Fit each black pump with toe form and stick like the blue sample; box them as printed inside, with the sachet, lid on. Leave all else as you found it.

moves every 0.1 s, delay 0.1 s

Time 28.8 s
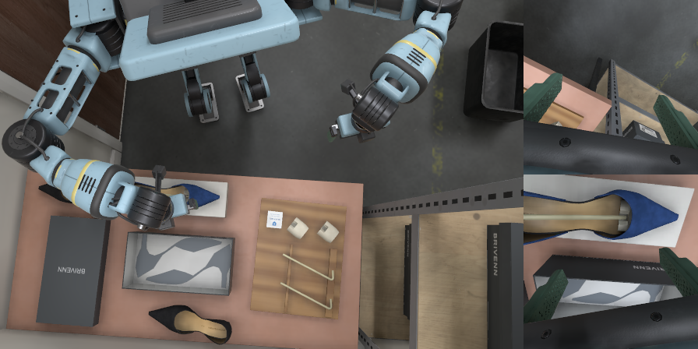C583 R441762261500600500597500524110e373719295 L557759311500600500597500525110e599717375

hold
R500497500e501506498 L500497500e501505498
R500489501e503512496 L500490500e502512494
R500481500e505511496 L500482501e501512491
R500476500499500500500e508505497 L500476501e499506491
R500474500e509502498 L500473500e497503490
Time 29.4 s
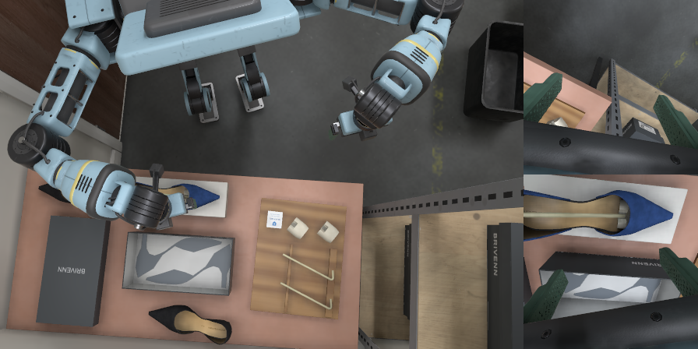C583 R441756261500600500597500524110e374722294 L557753311500600500597500525110e599720372

R500476500e509499499 L500476500e497500492
R500479500e509498499 L500479500e496498493
R500483500e508497500 L500483500e496498494
R500489499501500500500e504492501 L500488500e497495497
Re501492502 L500495499e499494500
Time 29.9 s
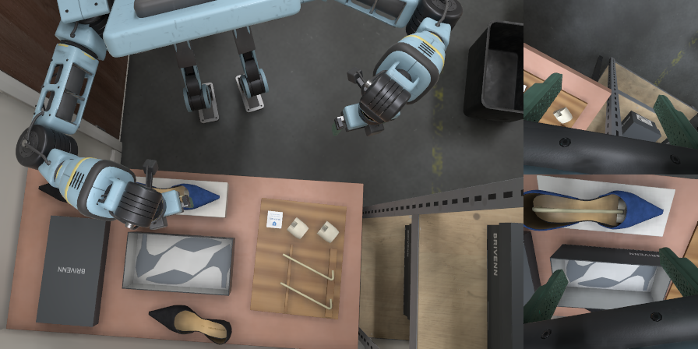C583 R441744261500600500597500524110e379722293 L557741311500600500597500525110e597720368

hold
hold
hold
hold
hold
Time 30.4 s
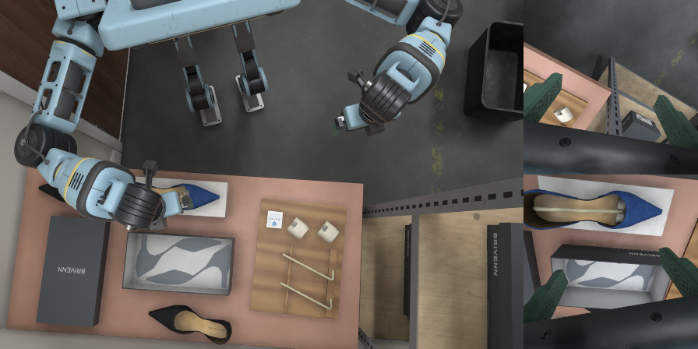C583 R441743261500600500597500524110e379720294 L557740311501600500597499525110e597719368

B504501508
B512504524
B521507542
B529509555
B533510562
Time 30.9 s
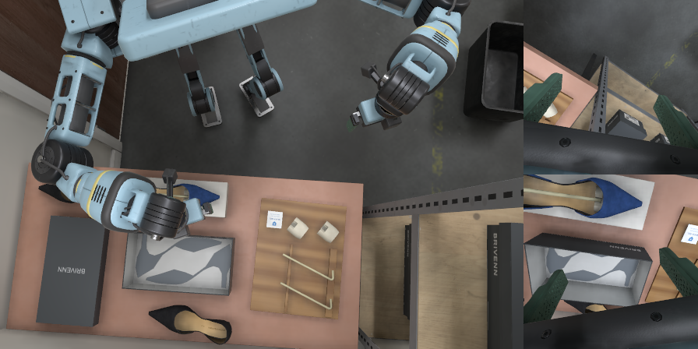C583 R457743254500600500594500533110e389720285 L569740315501600500594499533110e602718373

B532510563
B529509558
B524508547
B516505532
B507502514
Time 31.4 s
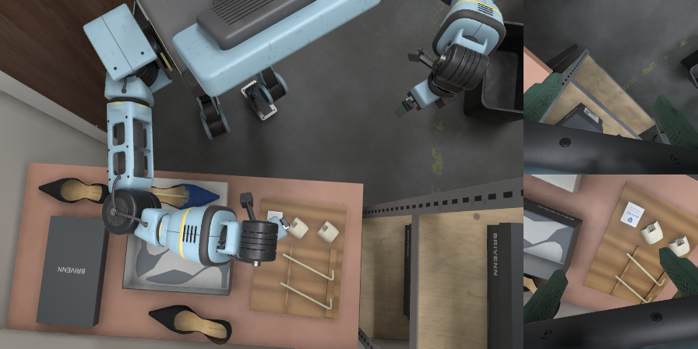C583 R499743244499600500585500552110e428720259 L596740327500600500585500552110e616718392

hold
hold
hold
hold
hold
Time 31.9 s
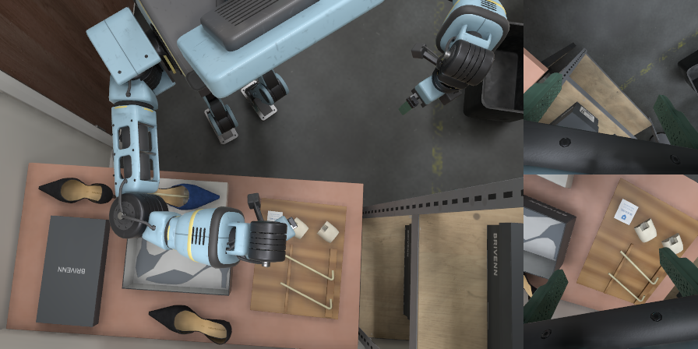C583 R501743244500600500585500553110e432720257 L597740328501600500585499553110e617718394

hold
hold
R508514505500496500489e500499500
R516530510500491500473e502498500
R523543513500488500500e505501501
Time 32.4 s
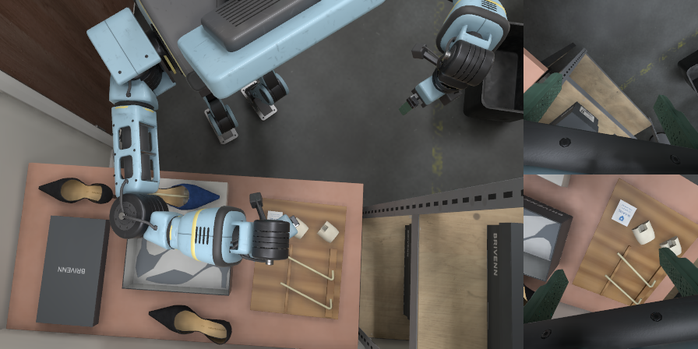C583 R503748245500600500583500556102e432720257 L597740328501600500585499553110e617718394

R526549515500486499474e513509501
R526550516500485499500
R523545515500487500495
R517530510500491499500
R510520506500494499500
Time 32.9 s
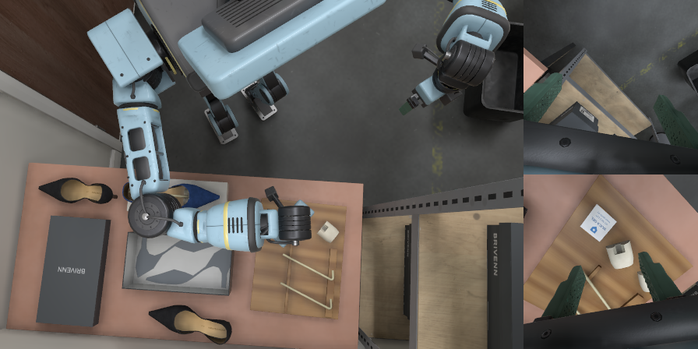C583 R516772253500600500566500575064e439726258 L597740328501600500585499553110e617719394

R505509503
R502503501
hold
hold
R502515497500500500497
R504530494
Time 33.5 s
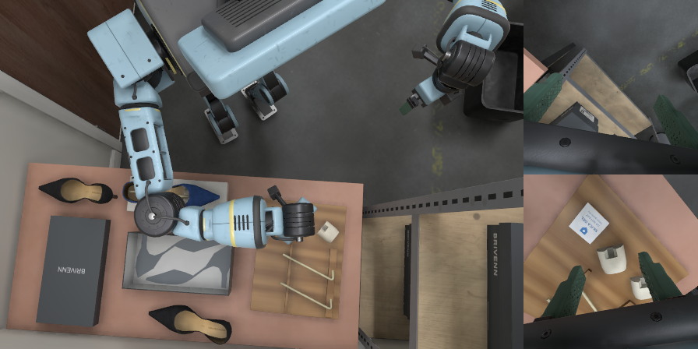C583 R518776254501600500564500577064e442729258 L597740328501600500585499553110e617719394

R504537494
R504535496500500500497e504513503
R502528498
R501519499
R500510499
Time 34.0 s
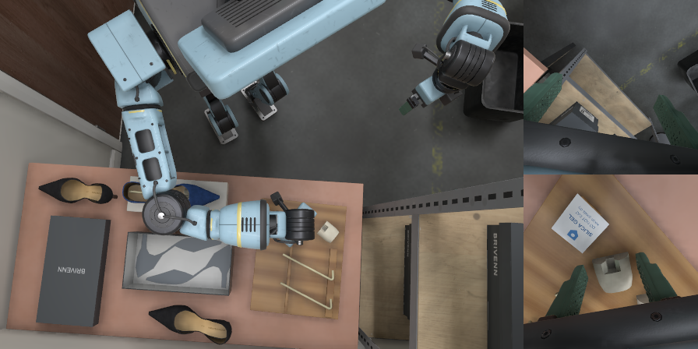C583 R520793252500600501563500577058e443736260 L597740328501600500585499553110e617719394

hold
hold
R500500500499500500496
R500500500
R500500500500500500496
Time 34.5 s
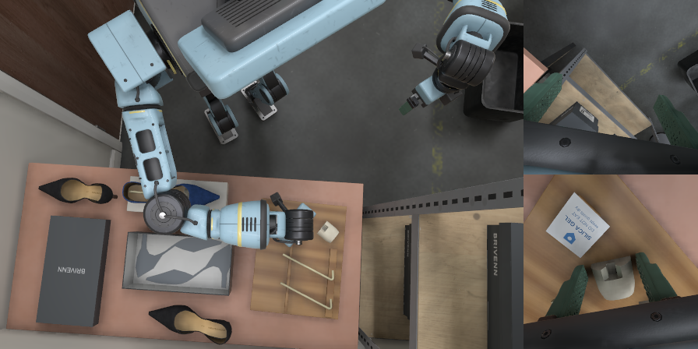C583 R520795252500600500563500577057e443738260 L597740328501600500585499553110e617719394

R500500500500500500496
R500500500500501500496
R500500500500500500496
R500500500500500500496
R500500500500500500496
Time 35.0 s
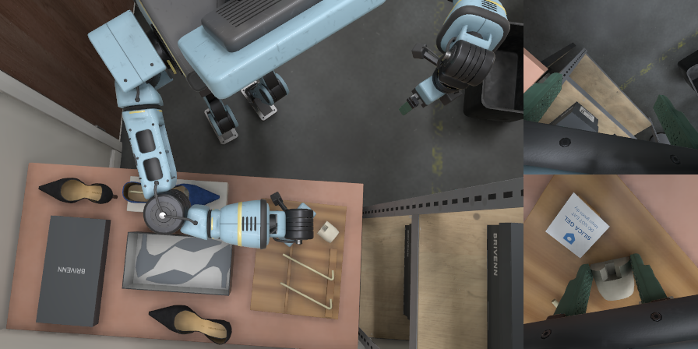C583 R520795252500600500564500577046e443738260 L597740328501600500585499553110e617719394

hold
R500500500500500500496
R500500500500500500505
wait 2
R499483499500502500500
R495467496500506500500
R484458487500518498500
R471458477499531495500e466482493
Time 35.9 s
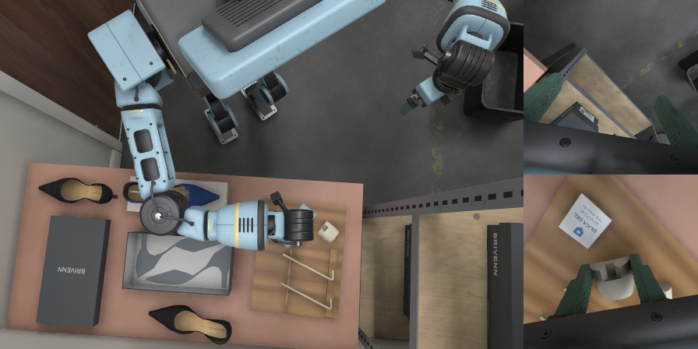C583 R518786250501600499569500572045e442735259 L597740328501600500585499553110e617719394

R465458471499539494500e460481494
R464459469499541494500e462482496
R462463468500542494500
R460467467500542493500
R457480464501541492500
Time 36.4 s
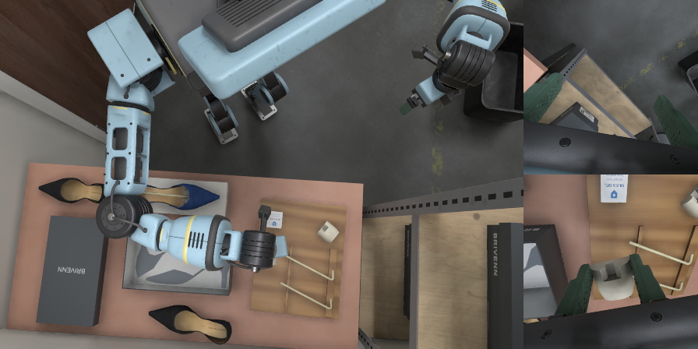C583 R499764234510599493599491506045e422726257 L597740328501600500585499553110e617719394

R454492461502541492500
R452499460503541491500e463500508
R452500460503540491500e464499510
R452503460504540490500e468500510
R453507461505540489500
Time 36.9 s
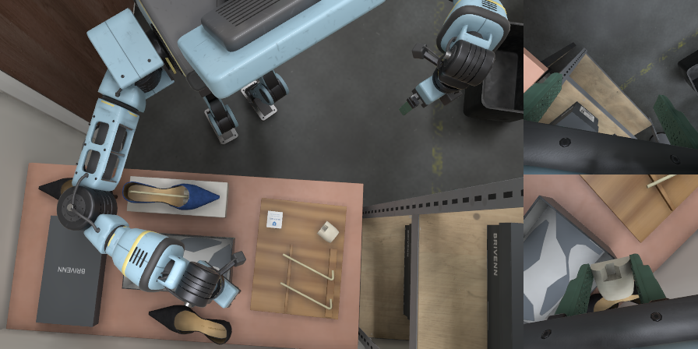C583 R473761213518597487573477435045e402725261 L597740328501600500585499553110e617718394

R454511462505540489500
R454515462505539489500
R458517465505535489500
R464515470505531490500
R474512478504523493500
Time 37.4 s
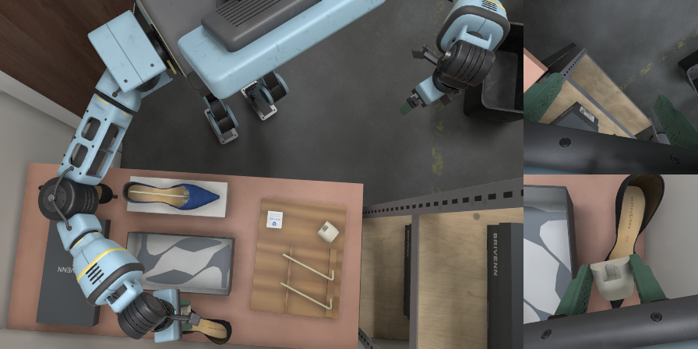C583 R449768194527594480507478403045e390728266 L597740328501600500585499553110e617719394

R484507486502514496500
R492503493501507498500
hold
hold
hold
R510514497499501493500e498504502
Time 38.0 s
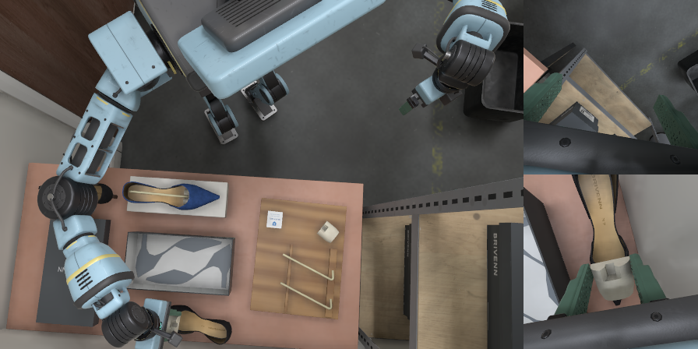C583 R442771188529593478486481403045e389729267 L597740328501600500585499553110e617719394

R519527495499502485500
R519534494499503483500
R515532495499502485500
R508526498499501491500
R502518499499501496500
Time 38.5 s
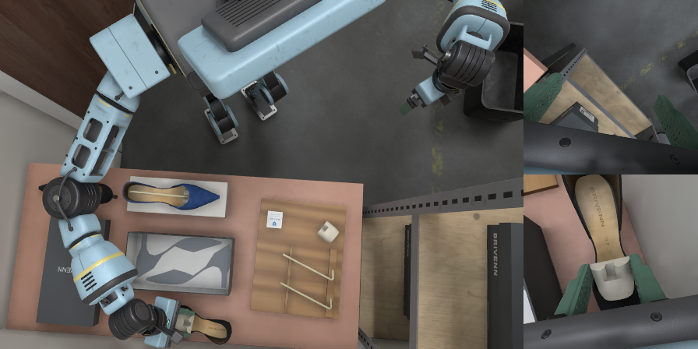C583 R450784186547585475479484404045e388736268 L597740328501600500585499553110e617718394

R500510500500500498500
R500503500500500499510
R500500501500500500509
hold
R500500500
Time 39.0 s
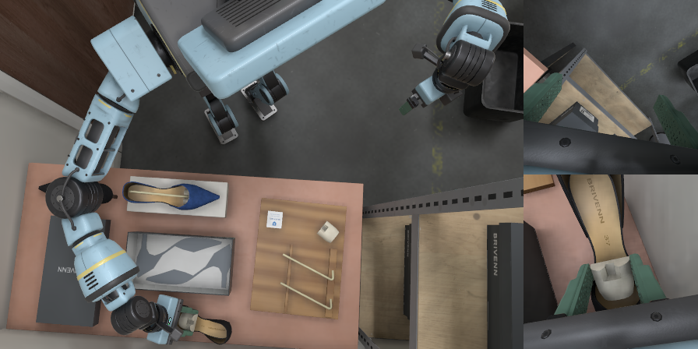C583 R450789186551582474478484404045e388738269 L597740328501600500585499553110e617718394

hold
R500500500
R501499500500499500500
R505494500499494501500
R510490500497490501496
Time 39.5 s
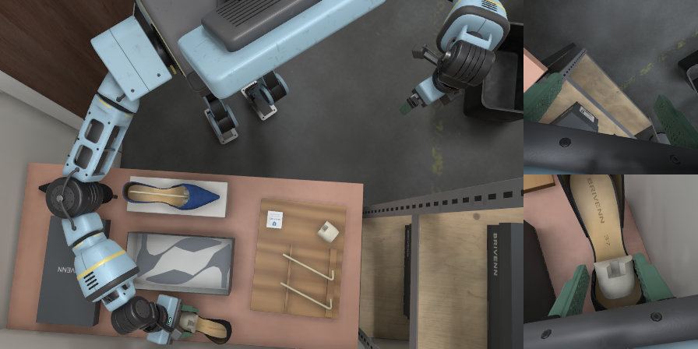C583 R450789186551582475479484404054e388738269 L597740328501600500585499553110e617718394

R513493499498493501500
R512498499499497501500
R508501499
hold
hold
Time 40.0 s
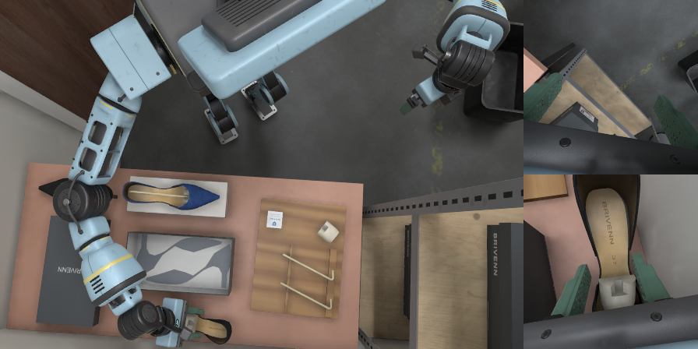C583 R456786186552583478489481403050e393738267 L597740328501600500585499553110e617718394

R500500500500500500497
R500500500500500500463
hold
hold
hold
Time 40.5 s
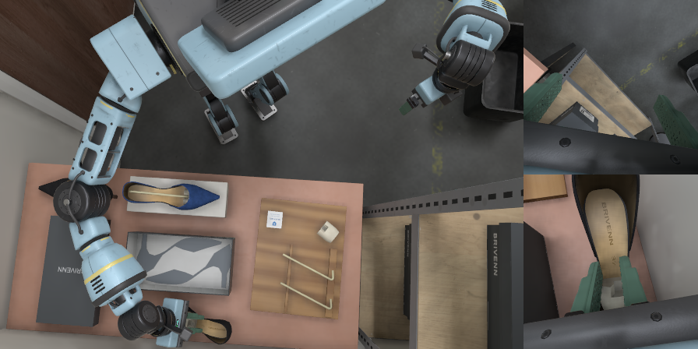C583 R456786185552583478489481403015e393738267 L597740328501600500585499553110e617718394

R499501501500500501500
R494505501501501506500
R488510501502503514500
R485513501502504521500
R483516502503505527500
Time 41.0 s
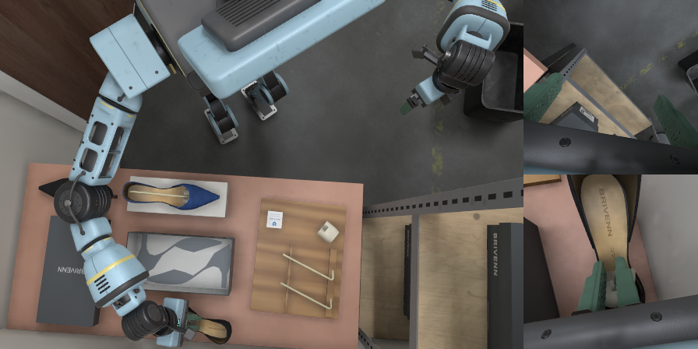C583 R453789186539589478489481402013e394737266 L597740328501600500585499553110e617718394

R485512501503506528500e524491489
R486509501503506526500
R488506501502504520500
R491504500501503514500
R494503500501502508500
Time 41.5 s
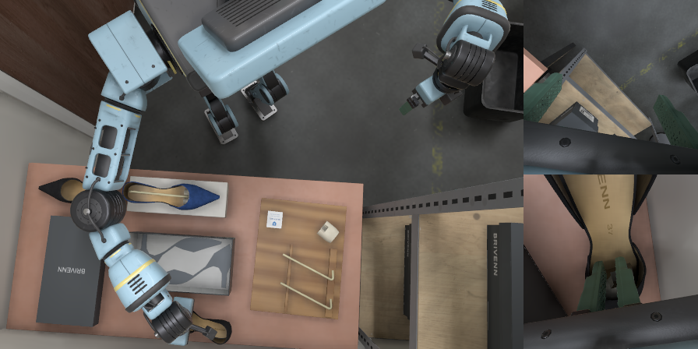C583 R445794187495598481489481403013e404734261 L597740328501600500585499553110e617718394

hold
R500500500
hold
hold
R505486498500499498500
R510471497499498496503
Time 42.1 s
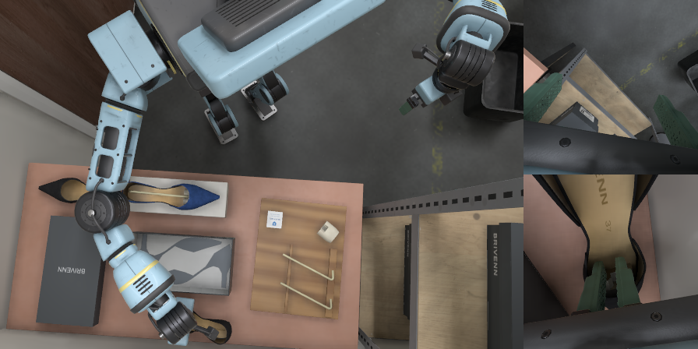C583 R444794187491598482488481402013e407734261 L597740328501600500585499553110e617718394

R512455499500494496500
R512445503501489498506
R515440509502480501500e502474497
R520445515503471504507e506473497
R531459523503464506500
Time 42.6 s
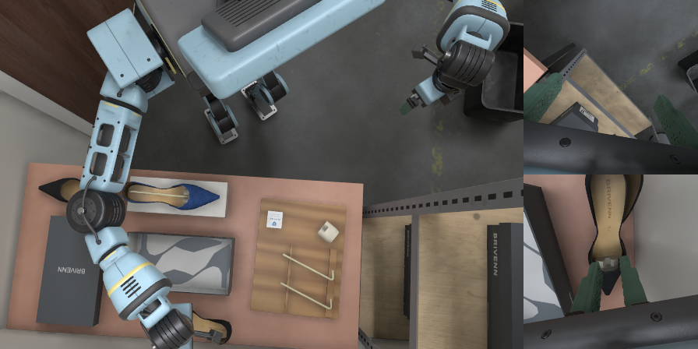C583 R452767188498598483511483402028e407725259 L597740328501600500585499553110e617719394

R541475530503463506507
R548489534503463505500
R551497536503464505507
R552501537503465504500e523499497
R552501537504465504507e526497498
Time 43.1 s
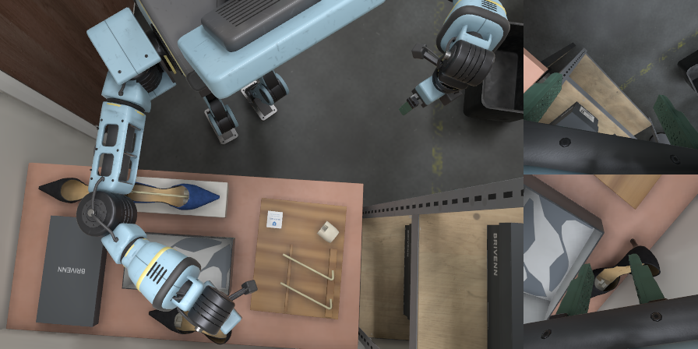C583 R476757205499599487573492432043e415720258 L597740328501600500585499553110e617718394

R551500537504465504500e532498498
R551500538503465503507e533499499
R551501537503465502500e534499501
R551505537503465502504e537502503
R550510535503465502500e538503505
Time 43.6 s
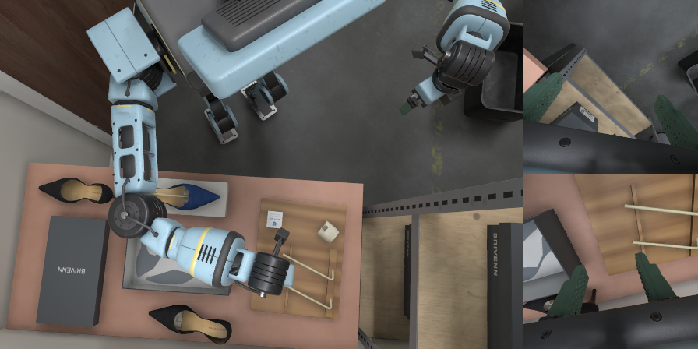C583 R504758225500600493600500492061e432718257 L597740328501600500585499553110e617718394

R549517535503464502500e538506507
R547524534502464501500e538509508
R544528533502465500500
R540527529503468500500
R535525525502472500503
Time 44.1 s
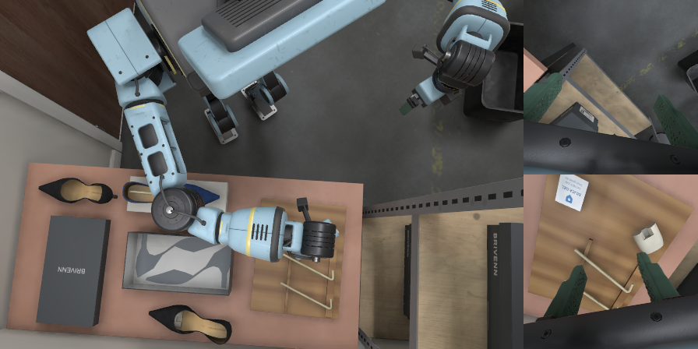C583 R530769244500600498583501556061e453722261 L597740328501600500585499553110e617719394

R526518519501479500500
R516512512501487500500
R508505505500494500500
R502501501500498500500
hold
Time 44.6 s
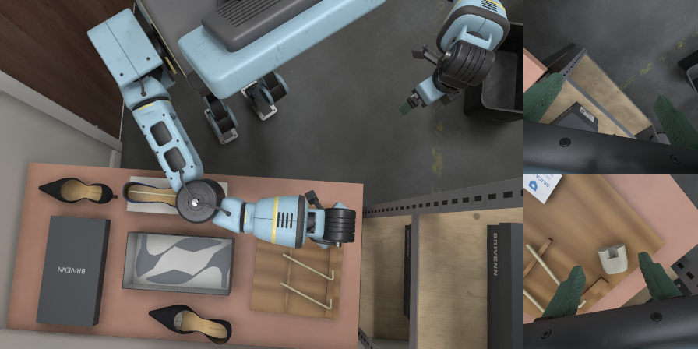C583 R540776251500600500564500577064e464727265 L597740328501600500585499553110e617719394

hold
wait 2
R502515498500500500497
R504530495500500500495
R505537495
R504536496e505515506
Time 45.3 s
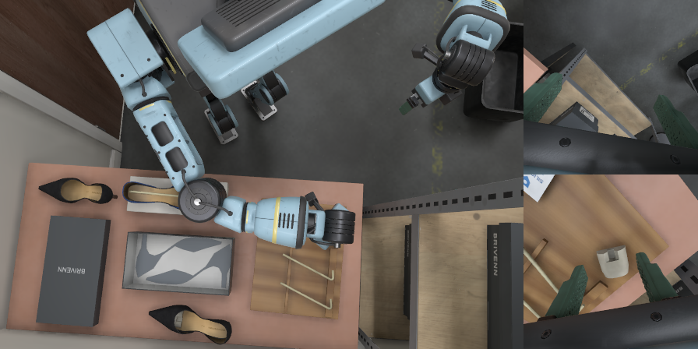C583 R541783250500600500564500577059e466730266 L597740328501600500585499553110e617719394

R502529498e503510504
R501519499
R500509500
hold
hold
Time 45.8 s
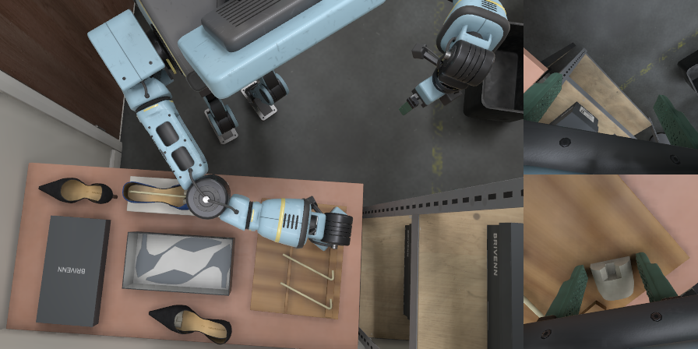C583 R542796249500600500564500577059e468735268 L597740328501600500585499553110e617719394

hold
R500500500500500500496
hold
R500500500500500500496
hold
R500500500500500500496
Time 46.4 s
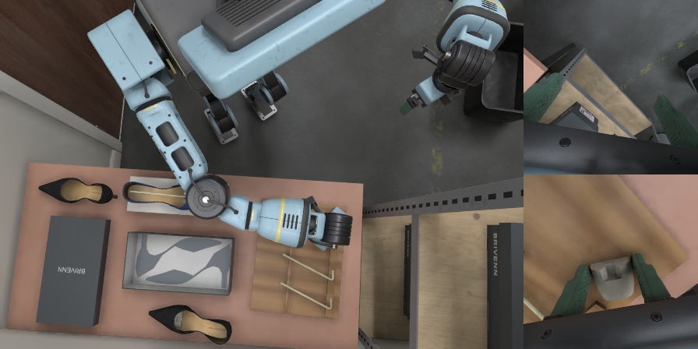C583 R542796249500600500564500577051e467735268 L597740328501600500585499553110e617718394

hold
R500500500500500500496
hold
R500500500500500500496
hold
R500500500500500500496
R500500500500500500505
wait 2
R500483499
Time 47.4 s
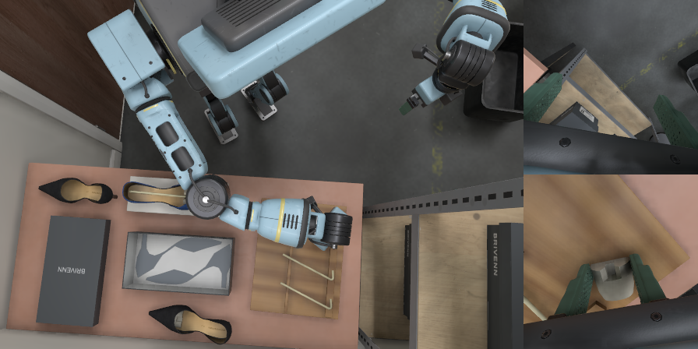C583 R542796249500600500564500577045e467735268 L597740328501600500585499553110e617718394

R499465496
R497451486
R495448476
R495448472
R496456476
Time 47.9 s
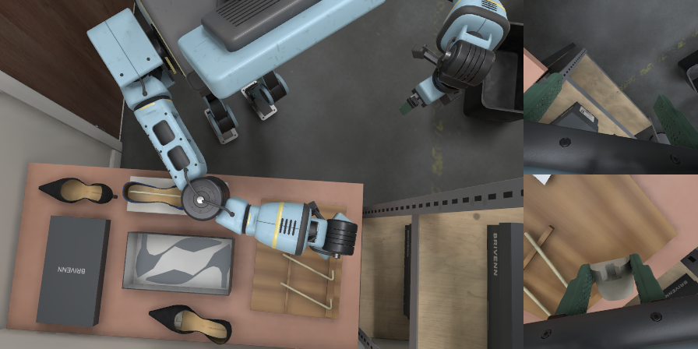C583 R541777243500600500564500577045e467726267 L597740328501600500585499553110e617718394

R497467482
R498479489
R499491494
hold
R500500500
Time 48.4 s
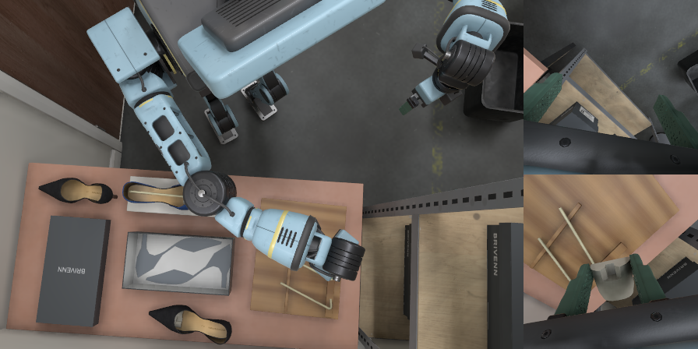C583 R539761234500600500564500577045e471717269 L597740328501600500585499553110e617718394

hold
R500500500
B499500495
B499500487
B498500478
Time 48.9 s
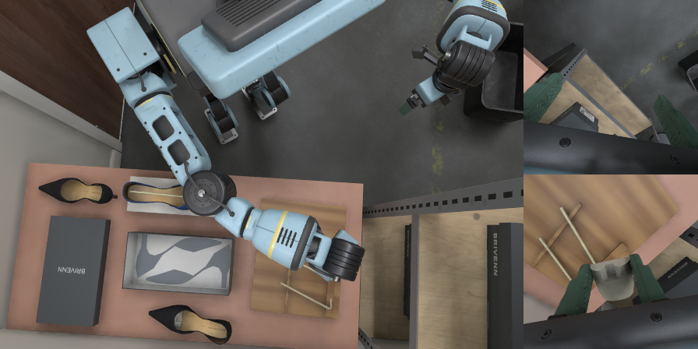C583 R538761234500600500564500577045e470717269 L596740327501600500585499553110e617718394

B497500469
B497500461
B496500453
B495500446
B495500439
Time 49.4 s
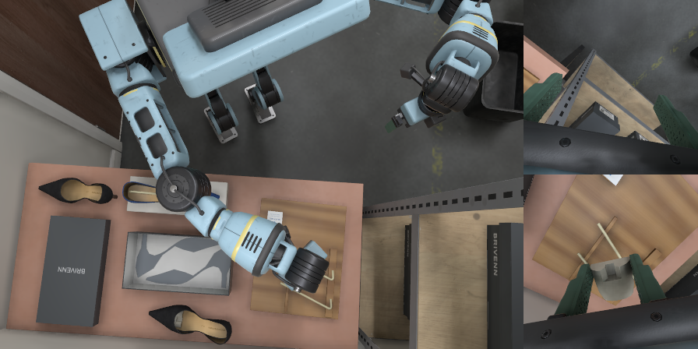C583 R517761228500600500574500568045e454717271 L587740313501600500591499542110e616718376

B495501434
B494501429
B494500425
B493500422
B493501421
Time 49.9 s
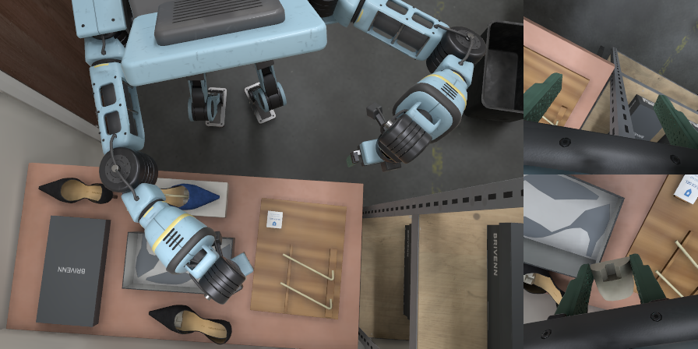C583 R473761225500600500589500547045e423717282 L562740289501600500599500517110e606718342

B493501419
B494501419
B494500421
B494500424
B493500426
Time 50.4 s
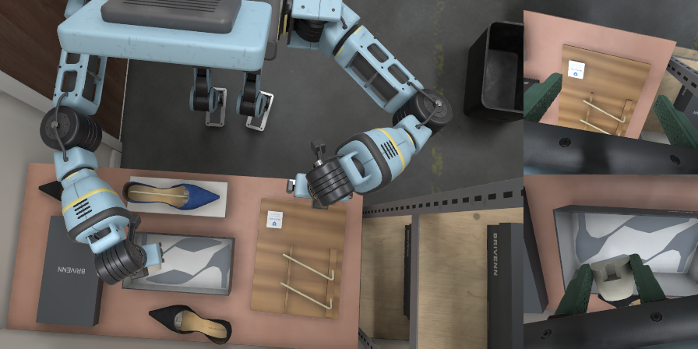C583 R422761235500600500598500518045e392717305 L526740270501600500599499487110e584718307

B494500430
B494501435
B495501441
B496500448
B497500456
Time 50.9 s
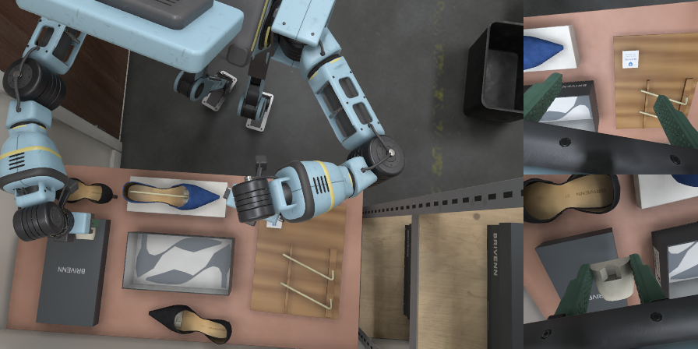C583 R383761256500600500600500492045e371717331 L492740262501600500592499461110e558718284

B497500464
B497500472
B498500481
B499500490
hold
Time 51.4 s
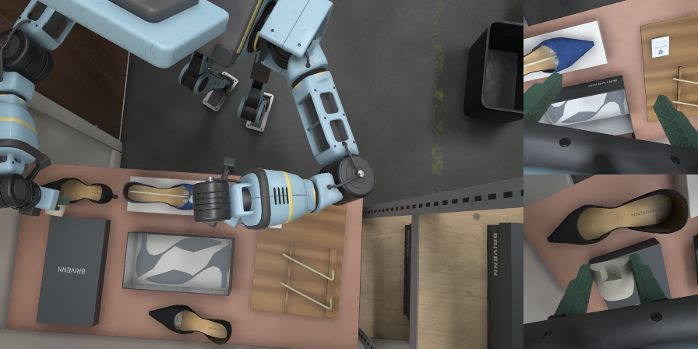C583 R365761270500600500598500479045e364717346 L475740262500600499587499450110e543718275

hold
hold
hold
hold
R498503502501511498500 L510506492500491500493e513494505
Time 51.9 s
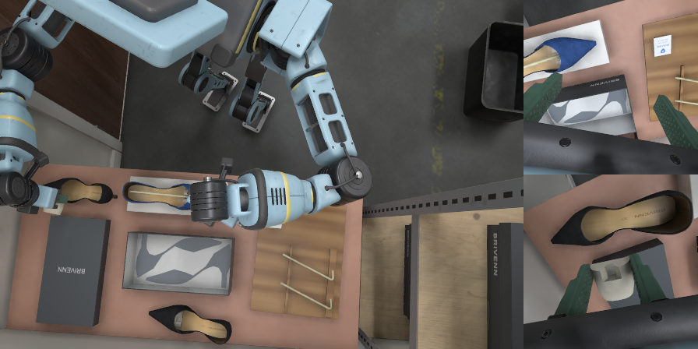C583 R365761270500600500598500479045e364717347 L474740262500600499586499450110e543718275

R497505504501523495500 L521513484500480500481e525492510
R496508506501532493500 L531518477500471500500e532493514
R495509507502539492500 L538522472500465500489e531499515
R494510507504542491500 L541523469500462500500e528504515
R494509506505542490500 L541524469500461500490
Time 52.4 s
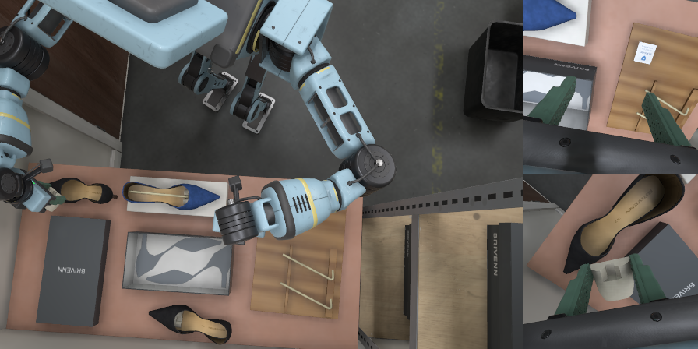C583 R363765273511599500572492431045e360720349 L489749251501600500600499495080e555716280

R494509506506541490500 L540524469500462500500
R494510507507540491500 L540525470500462500494
R495508506507537492500 L540524470499462500500
R496507505507533492500 L540524470499463500497
R497506504505524494500 L536521473500467500500
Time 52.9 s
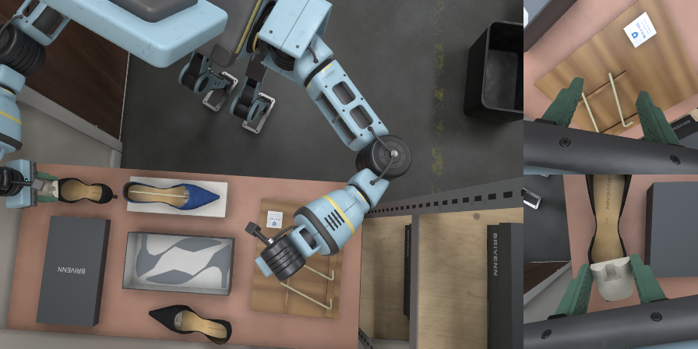C583 R360769276527596497506495400045e354726353 L511762234500600500578500563061e565720286

R497503502503515496500e494502505 L530518478500472500500
R499502501502507498500 L521513484500480500500
L513508490500487500500
L506503495
L502501499499499499500
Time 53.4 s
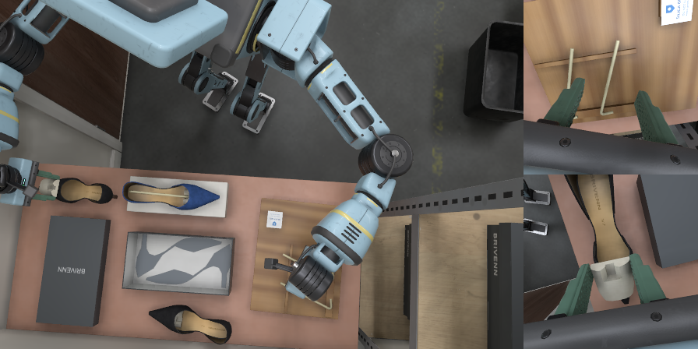C583 R359771277531595496486500401045e352728356 L523770225500600501546500589061e567722288

L500500500
L499500500500500500500
hold
R501502500500501499500 L501502500500500500489
R509514499499501493500 L505512498
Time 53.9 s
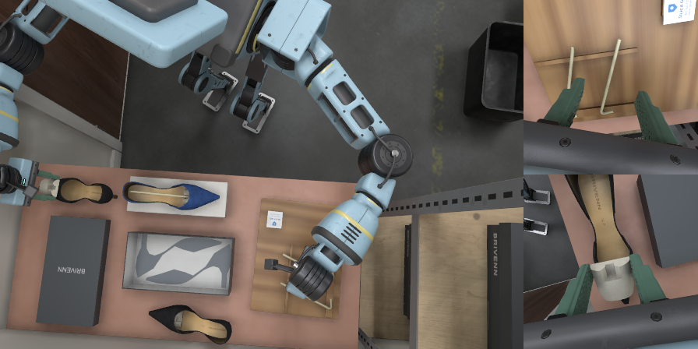C583 R359771277531595496486500401045e352728355 L523770225500600500546500589061e567722288

R518527498498500486500 L509524497500500500473
R519533498498500484500 L512536495
R514532498498501486500 L514542495500500500488e502506502
R508526499498501491500 L511539496
R503519500499500496500 L506531498499500500496
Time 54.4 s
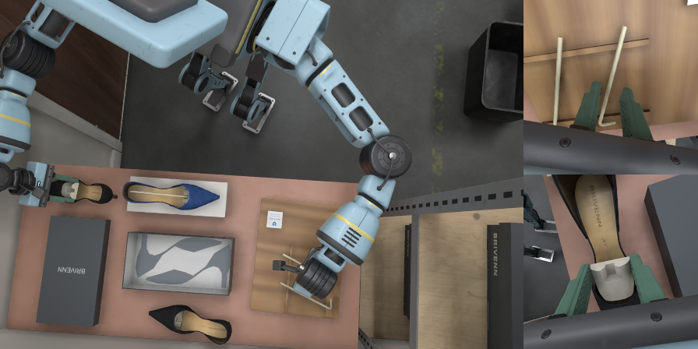C583 R367785276552585492484500401045e354738356 L529787223500600500546499589024e568725289

R500510500 L502523500
R500503500500500500510 L500515500
R499499500500500500509 L499507499
R499500500 L500502500
hold
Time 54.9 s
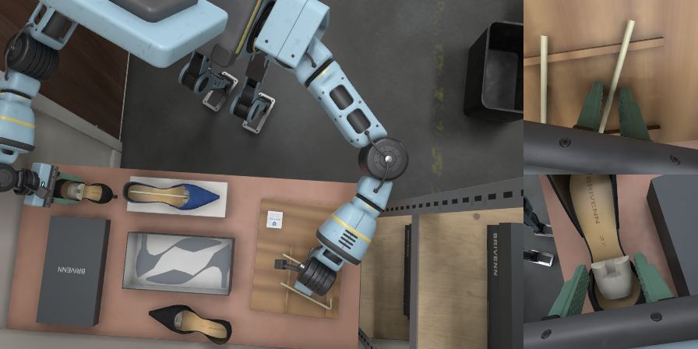C583 R367789276554584492485500401054e355741356 L530796222500600500546500589020e567728288

R501499500 L500500500500500500480
R505493499 L500500500
R509488497500500500496
R512491497
R513498498
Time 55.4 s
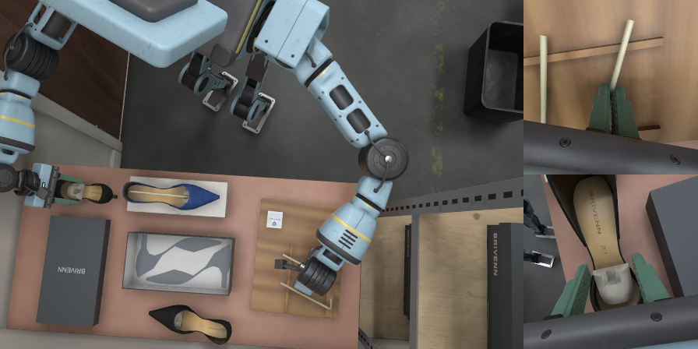C583 R370786276554584492485500401050e355740356 L530796222500600500546500589005e567728288

hold
R502500500
hold
R500500500500500500497
R500500500500500500463 L500498500
L500489500
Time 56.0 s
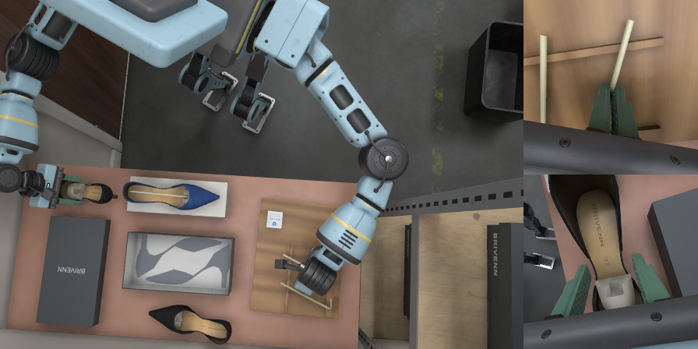C583 R372786275554584492485500401047e356741356 L530796222500600500546500589004e567728288

R500500500 L500480500
L500480500
L500484500
L500492500501500500500
hold
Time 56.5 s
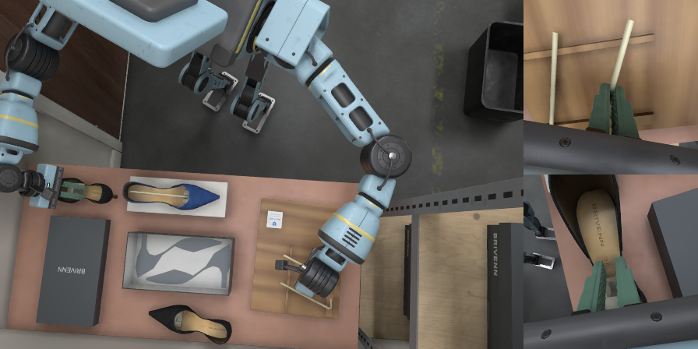C583 R372786275554584492485500401013e356741356 L530788222500600500546500589004e568726289

hold
hold
hold
R499501500500500501500
R494505501501500507500
R488510502502500514500
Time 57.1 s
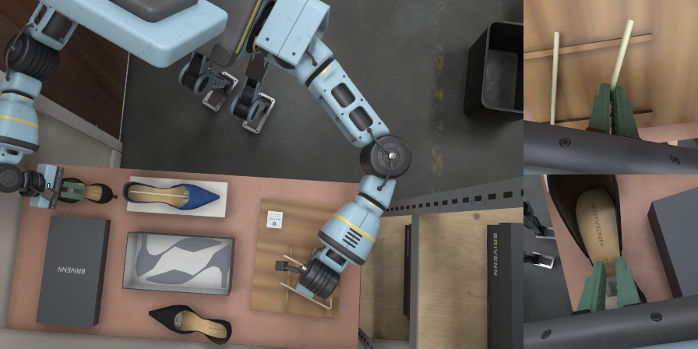C583 R372786275552585492485500401013e356741356 L530787222500600500546500589004e568726289

R485513502503500521500e497490500
R483515502504500527500e499489498
R484511501504500528500
R487508501503500526500
R489506502503500521500 L500499500
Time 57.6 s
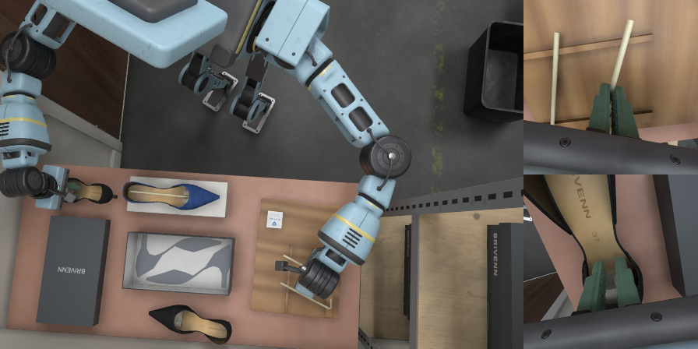C583 R364793276511599498485500401013e355737355 L530787222500600500546500589004e568726289

R491504502502500514500
R495502500501500507500
hold
R500500500
hold
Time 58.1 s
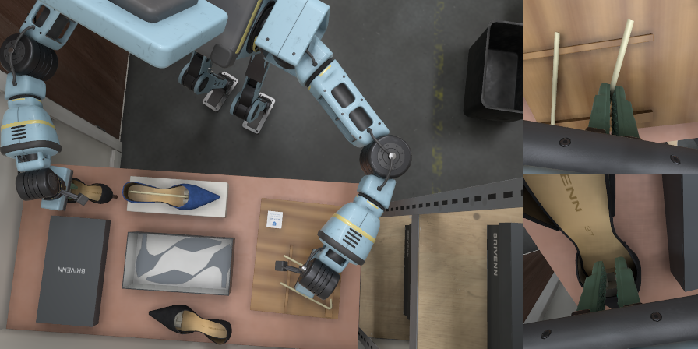C583 R361794277493600501485500401013e357735353 L530787222500600500546500589004e568726289

R501498501 L498499501500501501500
R505487501500500498500 L487494507501507503500
R509473500499499496500 L473487514502514506500
R510458500498494494500 L460480521503520509500
R508450499498485494503 L452477525503524511500
R506456499497473494500e494478502 L449475527503526512500e494495495
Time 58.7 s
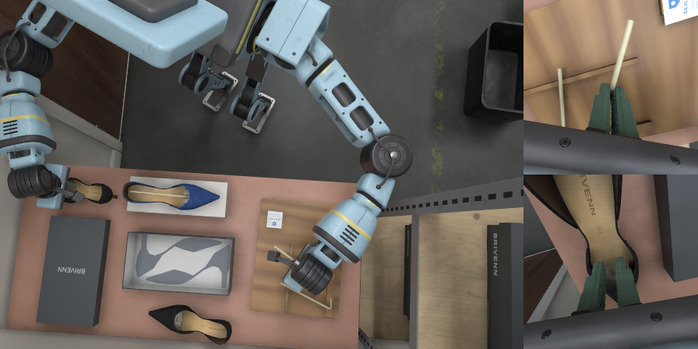C583 R364783277498600499489499401013e355731354 L519782228492600504562502579004e568725289

R506467499496463494505 L448475528504526513500e491496493
R505473499494459495500 L448474527503526513500e489498492
R505474499493458496500 L449475527501525514500e488498491
R505473499492458496500 L449474527500524515500
R505473499491458496505 L449474527499524516500
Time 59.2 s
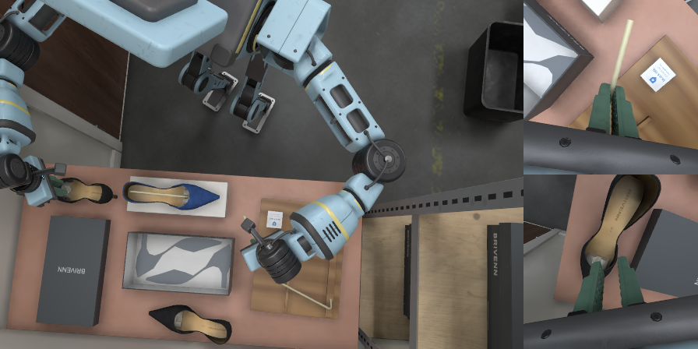C583 R367764276511599493552489415018e352723355 L491768243474595517590518541004e563723285

R505472498490458497500 L449473527498524516500
R506473499490459497500 L449474527497524516500
R507474499488459498500 L449474527496523517500
R509476498487459498504e500491501 L450474527496522518500e477500489
R516482498486460499500e500494500 L450474528495521519500e477500490
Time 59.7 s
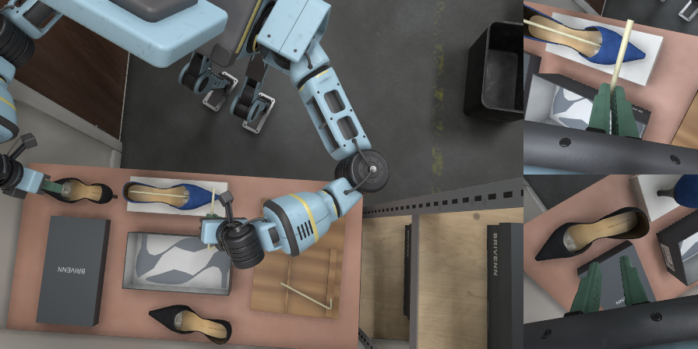C583 R370749276524596488594474480023e351719356 L464754258457585529589546497004e553725279

R523488497484460500500 L450474526494520519500e476501490
R526490496483461500500 L455476524494518517500e473504490
R527490496482462500504 L462479521495515515500e475504492
R528490496481461501500 L472485516496511511500
R527490496480462501500 L482490509498507507500
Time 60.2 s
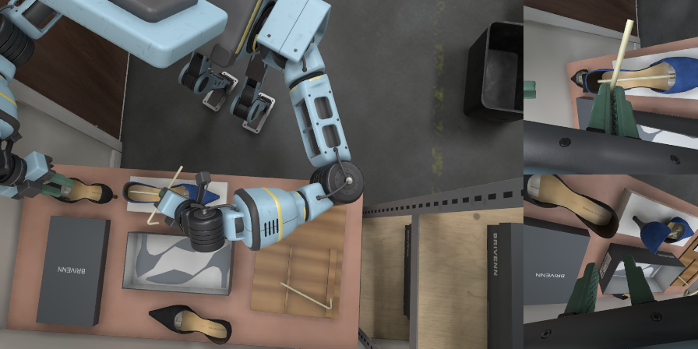C583 R382741274536591482580479556031e352718355 L438740272443572539563569463004e539725274

R527490497479463502500 L491496504499504504500
R527490497479463502504 L498499501
R527490496478464502500
R527490496477465503500e505502496
R527490497475465503500
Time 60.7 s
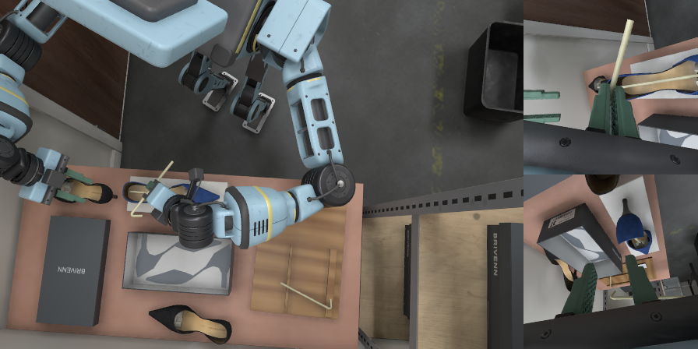C583 R397736272548585477523513596035e355721353 L434738275441569542555572458004e535726273

R527490497475465503500
R526490496474466504500
R526489496474468504500
R522488497475471504500
R518487498477475504500
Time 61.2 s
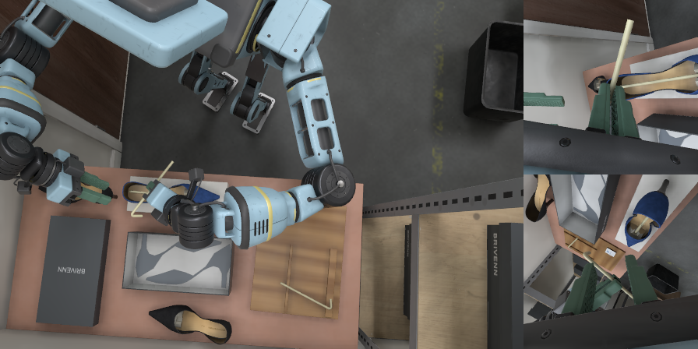C583 R412730270559576473462555574035e359724350 L434738275441569542555572458004e535726273

R512490499483482503500
R507493499489489501500
R503496500495495500500
R501499500
hold
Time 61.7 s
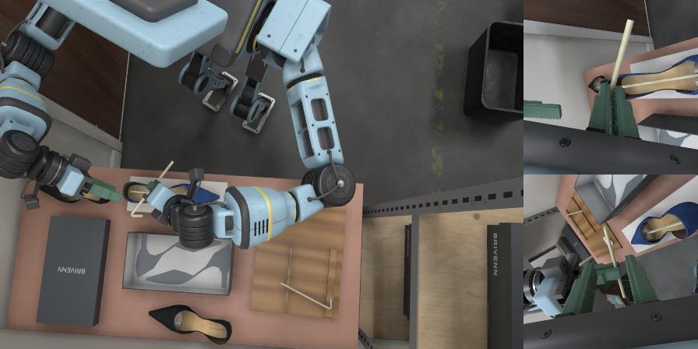C583 R417725269564571471441569542035e361724348 L434738275441569542555572458004e535726273

hold
R508510496
R517519492500500500497e507506496
R521524491
R520522491 L500500500
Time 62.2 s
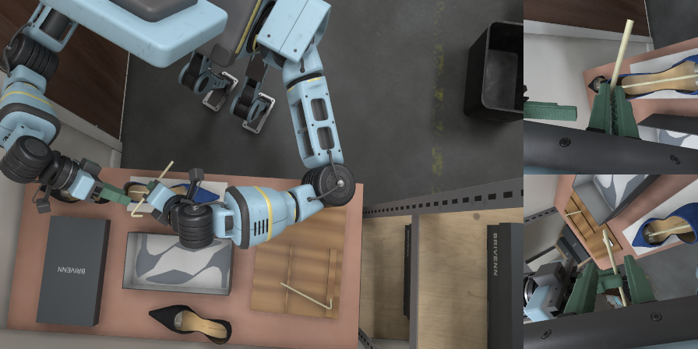C583 R422731267564571471441569542032e363726347 L434738275441569542555572458004e535726273

R516518493
R510512495
R505506498
R502502499500500501497
R500500500
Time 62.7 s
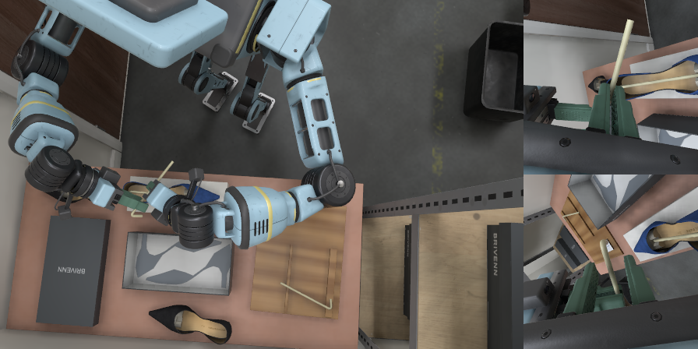C583 R428738264564572471441569542032e367730345 L434738275441569542555572458004e535726273

R500500500500500500471
hold
hold
hold
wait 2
L500500500500500500526
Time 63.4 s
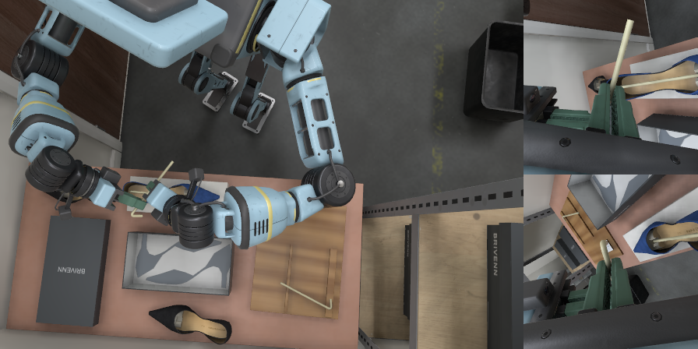C583 R429738264563572471441569542005e368729345 L434738275441569542555572458004e535726273

hold
hold
hold
L505494496
L514483490
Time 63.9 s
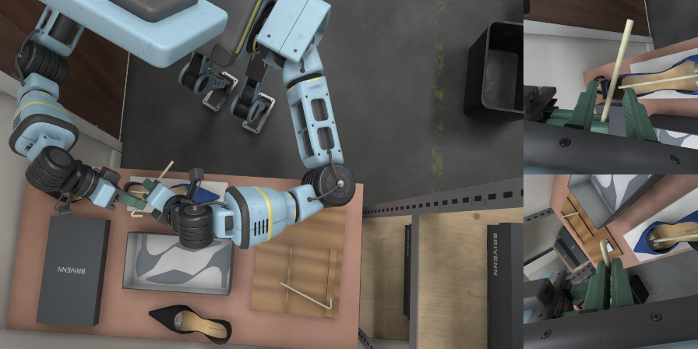C583 R429738264563572471441569542005e368729345 L434738275441569542555572458030e535726273

R497501501504504499500 L526479481501497497500
R493502502512512496500 L538483473503492493500
R488504503520521493500 L545497467505486487507e522488507
R484505503526528492500 L546513464506481482500e522489508
R482505504529531491500 L546525463507478479513
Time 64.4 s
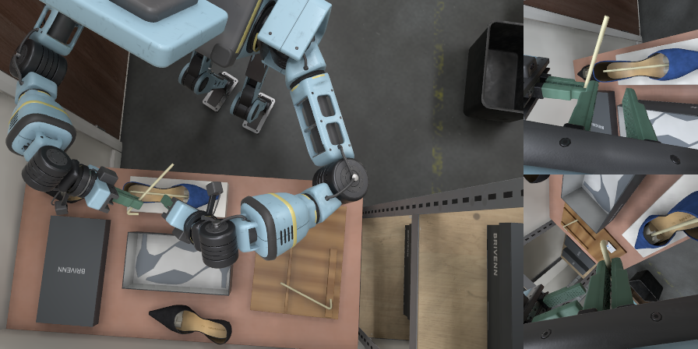C583 R426739264563573472454563562005e366729346 L449731263444574538567567468030e543721275

R481505504530532491500 L547528463507476479500
R481505503530533491500 L547527463506475479505
R482504503529533492500 L547526463505474480500
R481504504529534492500e492495504 L547527463503473481505
R481504504529534492500e491494505 L547527463502473482500
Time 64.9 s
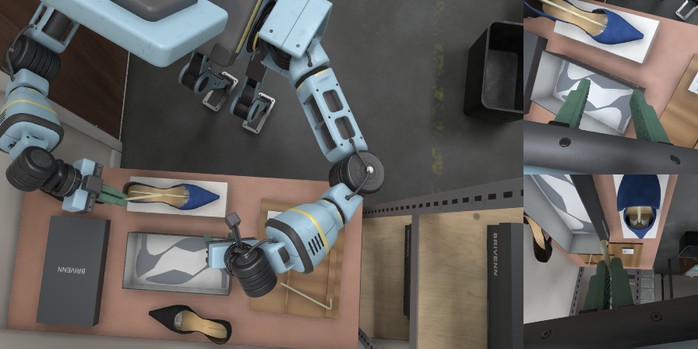C583 R416741267559577476513520597005e363728348 L475745242461589525592537512048e550719278

R481504504529534492500 L547526463501472482503
R481504504528535493500 L547526463500472483500e503498502
R482504504527535494500 L547526463498472485500e503497502
R482504504527535494500 L547525463497471486500
R481505503527535494500 L545524465496472486503
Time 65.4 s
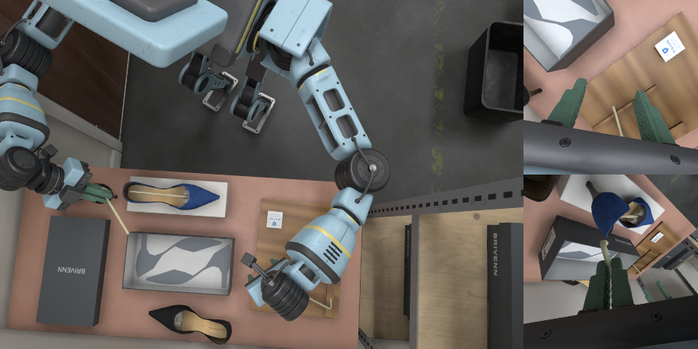C583 R405744269556581480569468565005e358726350 L501759222481598511580508560056e553719279

R481505503527536494500 L540523468496475488500
R481504504527536495500 L532518474496480490500
R482505504526536496500 L521512482497486493500
R483507504526537496500 L511506489498492496500
R483508504525538496500e494497503 L504503496
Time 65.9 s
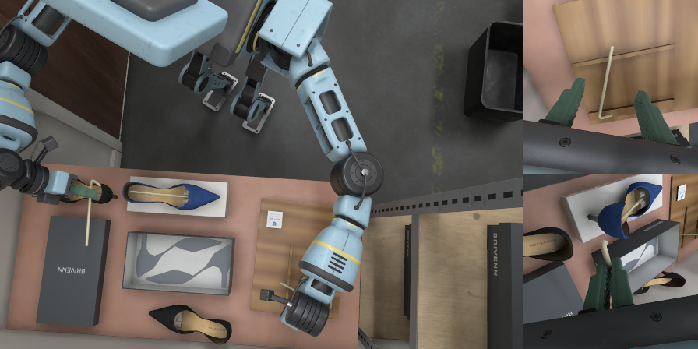C583 R395746271552584485583446486005e356724352 L521769207499600501548500587059e550720278

R483509504525538497500e495496502
R483509503524537497500e497497501
R484510503524538497500e497497502
R484511504524538498500
R484510503522537498500
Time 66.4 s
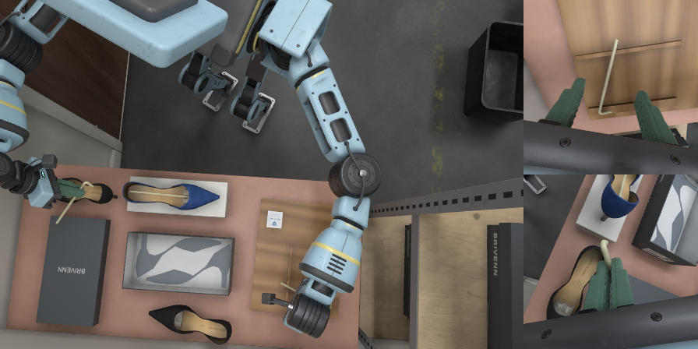C583 R386751273548587489543466416005e354723353 L522770206500600500546500589059e549721277

R485510503521534499500
R489508503517527499500
R493505502511519499500
R496503501506511500500
R498501500
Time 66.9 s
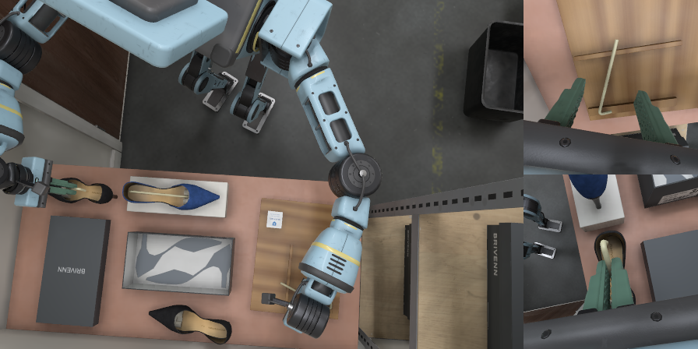C583 R379756275545589493489497401005e354723354 L522770206500600500546500589059e549721277

R500500500501501500500
hold
hold
R503513499499499497500
R506527499499499495500
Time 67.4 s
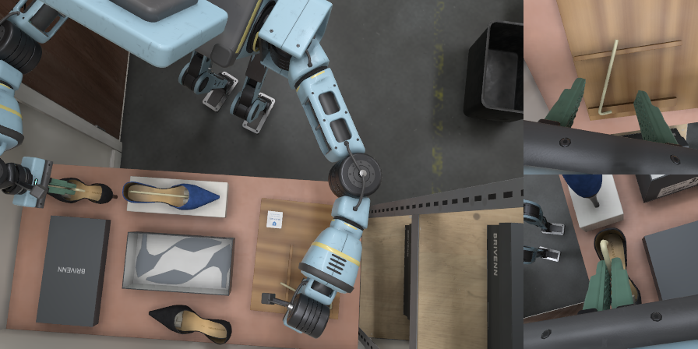C583 R379756275545589493485500401005e354723354 L522770206500600500546500589059e549721277

R506535499500500496500
R506534499500500499500e501516501
R505531499501500503500e502510500
R504526500501500507500
R504521500501500509500
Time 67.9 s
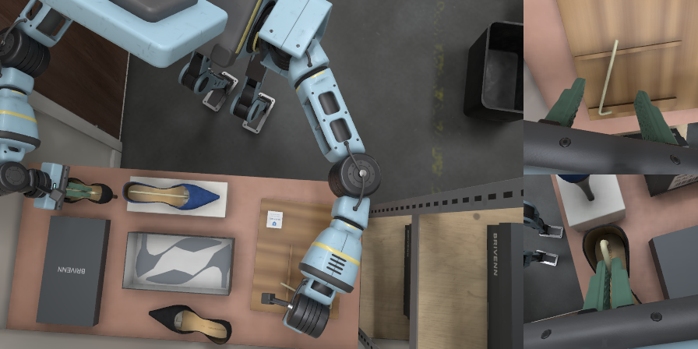C583 R382774274547588494486501401005e354731354 L522770206500600500546500589059e549721277

R504516499501500510500
R503514499501500509500
R502511500501500505500
R500510500500500502500
R500511500
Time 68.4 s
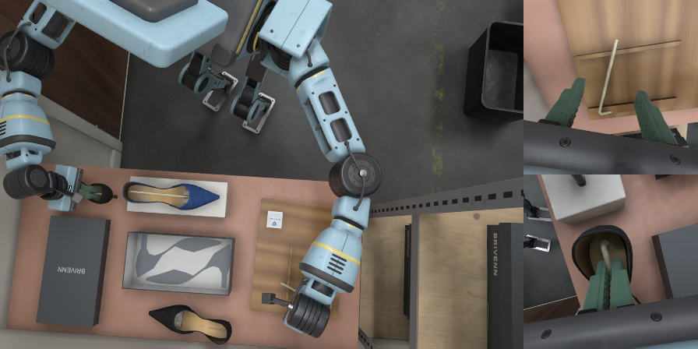C583 R383781274535594495486500401005e356733353 L522770206500600500546500589059e549721277

R500512500501500501500
hold
hold
R500507501
R500502501
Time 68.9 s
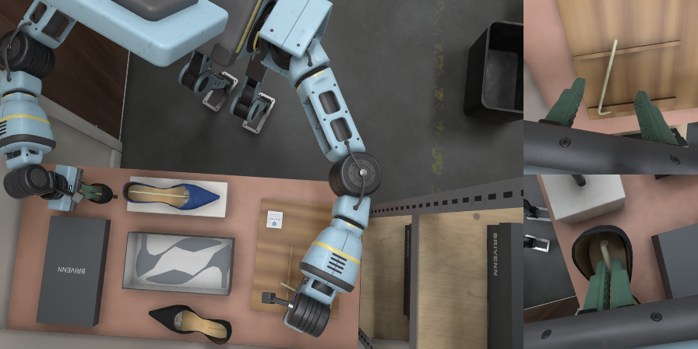C583 R383781274534594495486500401005e356733353 L522770206500600500546500589059e549721277

R500497500
R500494500
R500494500
hold
R500498500
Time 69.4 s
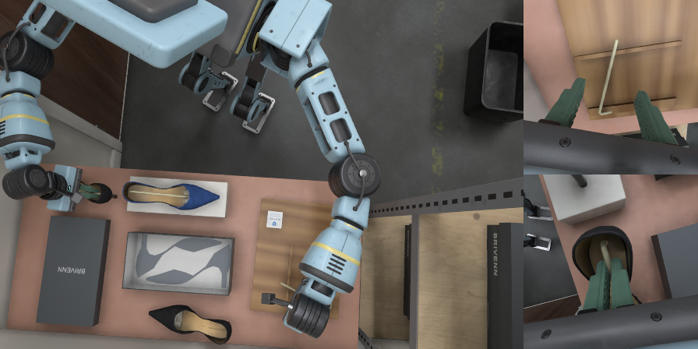C583 R383779274534594496486501401005e356732353 L522770206500600500546500589059e549721277

hold
hold
L500500500
R500501500 L502507499500500500490
R500504500 L506518496
R500504500 L511531494500500500480
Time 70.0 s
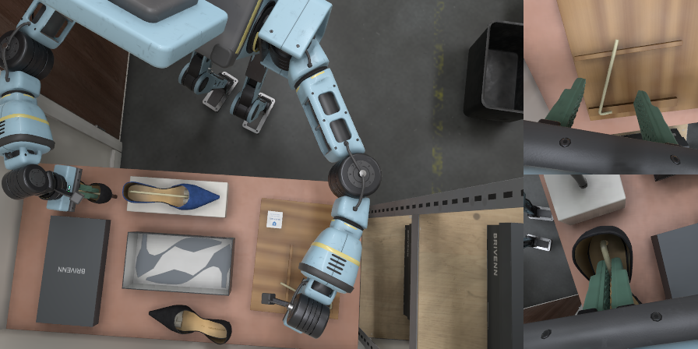C583 R383779274534594496486500401005e356732353 L522771205500600500546500589053e549721277

L514540492
R500500500500500500510 L513541493500499500488
R500500500500500500508 L508535496
L504527498499500500496
L502519500
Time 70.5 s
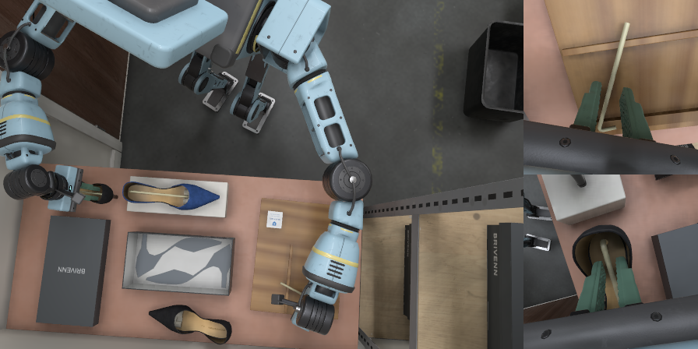C583 R384780274534594496486500401012e356733353 L528790202500600501546499589024e546729276

L500511500
L500504500
R497494501 L500501500500500500480
R494484501 L500500500
R491475501
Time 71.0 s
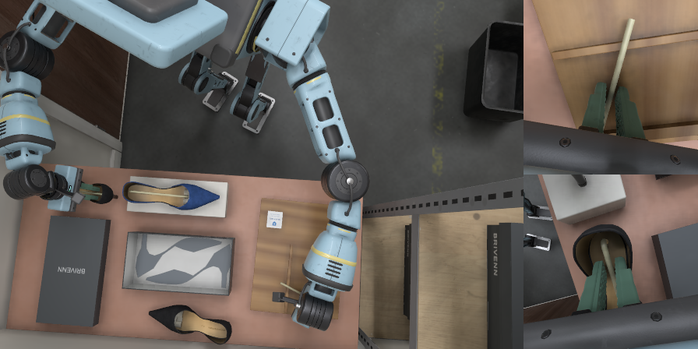C583 R383779274534594496486501401013e356732353 L528796202500600500546500589006e546731277

R489471501
R490473501
R493481501e498486501
R496490501
hold
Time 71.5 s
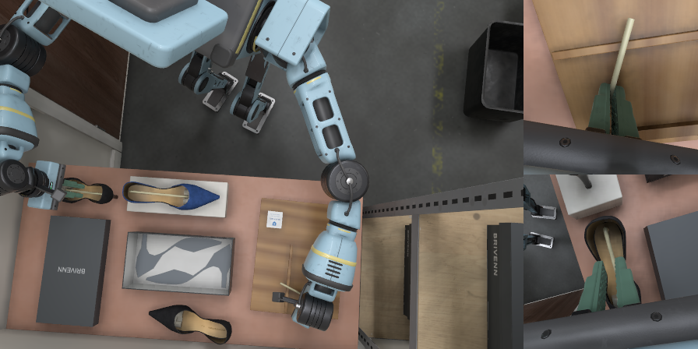C583 R378766275534594496486500401013e355725353 L528796202500600500546500589004e546731277

R500500500
hold
hold
R501496500495489500503 L497483501500501501500
R503491500490478501504 L492468505501504502500
R505487500486469501500 L475466516502512505500
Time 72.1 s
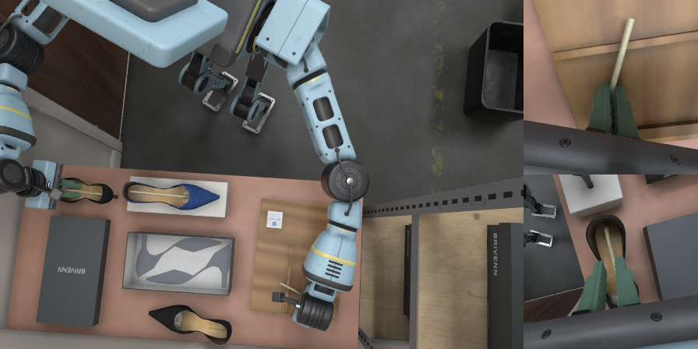C583 R378764275534594495492498400014e354724353 L528793202500600500547500589004e546730277

R507485499483463501503 L457472527503519508500e514490505
R507484499482460502500 L448475532503523509500e510491503
R507484500482460503500 L447477534504524510500e505495503
R507484500481460503500 L446477535504524511500e500497500
R507483499481460503504 L446478534503524511500e496497498
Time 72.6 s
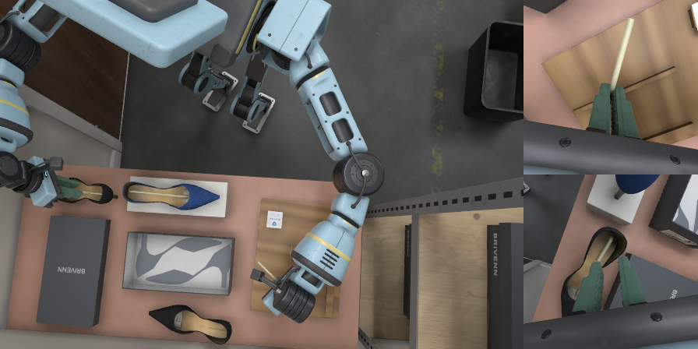C583 R382756275536593490556470423020e353723354 L506777216487599507573505568004e552725279

R506484499481461504500 L446478534502524511500
R507483499481461504503 L446476533501524512500
R507485500481461505500e499494500 L447477533500523513500
R507485499480461505500e499494500 L447477533499522514500
R506484499480461505500e499495501 L447477534499522515500
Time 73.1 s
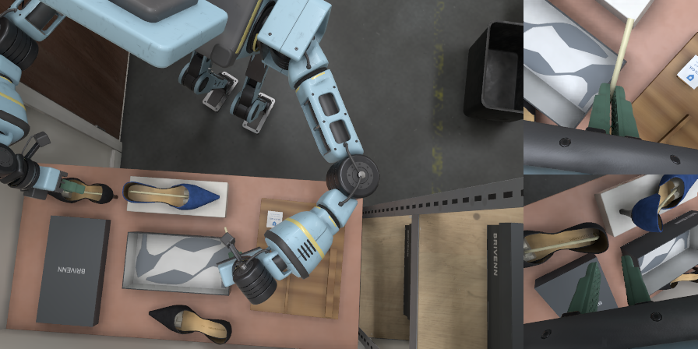C583 R385747274538591485592460494027e352721355 L477765235472594519593521530004e548724277

R506484500480461506504 L447477534499522515500
R507484500479461507500 L447477533498522514500
R507484500479461507500 L447476533497521515500e476499493
R507484499479462508500 L447476533496520516500
R507484499479462508504 L448476533495519517500
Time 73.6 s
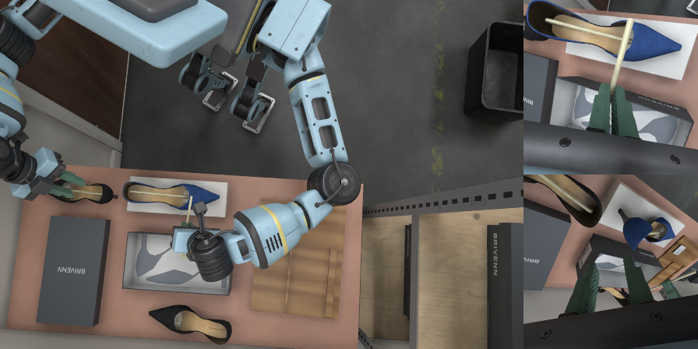C583 R389739274541589479570484570031e352718355 L448752253458585530588547490004e537724273

R507484499479462508500 L448477533494518517500
R506484500479463509500 L449477533494518517500
R507484500478463510500 L452478531494517516500
R507484499478463510500e500493500 L458481527495515514500e470499498
R507484499478463510500 L470486519497511510500
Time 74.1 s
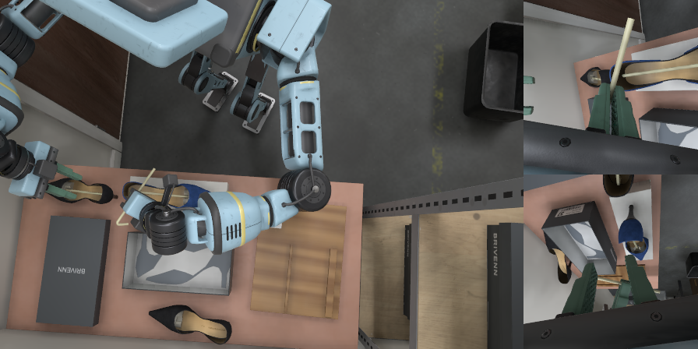C583 R393730273543587474506525596035e353717354 L421739272445574539560567457004e520726271

R507484500478464510500 L481491512498507507500
R507485500479467510500 L491495505
R505487499482471509500 L497499501
R504490499487478507500 L500500500500500500500
R503494500492486504500
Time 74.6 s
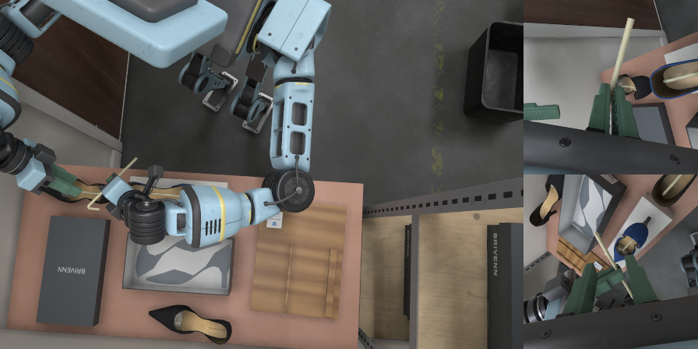C583 R396721273545584469444553564035e354714354 L411735278442569543547572449004e513725271

R501498500496494502500
hold
hold
R506511496500500500500
R513523492500499500497
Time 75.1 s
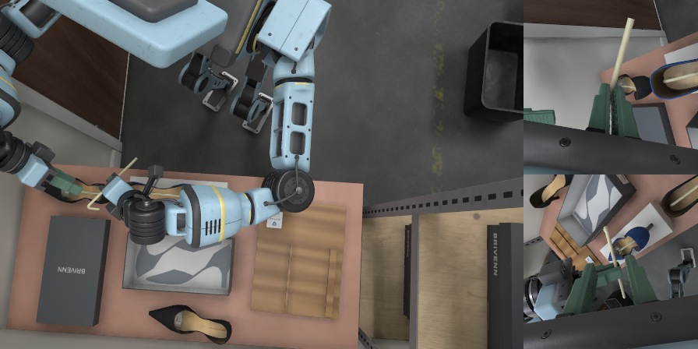C583 R397720273545583469435555552035e354714354 L411735278442569543547572448004e513725271

R516528491e504513497
R515526491
R511521493
R507514495
R504507497
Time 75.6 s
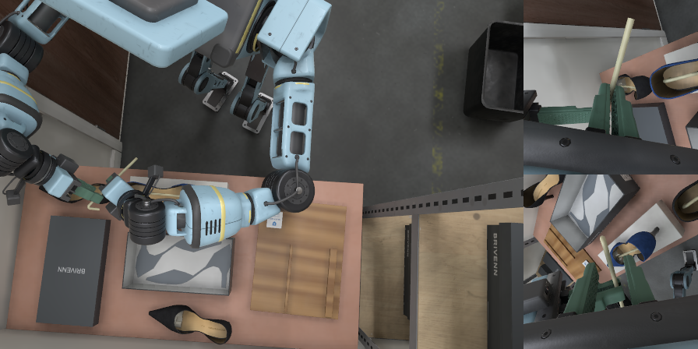C583 R404733269546584469434555551032e357720351 L411735278442569543547572448004e513725271

hold
hold
R500500500500500500469
hold
hold
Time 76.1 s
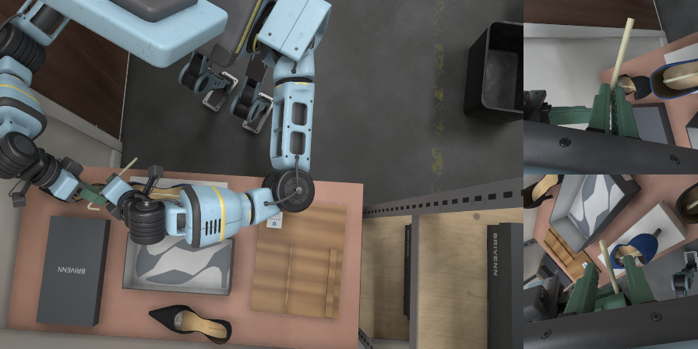C583 R405734268546583469434555551028e357721351 L411735278442569543547572448004e513725271

hold
hold
hold
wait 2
L500500500500500500526
hold
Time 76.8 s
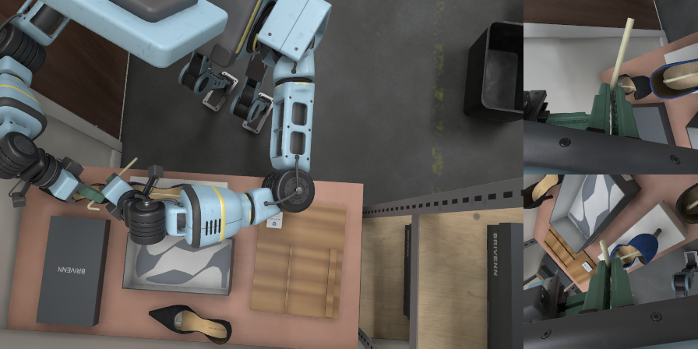C583 R405734268546583469434555551005e357721351 L411735278442569543547572448005e513725271

hold
hold
L505495497
L513485491
R500499500 L522478486497500496500
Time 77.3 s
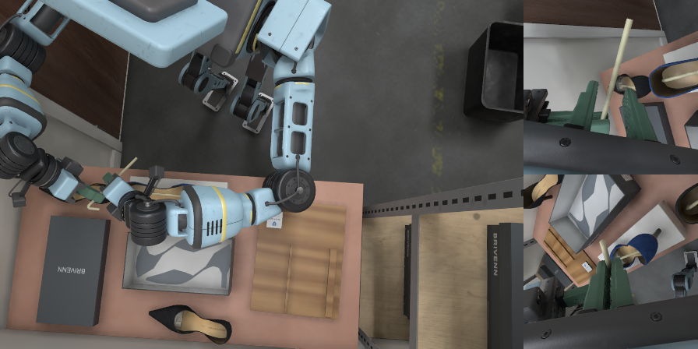C583 R405735268546583469434555551004e357721351 L413734277442569543547572448030e513725271

R500497501 L528478484491501488500
R500496501 L527486489485501480500
L521500496479501472500
L517508500477502470500
L514508501479501472500e480462508
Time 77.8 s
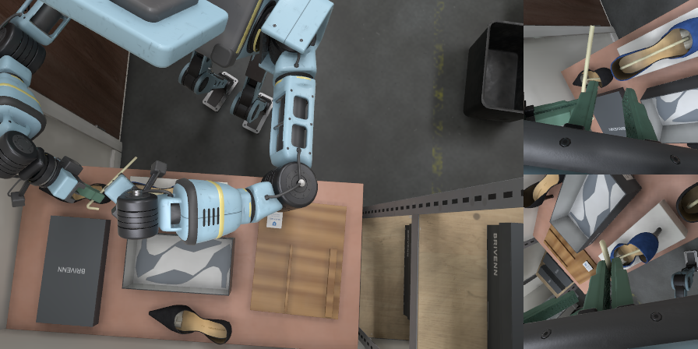C583 R405733268546584469434555551004e358720351 L425727271470593523565537433030e512711271

L511505501483501478500e484464509
L508502500488501485500e490470509
L505502500494500491500e494481506
L502501500498500496500
hold
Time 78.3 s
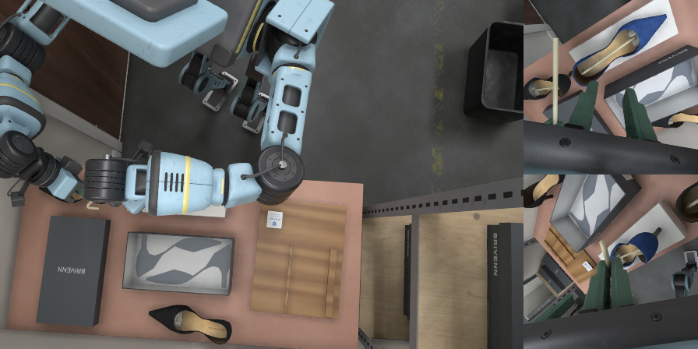C583 R405733268546583469434555551004e358720351 L430729271500600500570500428030e505695275

hold
hold
B501500503
B502500511
B505501522
B508501534
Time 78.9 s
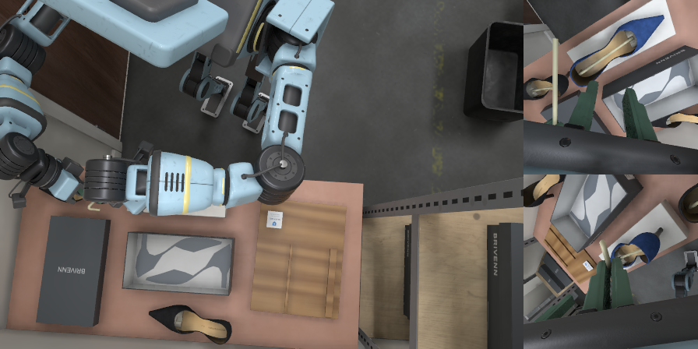C583 R406733267546583470433555550004e358720349 L432729270500600500570500429030e506694275

B510501544
B512502554
B513502562
B515502569
B516502573
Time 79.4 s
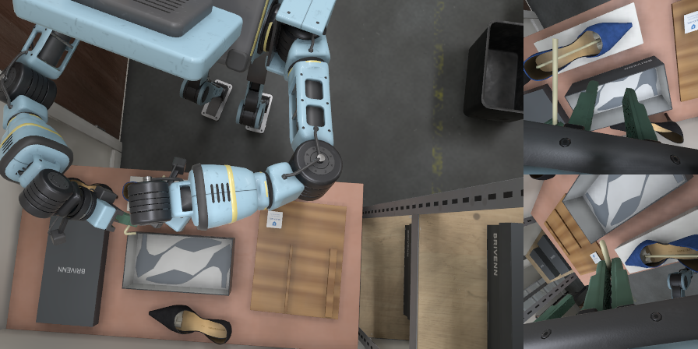C583 R429733252551583479426555538004e367720324 L454729260500600500582500442030e526694278

B517503576
B517503578
B516503577
B516503574
B515502570
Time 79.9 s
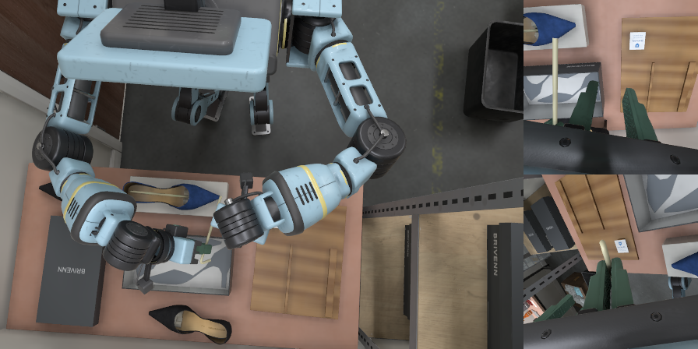C583 R472734238555584494418555515004e391720289 L493730252500600500595500468030e556694290

B514502565
B512502557
B511502548
B508501537
R499500500500500499500 B506500526
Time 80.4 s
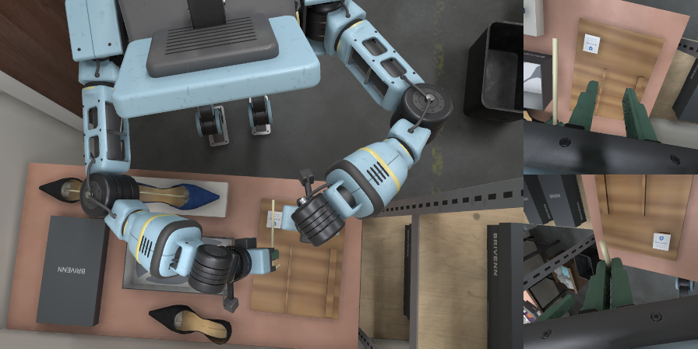C583 R508734235554584507416555495004e417720267 L525729254500600500600500491030e578694306

B503500515
hold
hold
hold
hold
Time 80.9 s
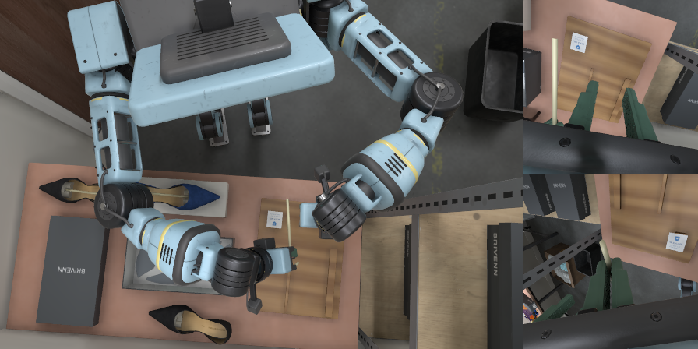C583 R515733236555583510417555491004e423721263 L531729256500600500600500496030e582694310

hold
hold
L502508515
L503518530
L505523538
R500500500501502500500 L505524540
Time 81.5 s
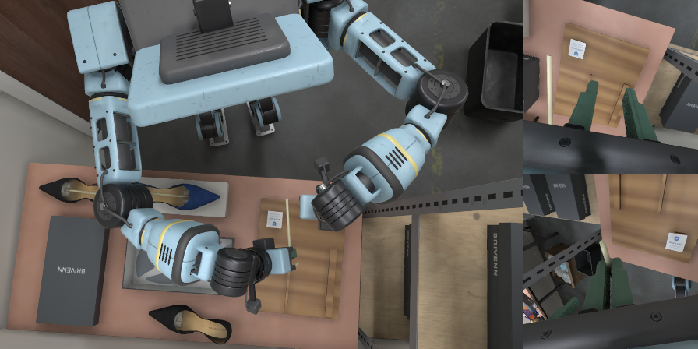C583 R515734236555583510417556491004e423721263 L532733262500600500600500496030e587696313

R497501497505510501500 L504519532
R493503493511519502500 L502512521
R490504490516528503500 L501506509
R489505488520535504500 L500502502
R488505488521537504500
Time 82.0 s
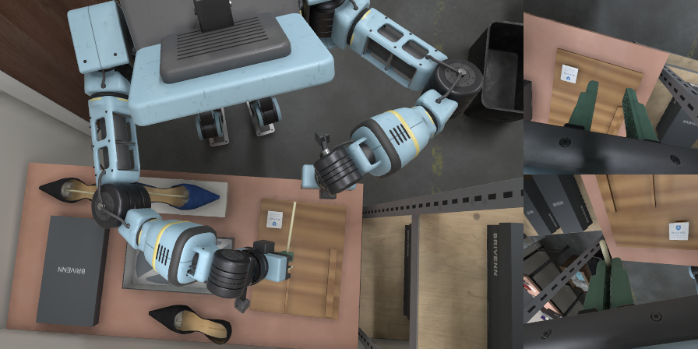C583 R513735234555583507418552522004e421722262 L534742277500600500600500496030e596701320

R488506488521537504500e491499499
R488505488521538503500 Le500497501
R488505487521538503500
R488505488520538502500
R488506487520538502500
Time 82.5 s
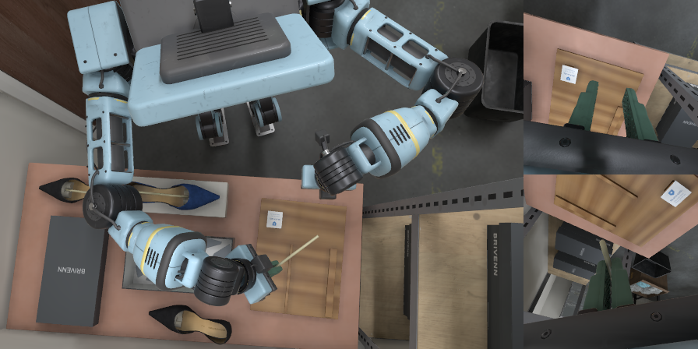C583 R506737227553585502455526586004e417722262 L534742277500600500600500496030e595700320

R488505487520538501500
R488505488520539501500
R488505488520539500500e492501500
R488505488520538500500e493499500
R488505488519538499500e492500500
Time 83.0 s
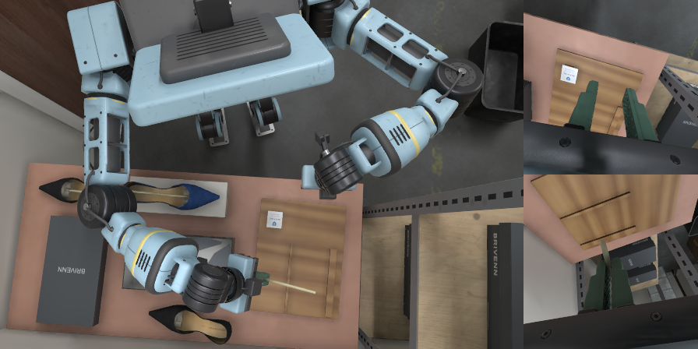C583 R499740220551586496526489596004e413723262 L534742276500600500600500496030e595700320

R488505488519539499500
R488505488519539498500
R489505488519539498500
R488505488519539497500
R488505488519539497500
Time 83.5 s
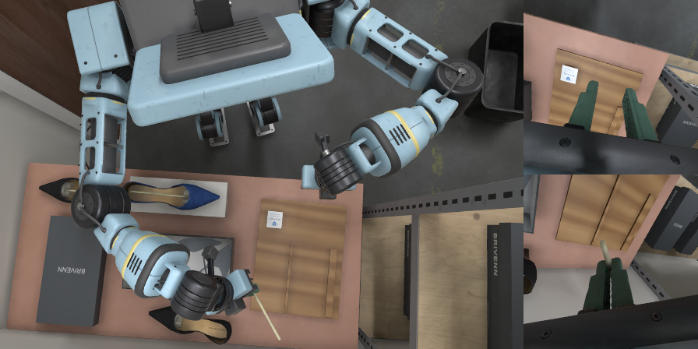C583 R493743214548587491580460545004e410724262 L534742276500600500600500496030e595700320

R488506488518539496500e495500499
R488505488518539496500e494500500
R488504488518538495500e495501500
R488505488518539495500
R488506488517539495500
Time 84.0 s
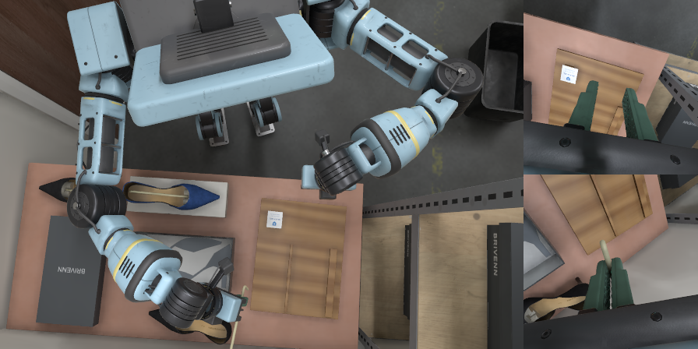C583 R486746207546587486581452467004e407725262 L534742276500600500600500496030e595700320

R488505488517539494500
R488505487517540494500
R486506486517539494500
R480509480516537493500e494501501
R472512472515534493500
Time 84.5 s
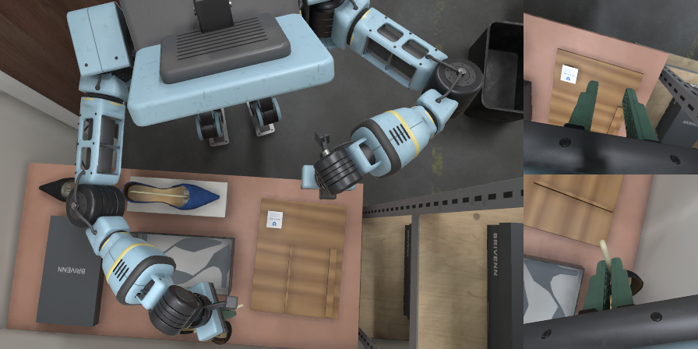C583 R479749200543588481528467410004e405727263 L534742276500600500600500496030e595700320

R467513468511527495500
R468514469508520496500
R477510476505513497500
R485506485503508499500
R493503493
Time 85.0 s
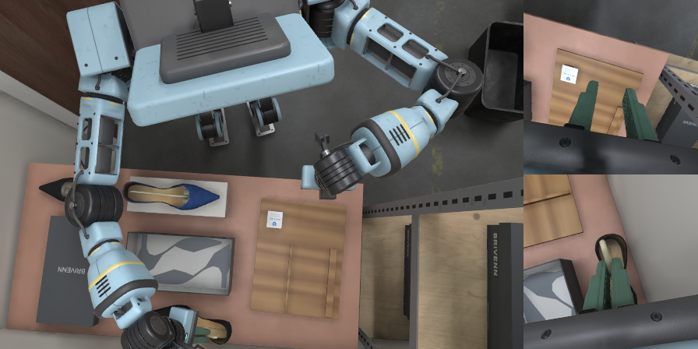C583 R463755185543588478481485403004e405727263 L534742276500600500600500496030e595700320

hold
R500500500
hold
R500502500500500499500
R503514500500501497500
R506527500499501495500
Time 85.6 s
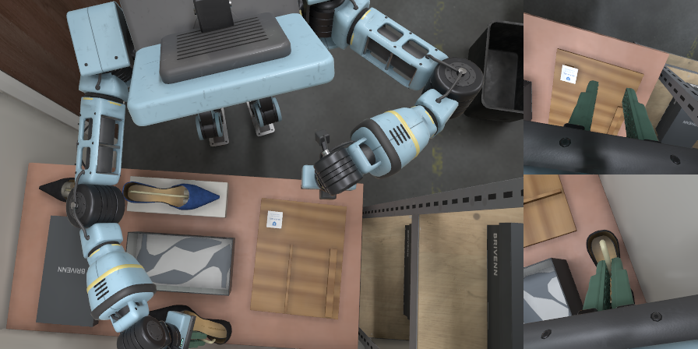C583 R462756183542588478478486403004e405726263 L534742276500600500600500496030e595700320

R506534499 L500500500
R505534499500501499500
R506531500501501503500
R505526500501500506500
R504521500501500509500
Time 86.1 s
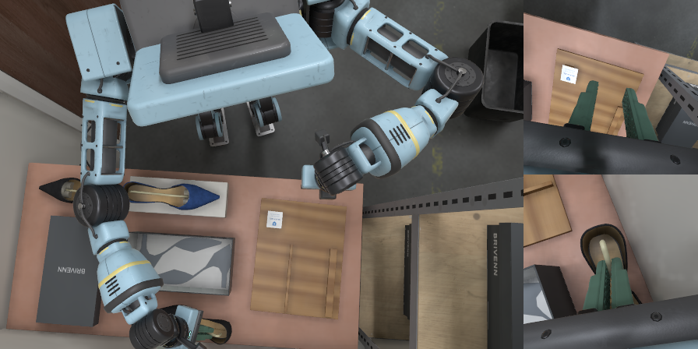C583 R465773183544587477476487404004e406736264 L534742277500600500600500496030e596700320

R504517500501500510500
R503513499501500509500
R502511499501500506500
R500512500
R500514500
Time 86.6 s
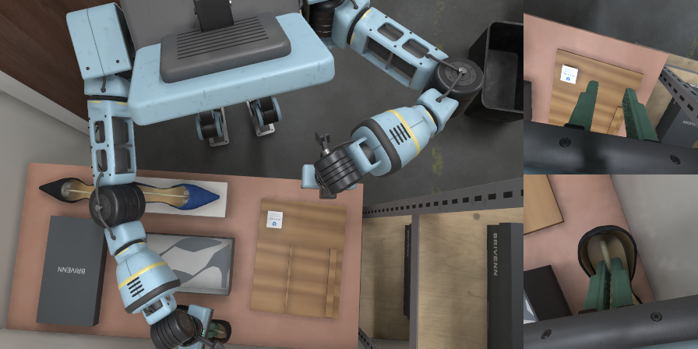C583 R466780183531593479478485404005e415734263 L534742277500600500600500496030e596700320

hold
hold
R500508500
R501503500
R501499500
R501496500e498494499
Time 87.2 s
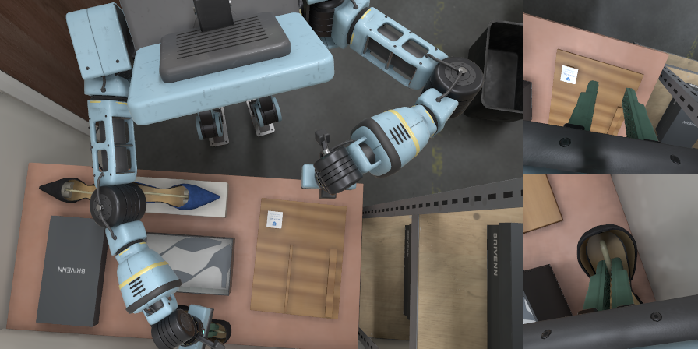C583 R466780183530593479478485404005e416734263 L534742277500600500600500496030e596700320

R501495500
hold
hold
hold
R500500500 L492512492500501500506
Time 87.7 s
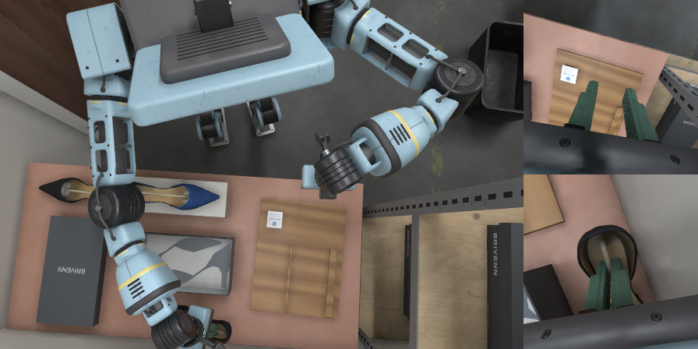C583 R467779183531593479478485403004e415733263 L534742277500600500600500496030e596700320

R500502500 L482525483500501500515
L474535476500502500500
R499501500500500500510 L471541472500502500510
R499499500500500500508 L469544470500502500500e469517472
L468544470500503500507
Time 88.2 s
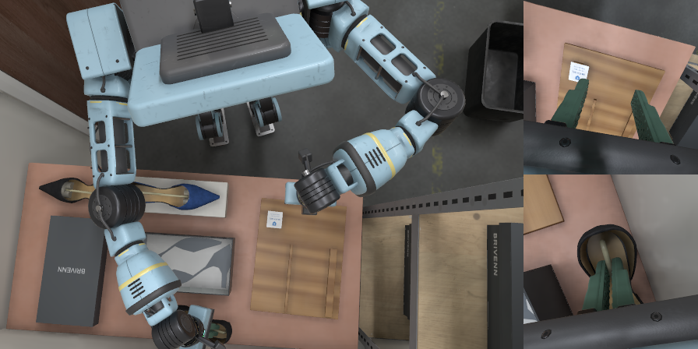C583 R467780183531593479478485403012e415733263 L524755267500600501600500494056e587707310

L471540473
L475535477499502500503
L482526482
R500498501 L489516489
R497489503 L495508495
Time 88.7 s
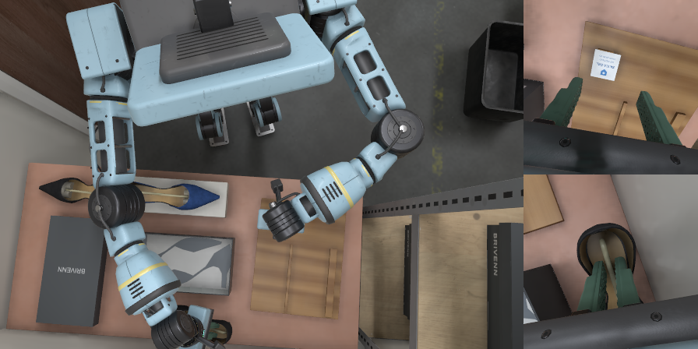C583 R466780183531593479478486403012e415733263 L509775254500600501599500490066e571716299

R493479505
R490472506
R490472507
R492478505
R495485503
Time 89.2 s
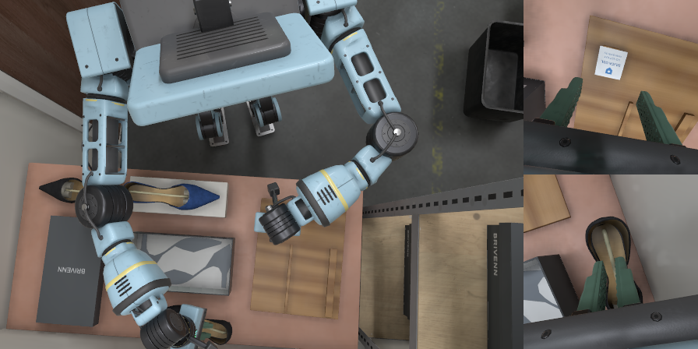C583 R463769186531593479478485404012e408730263 L508777253500600500599500490066e569717299

R498492502
hold
hold
hold
L499514502500500500497
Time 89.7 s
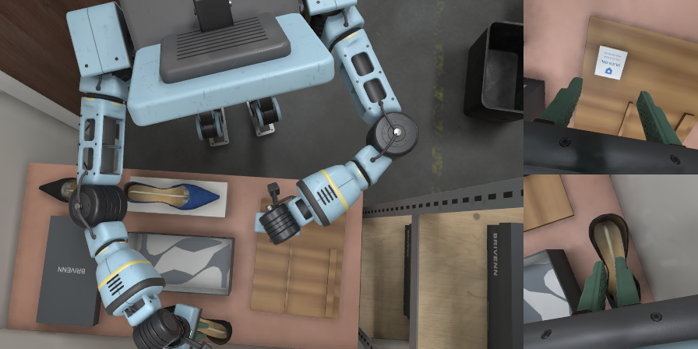C583 R461765186531593479478486403012e406729263 L508777253500600500599500490066e569717299

L499529505
L499537507500500500497
L500536505
L499529503500500500496
L499519501
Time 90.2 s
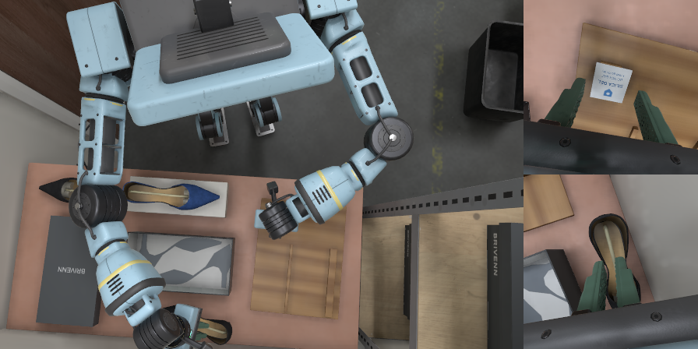C583 R461765186531593479478486403012e406729263 L508793255500600500599500490056e570725299

L500509500
L500503500
hold
L500500500500500500497
hold
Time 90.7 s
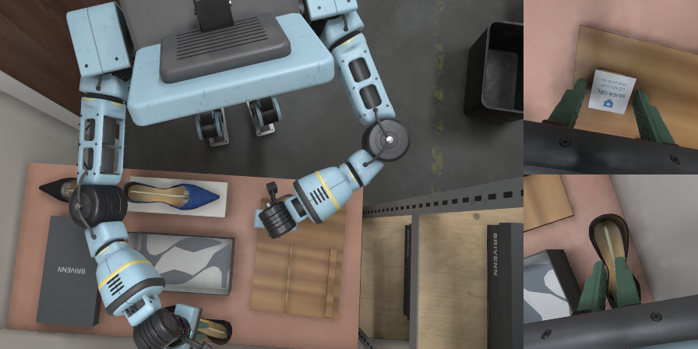C583 R461765186531593479478486403012e406729263 L508797255500600500599500490053e569728299

L500500500500500500497
hold
L500500500500500500497
hold
L500500500500500500497
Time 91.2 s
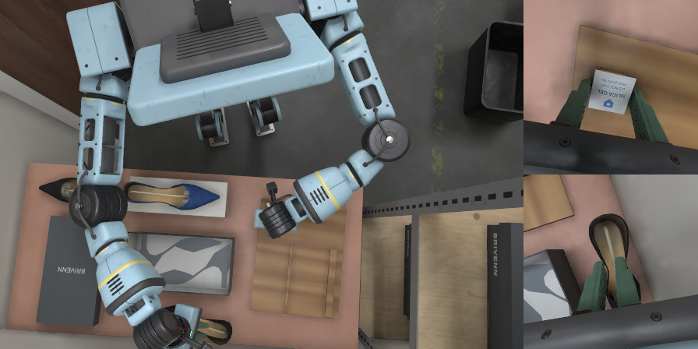C583 R461765186531593479478486403012e406729263 L508797255500600500599500490047e569728299

hold
L500500500500500500497
hold
L500500500500500500497
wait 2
L500485499
L499469499
R500500500 L494456496
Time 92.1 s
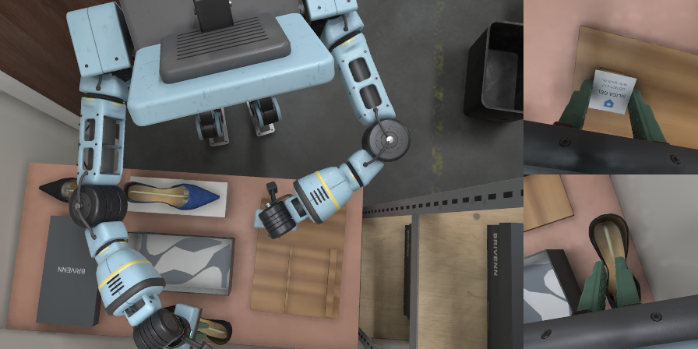C583 R461765186531593479478486403012e406729263 L508795255500600500599500490042e569727299

L490450493
L488451491e489472496
L489459492
L492471494
L494481496
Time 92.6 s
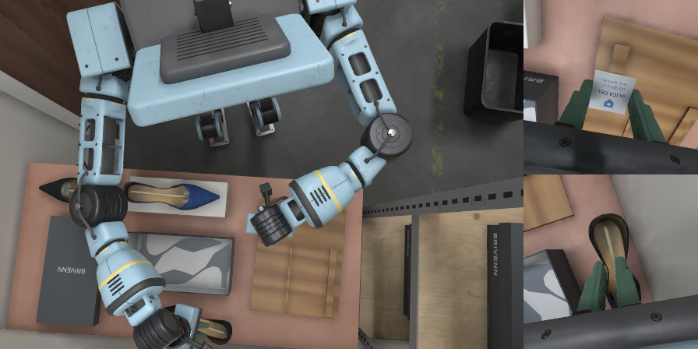C583 R461765186531593479478486403012e406729263 L503770252500600500599500490042e565714297

L498492498
L499498499
hold
L500500500
B500500499
B501502495
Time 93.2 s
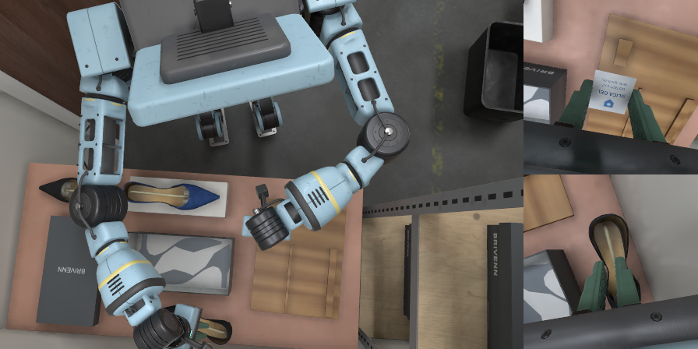C583 R461765186531593479478486403012e406729263 L501765250501600500599500490042e563711296

B504505486
B508508475
B511511465
B513514456
B516517448
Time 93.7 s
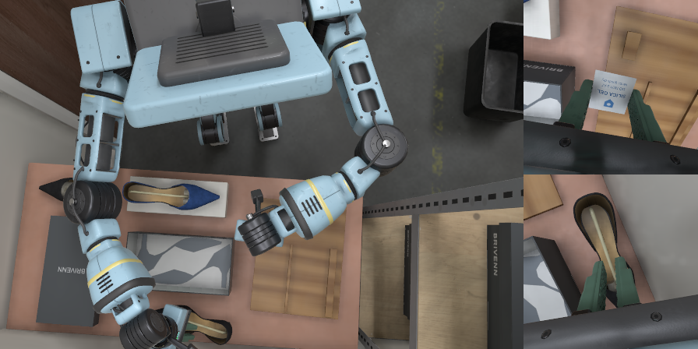C583 R452765185529593477472485405012e402729265 L496765246501600500599500483042e561711288

B518520441
L500501499500500501500 B521522434
B523523428
B524524424
B524524422
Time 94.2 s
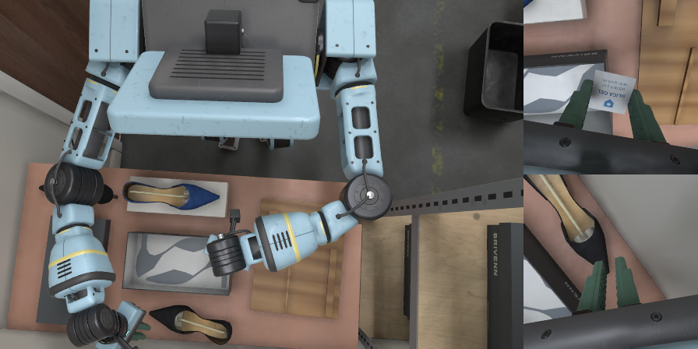C583 R420765186523593471451485414012e390729276 L478765235500600500592500461042e550711261

B525524421
B525525421
B524525422
B523524425
B522522429
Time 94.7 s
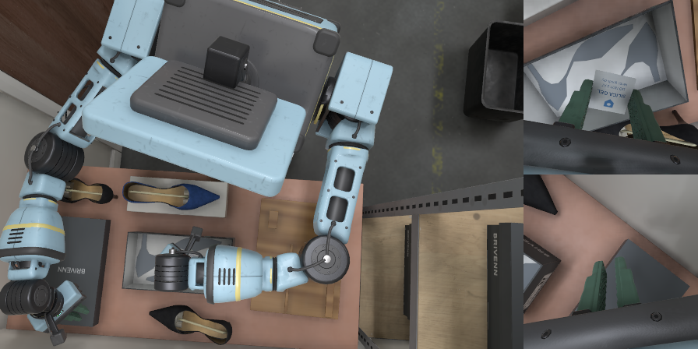C583 R381765198513593465427486433012e379729293 L450765228500600500576500435042e527711231

B521521434
B519519440
B516517447
B513514457
L500499501 B510511466
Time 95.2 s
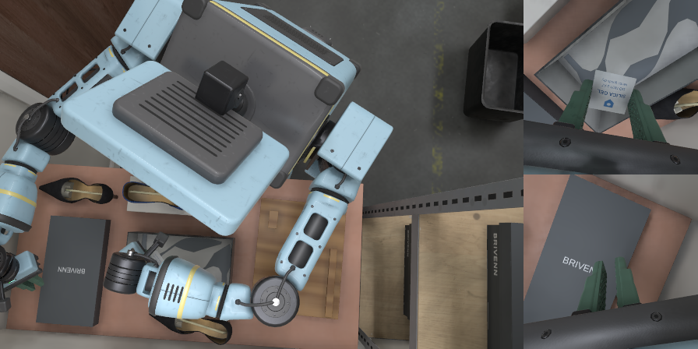C583 R353765216505593463413486453012e373729309 L427765229500600501558500419042e502711213

B508509474
B505505484
hold
hold
R501500503500499500513 L502499501500498500500 B500500500
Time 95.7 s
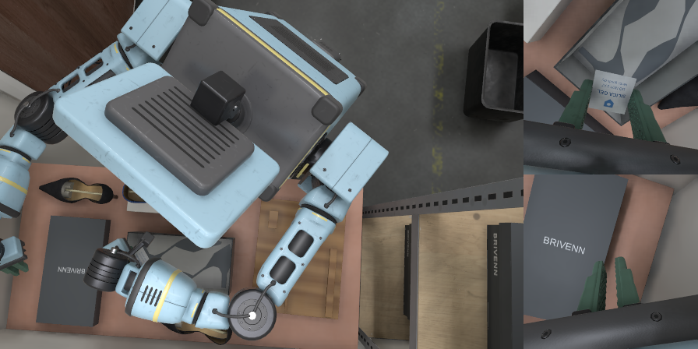C583 R344765224502593463410486460012e373729314 L419765230500600500551500414042e493711208

R504501512502494500500 L510496498500488500500
R508502524504487501531 L519492496500475500500
R512502537505481501500 L529492495500464500500
R514502547506476501528 L535496495500458500500
R516503552507473501500 L535503495500458499500
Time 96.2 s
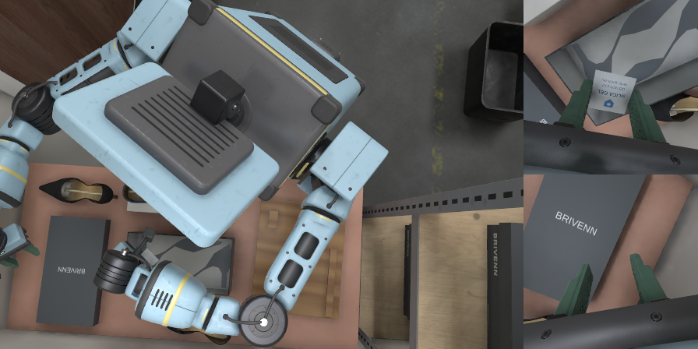C583 R347765234506595468418487444047e369732322 L427763229500600500577500436042e500709204

R517503554507471500522e487503539 L530508495500462499500
R518503557506470499500 L521509496500471500500
R517503557506470498511 L513507498500481500500
R515503550505473498500 L506504500501491499500
R513502542504477497504
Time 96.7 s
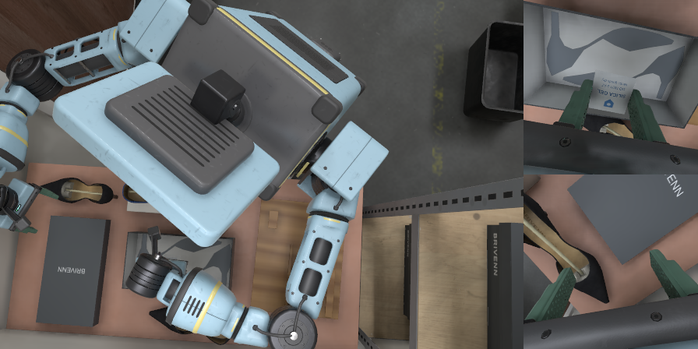C583 R357767263518597486458495409092e362735343 L441766227499600500600501491042e513710198

R510501531503484498500 L500500499500500500500
R506501520503490498500 L500500500
R503500509502494499500
hold
R500500500
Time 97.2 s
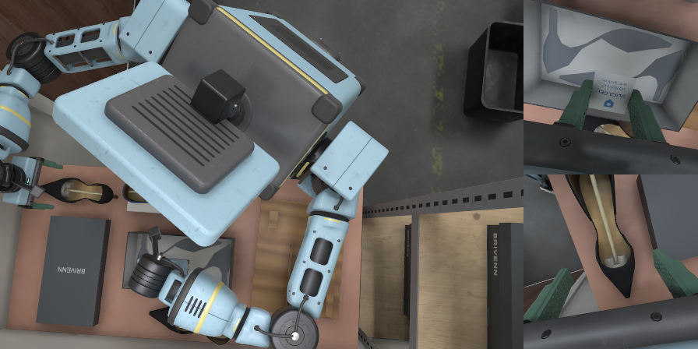C583 R361768278524597497484500401096e361735353 L441766227500600500600500494042e513710198

hold
L500503500e501497500
L500516499
L501531499
L501546499
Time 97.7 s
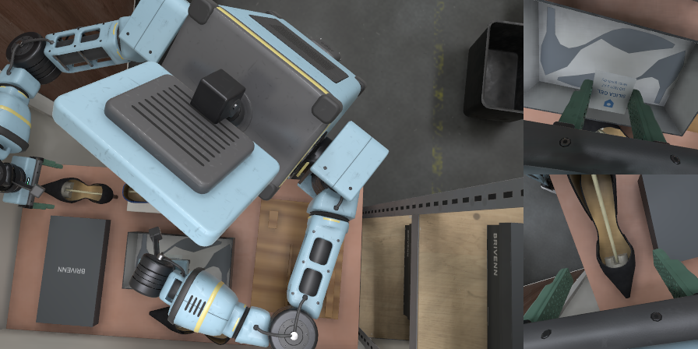C583 R361768278524597497485501401096e361735353 L441771226500600500600500493042e513711198

L501552498
L501548498
L501537499
L501526500
L500518500
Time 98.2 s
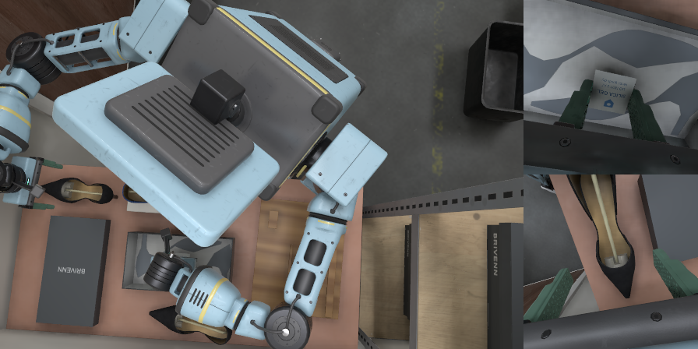C583 R361768278524597497485501401096e361735353 L442794226500600500600500493042e512724198

L500509500
L500503500500500500510
hold
hold
hold
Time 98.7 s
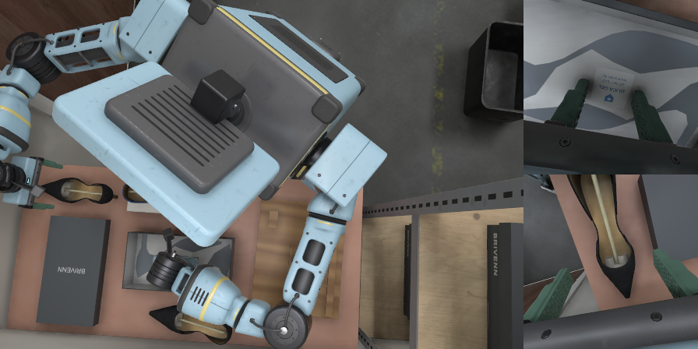C583 R361768278524597497485501401096e361735353 L442798226500600500600500493052e512727198

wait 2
R500516500500500500497 L500487500e500490499
R501533500 L500473500e502482498
R501544500499500500496 L500460500
R501545499499500500496e503514506 L500453500
R501539500 L500456501
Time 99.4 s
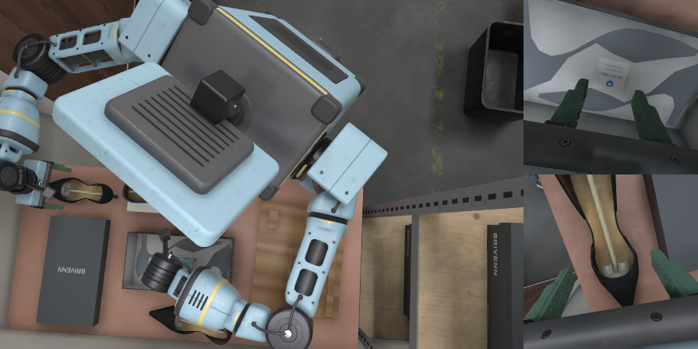C583 R362782278524597496485500401089e362740354 L442785226500600500600500493052e513720198

R500530500 L500463501
R500524500 L500473500
R500518500 L500483500
R500510500 L500492500
hold
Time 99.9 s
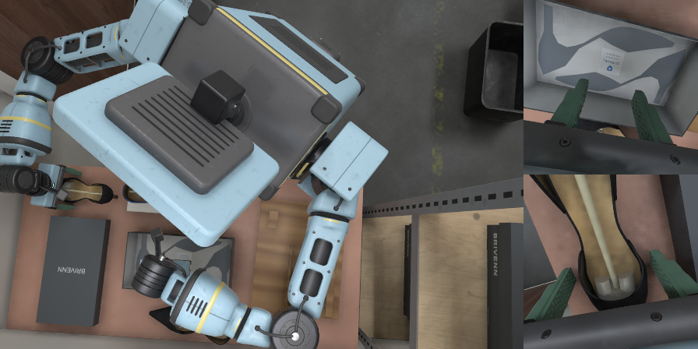C583 R362796278524597496485500401089e363746355 L442769226500600500600500493052e514712198

hold
R500500500500500500460
R500500500500500500460
R500500500500500500460
R500500500500500500460
R500500500500500500490
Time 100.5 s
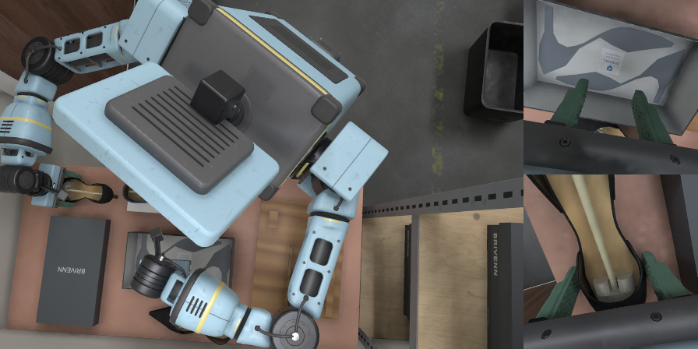C583 R362797278524597496485500401071e364746355 L442769226500600500600500493052e514711198

R500500500500500500490
R500500500500500500490
R500500500500500500490
R500500500500500500490
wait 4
R500483500 L500493499503490499500
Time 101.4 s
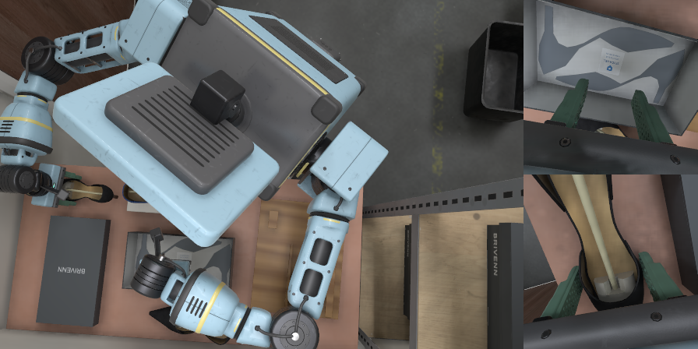C583 R362797278524597496485500401065e364746355 L442769226500600500600500493052e514711198

R500464499 L500485499507479499503
R502447497496500501500e497490498 L501478499510470498500e507492499
R505439495491499502500e494477506 L501474499512464497500e509491499
R507436493488498503500 L500472499513461496500e508492498
R509435491486498503500e497485504 L500472499514461494500e508492499
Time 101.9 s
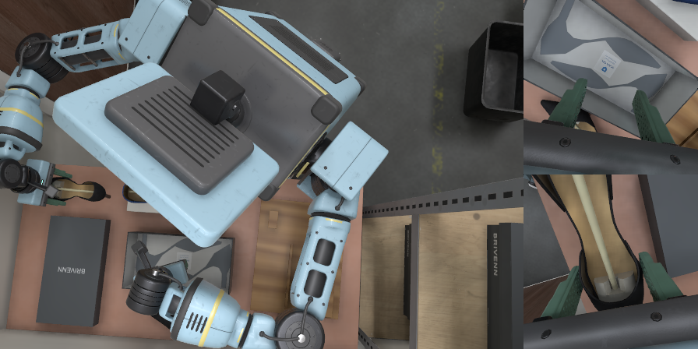C583 R363776277522597490485493401065e362740356 L442760225500599514594495535055e516709198

R514438488484498503500e497485504 L499472498514461492500
R519446484483498504500e497483503 L499472498514462490503
R533462476483498505500e499492495 L500472499514463489500
R546482468484498505500e501503485 L500472499514464487500
R553494463484498505500e502507479 L500472498515465485500
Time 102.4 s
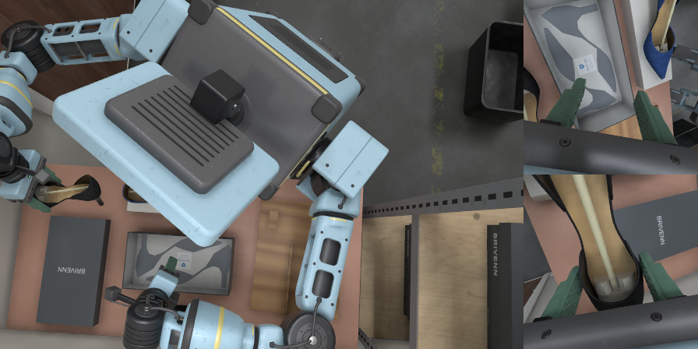C583 R373747268514592463491464407065e360731357 L442745225496592538545468583058e520704197

R554497463484498505500e504509473 L499472498515466483500
R554498464485498506500 L499474498514469484500
R554498464485499506500 L500478499512474486500
R554499464485499506500 L500484499509481490500
R553501465486499506500 L500490499506488493500
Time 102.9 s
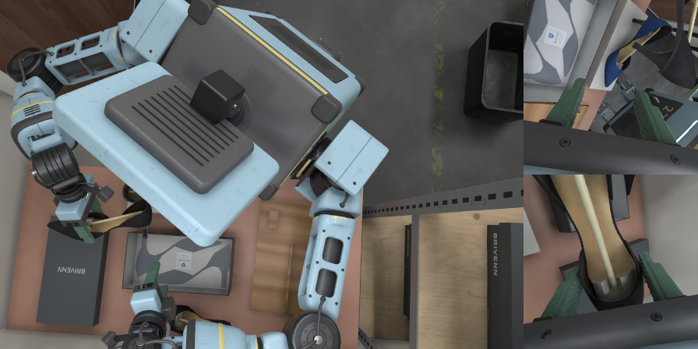C583 R402745248505579438499438421065e363736341 L441731224492581557480442579058e521700198

R549502468487499506500e517510459
R542503472488499505500e518508464 L499499500501499499500
R531502479491499504500 L499500501500500500500
R520501487494500503500
R509501494
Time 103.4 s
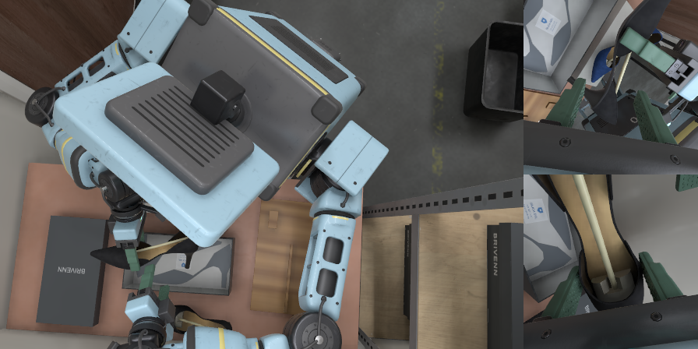C583 R426746232499563422508423437065e372741320 L441728224491579561467440573058e521699198

hold
L500500500
hold
hold
L500513511
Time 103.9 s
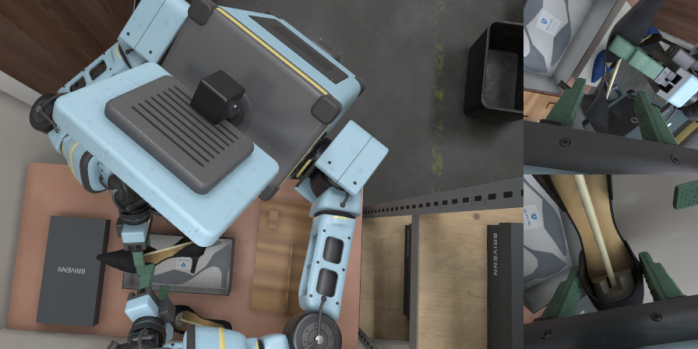C583 R428746230498561421509421439065e373742317 L441728224491579561467440573058e521699198

L499527521500501499500
L498533525e499509498
L497531525500500499495
L498525520
L499517513
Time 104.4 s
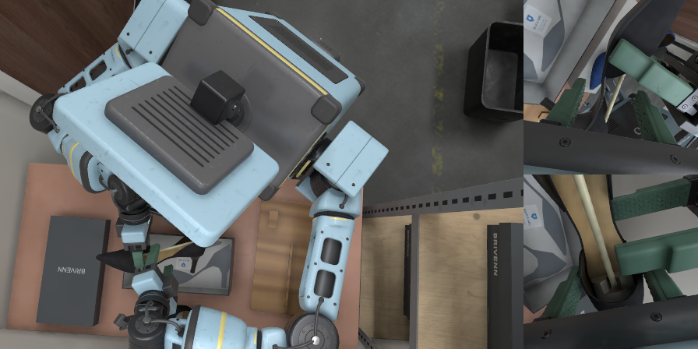C583 R428746230498561421509421439065e373742317 L440742235493579561467440573054e521703197

L499508506
hold
hold
L501500500500500500460
L501500500500500500460
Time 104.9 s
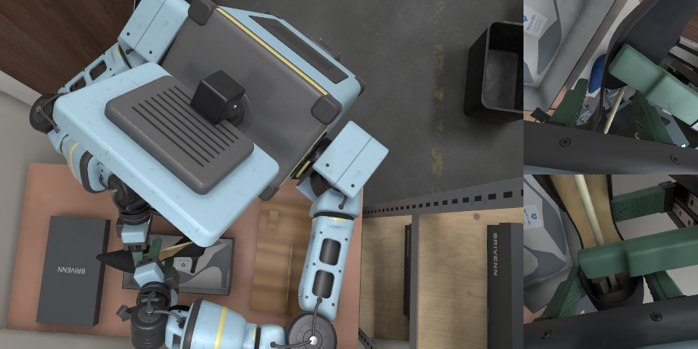C583 R428746230498561421509421439065e373742317 L440745237493579561467440573047e521705197

L500500500500500500460
hold
hold
hold
hold
R500500500500500499490
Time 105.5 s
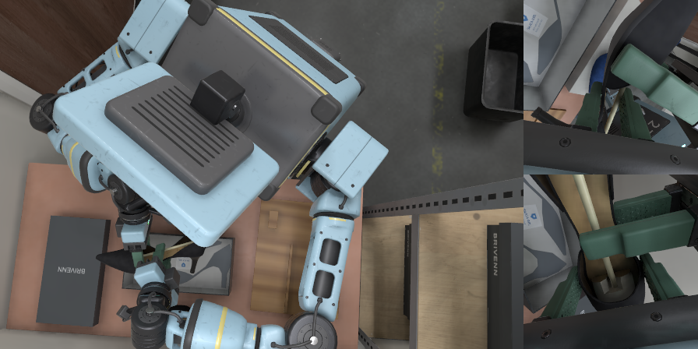C583 R428746230498561421509421439067e373742318 L440745237493579561467440573022e521705197

R500500500500500499490
R500500500500500500490
R500500500500500500490
R501500500500500500490
hold
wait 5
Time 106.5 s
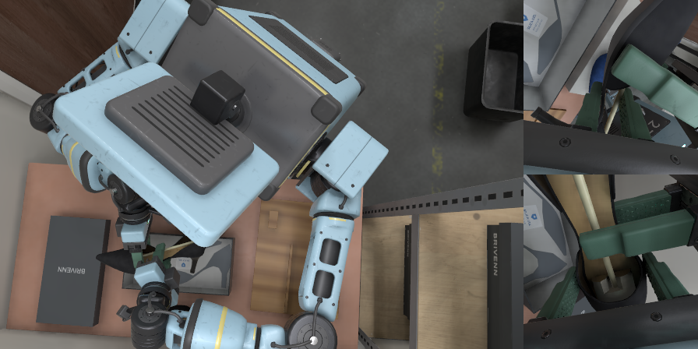C583 R428746230498561421509421439073e373742318 L440745237493579561467440573022e521705197

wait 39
R500500500500499500519
hold
hold
hold
R500496505
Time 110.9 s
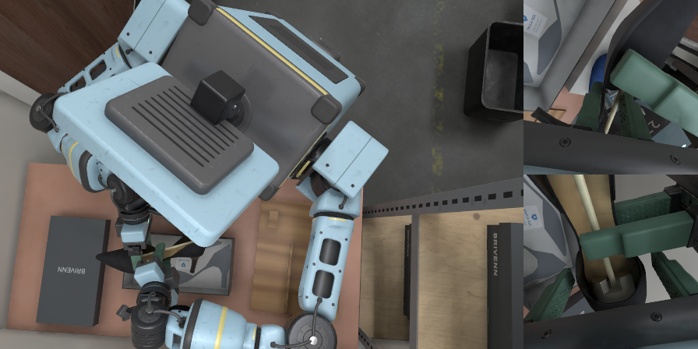C583 R428746230499561421509421439092e373742318 L440746237493579561467441573022e521705197

R500488515
R500481525
R500477529e492484509
R501480526e492483508 L503505497496499500500
R501486519e495488505 L507515490488497499500
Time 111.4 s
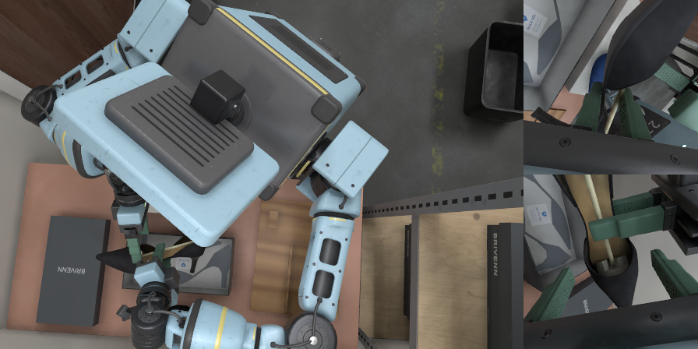C583 R428737241499561421509421439092e370738321 L440746237493579560467441574022e521705197

R500492511e499495502 L512526482480494497500
L516534476472492496500
L518536475470491496500
L516530477473492497500
L512522482479495497500
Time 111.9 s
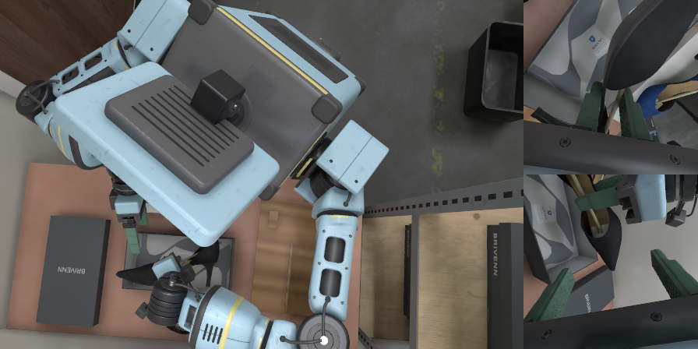C583 R428735245499561421509421439092e369735323 L448762226492598520454479586022e526698197

L508515488486497498500
L505509493492498499500
hold
L501500500499500500500
hold
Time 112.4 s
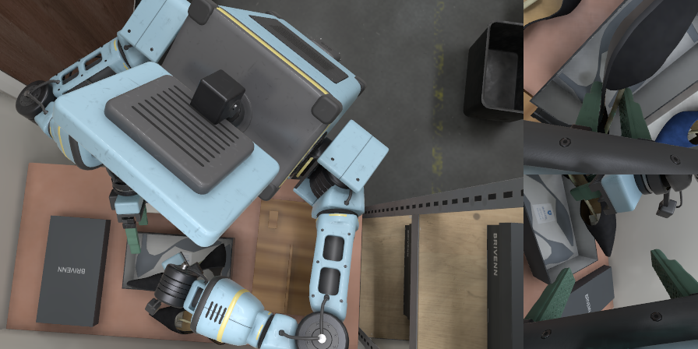C583 R428735245499561421509421439092e369735323 L451768222494600501450496587022e526695198

hold
hold
hold
hold
hold
hold
L500499500
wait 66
L501514501500499499500
L502528501
L502537499
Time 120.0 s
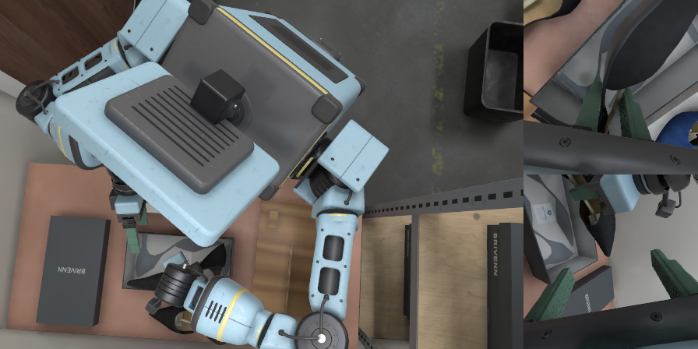C583 R428735245499561421509421439092e369735323 L451770222494600500450497586022e525696198

L501538498e495515497
L502535497
L502529497
L501523498
L500516499
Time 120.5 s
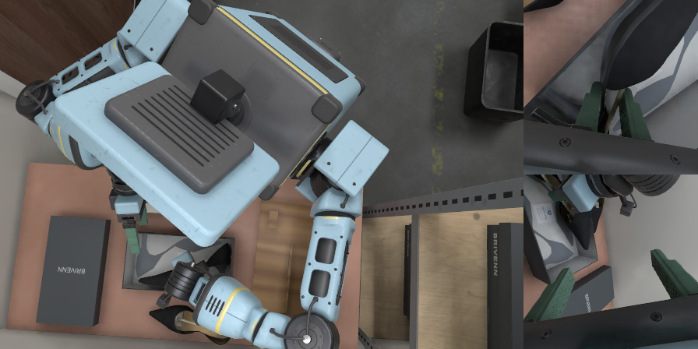C583 R428735245499561421509421439092e369735323 L452789221494600501449497586022e523705196

L500507500
L500503500500500500516
hold
L500502500
hold
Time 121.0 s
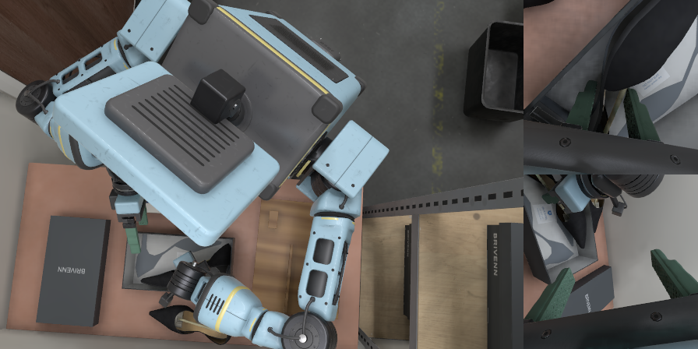C583 R428735245499561421509421439092e369735323 L452794221495600501449497586038e522708196

hold
hold
hold
L500486500
L500471500
L500457500e508477503
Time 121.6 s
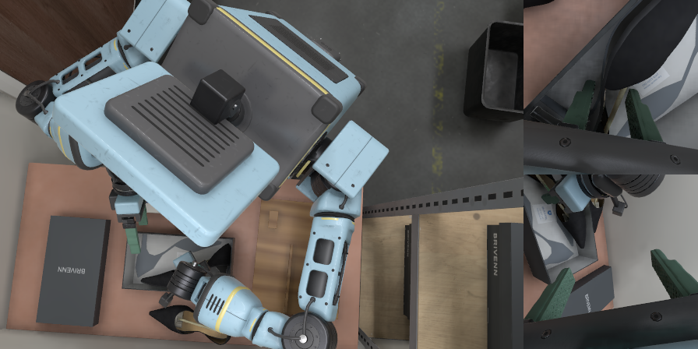C583 R428735245499561421509421439092e369735323 L452791221494600501449497586038e522707196

L499450497500502499521e506474505
L491458484499510492500e490480507
L482471470499519485540e468490510
L477486464501523482529e455501512
L476495463502524482525e450508515
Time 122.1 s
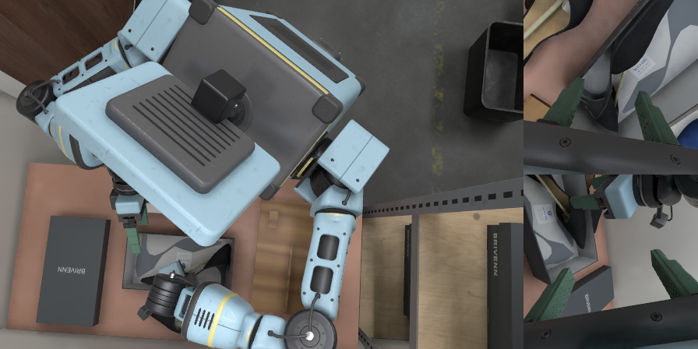C583 R429735245499561421509421439092e369735323 L449770214505600499462503593069e519697199

L479502466502522483500
L482505470503520485500
L484508473503518486500
L487508477502515489500
L490507483502511492500
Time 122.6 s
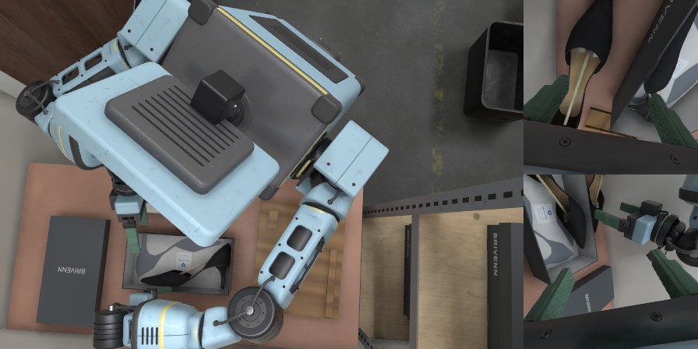C583 R428735245499561421509421439092e369735322 L437770196535594497502503600094e493704209

L495505490501506495503
hold
L500500499
hold
hold
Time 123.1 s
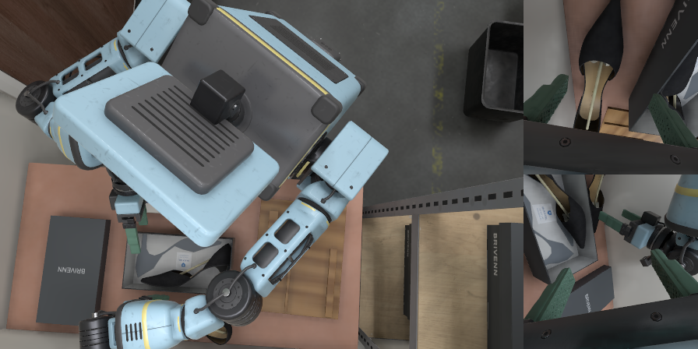C583 R428735245499561421509421439092e369735323 L435772192542591495513500599097e485710215

hold
L508514496
L516528492
L520536490500499500500
L520537491
L517533494
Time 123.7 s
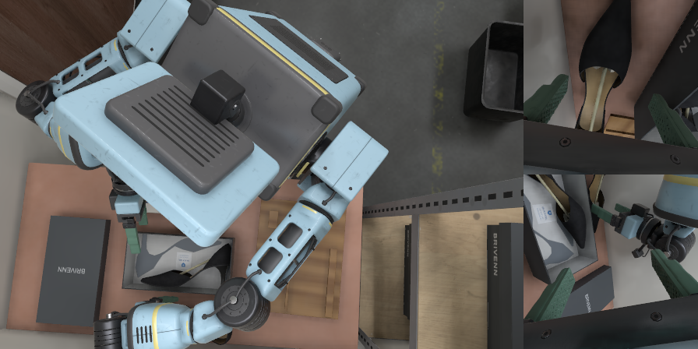C583 R428735245499561421509421439092e369735323 L440782189542591495512500599097e489713211

L514527497
L510521499
L507516499
L504509499
hold
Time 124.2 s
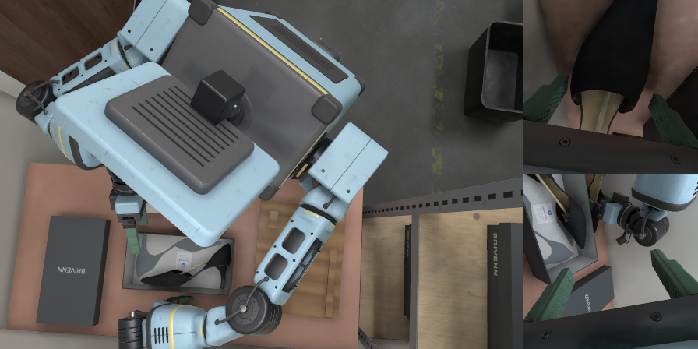C583 R428735245499561421509421439092e369735323 L447796187542591495512500599097e494719207

hold
L499499500500500500460
L500500500500500500460
L500500500500500500460
L500500501500500500460
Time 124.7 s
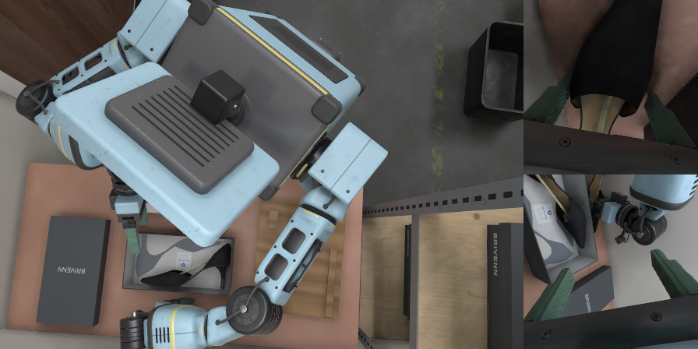C583 R428735245499561421509421439092e369735323 L447796187542591495512500599079e494720207

L500500501500500500490
L500500500500500500490
L500500500500500500490
L500500500500500500490
L500500500500500500490
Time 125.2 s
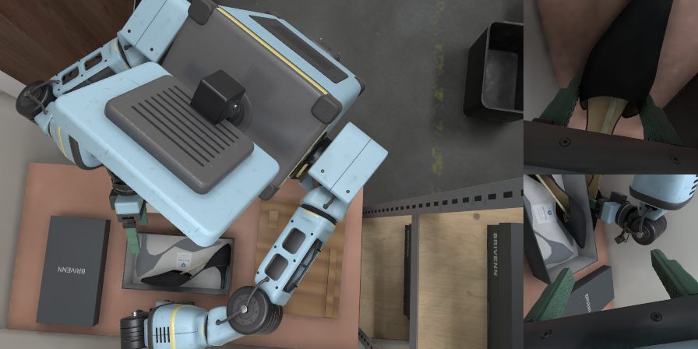C583 R428735245499561421509421439092e369735323 L447796187542591495512500599065e495720207

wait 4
R493493495500491501493 L500484500
R486486489500482503482e489493522 L500467501
R480481487499475503500e488488526 L497457507502502501500
R478478486499471503500e490490522 L495455515503504501500e506471500
R476476485497470502492e496494510 L495456520504506502500e506471501
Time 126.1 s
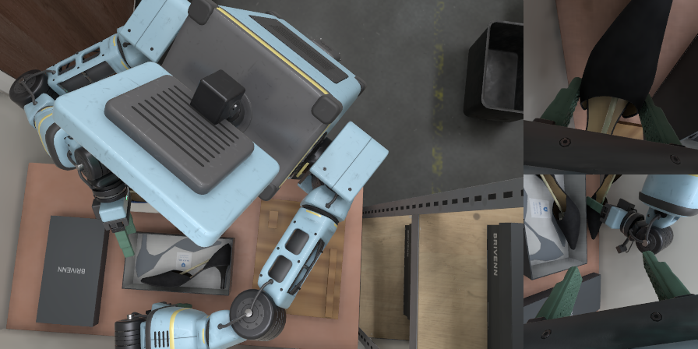C583 R423730241515561423526422443074e365733330 L447785188541591495513499599065e497713206

R476475484495470502500 L493457525505508503500
R477477485493470502496 L492459529506510504500
R478477486493471502500 L490457530508516507500
R480481488493475501500 L490460529510522510500
R486485492494481501500 L492471522512529514500
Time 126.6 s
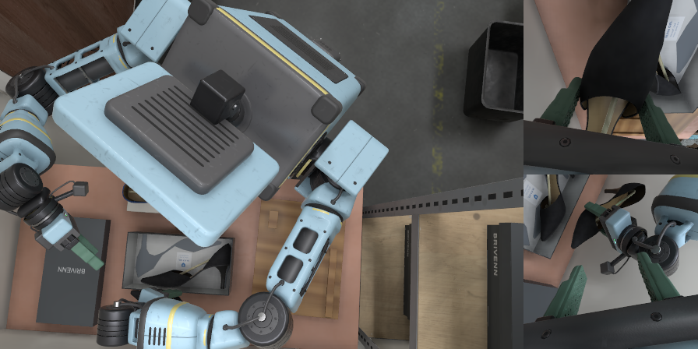C583 R410717233553556437553419473062e366731328 L443762202533595497532492594065e501699206

R491491495496488501500 L493481515512535517500
R496496497 L493485510509537518500
R499499499500499500500 L493485510506537519500e526499491
L493485511503537519500
L493485511500537520500
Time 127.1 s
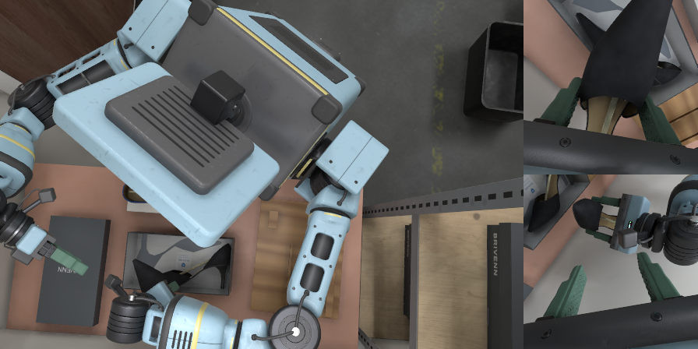C583 R406712230565553446557419488062e368729322 L439750211502600504585496553065e514696201

L493484511500537521500
L493484512500537521500
L493484512499537521500
L494484512497536520500e517511495
L495485510495532520500
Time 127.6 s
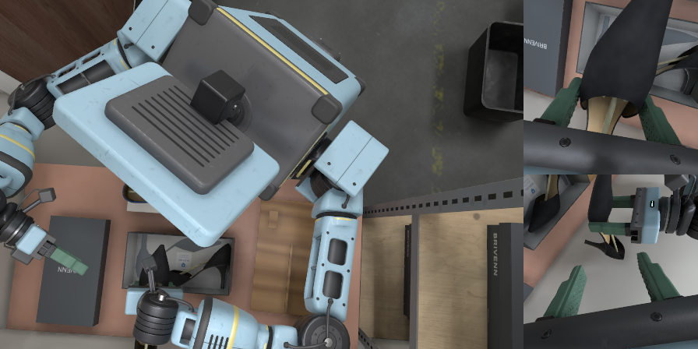C583 R406712231565553445557419488062e368729322 L435742218469594515594533486065e526702196

R502501499 L495487509494526518500
R508507494 L497490506495518514500
R514512488 L498493504496511509500
R519515484 L499497502498505504500
R519515484
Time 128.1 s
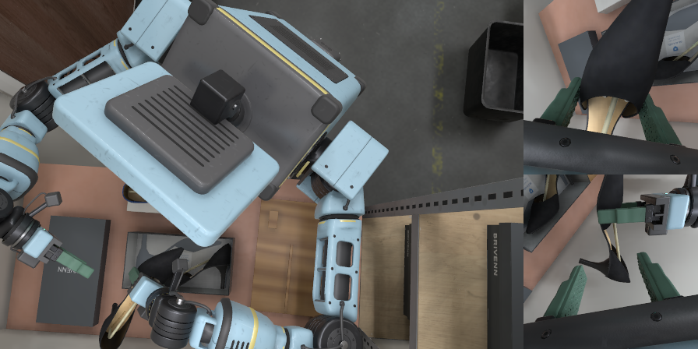C583 R409715228565553445557419488062e369730320 L433735222452584524566553447065e533707195

R514512488
R509507493
R505503497
hold
hold
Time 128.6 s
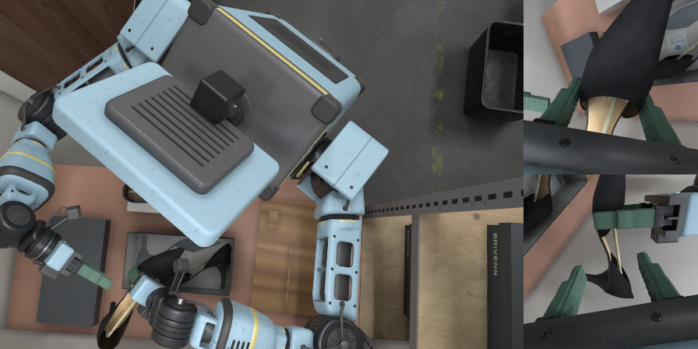C583 R415720222565553445557419488062e372733316 L432735222452584525565553446065e532707195

L500500500499500501490
L500500500499500501490
L501499500500500500490
L501499500500500500490
L500499500500500500490
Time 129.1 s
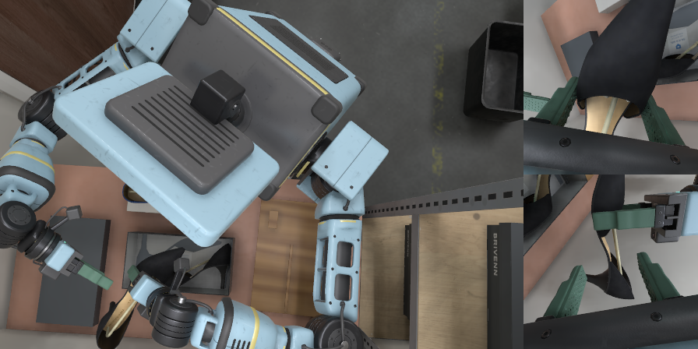C583 R415720222565553445557419488062e372733316 L433735222451584524565553445071e533707195

hold
R507506495
R518514486501500501495
R526520479502501502500e511502484
R528520477501501501497e512502483
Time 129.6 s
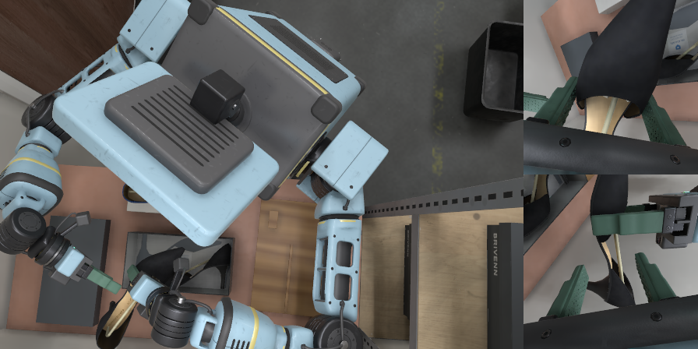C583 R420724218564554446558419487057e374734314 L432735222452584524565553446072e533707195

R524518481
R516514487
R509507493
R504503497
hold
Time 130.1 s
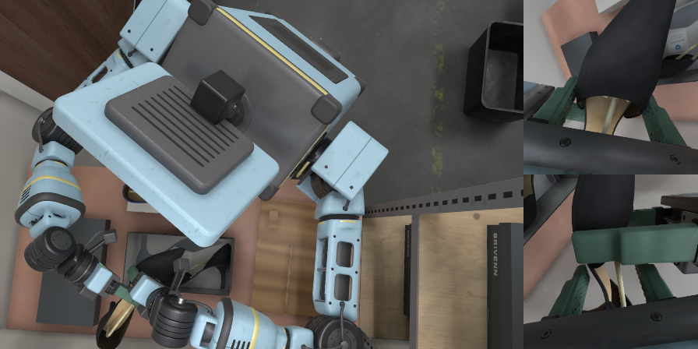C583 R430732210564555446558420487054e379736307 L432735222452584524565553446073e533707195

hold
R499500501500500501460
R499500501500500501460
R500499500500500500460
R500499500500500500468
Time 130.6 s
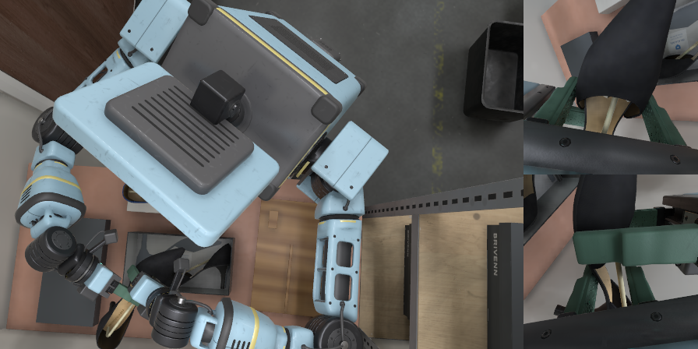C583 R430732211563556446559420486025e379736307 L432735222452584524565553446073e533707195

R501499500 L500500500
hold
hold
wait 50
L499501500500500500519
hold
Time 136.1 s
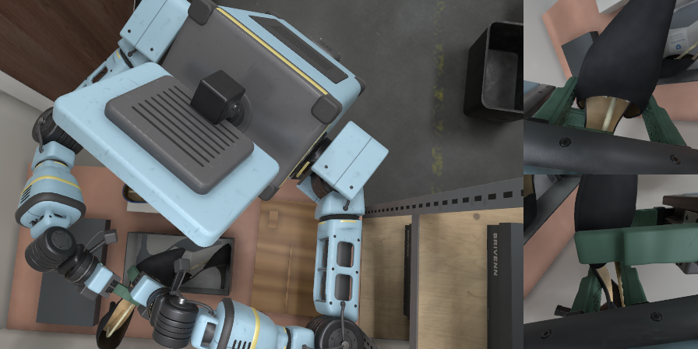C583 R430732211563555446559420487022e379736307 L433735222451584524565554446073e533707195

hold
hold
L502497499
L508487497
L515475493
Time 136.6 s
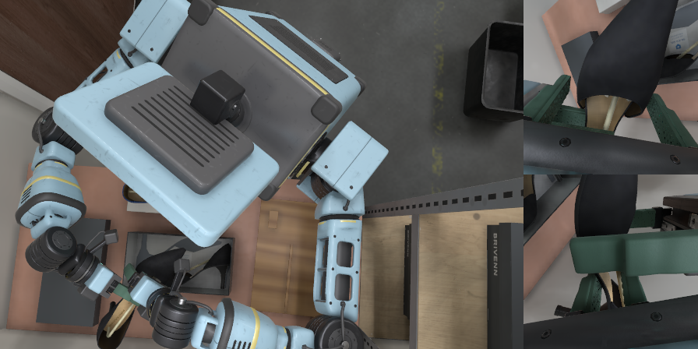C583 R430732211563556446559420486022e379736307 L433734222451584524565553446092e533707195

L521464489e515485502
R500503502503501501500 L524459486e516483503
R501515507511505504500 L524457481e515483504
R503528513519509508500 L521462478
R505537519527513512500 L518465479
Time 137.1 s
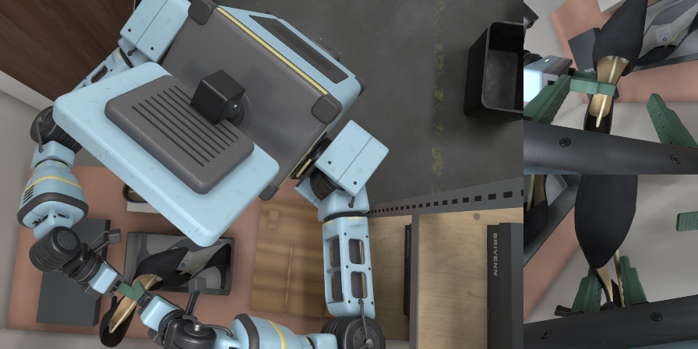C583 R430736213558564449561425475022e379735307 L444714214451584524565554446092e541700196

R506544523532516515500 L515472483
R505546525532518518500 L511481488
R504543525529518518500 L506489493
R503538523525517517500e517486481 L502495496
R502530519521515515500 L500499499
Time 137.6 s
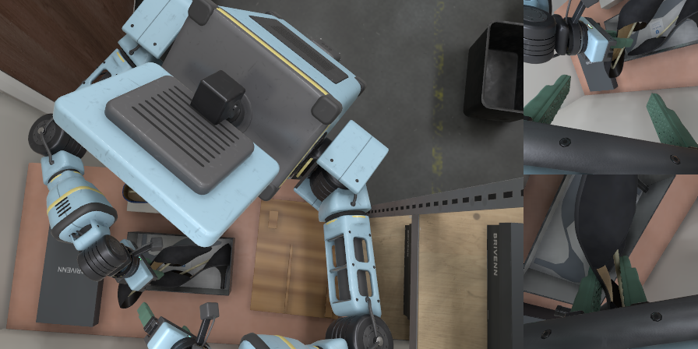C583 R433760225522596482560472425022e383727301 L450703206451584524565553446092e543696197

R502520513515511511500
R502513509509506507500
hold
R500501501501501500500
hold
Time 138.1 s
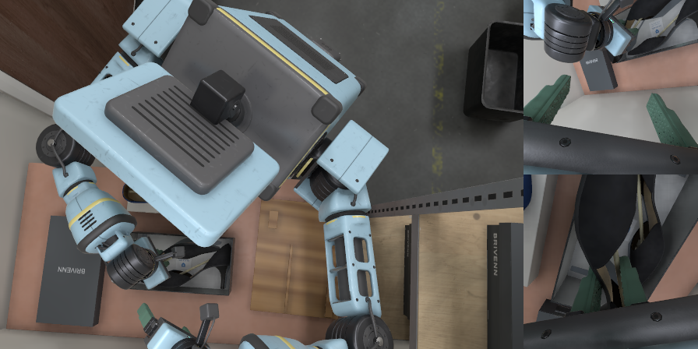C583 R433768230506600500551497414022e389724295 L450703206451584524565553446092e543696197

R501499500500500500500
hold
hold
hold
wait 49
R497513502500500499500
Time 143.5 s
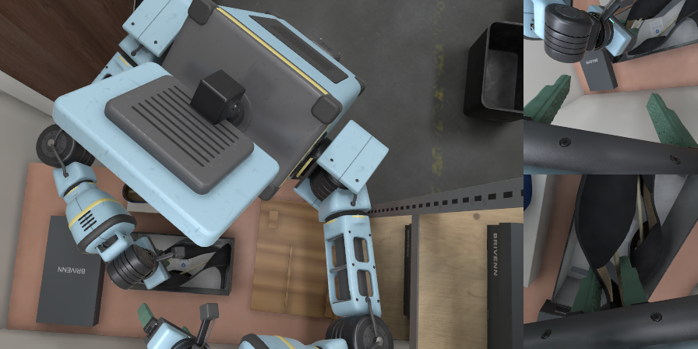C583 R434768230506600500550497414022e389724295 L450703206451584524565553446092e543696197

R494527504
R494535504
R496536503
R498535503
R498530503
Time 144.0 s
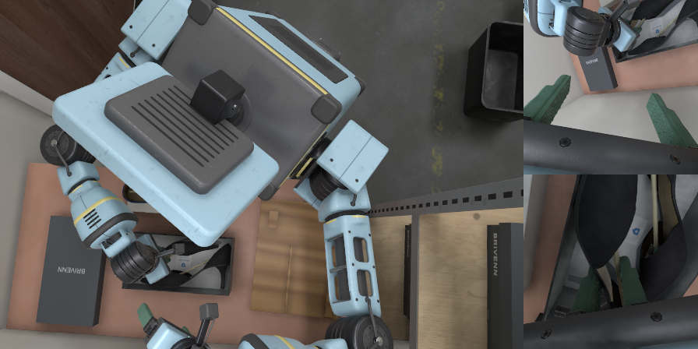C583 R431782232507600500550496414022e387732297 L450703206451584524565553446092e543696197

R499523502e500509502
R500515500
R500507500
R500502500500500499516
hold
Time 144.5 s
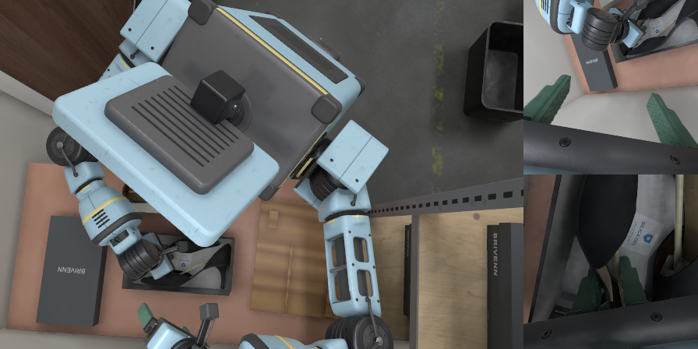C583 R431793233507600500550496414022e387738299 L450703206451584524565553446092e543696197

R500500500
hold
hold
hold
hold
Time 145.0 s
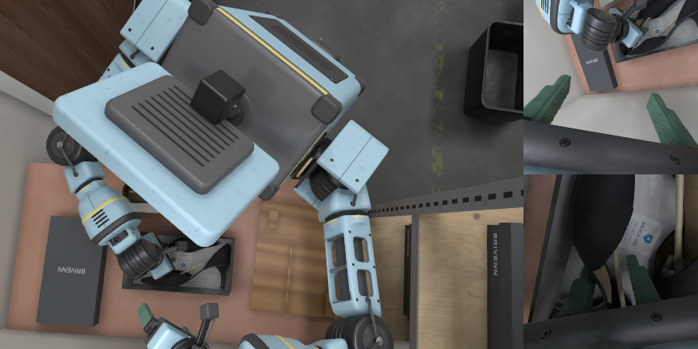C583 R431793233508600500550496414038e387738299 L450703206451584524565553446092e543696197

hold
R500490500
R500479500
R500469500
R500464501
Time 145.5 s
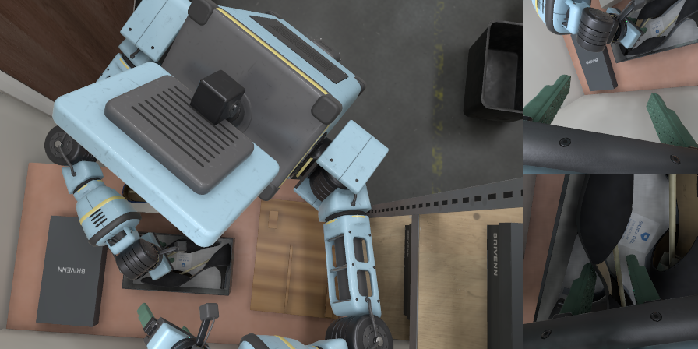C583 R431789233508600500550496414038e387736298 L450703206451584524565553446092e543696197

R500463500
R500468500e499480498
R500477500
R500485500
R500493500
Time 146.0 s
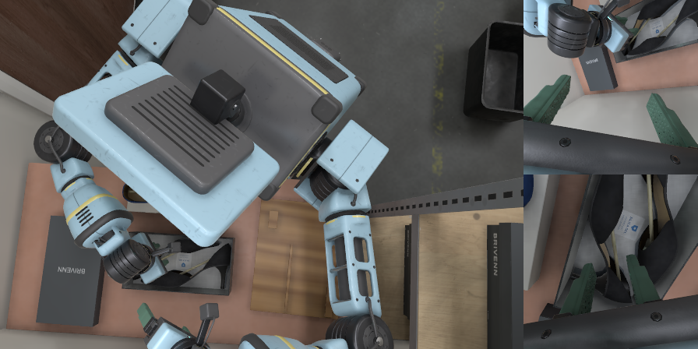C583 R431771233508600500550496414038e386726297 L450703206451584524565553446092e543696197

R500497500
hold
hold
hold
B502496497
B504489491
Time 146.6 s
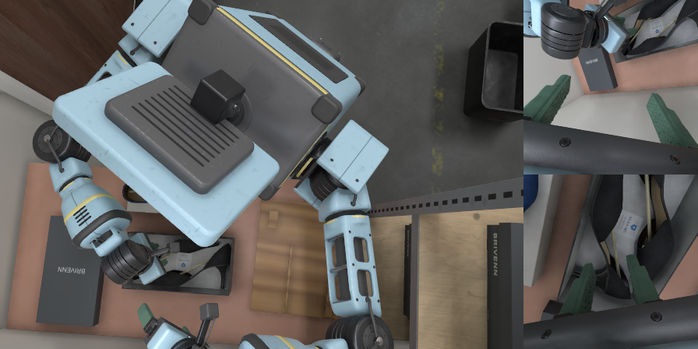C583 R431769233508600500550496414038e386725297 L450703206451584524565553446092e543696197

B507481484
R497500501500500500500 B509475479
B511470476
R500500500 B512468474
B512468473
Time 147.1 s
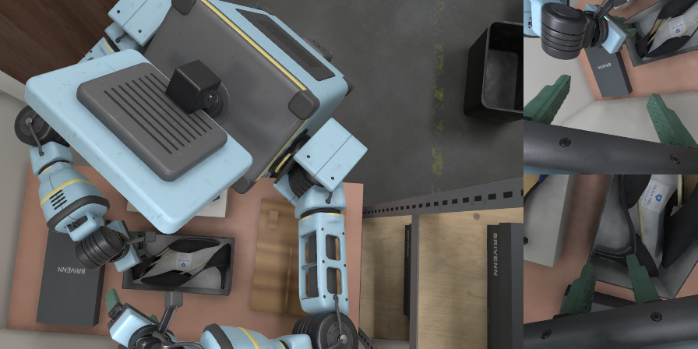C583 R414769241507600500545496411038e373725308 L432703214453584527561553442092e524696199

B511470475
B509474478
R501500500 B507480483
B505487489
hold
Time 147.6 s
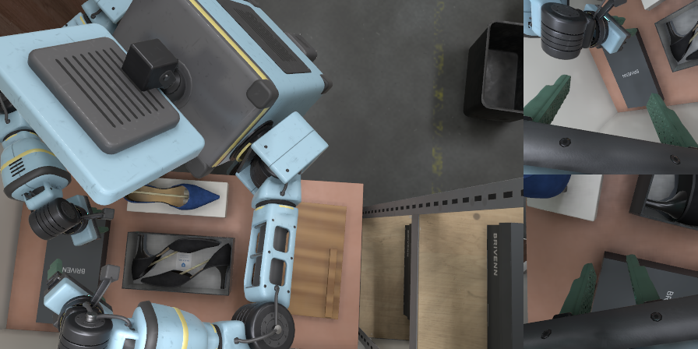C583 R391769256508600499537496407038e357725326 L406703227456584531556553437092e497696203

hold
hold
hold
hold
hold
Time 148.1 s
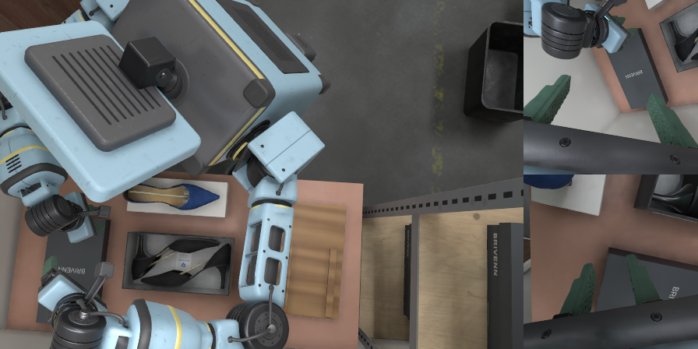C583 R390769257507600499536496407038e356725327 L405703227456584532556553436092e495696204

hold
hold
R493500502500490500514 L491512493499495500489
R485500504501478501535 L481525485498490500471
R478501506502469501500 L473536479498487500500
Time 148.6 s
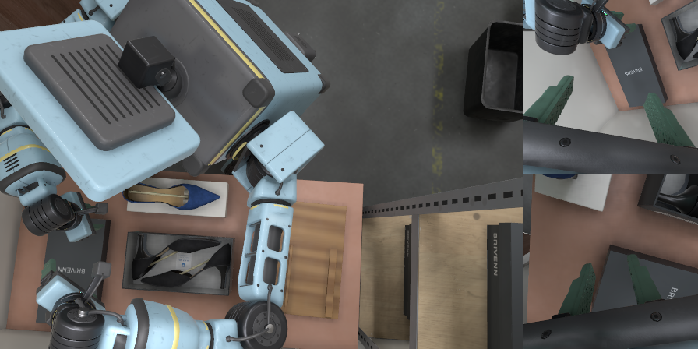C583 R388769257507600500546496411047e355725328 L402706225454584528559553439078e495697204

R475501507502463501533 L468542475497484501475
R473501508502460501500 L466546473497482501500
R473500508502459501513e495494507 L466546472497482501482e487512500
R476500507502463500500e495492507 L467545472497482502500
R479500506502469500504 L467545472497482503488
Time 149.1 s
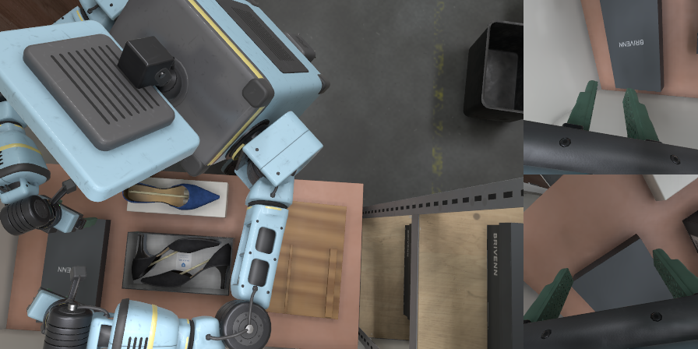C583 R374769261503600507593500462096e353724331 L385729212447584509574551456031e488704203

R484501504502477500500 L466545472497482503500
R490500503501485500500 L466545472497482504490
R495500501500493500500 L467545472497483505500
R499500500 L468544472497483505497
L470540475498484505500
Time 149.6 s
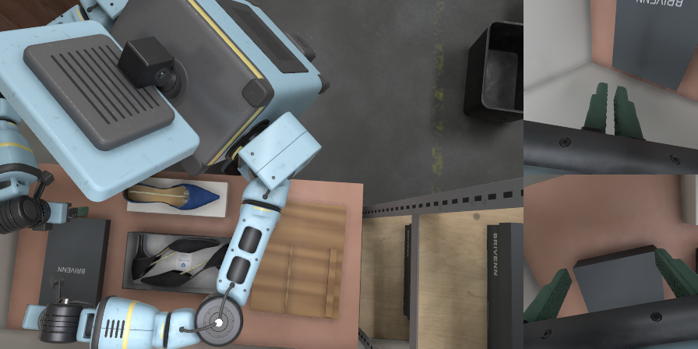C583 R368770263501599510600500492100e351722333 L366754197442581487581555479004e477713205

L474534478498486504495
L482525484498490503500
L489516490499493502500
L494507494
L498502498
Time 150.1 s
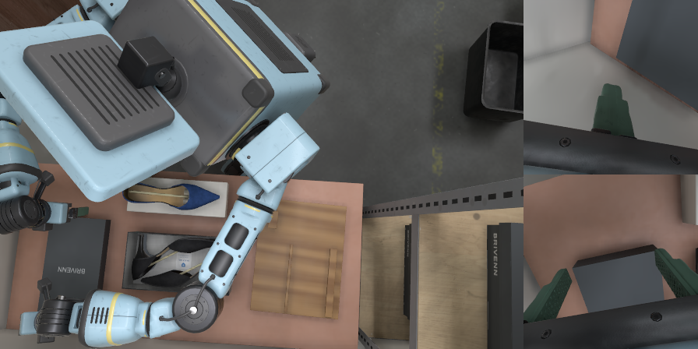C583 R368770263501599510600500492100e351722333 L356768188442577474581559494000e465721209

hold
hold
R500517500 L505514489498499493500
R499534499 L510530479496499485500
R499543498 L510540479497499483500
R499542497 L509541483498499486500
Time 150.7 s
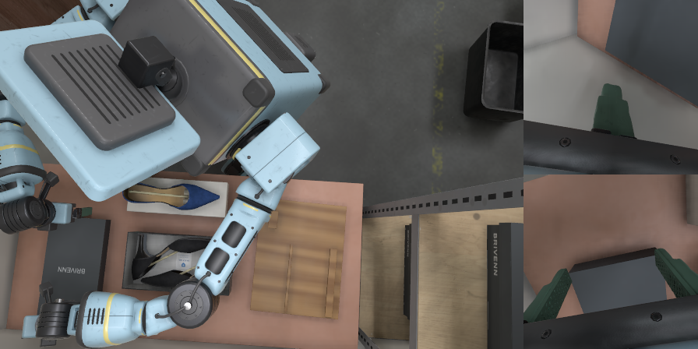C583 R368777263501599510600500492100e352726333 L358775184450582471586550493000e461723212

R500536498 L506537491498499492500
R500528498e504511496 L502530498
R500515495 L500518504
R499505494 L501507506
R500500496
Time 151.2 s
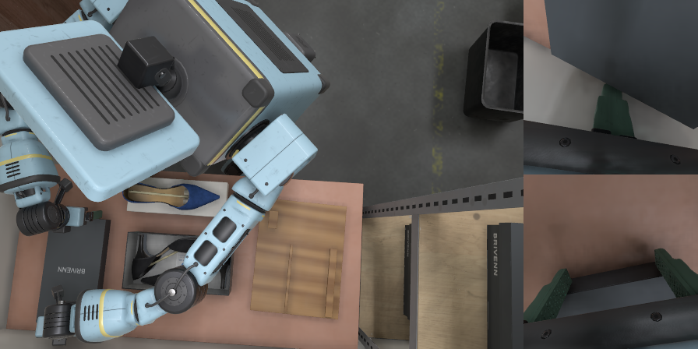C583 R368794261501599510600500492100e354734331 L360792180462587468592538493000e454730217

L500500502
hold
hold
R500487498 L499488503
R500474498 L499474504
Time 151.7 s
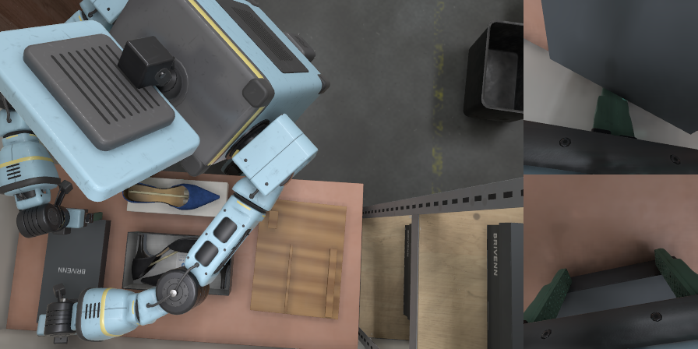C583 R368794261501599511600499492100e354735331 L361792180462587468592537493000e455730217

R500460498 L499460504
R500452498500500500500 L499453505
R499447498500499500500e500471495 L500448504
R497450498500498501500e500469498 L502451504501499500500
R490463498500493501500e500477499 L510464504501493501500e510478495
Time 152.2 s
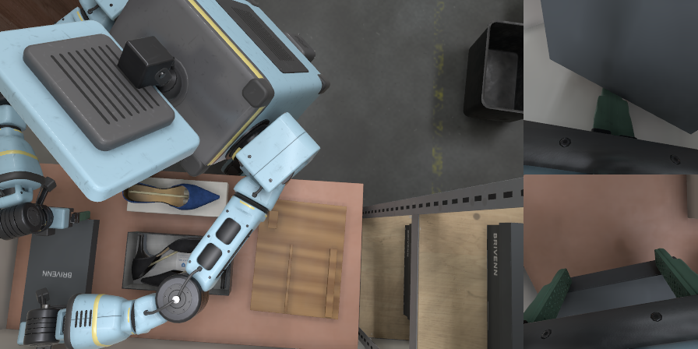C583 R367771260501599511600500493100e353724330 L361769180462587467592538493000e457720214

R483479498500487502500 L518480504502487502500e517483491
R479491496500484502500 L522493505502484502500
R478496495500483502500 L523499506501484502500
R478499494500483502500 L523502508501483502500
R478499492499483503500 L522501510501483503500
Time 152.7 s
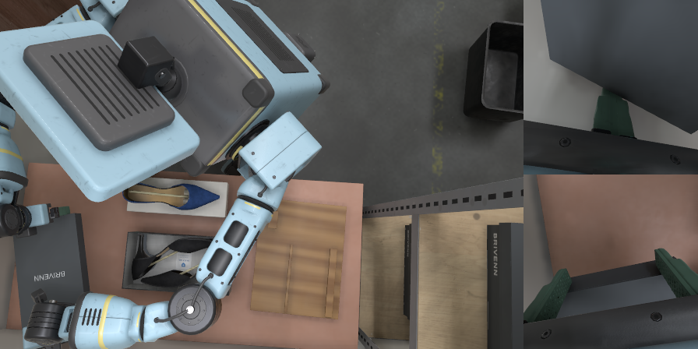C583 R357763260495599512598503519100e353717330 L372763180469586459590541517000e465712210

R479499491499483503500 L522502511501483503500
R480498489500483503500 L522503512502483502500
R481498488500483502500 L521503513502483502500
R482498487499483502500 L520502515501484502500
R484499487499484502500 L518502515501485502500
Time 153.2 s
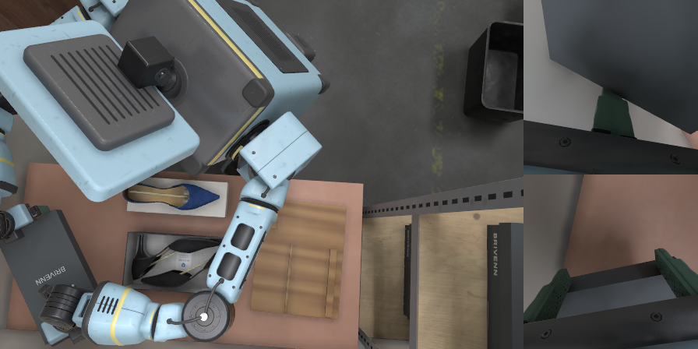C583 R345763255488599509587506549100e355716327 L384764185480585451577544545000e472711207

R487498487500486502500 L515502514501486502500
R492498489500490502500 L510501512501490501500
R496499492499493501500 L506500509501494501500
R499499495 L502499506501497501500
R501499497 L499499504
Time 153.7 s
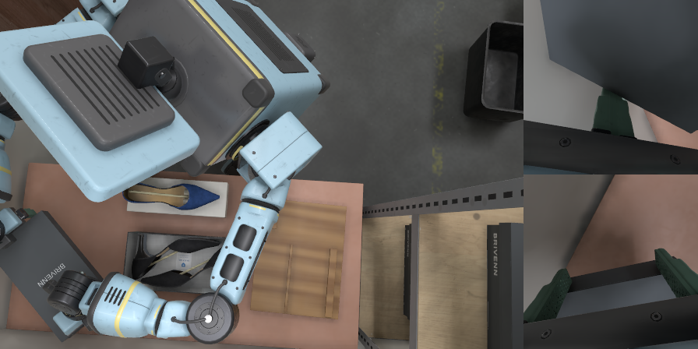C583 R339763251483598507575508565100e358715324 L391765189487585449566546559000e474711206

hold
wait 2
B500499501
B499498504
B498497507
B498495509
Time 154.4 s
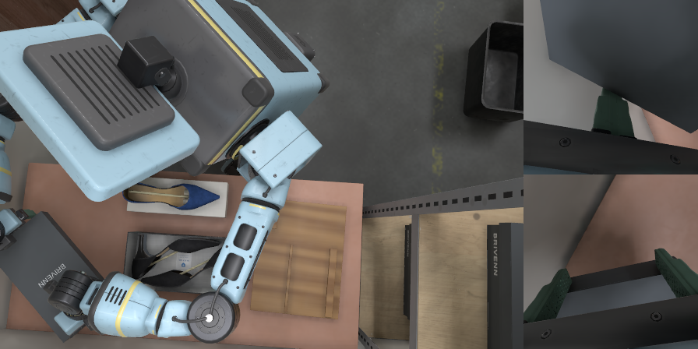C583 R339763250483598506575508566100e359715323 L392766189488585449565546560000e474711206

B498494511
B497493513
B496492515
B496491516
B496491516
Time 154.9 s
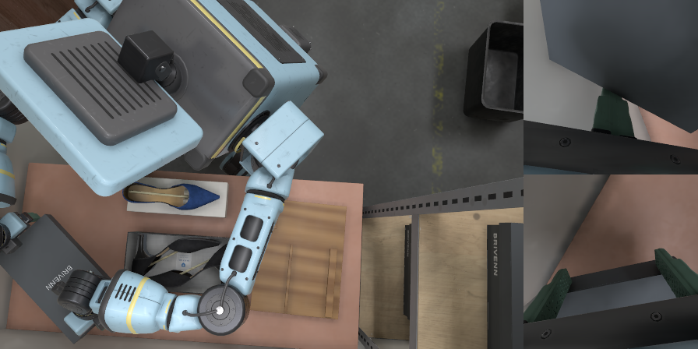C583 R343763248483598506571508570100e358715321 L399766189491585448562546564000e479711210

B497491516
B497491516
B496491516
B496492515
R503499499 B497493513
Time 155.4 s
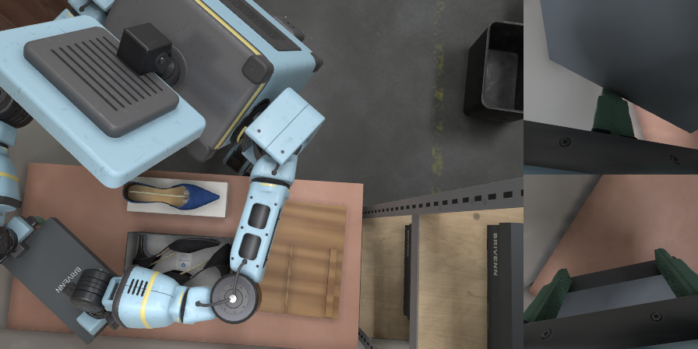C583 R347763245483598505567508574100e358715319 L406766190494585448558546567000e486711215

B498494511
B498495509
B499497506
B499498504
hold
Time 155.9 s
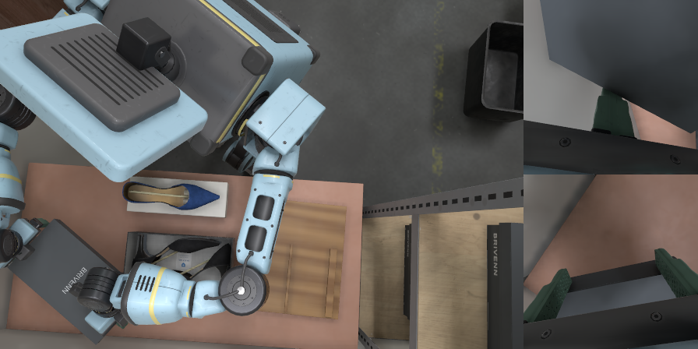C583 R350763243482598504564509576100e358715318 L411765190496585447556546569000e490711219

B500499502
B499498504
B498496507
B498495509
B497494511
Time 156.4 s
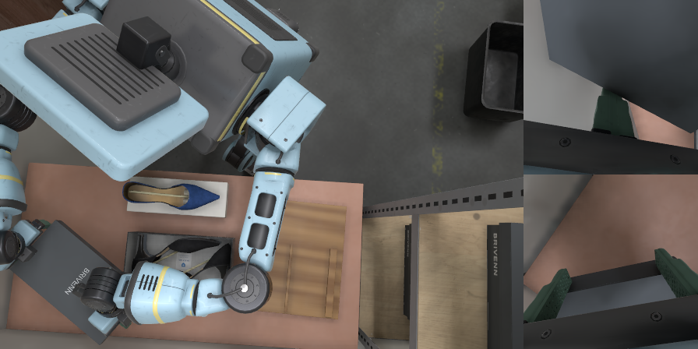C583 R351763242482598504563508577100e358715317 L413766190496585447555546570000e491711220

B497492513
B497491515
B497491516
B496491517
B496491517
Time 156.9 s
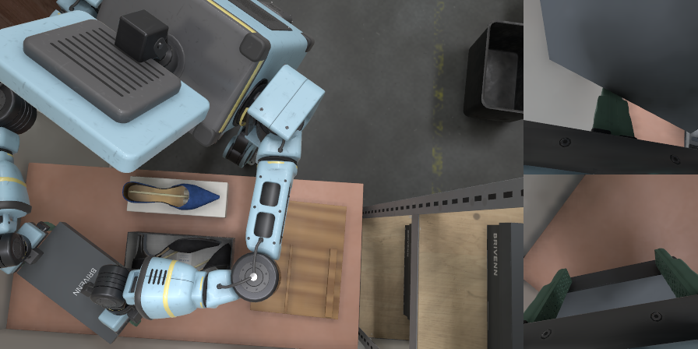C583 R355763240482598503559508580100e358715315 L419765191499585447551546573000e496711225

B496492516
B497492515
B497492514
B497493513
B497494511
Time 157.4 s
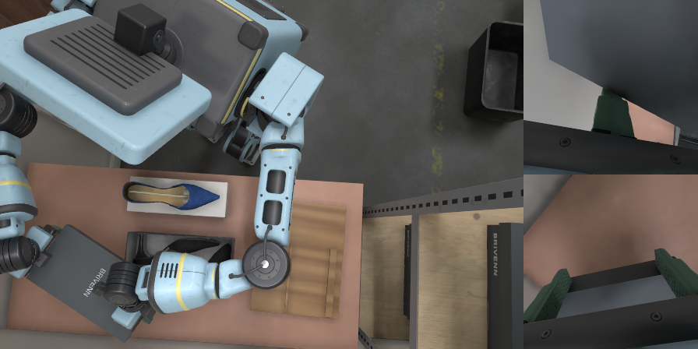C583 R360763238482598502554508584100e358715313 L427766193502585447546546576000e501711231

B498495509
B499497506
B499498504
hold
B500499502
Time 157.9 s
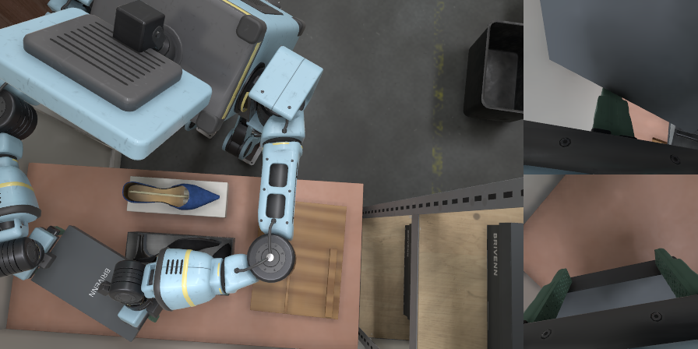C583 R362763237482598501552508585100e359715312 L430766194504585447544546577000e504711235

B499498504
B498496507
B498494510
B497493512
B497493513
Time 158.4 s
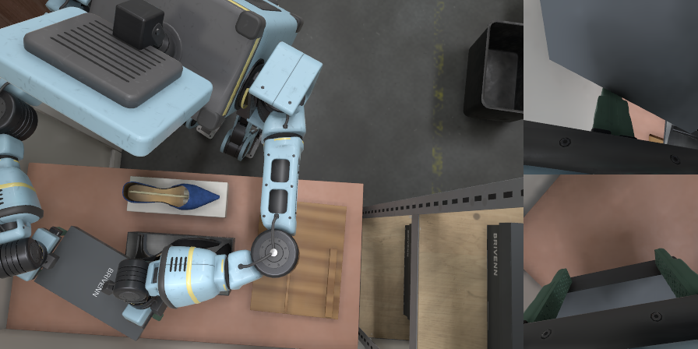C583 R364763236482598501550509586100e359715311 L433765195505585447543546578000e505711237

B497492515
B497491516
B496491516
B496491516
B496491516
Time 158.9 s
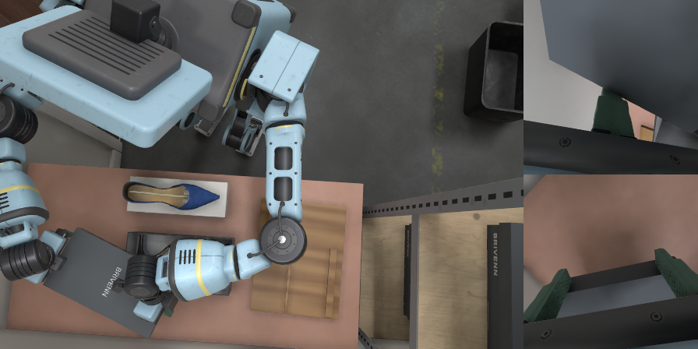C583 R368763234482598500545508589100e359715309 L440766197508585448538546580000e510711243

B497492516
B497492515
B497493513
B497494510
B498496508
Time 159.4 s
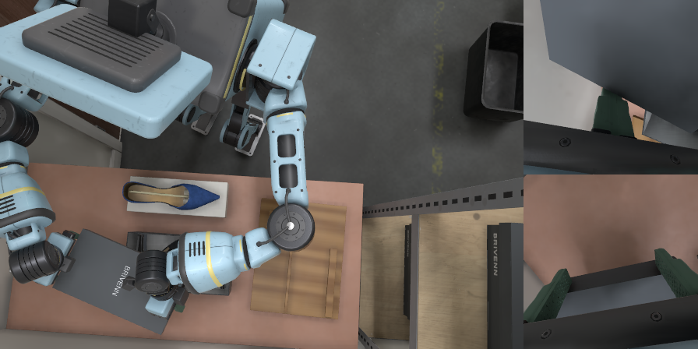C583 R373763233482598499540508591100e360715307 L447765200511585448533546582000e514711250

B499497506
hold
B500499501
B499499502
B499497505
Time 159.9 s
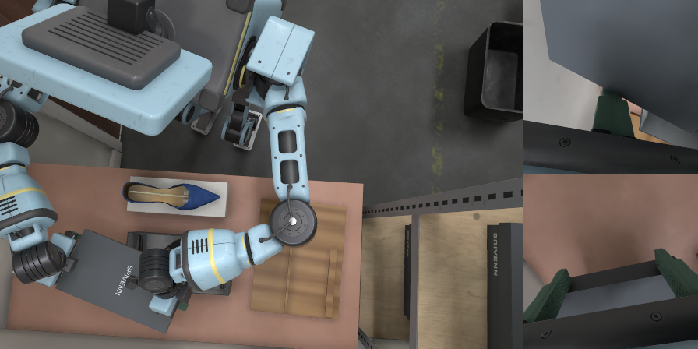C583 R374763232482598498538508592100e360715306 L449766200512585449532546583000e515711252

B498496508
B498495510
B497493512
B497492514
B496492515
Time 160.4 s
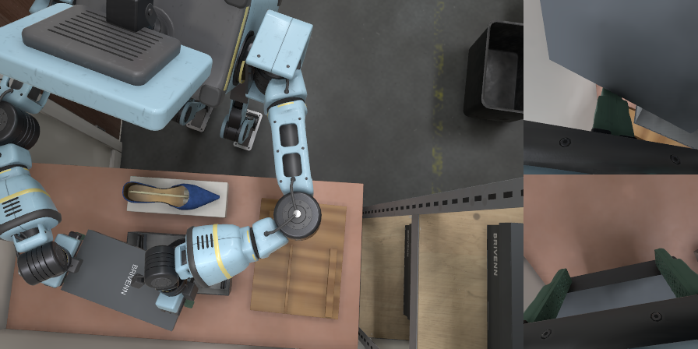C583 R378763232482598498535508593100e360715305 L453766202514585449529546584000e517711256

B496491516
B496491517
B497491517
B497491516
B497492515
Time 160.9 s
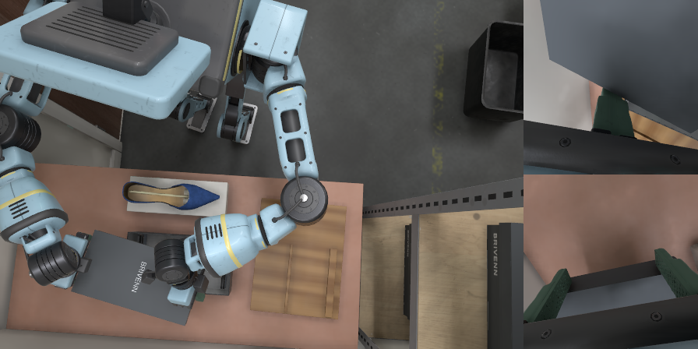C583 R383763231482598497529508595100e361715303 L460765206517585450524546586000e521711263

B496492514
B497493512
B498494510
B498496508
B499497506
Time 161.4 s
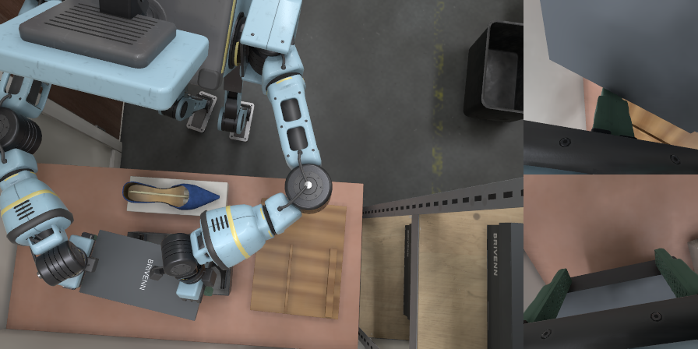C583 R387763230482598496524508597100e362715301 L465765209519585451520546587000e523711270

hold
B500499501
B499499502
B498497505
B498496508
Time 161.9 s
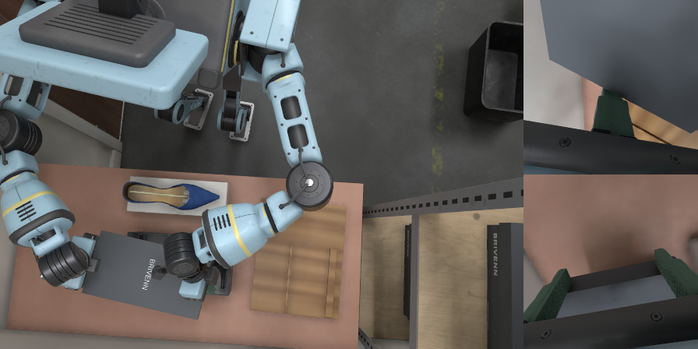C583 R388763230482598496523508597100e362715301 L466766210520585451519546587000e524711271

B498494511
B497493513
B497492514
B496492515
B496491516
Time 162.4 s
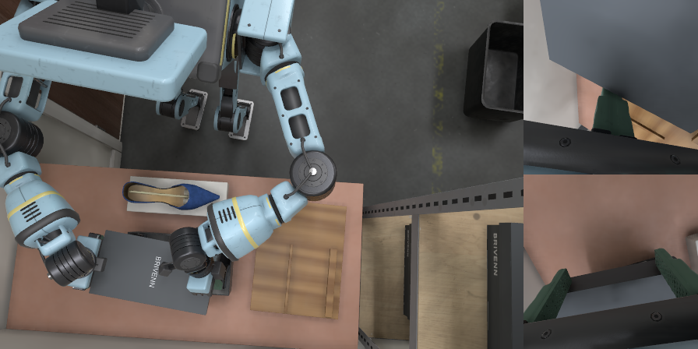C583 R392763230483598495519508598100e363715299 L471765214522585452515546588000e526711277

B496491517
B497491517
B497491516
B497492515
B497493513
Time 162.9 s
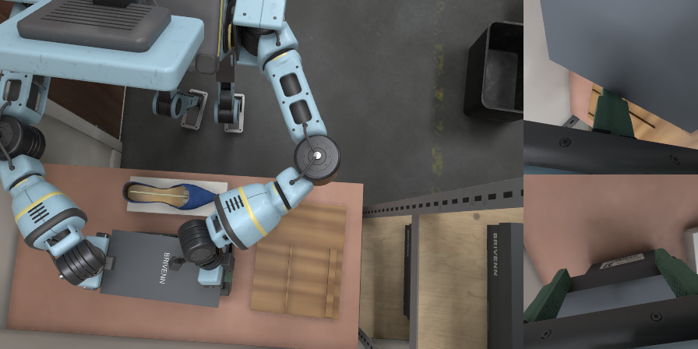C583 R397763230483598494513508599100e364715297 L477766218525585453509546588000e528711285

B497494511
B497495510
B498496508
B499497505
hold
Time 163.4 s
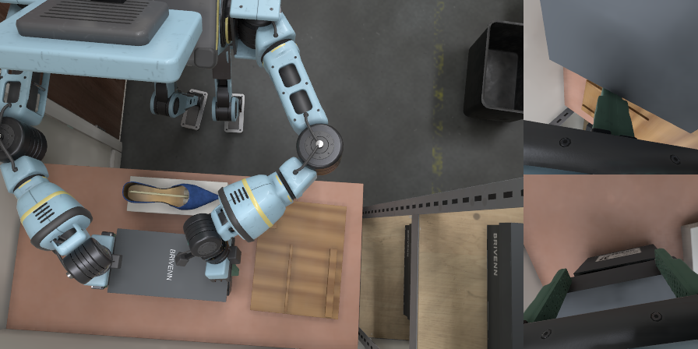C583 R401763230483598493509509599100e365715296 L481765222527585454506546589000e529711291

B499498503
B498496507
B498495510
B498495509
hold
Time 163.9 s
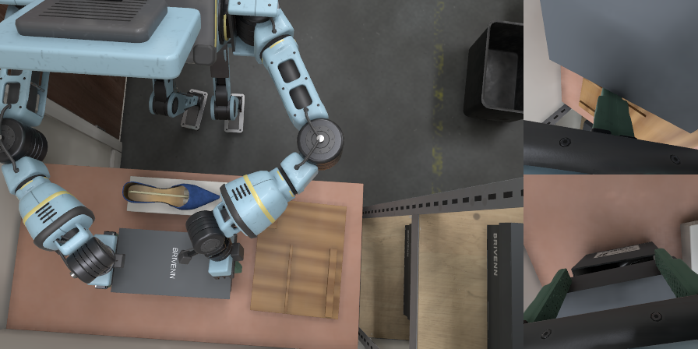C583 R403763230483598493507509599100e365715295 L483765224528585455504546589000e530711294

hold
hold
hold
hold
R503503501 L496502501
R503506502 L496506500
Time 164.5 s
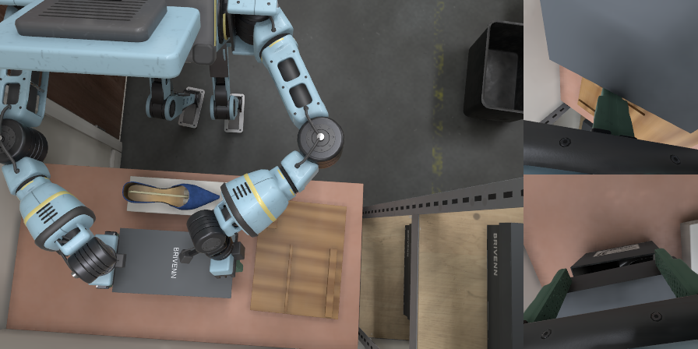C583 R403763230483598493506508599100e365715295 L484766224528585455504546589000e530711295

R503511501 L496511500
R503514501 L496513500
R503511500 L496511499
R501506499 L495505498
R500504498 L493502498500501500500
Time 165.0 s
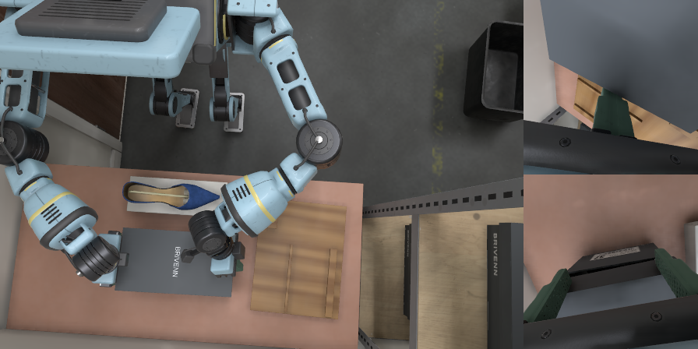C583 R403768230484598493507508599100e365718295 L484771224528585455504546589000e529714294

R499505497501500499500 L492502497501501499500
R500512497504500497500 L493505498505501498500
R501520499507500495500 L494509499507501497500
R503522500506500495500 L496513500505501497500
R504519501 L497515501503500498500
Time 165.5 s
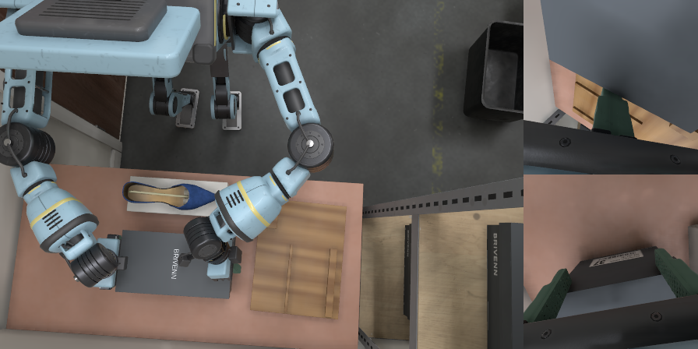C583 R401774229487599498507503600100e367721295 L482774222531586460506540591000e524715292

R504515501 L497513501
R504511501 L497511501
R504507501 L497507501500501501500
R504505501 L496504501
hold
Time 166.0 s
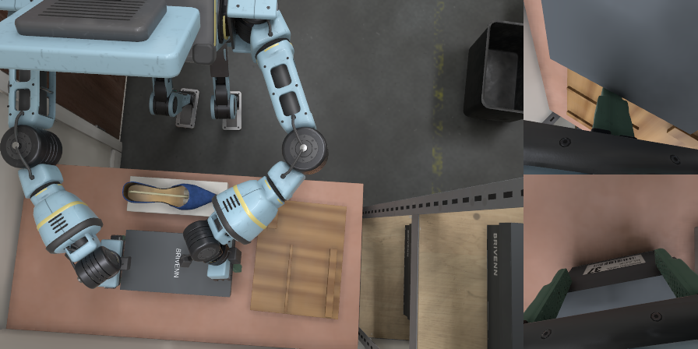C583 R402781229489599500507500600100e368725295 L482780222533586462507538592000e523718291

hold
R504503500
L497504501
L497503501
L501496501
R503501500 L505485500501501501512
R498495500 L505466499
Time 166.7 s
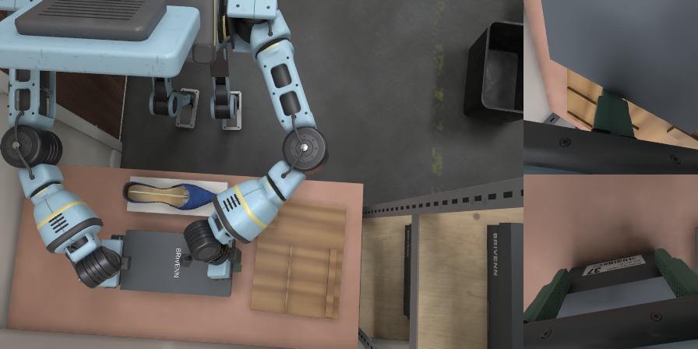C583 R402782229489599501507500600100e368726295 L482779223532587462507538592000e523718292

R493486501 L502455500500500500532
R492467501 L497457501
R495452501e496473499 L495467501500500500527
R498449500e501470500 L496474500
R499456500 L496478501500500500511
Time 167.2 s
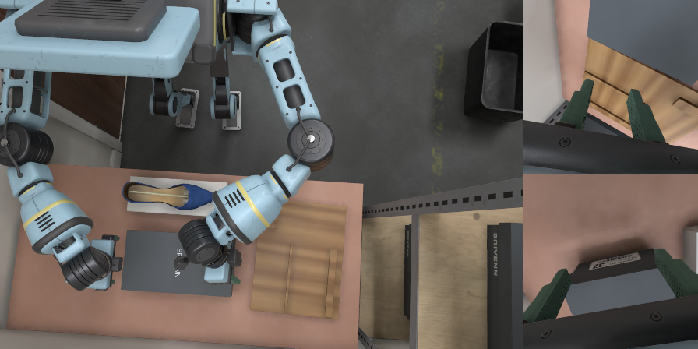C583 R399769230489599500507500600100e365719295 L483760223532587462507538592049e525709293

R500469500 L497483500
R500480500 L498490500
R500491500 L499496500
R500497500
hold
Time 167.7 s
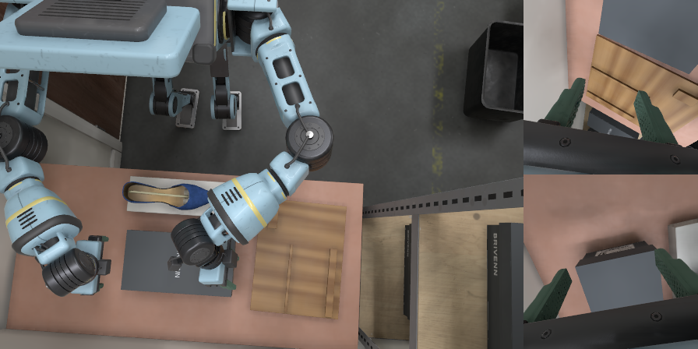C583 R399754230489599501507500600100e367711296 L481752223532587462507538592060e523705293

hold
hold
hold
hold
hold
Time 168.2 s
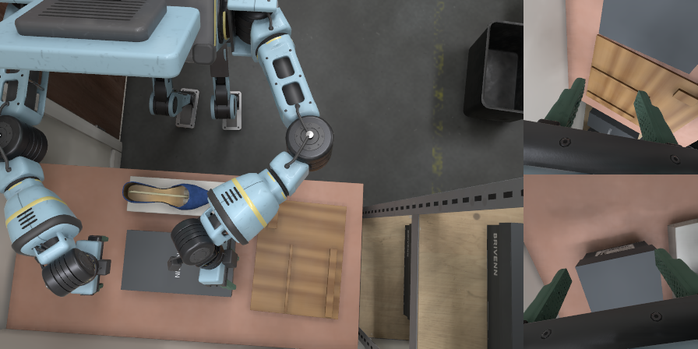C583 R399754230489599501507500600100e367711296 L481752223532587462507538592060e523705293

hold
hold
hold
hold
hold
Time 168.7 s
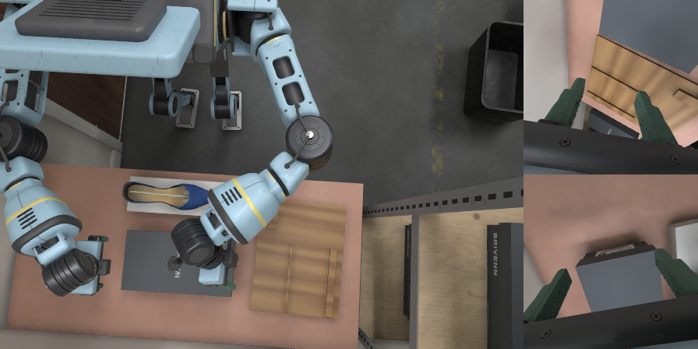C583 R399754230489599501507500600100e367711296 L481752223532587462507538592060e523705293

done
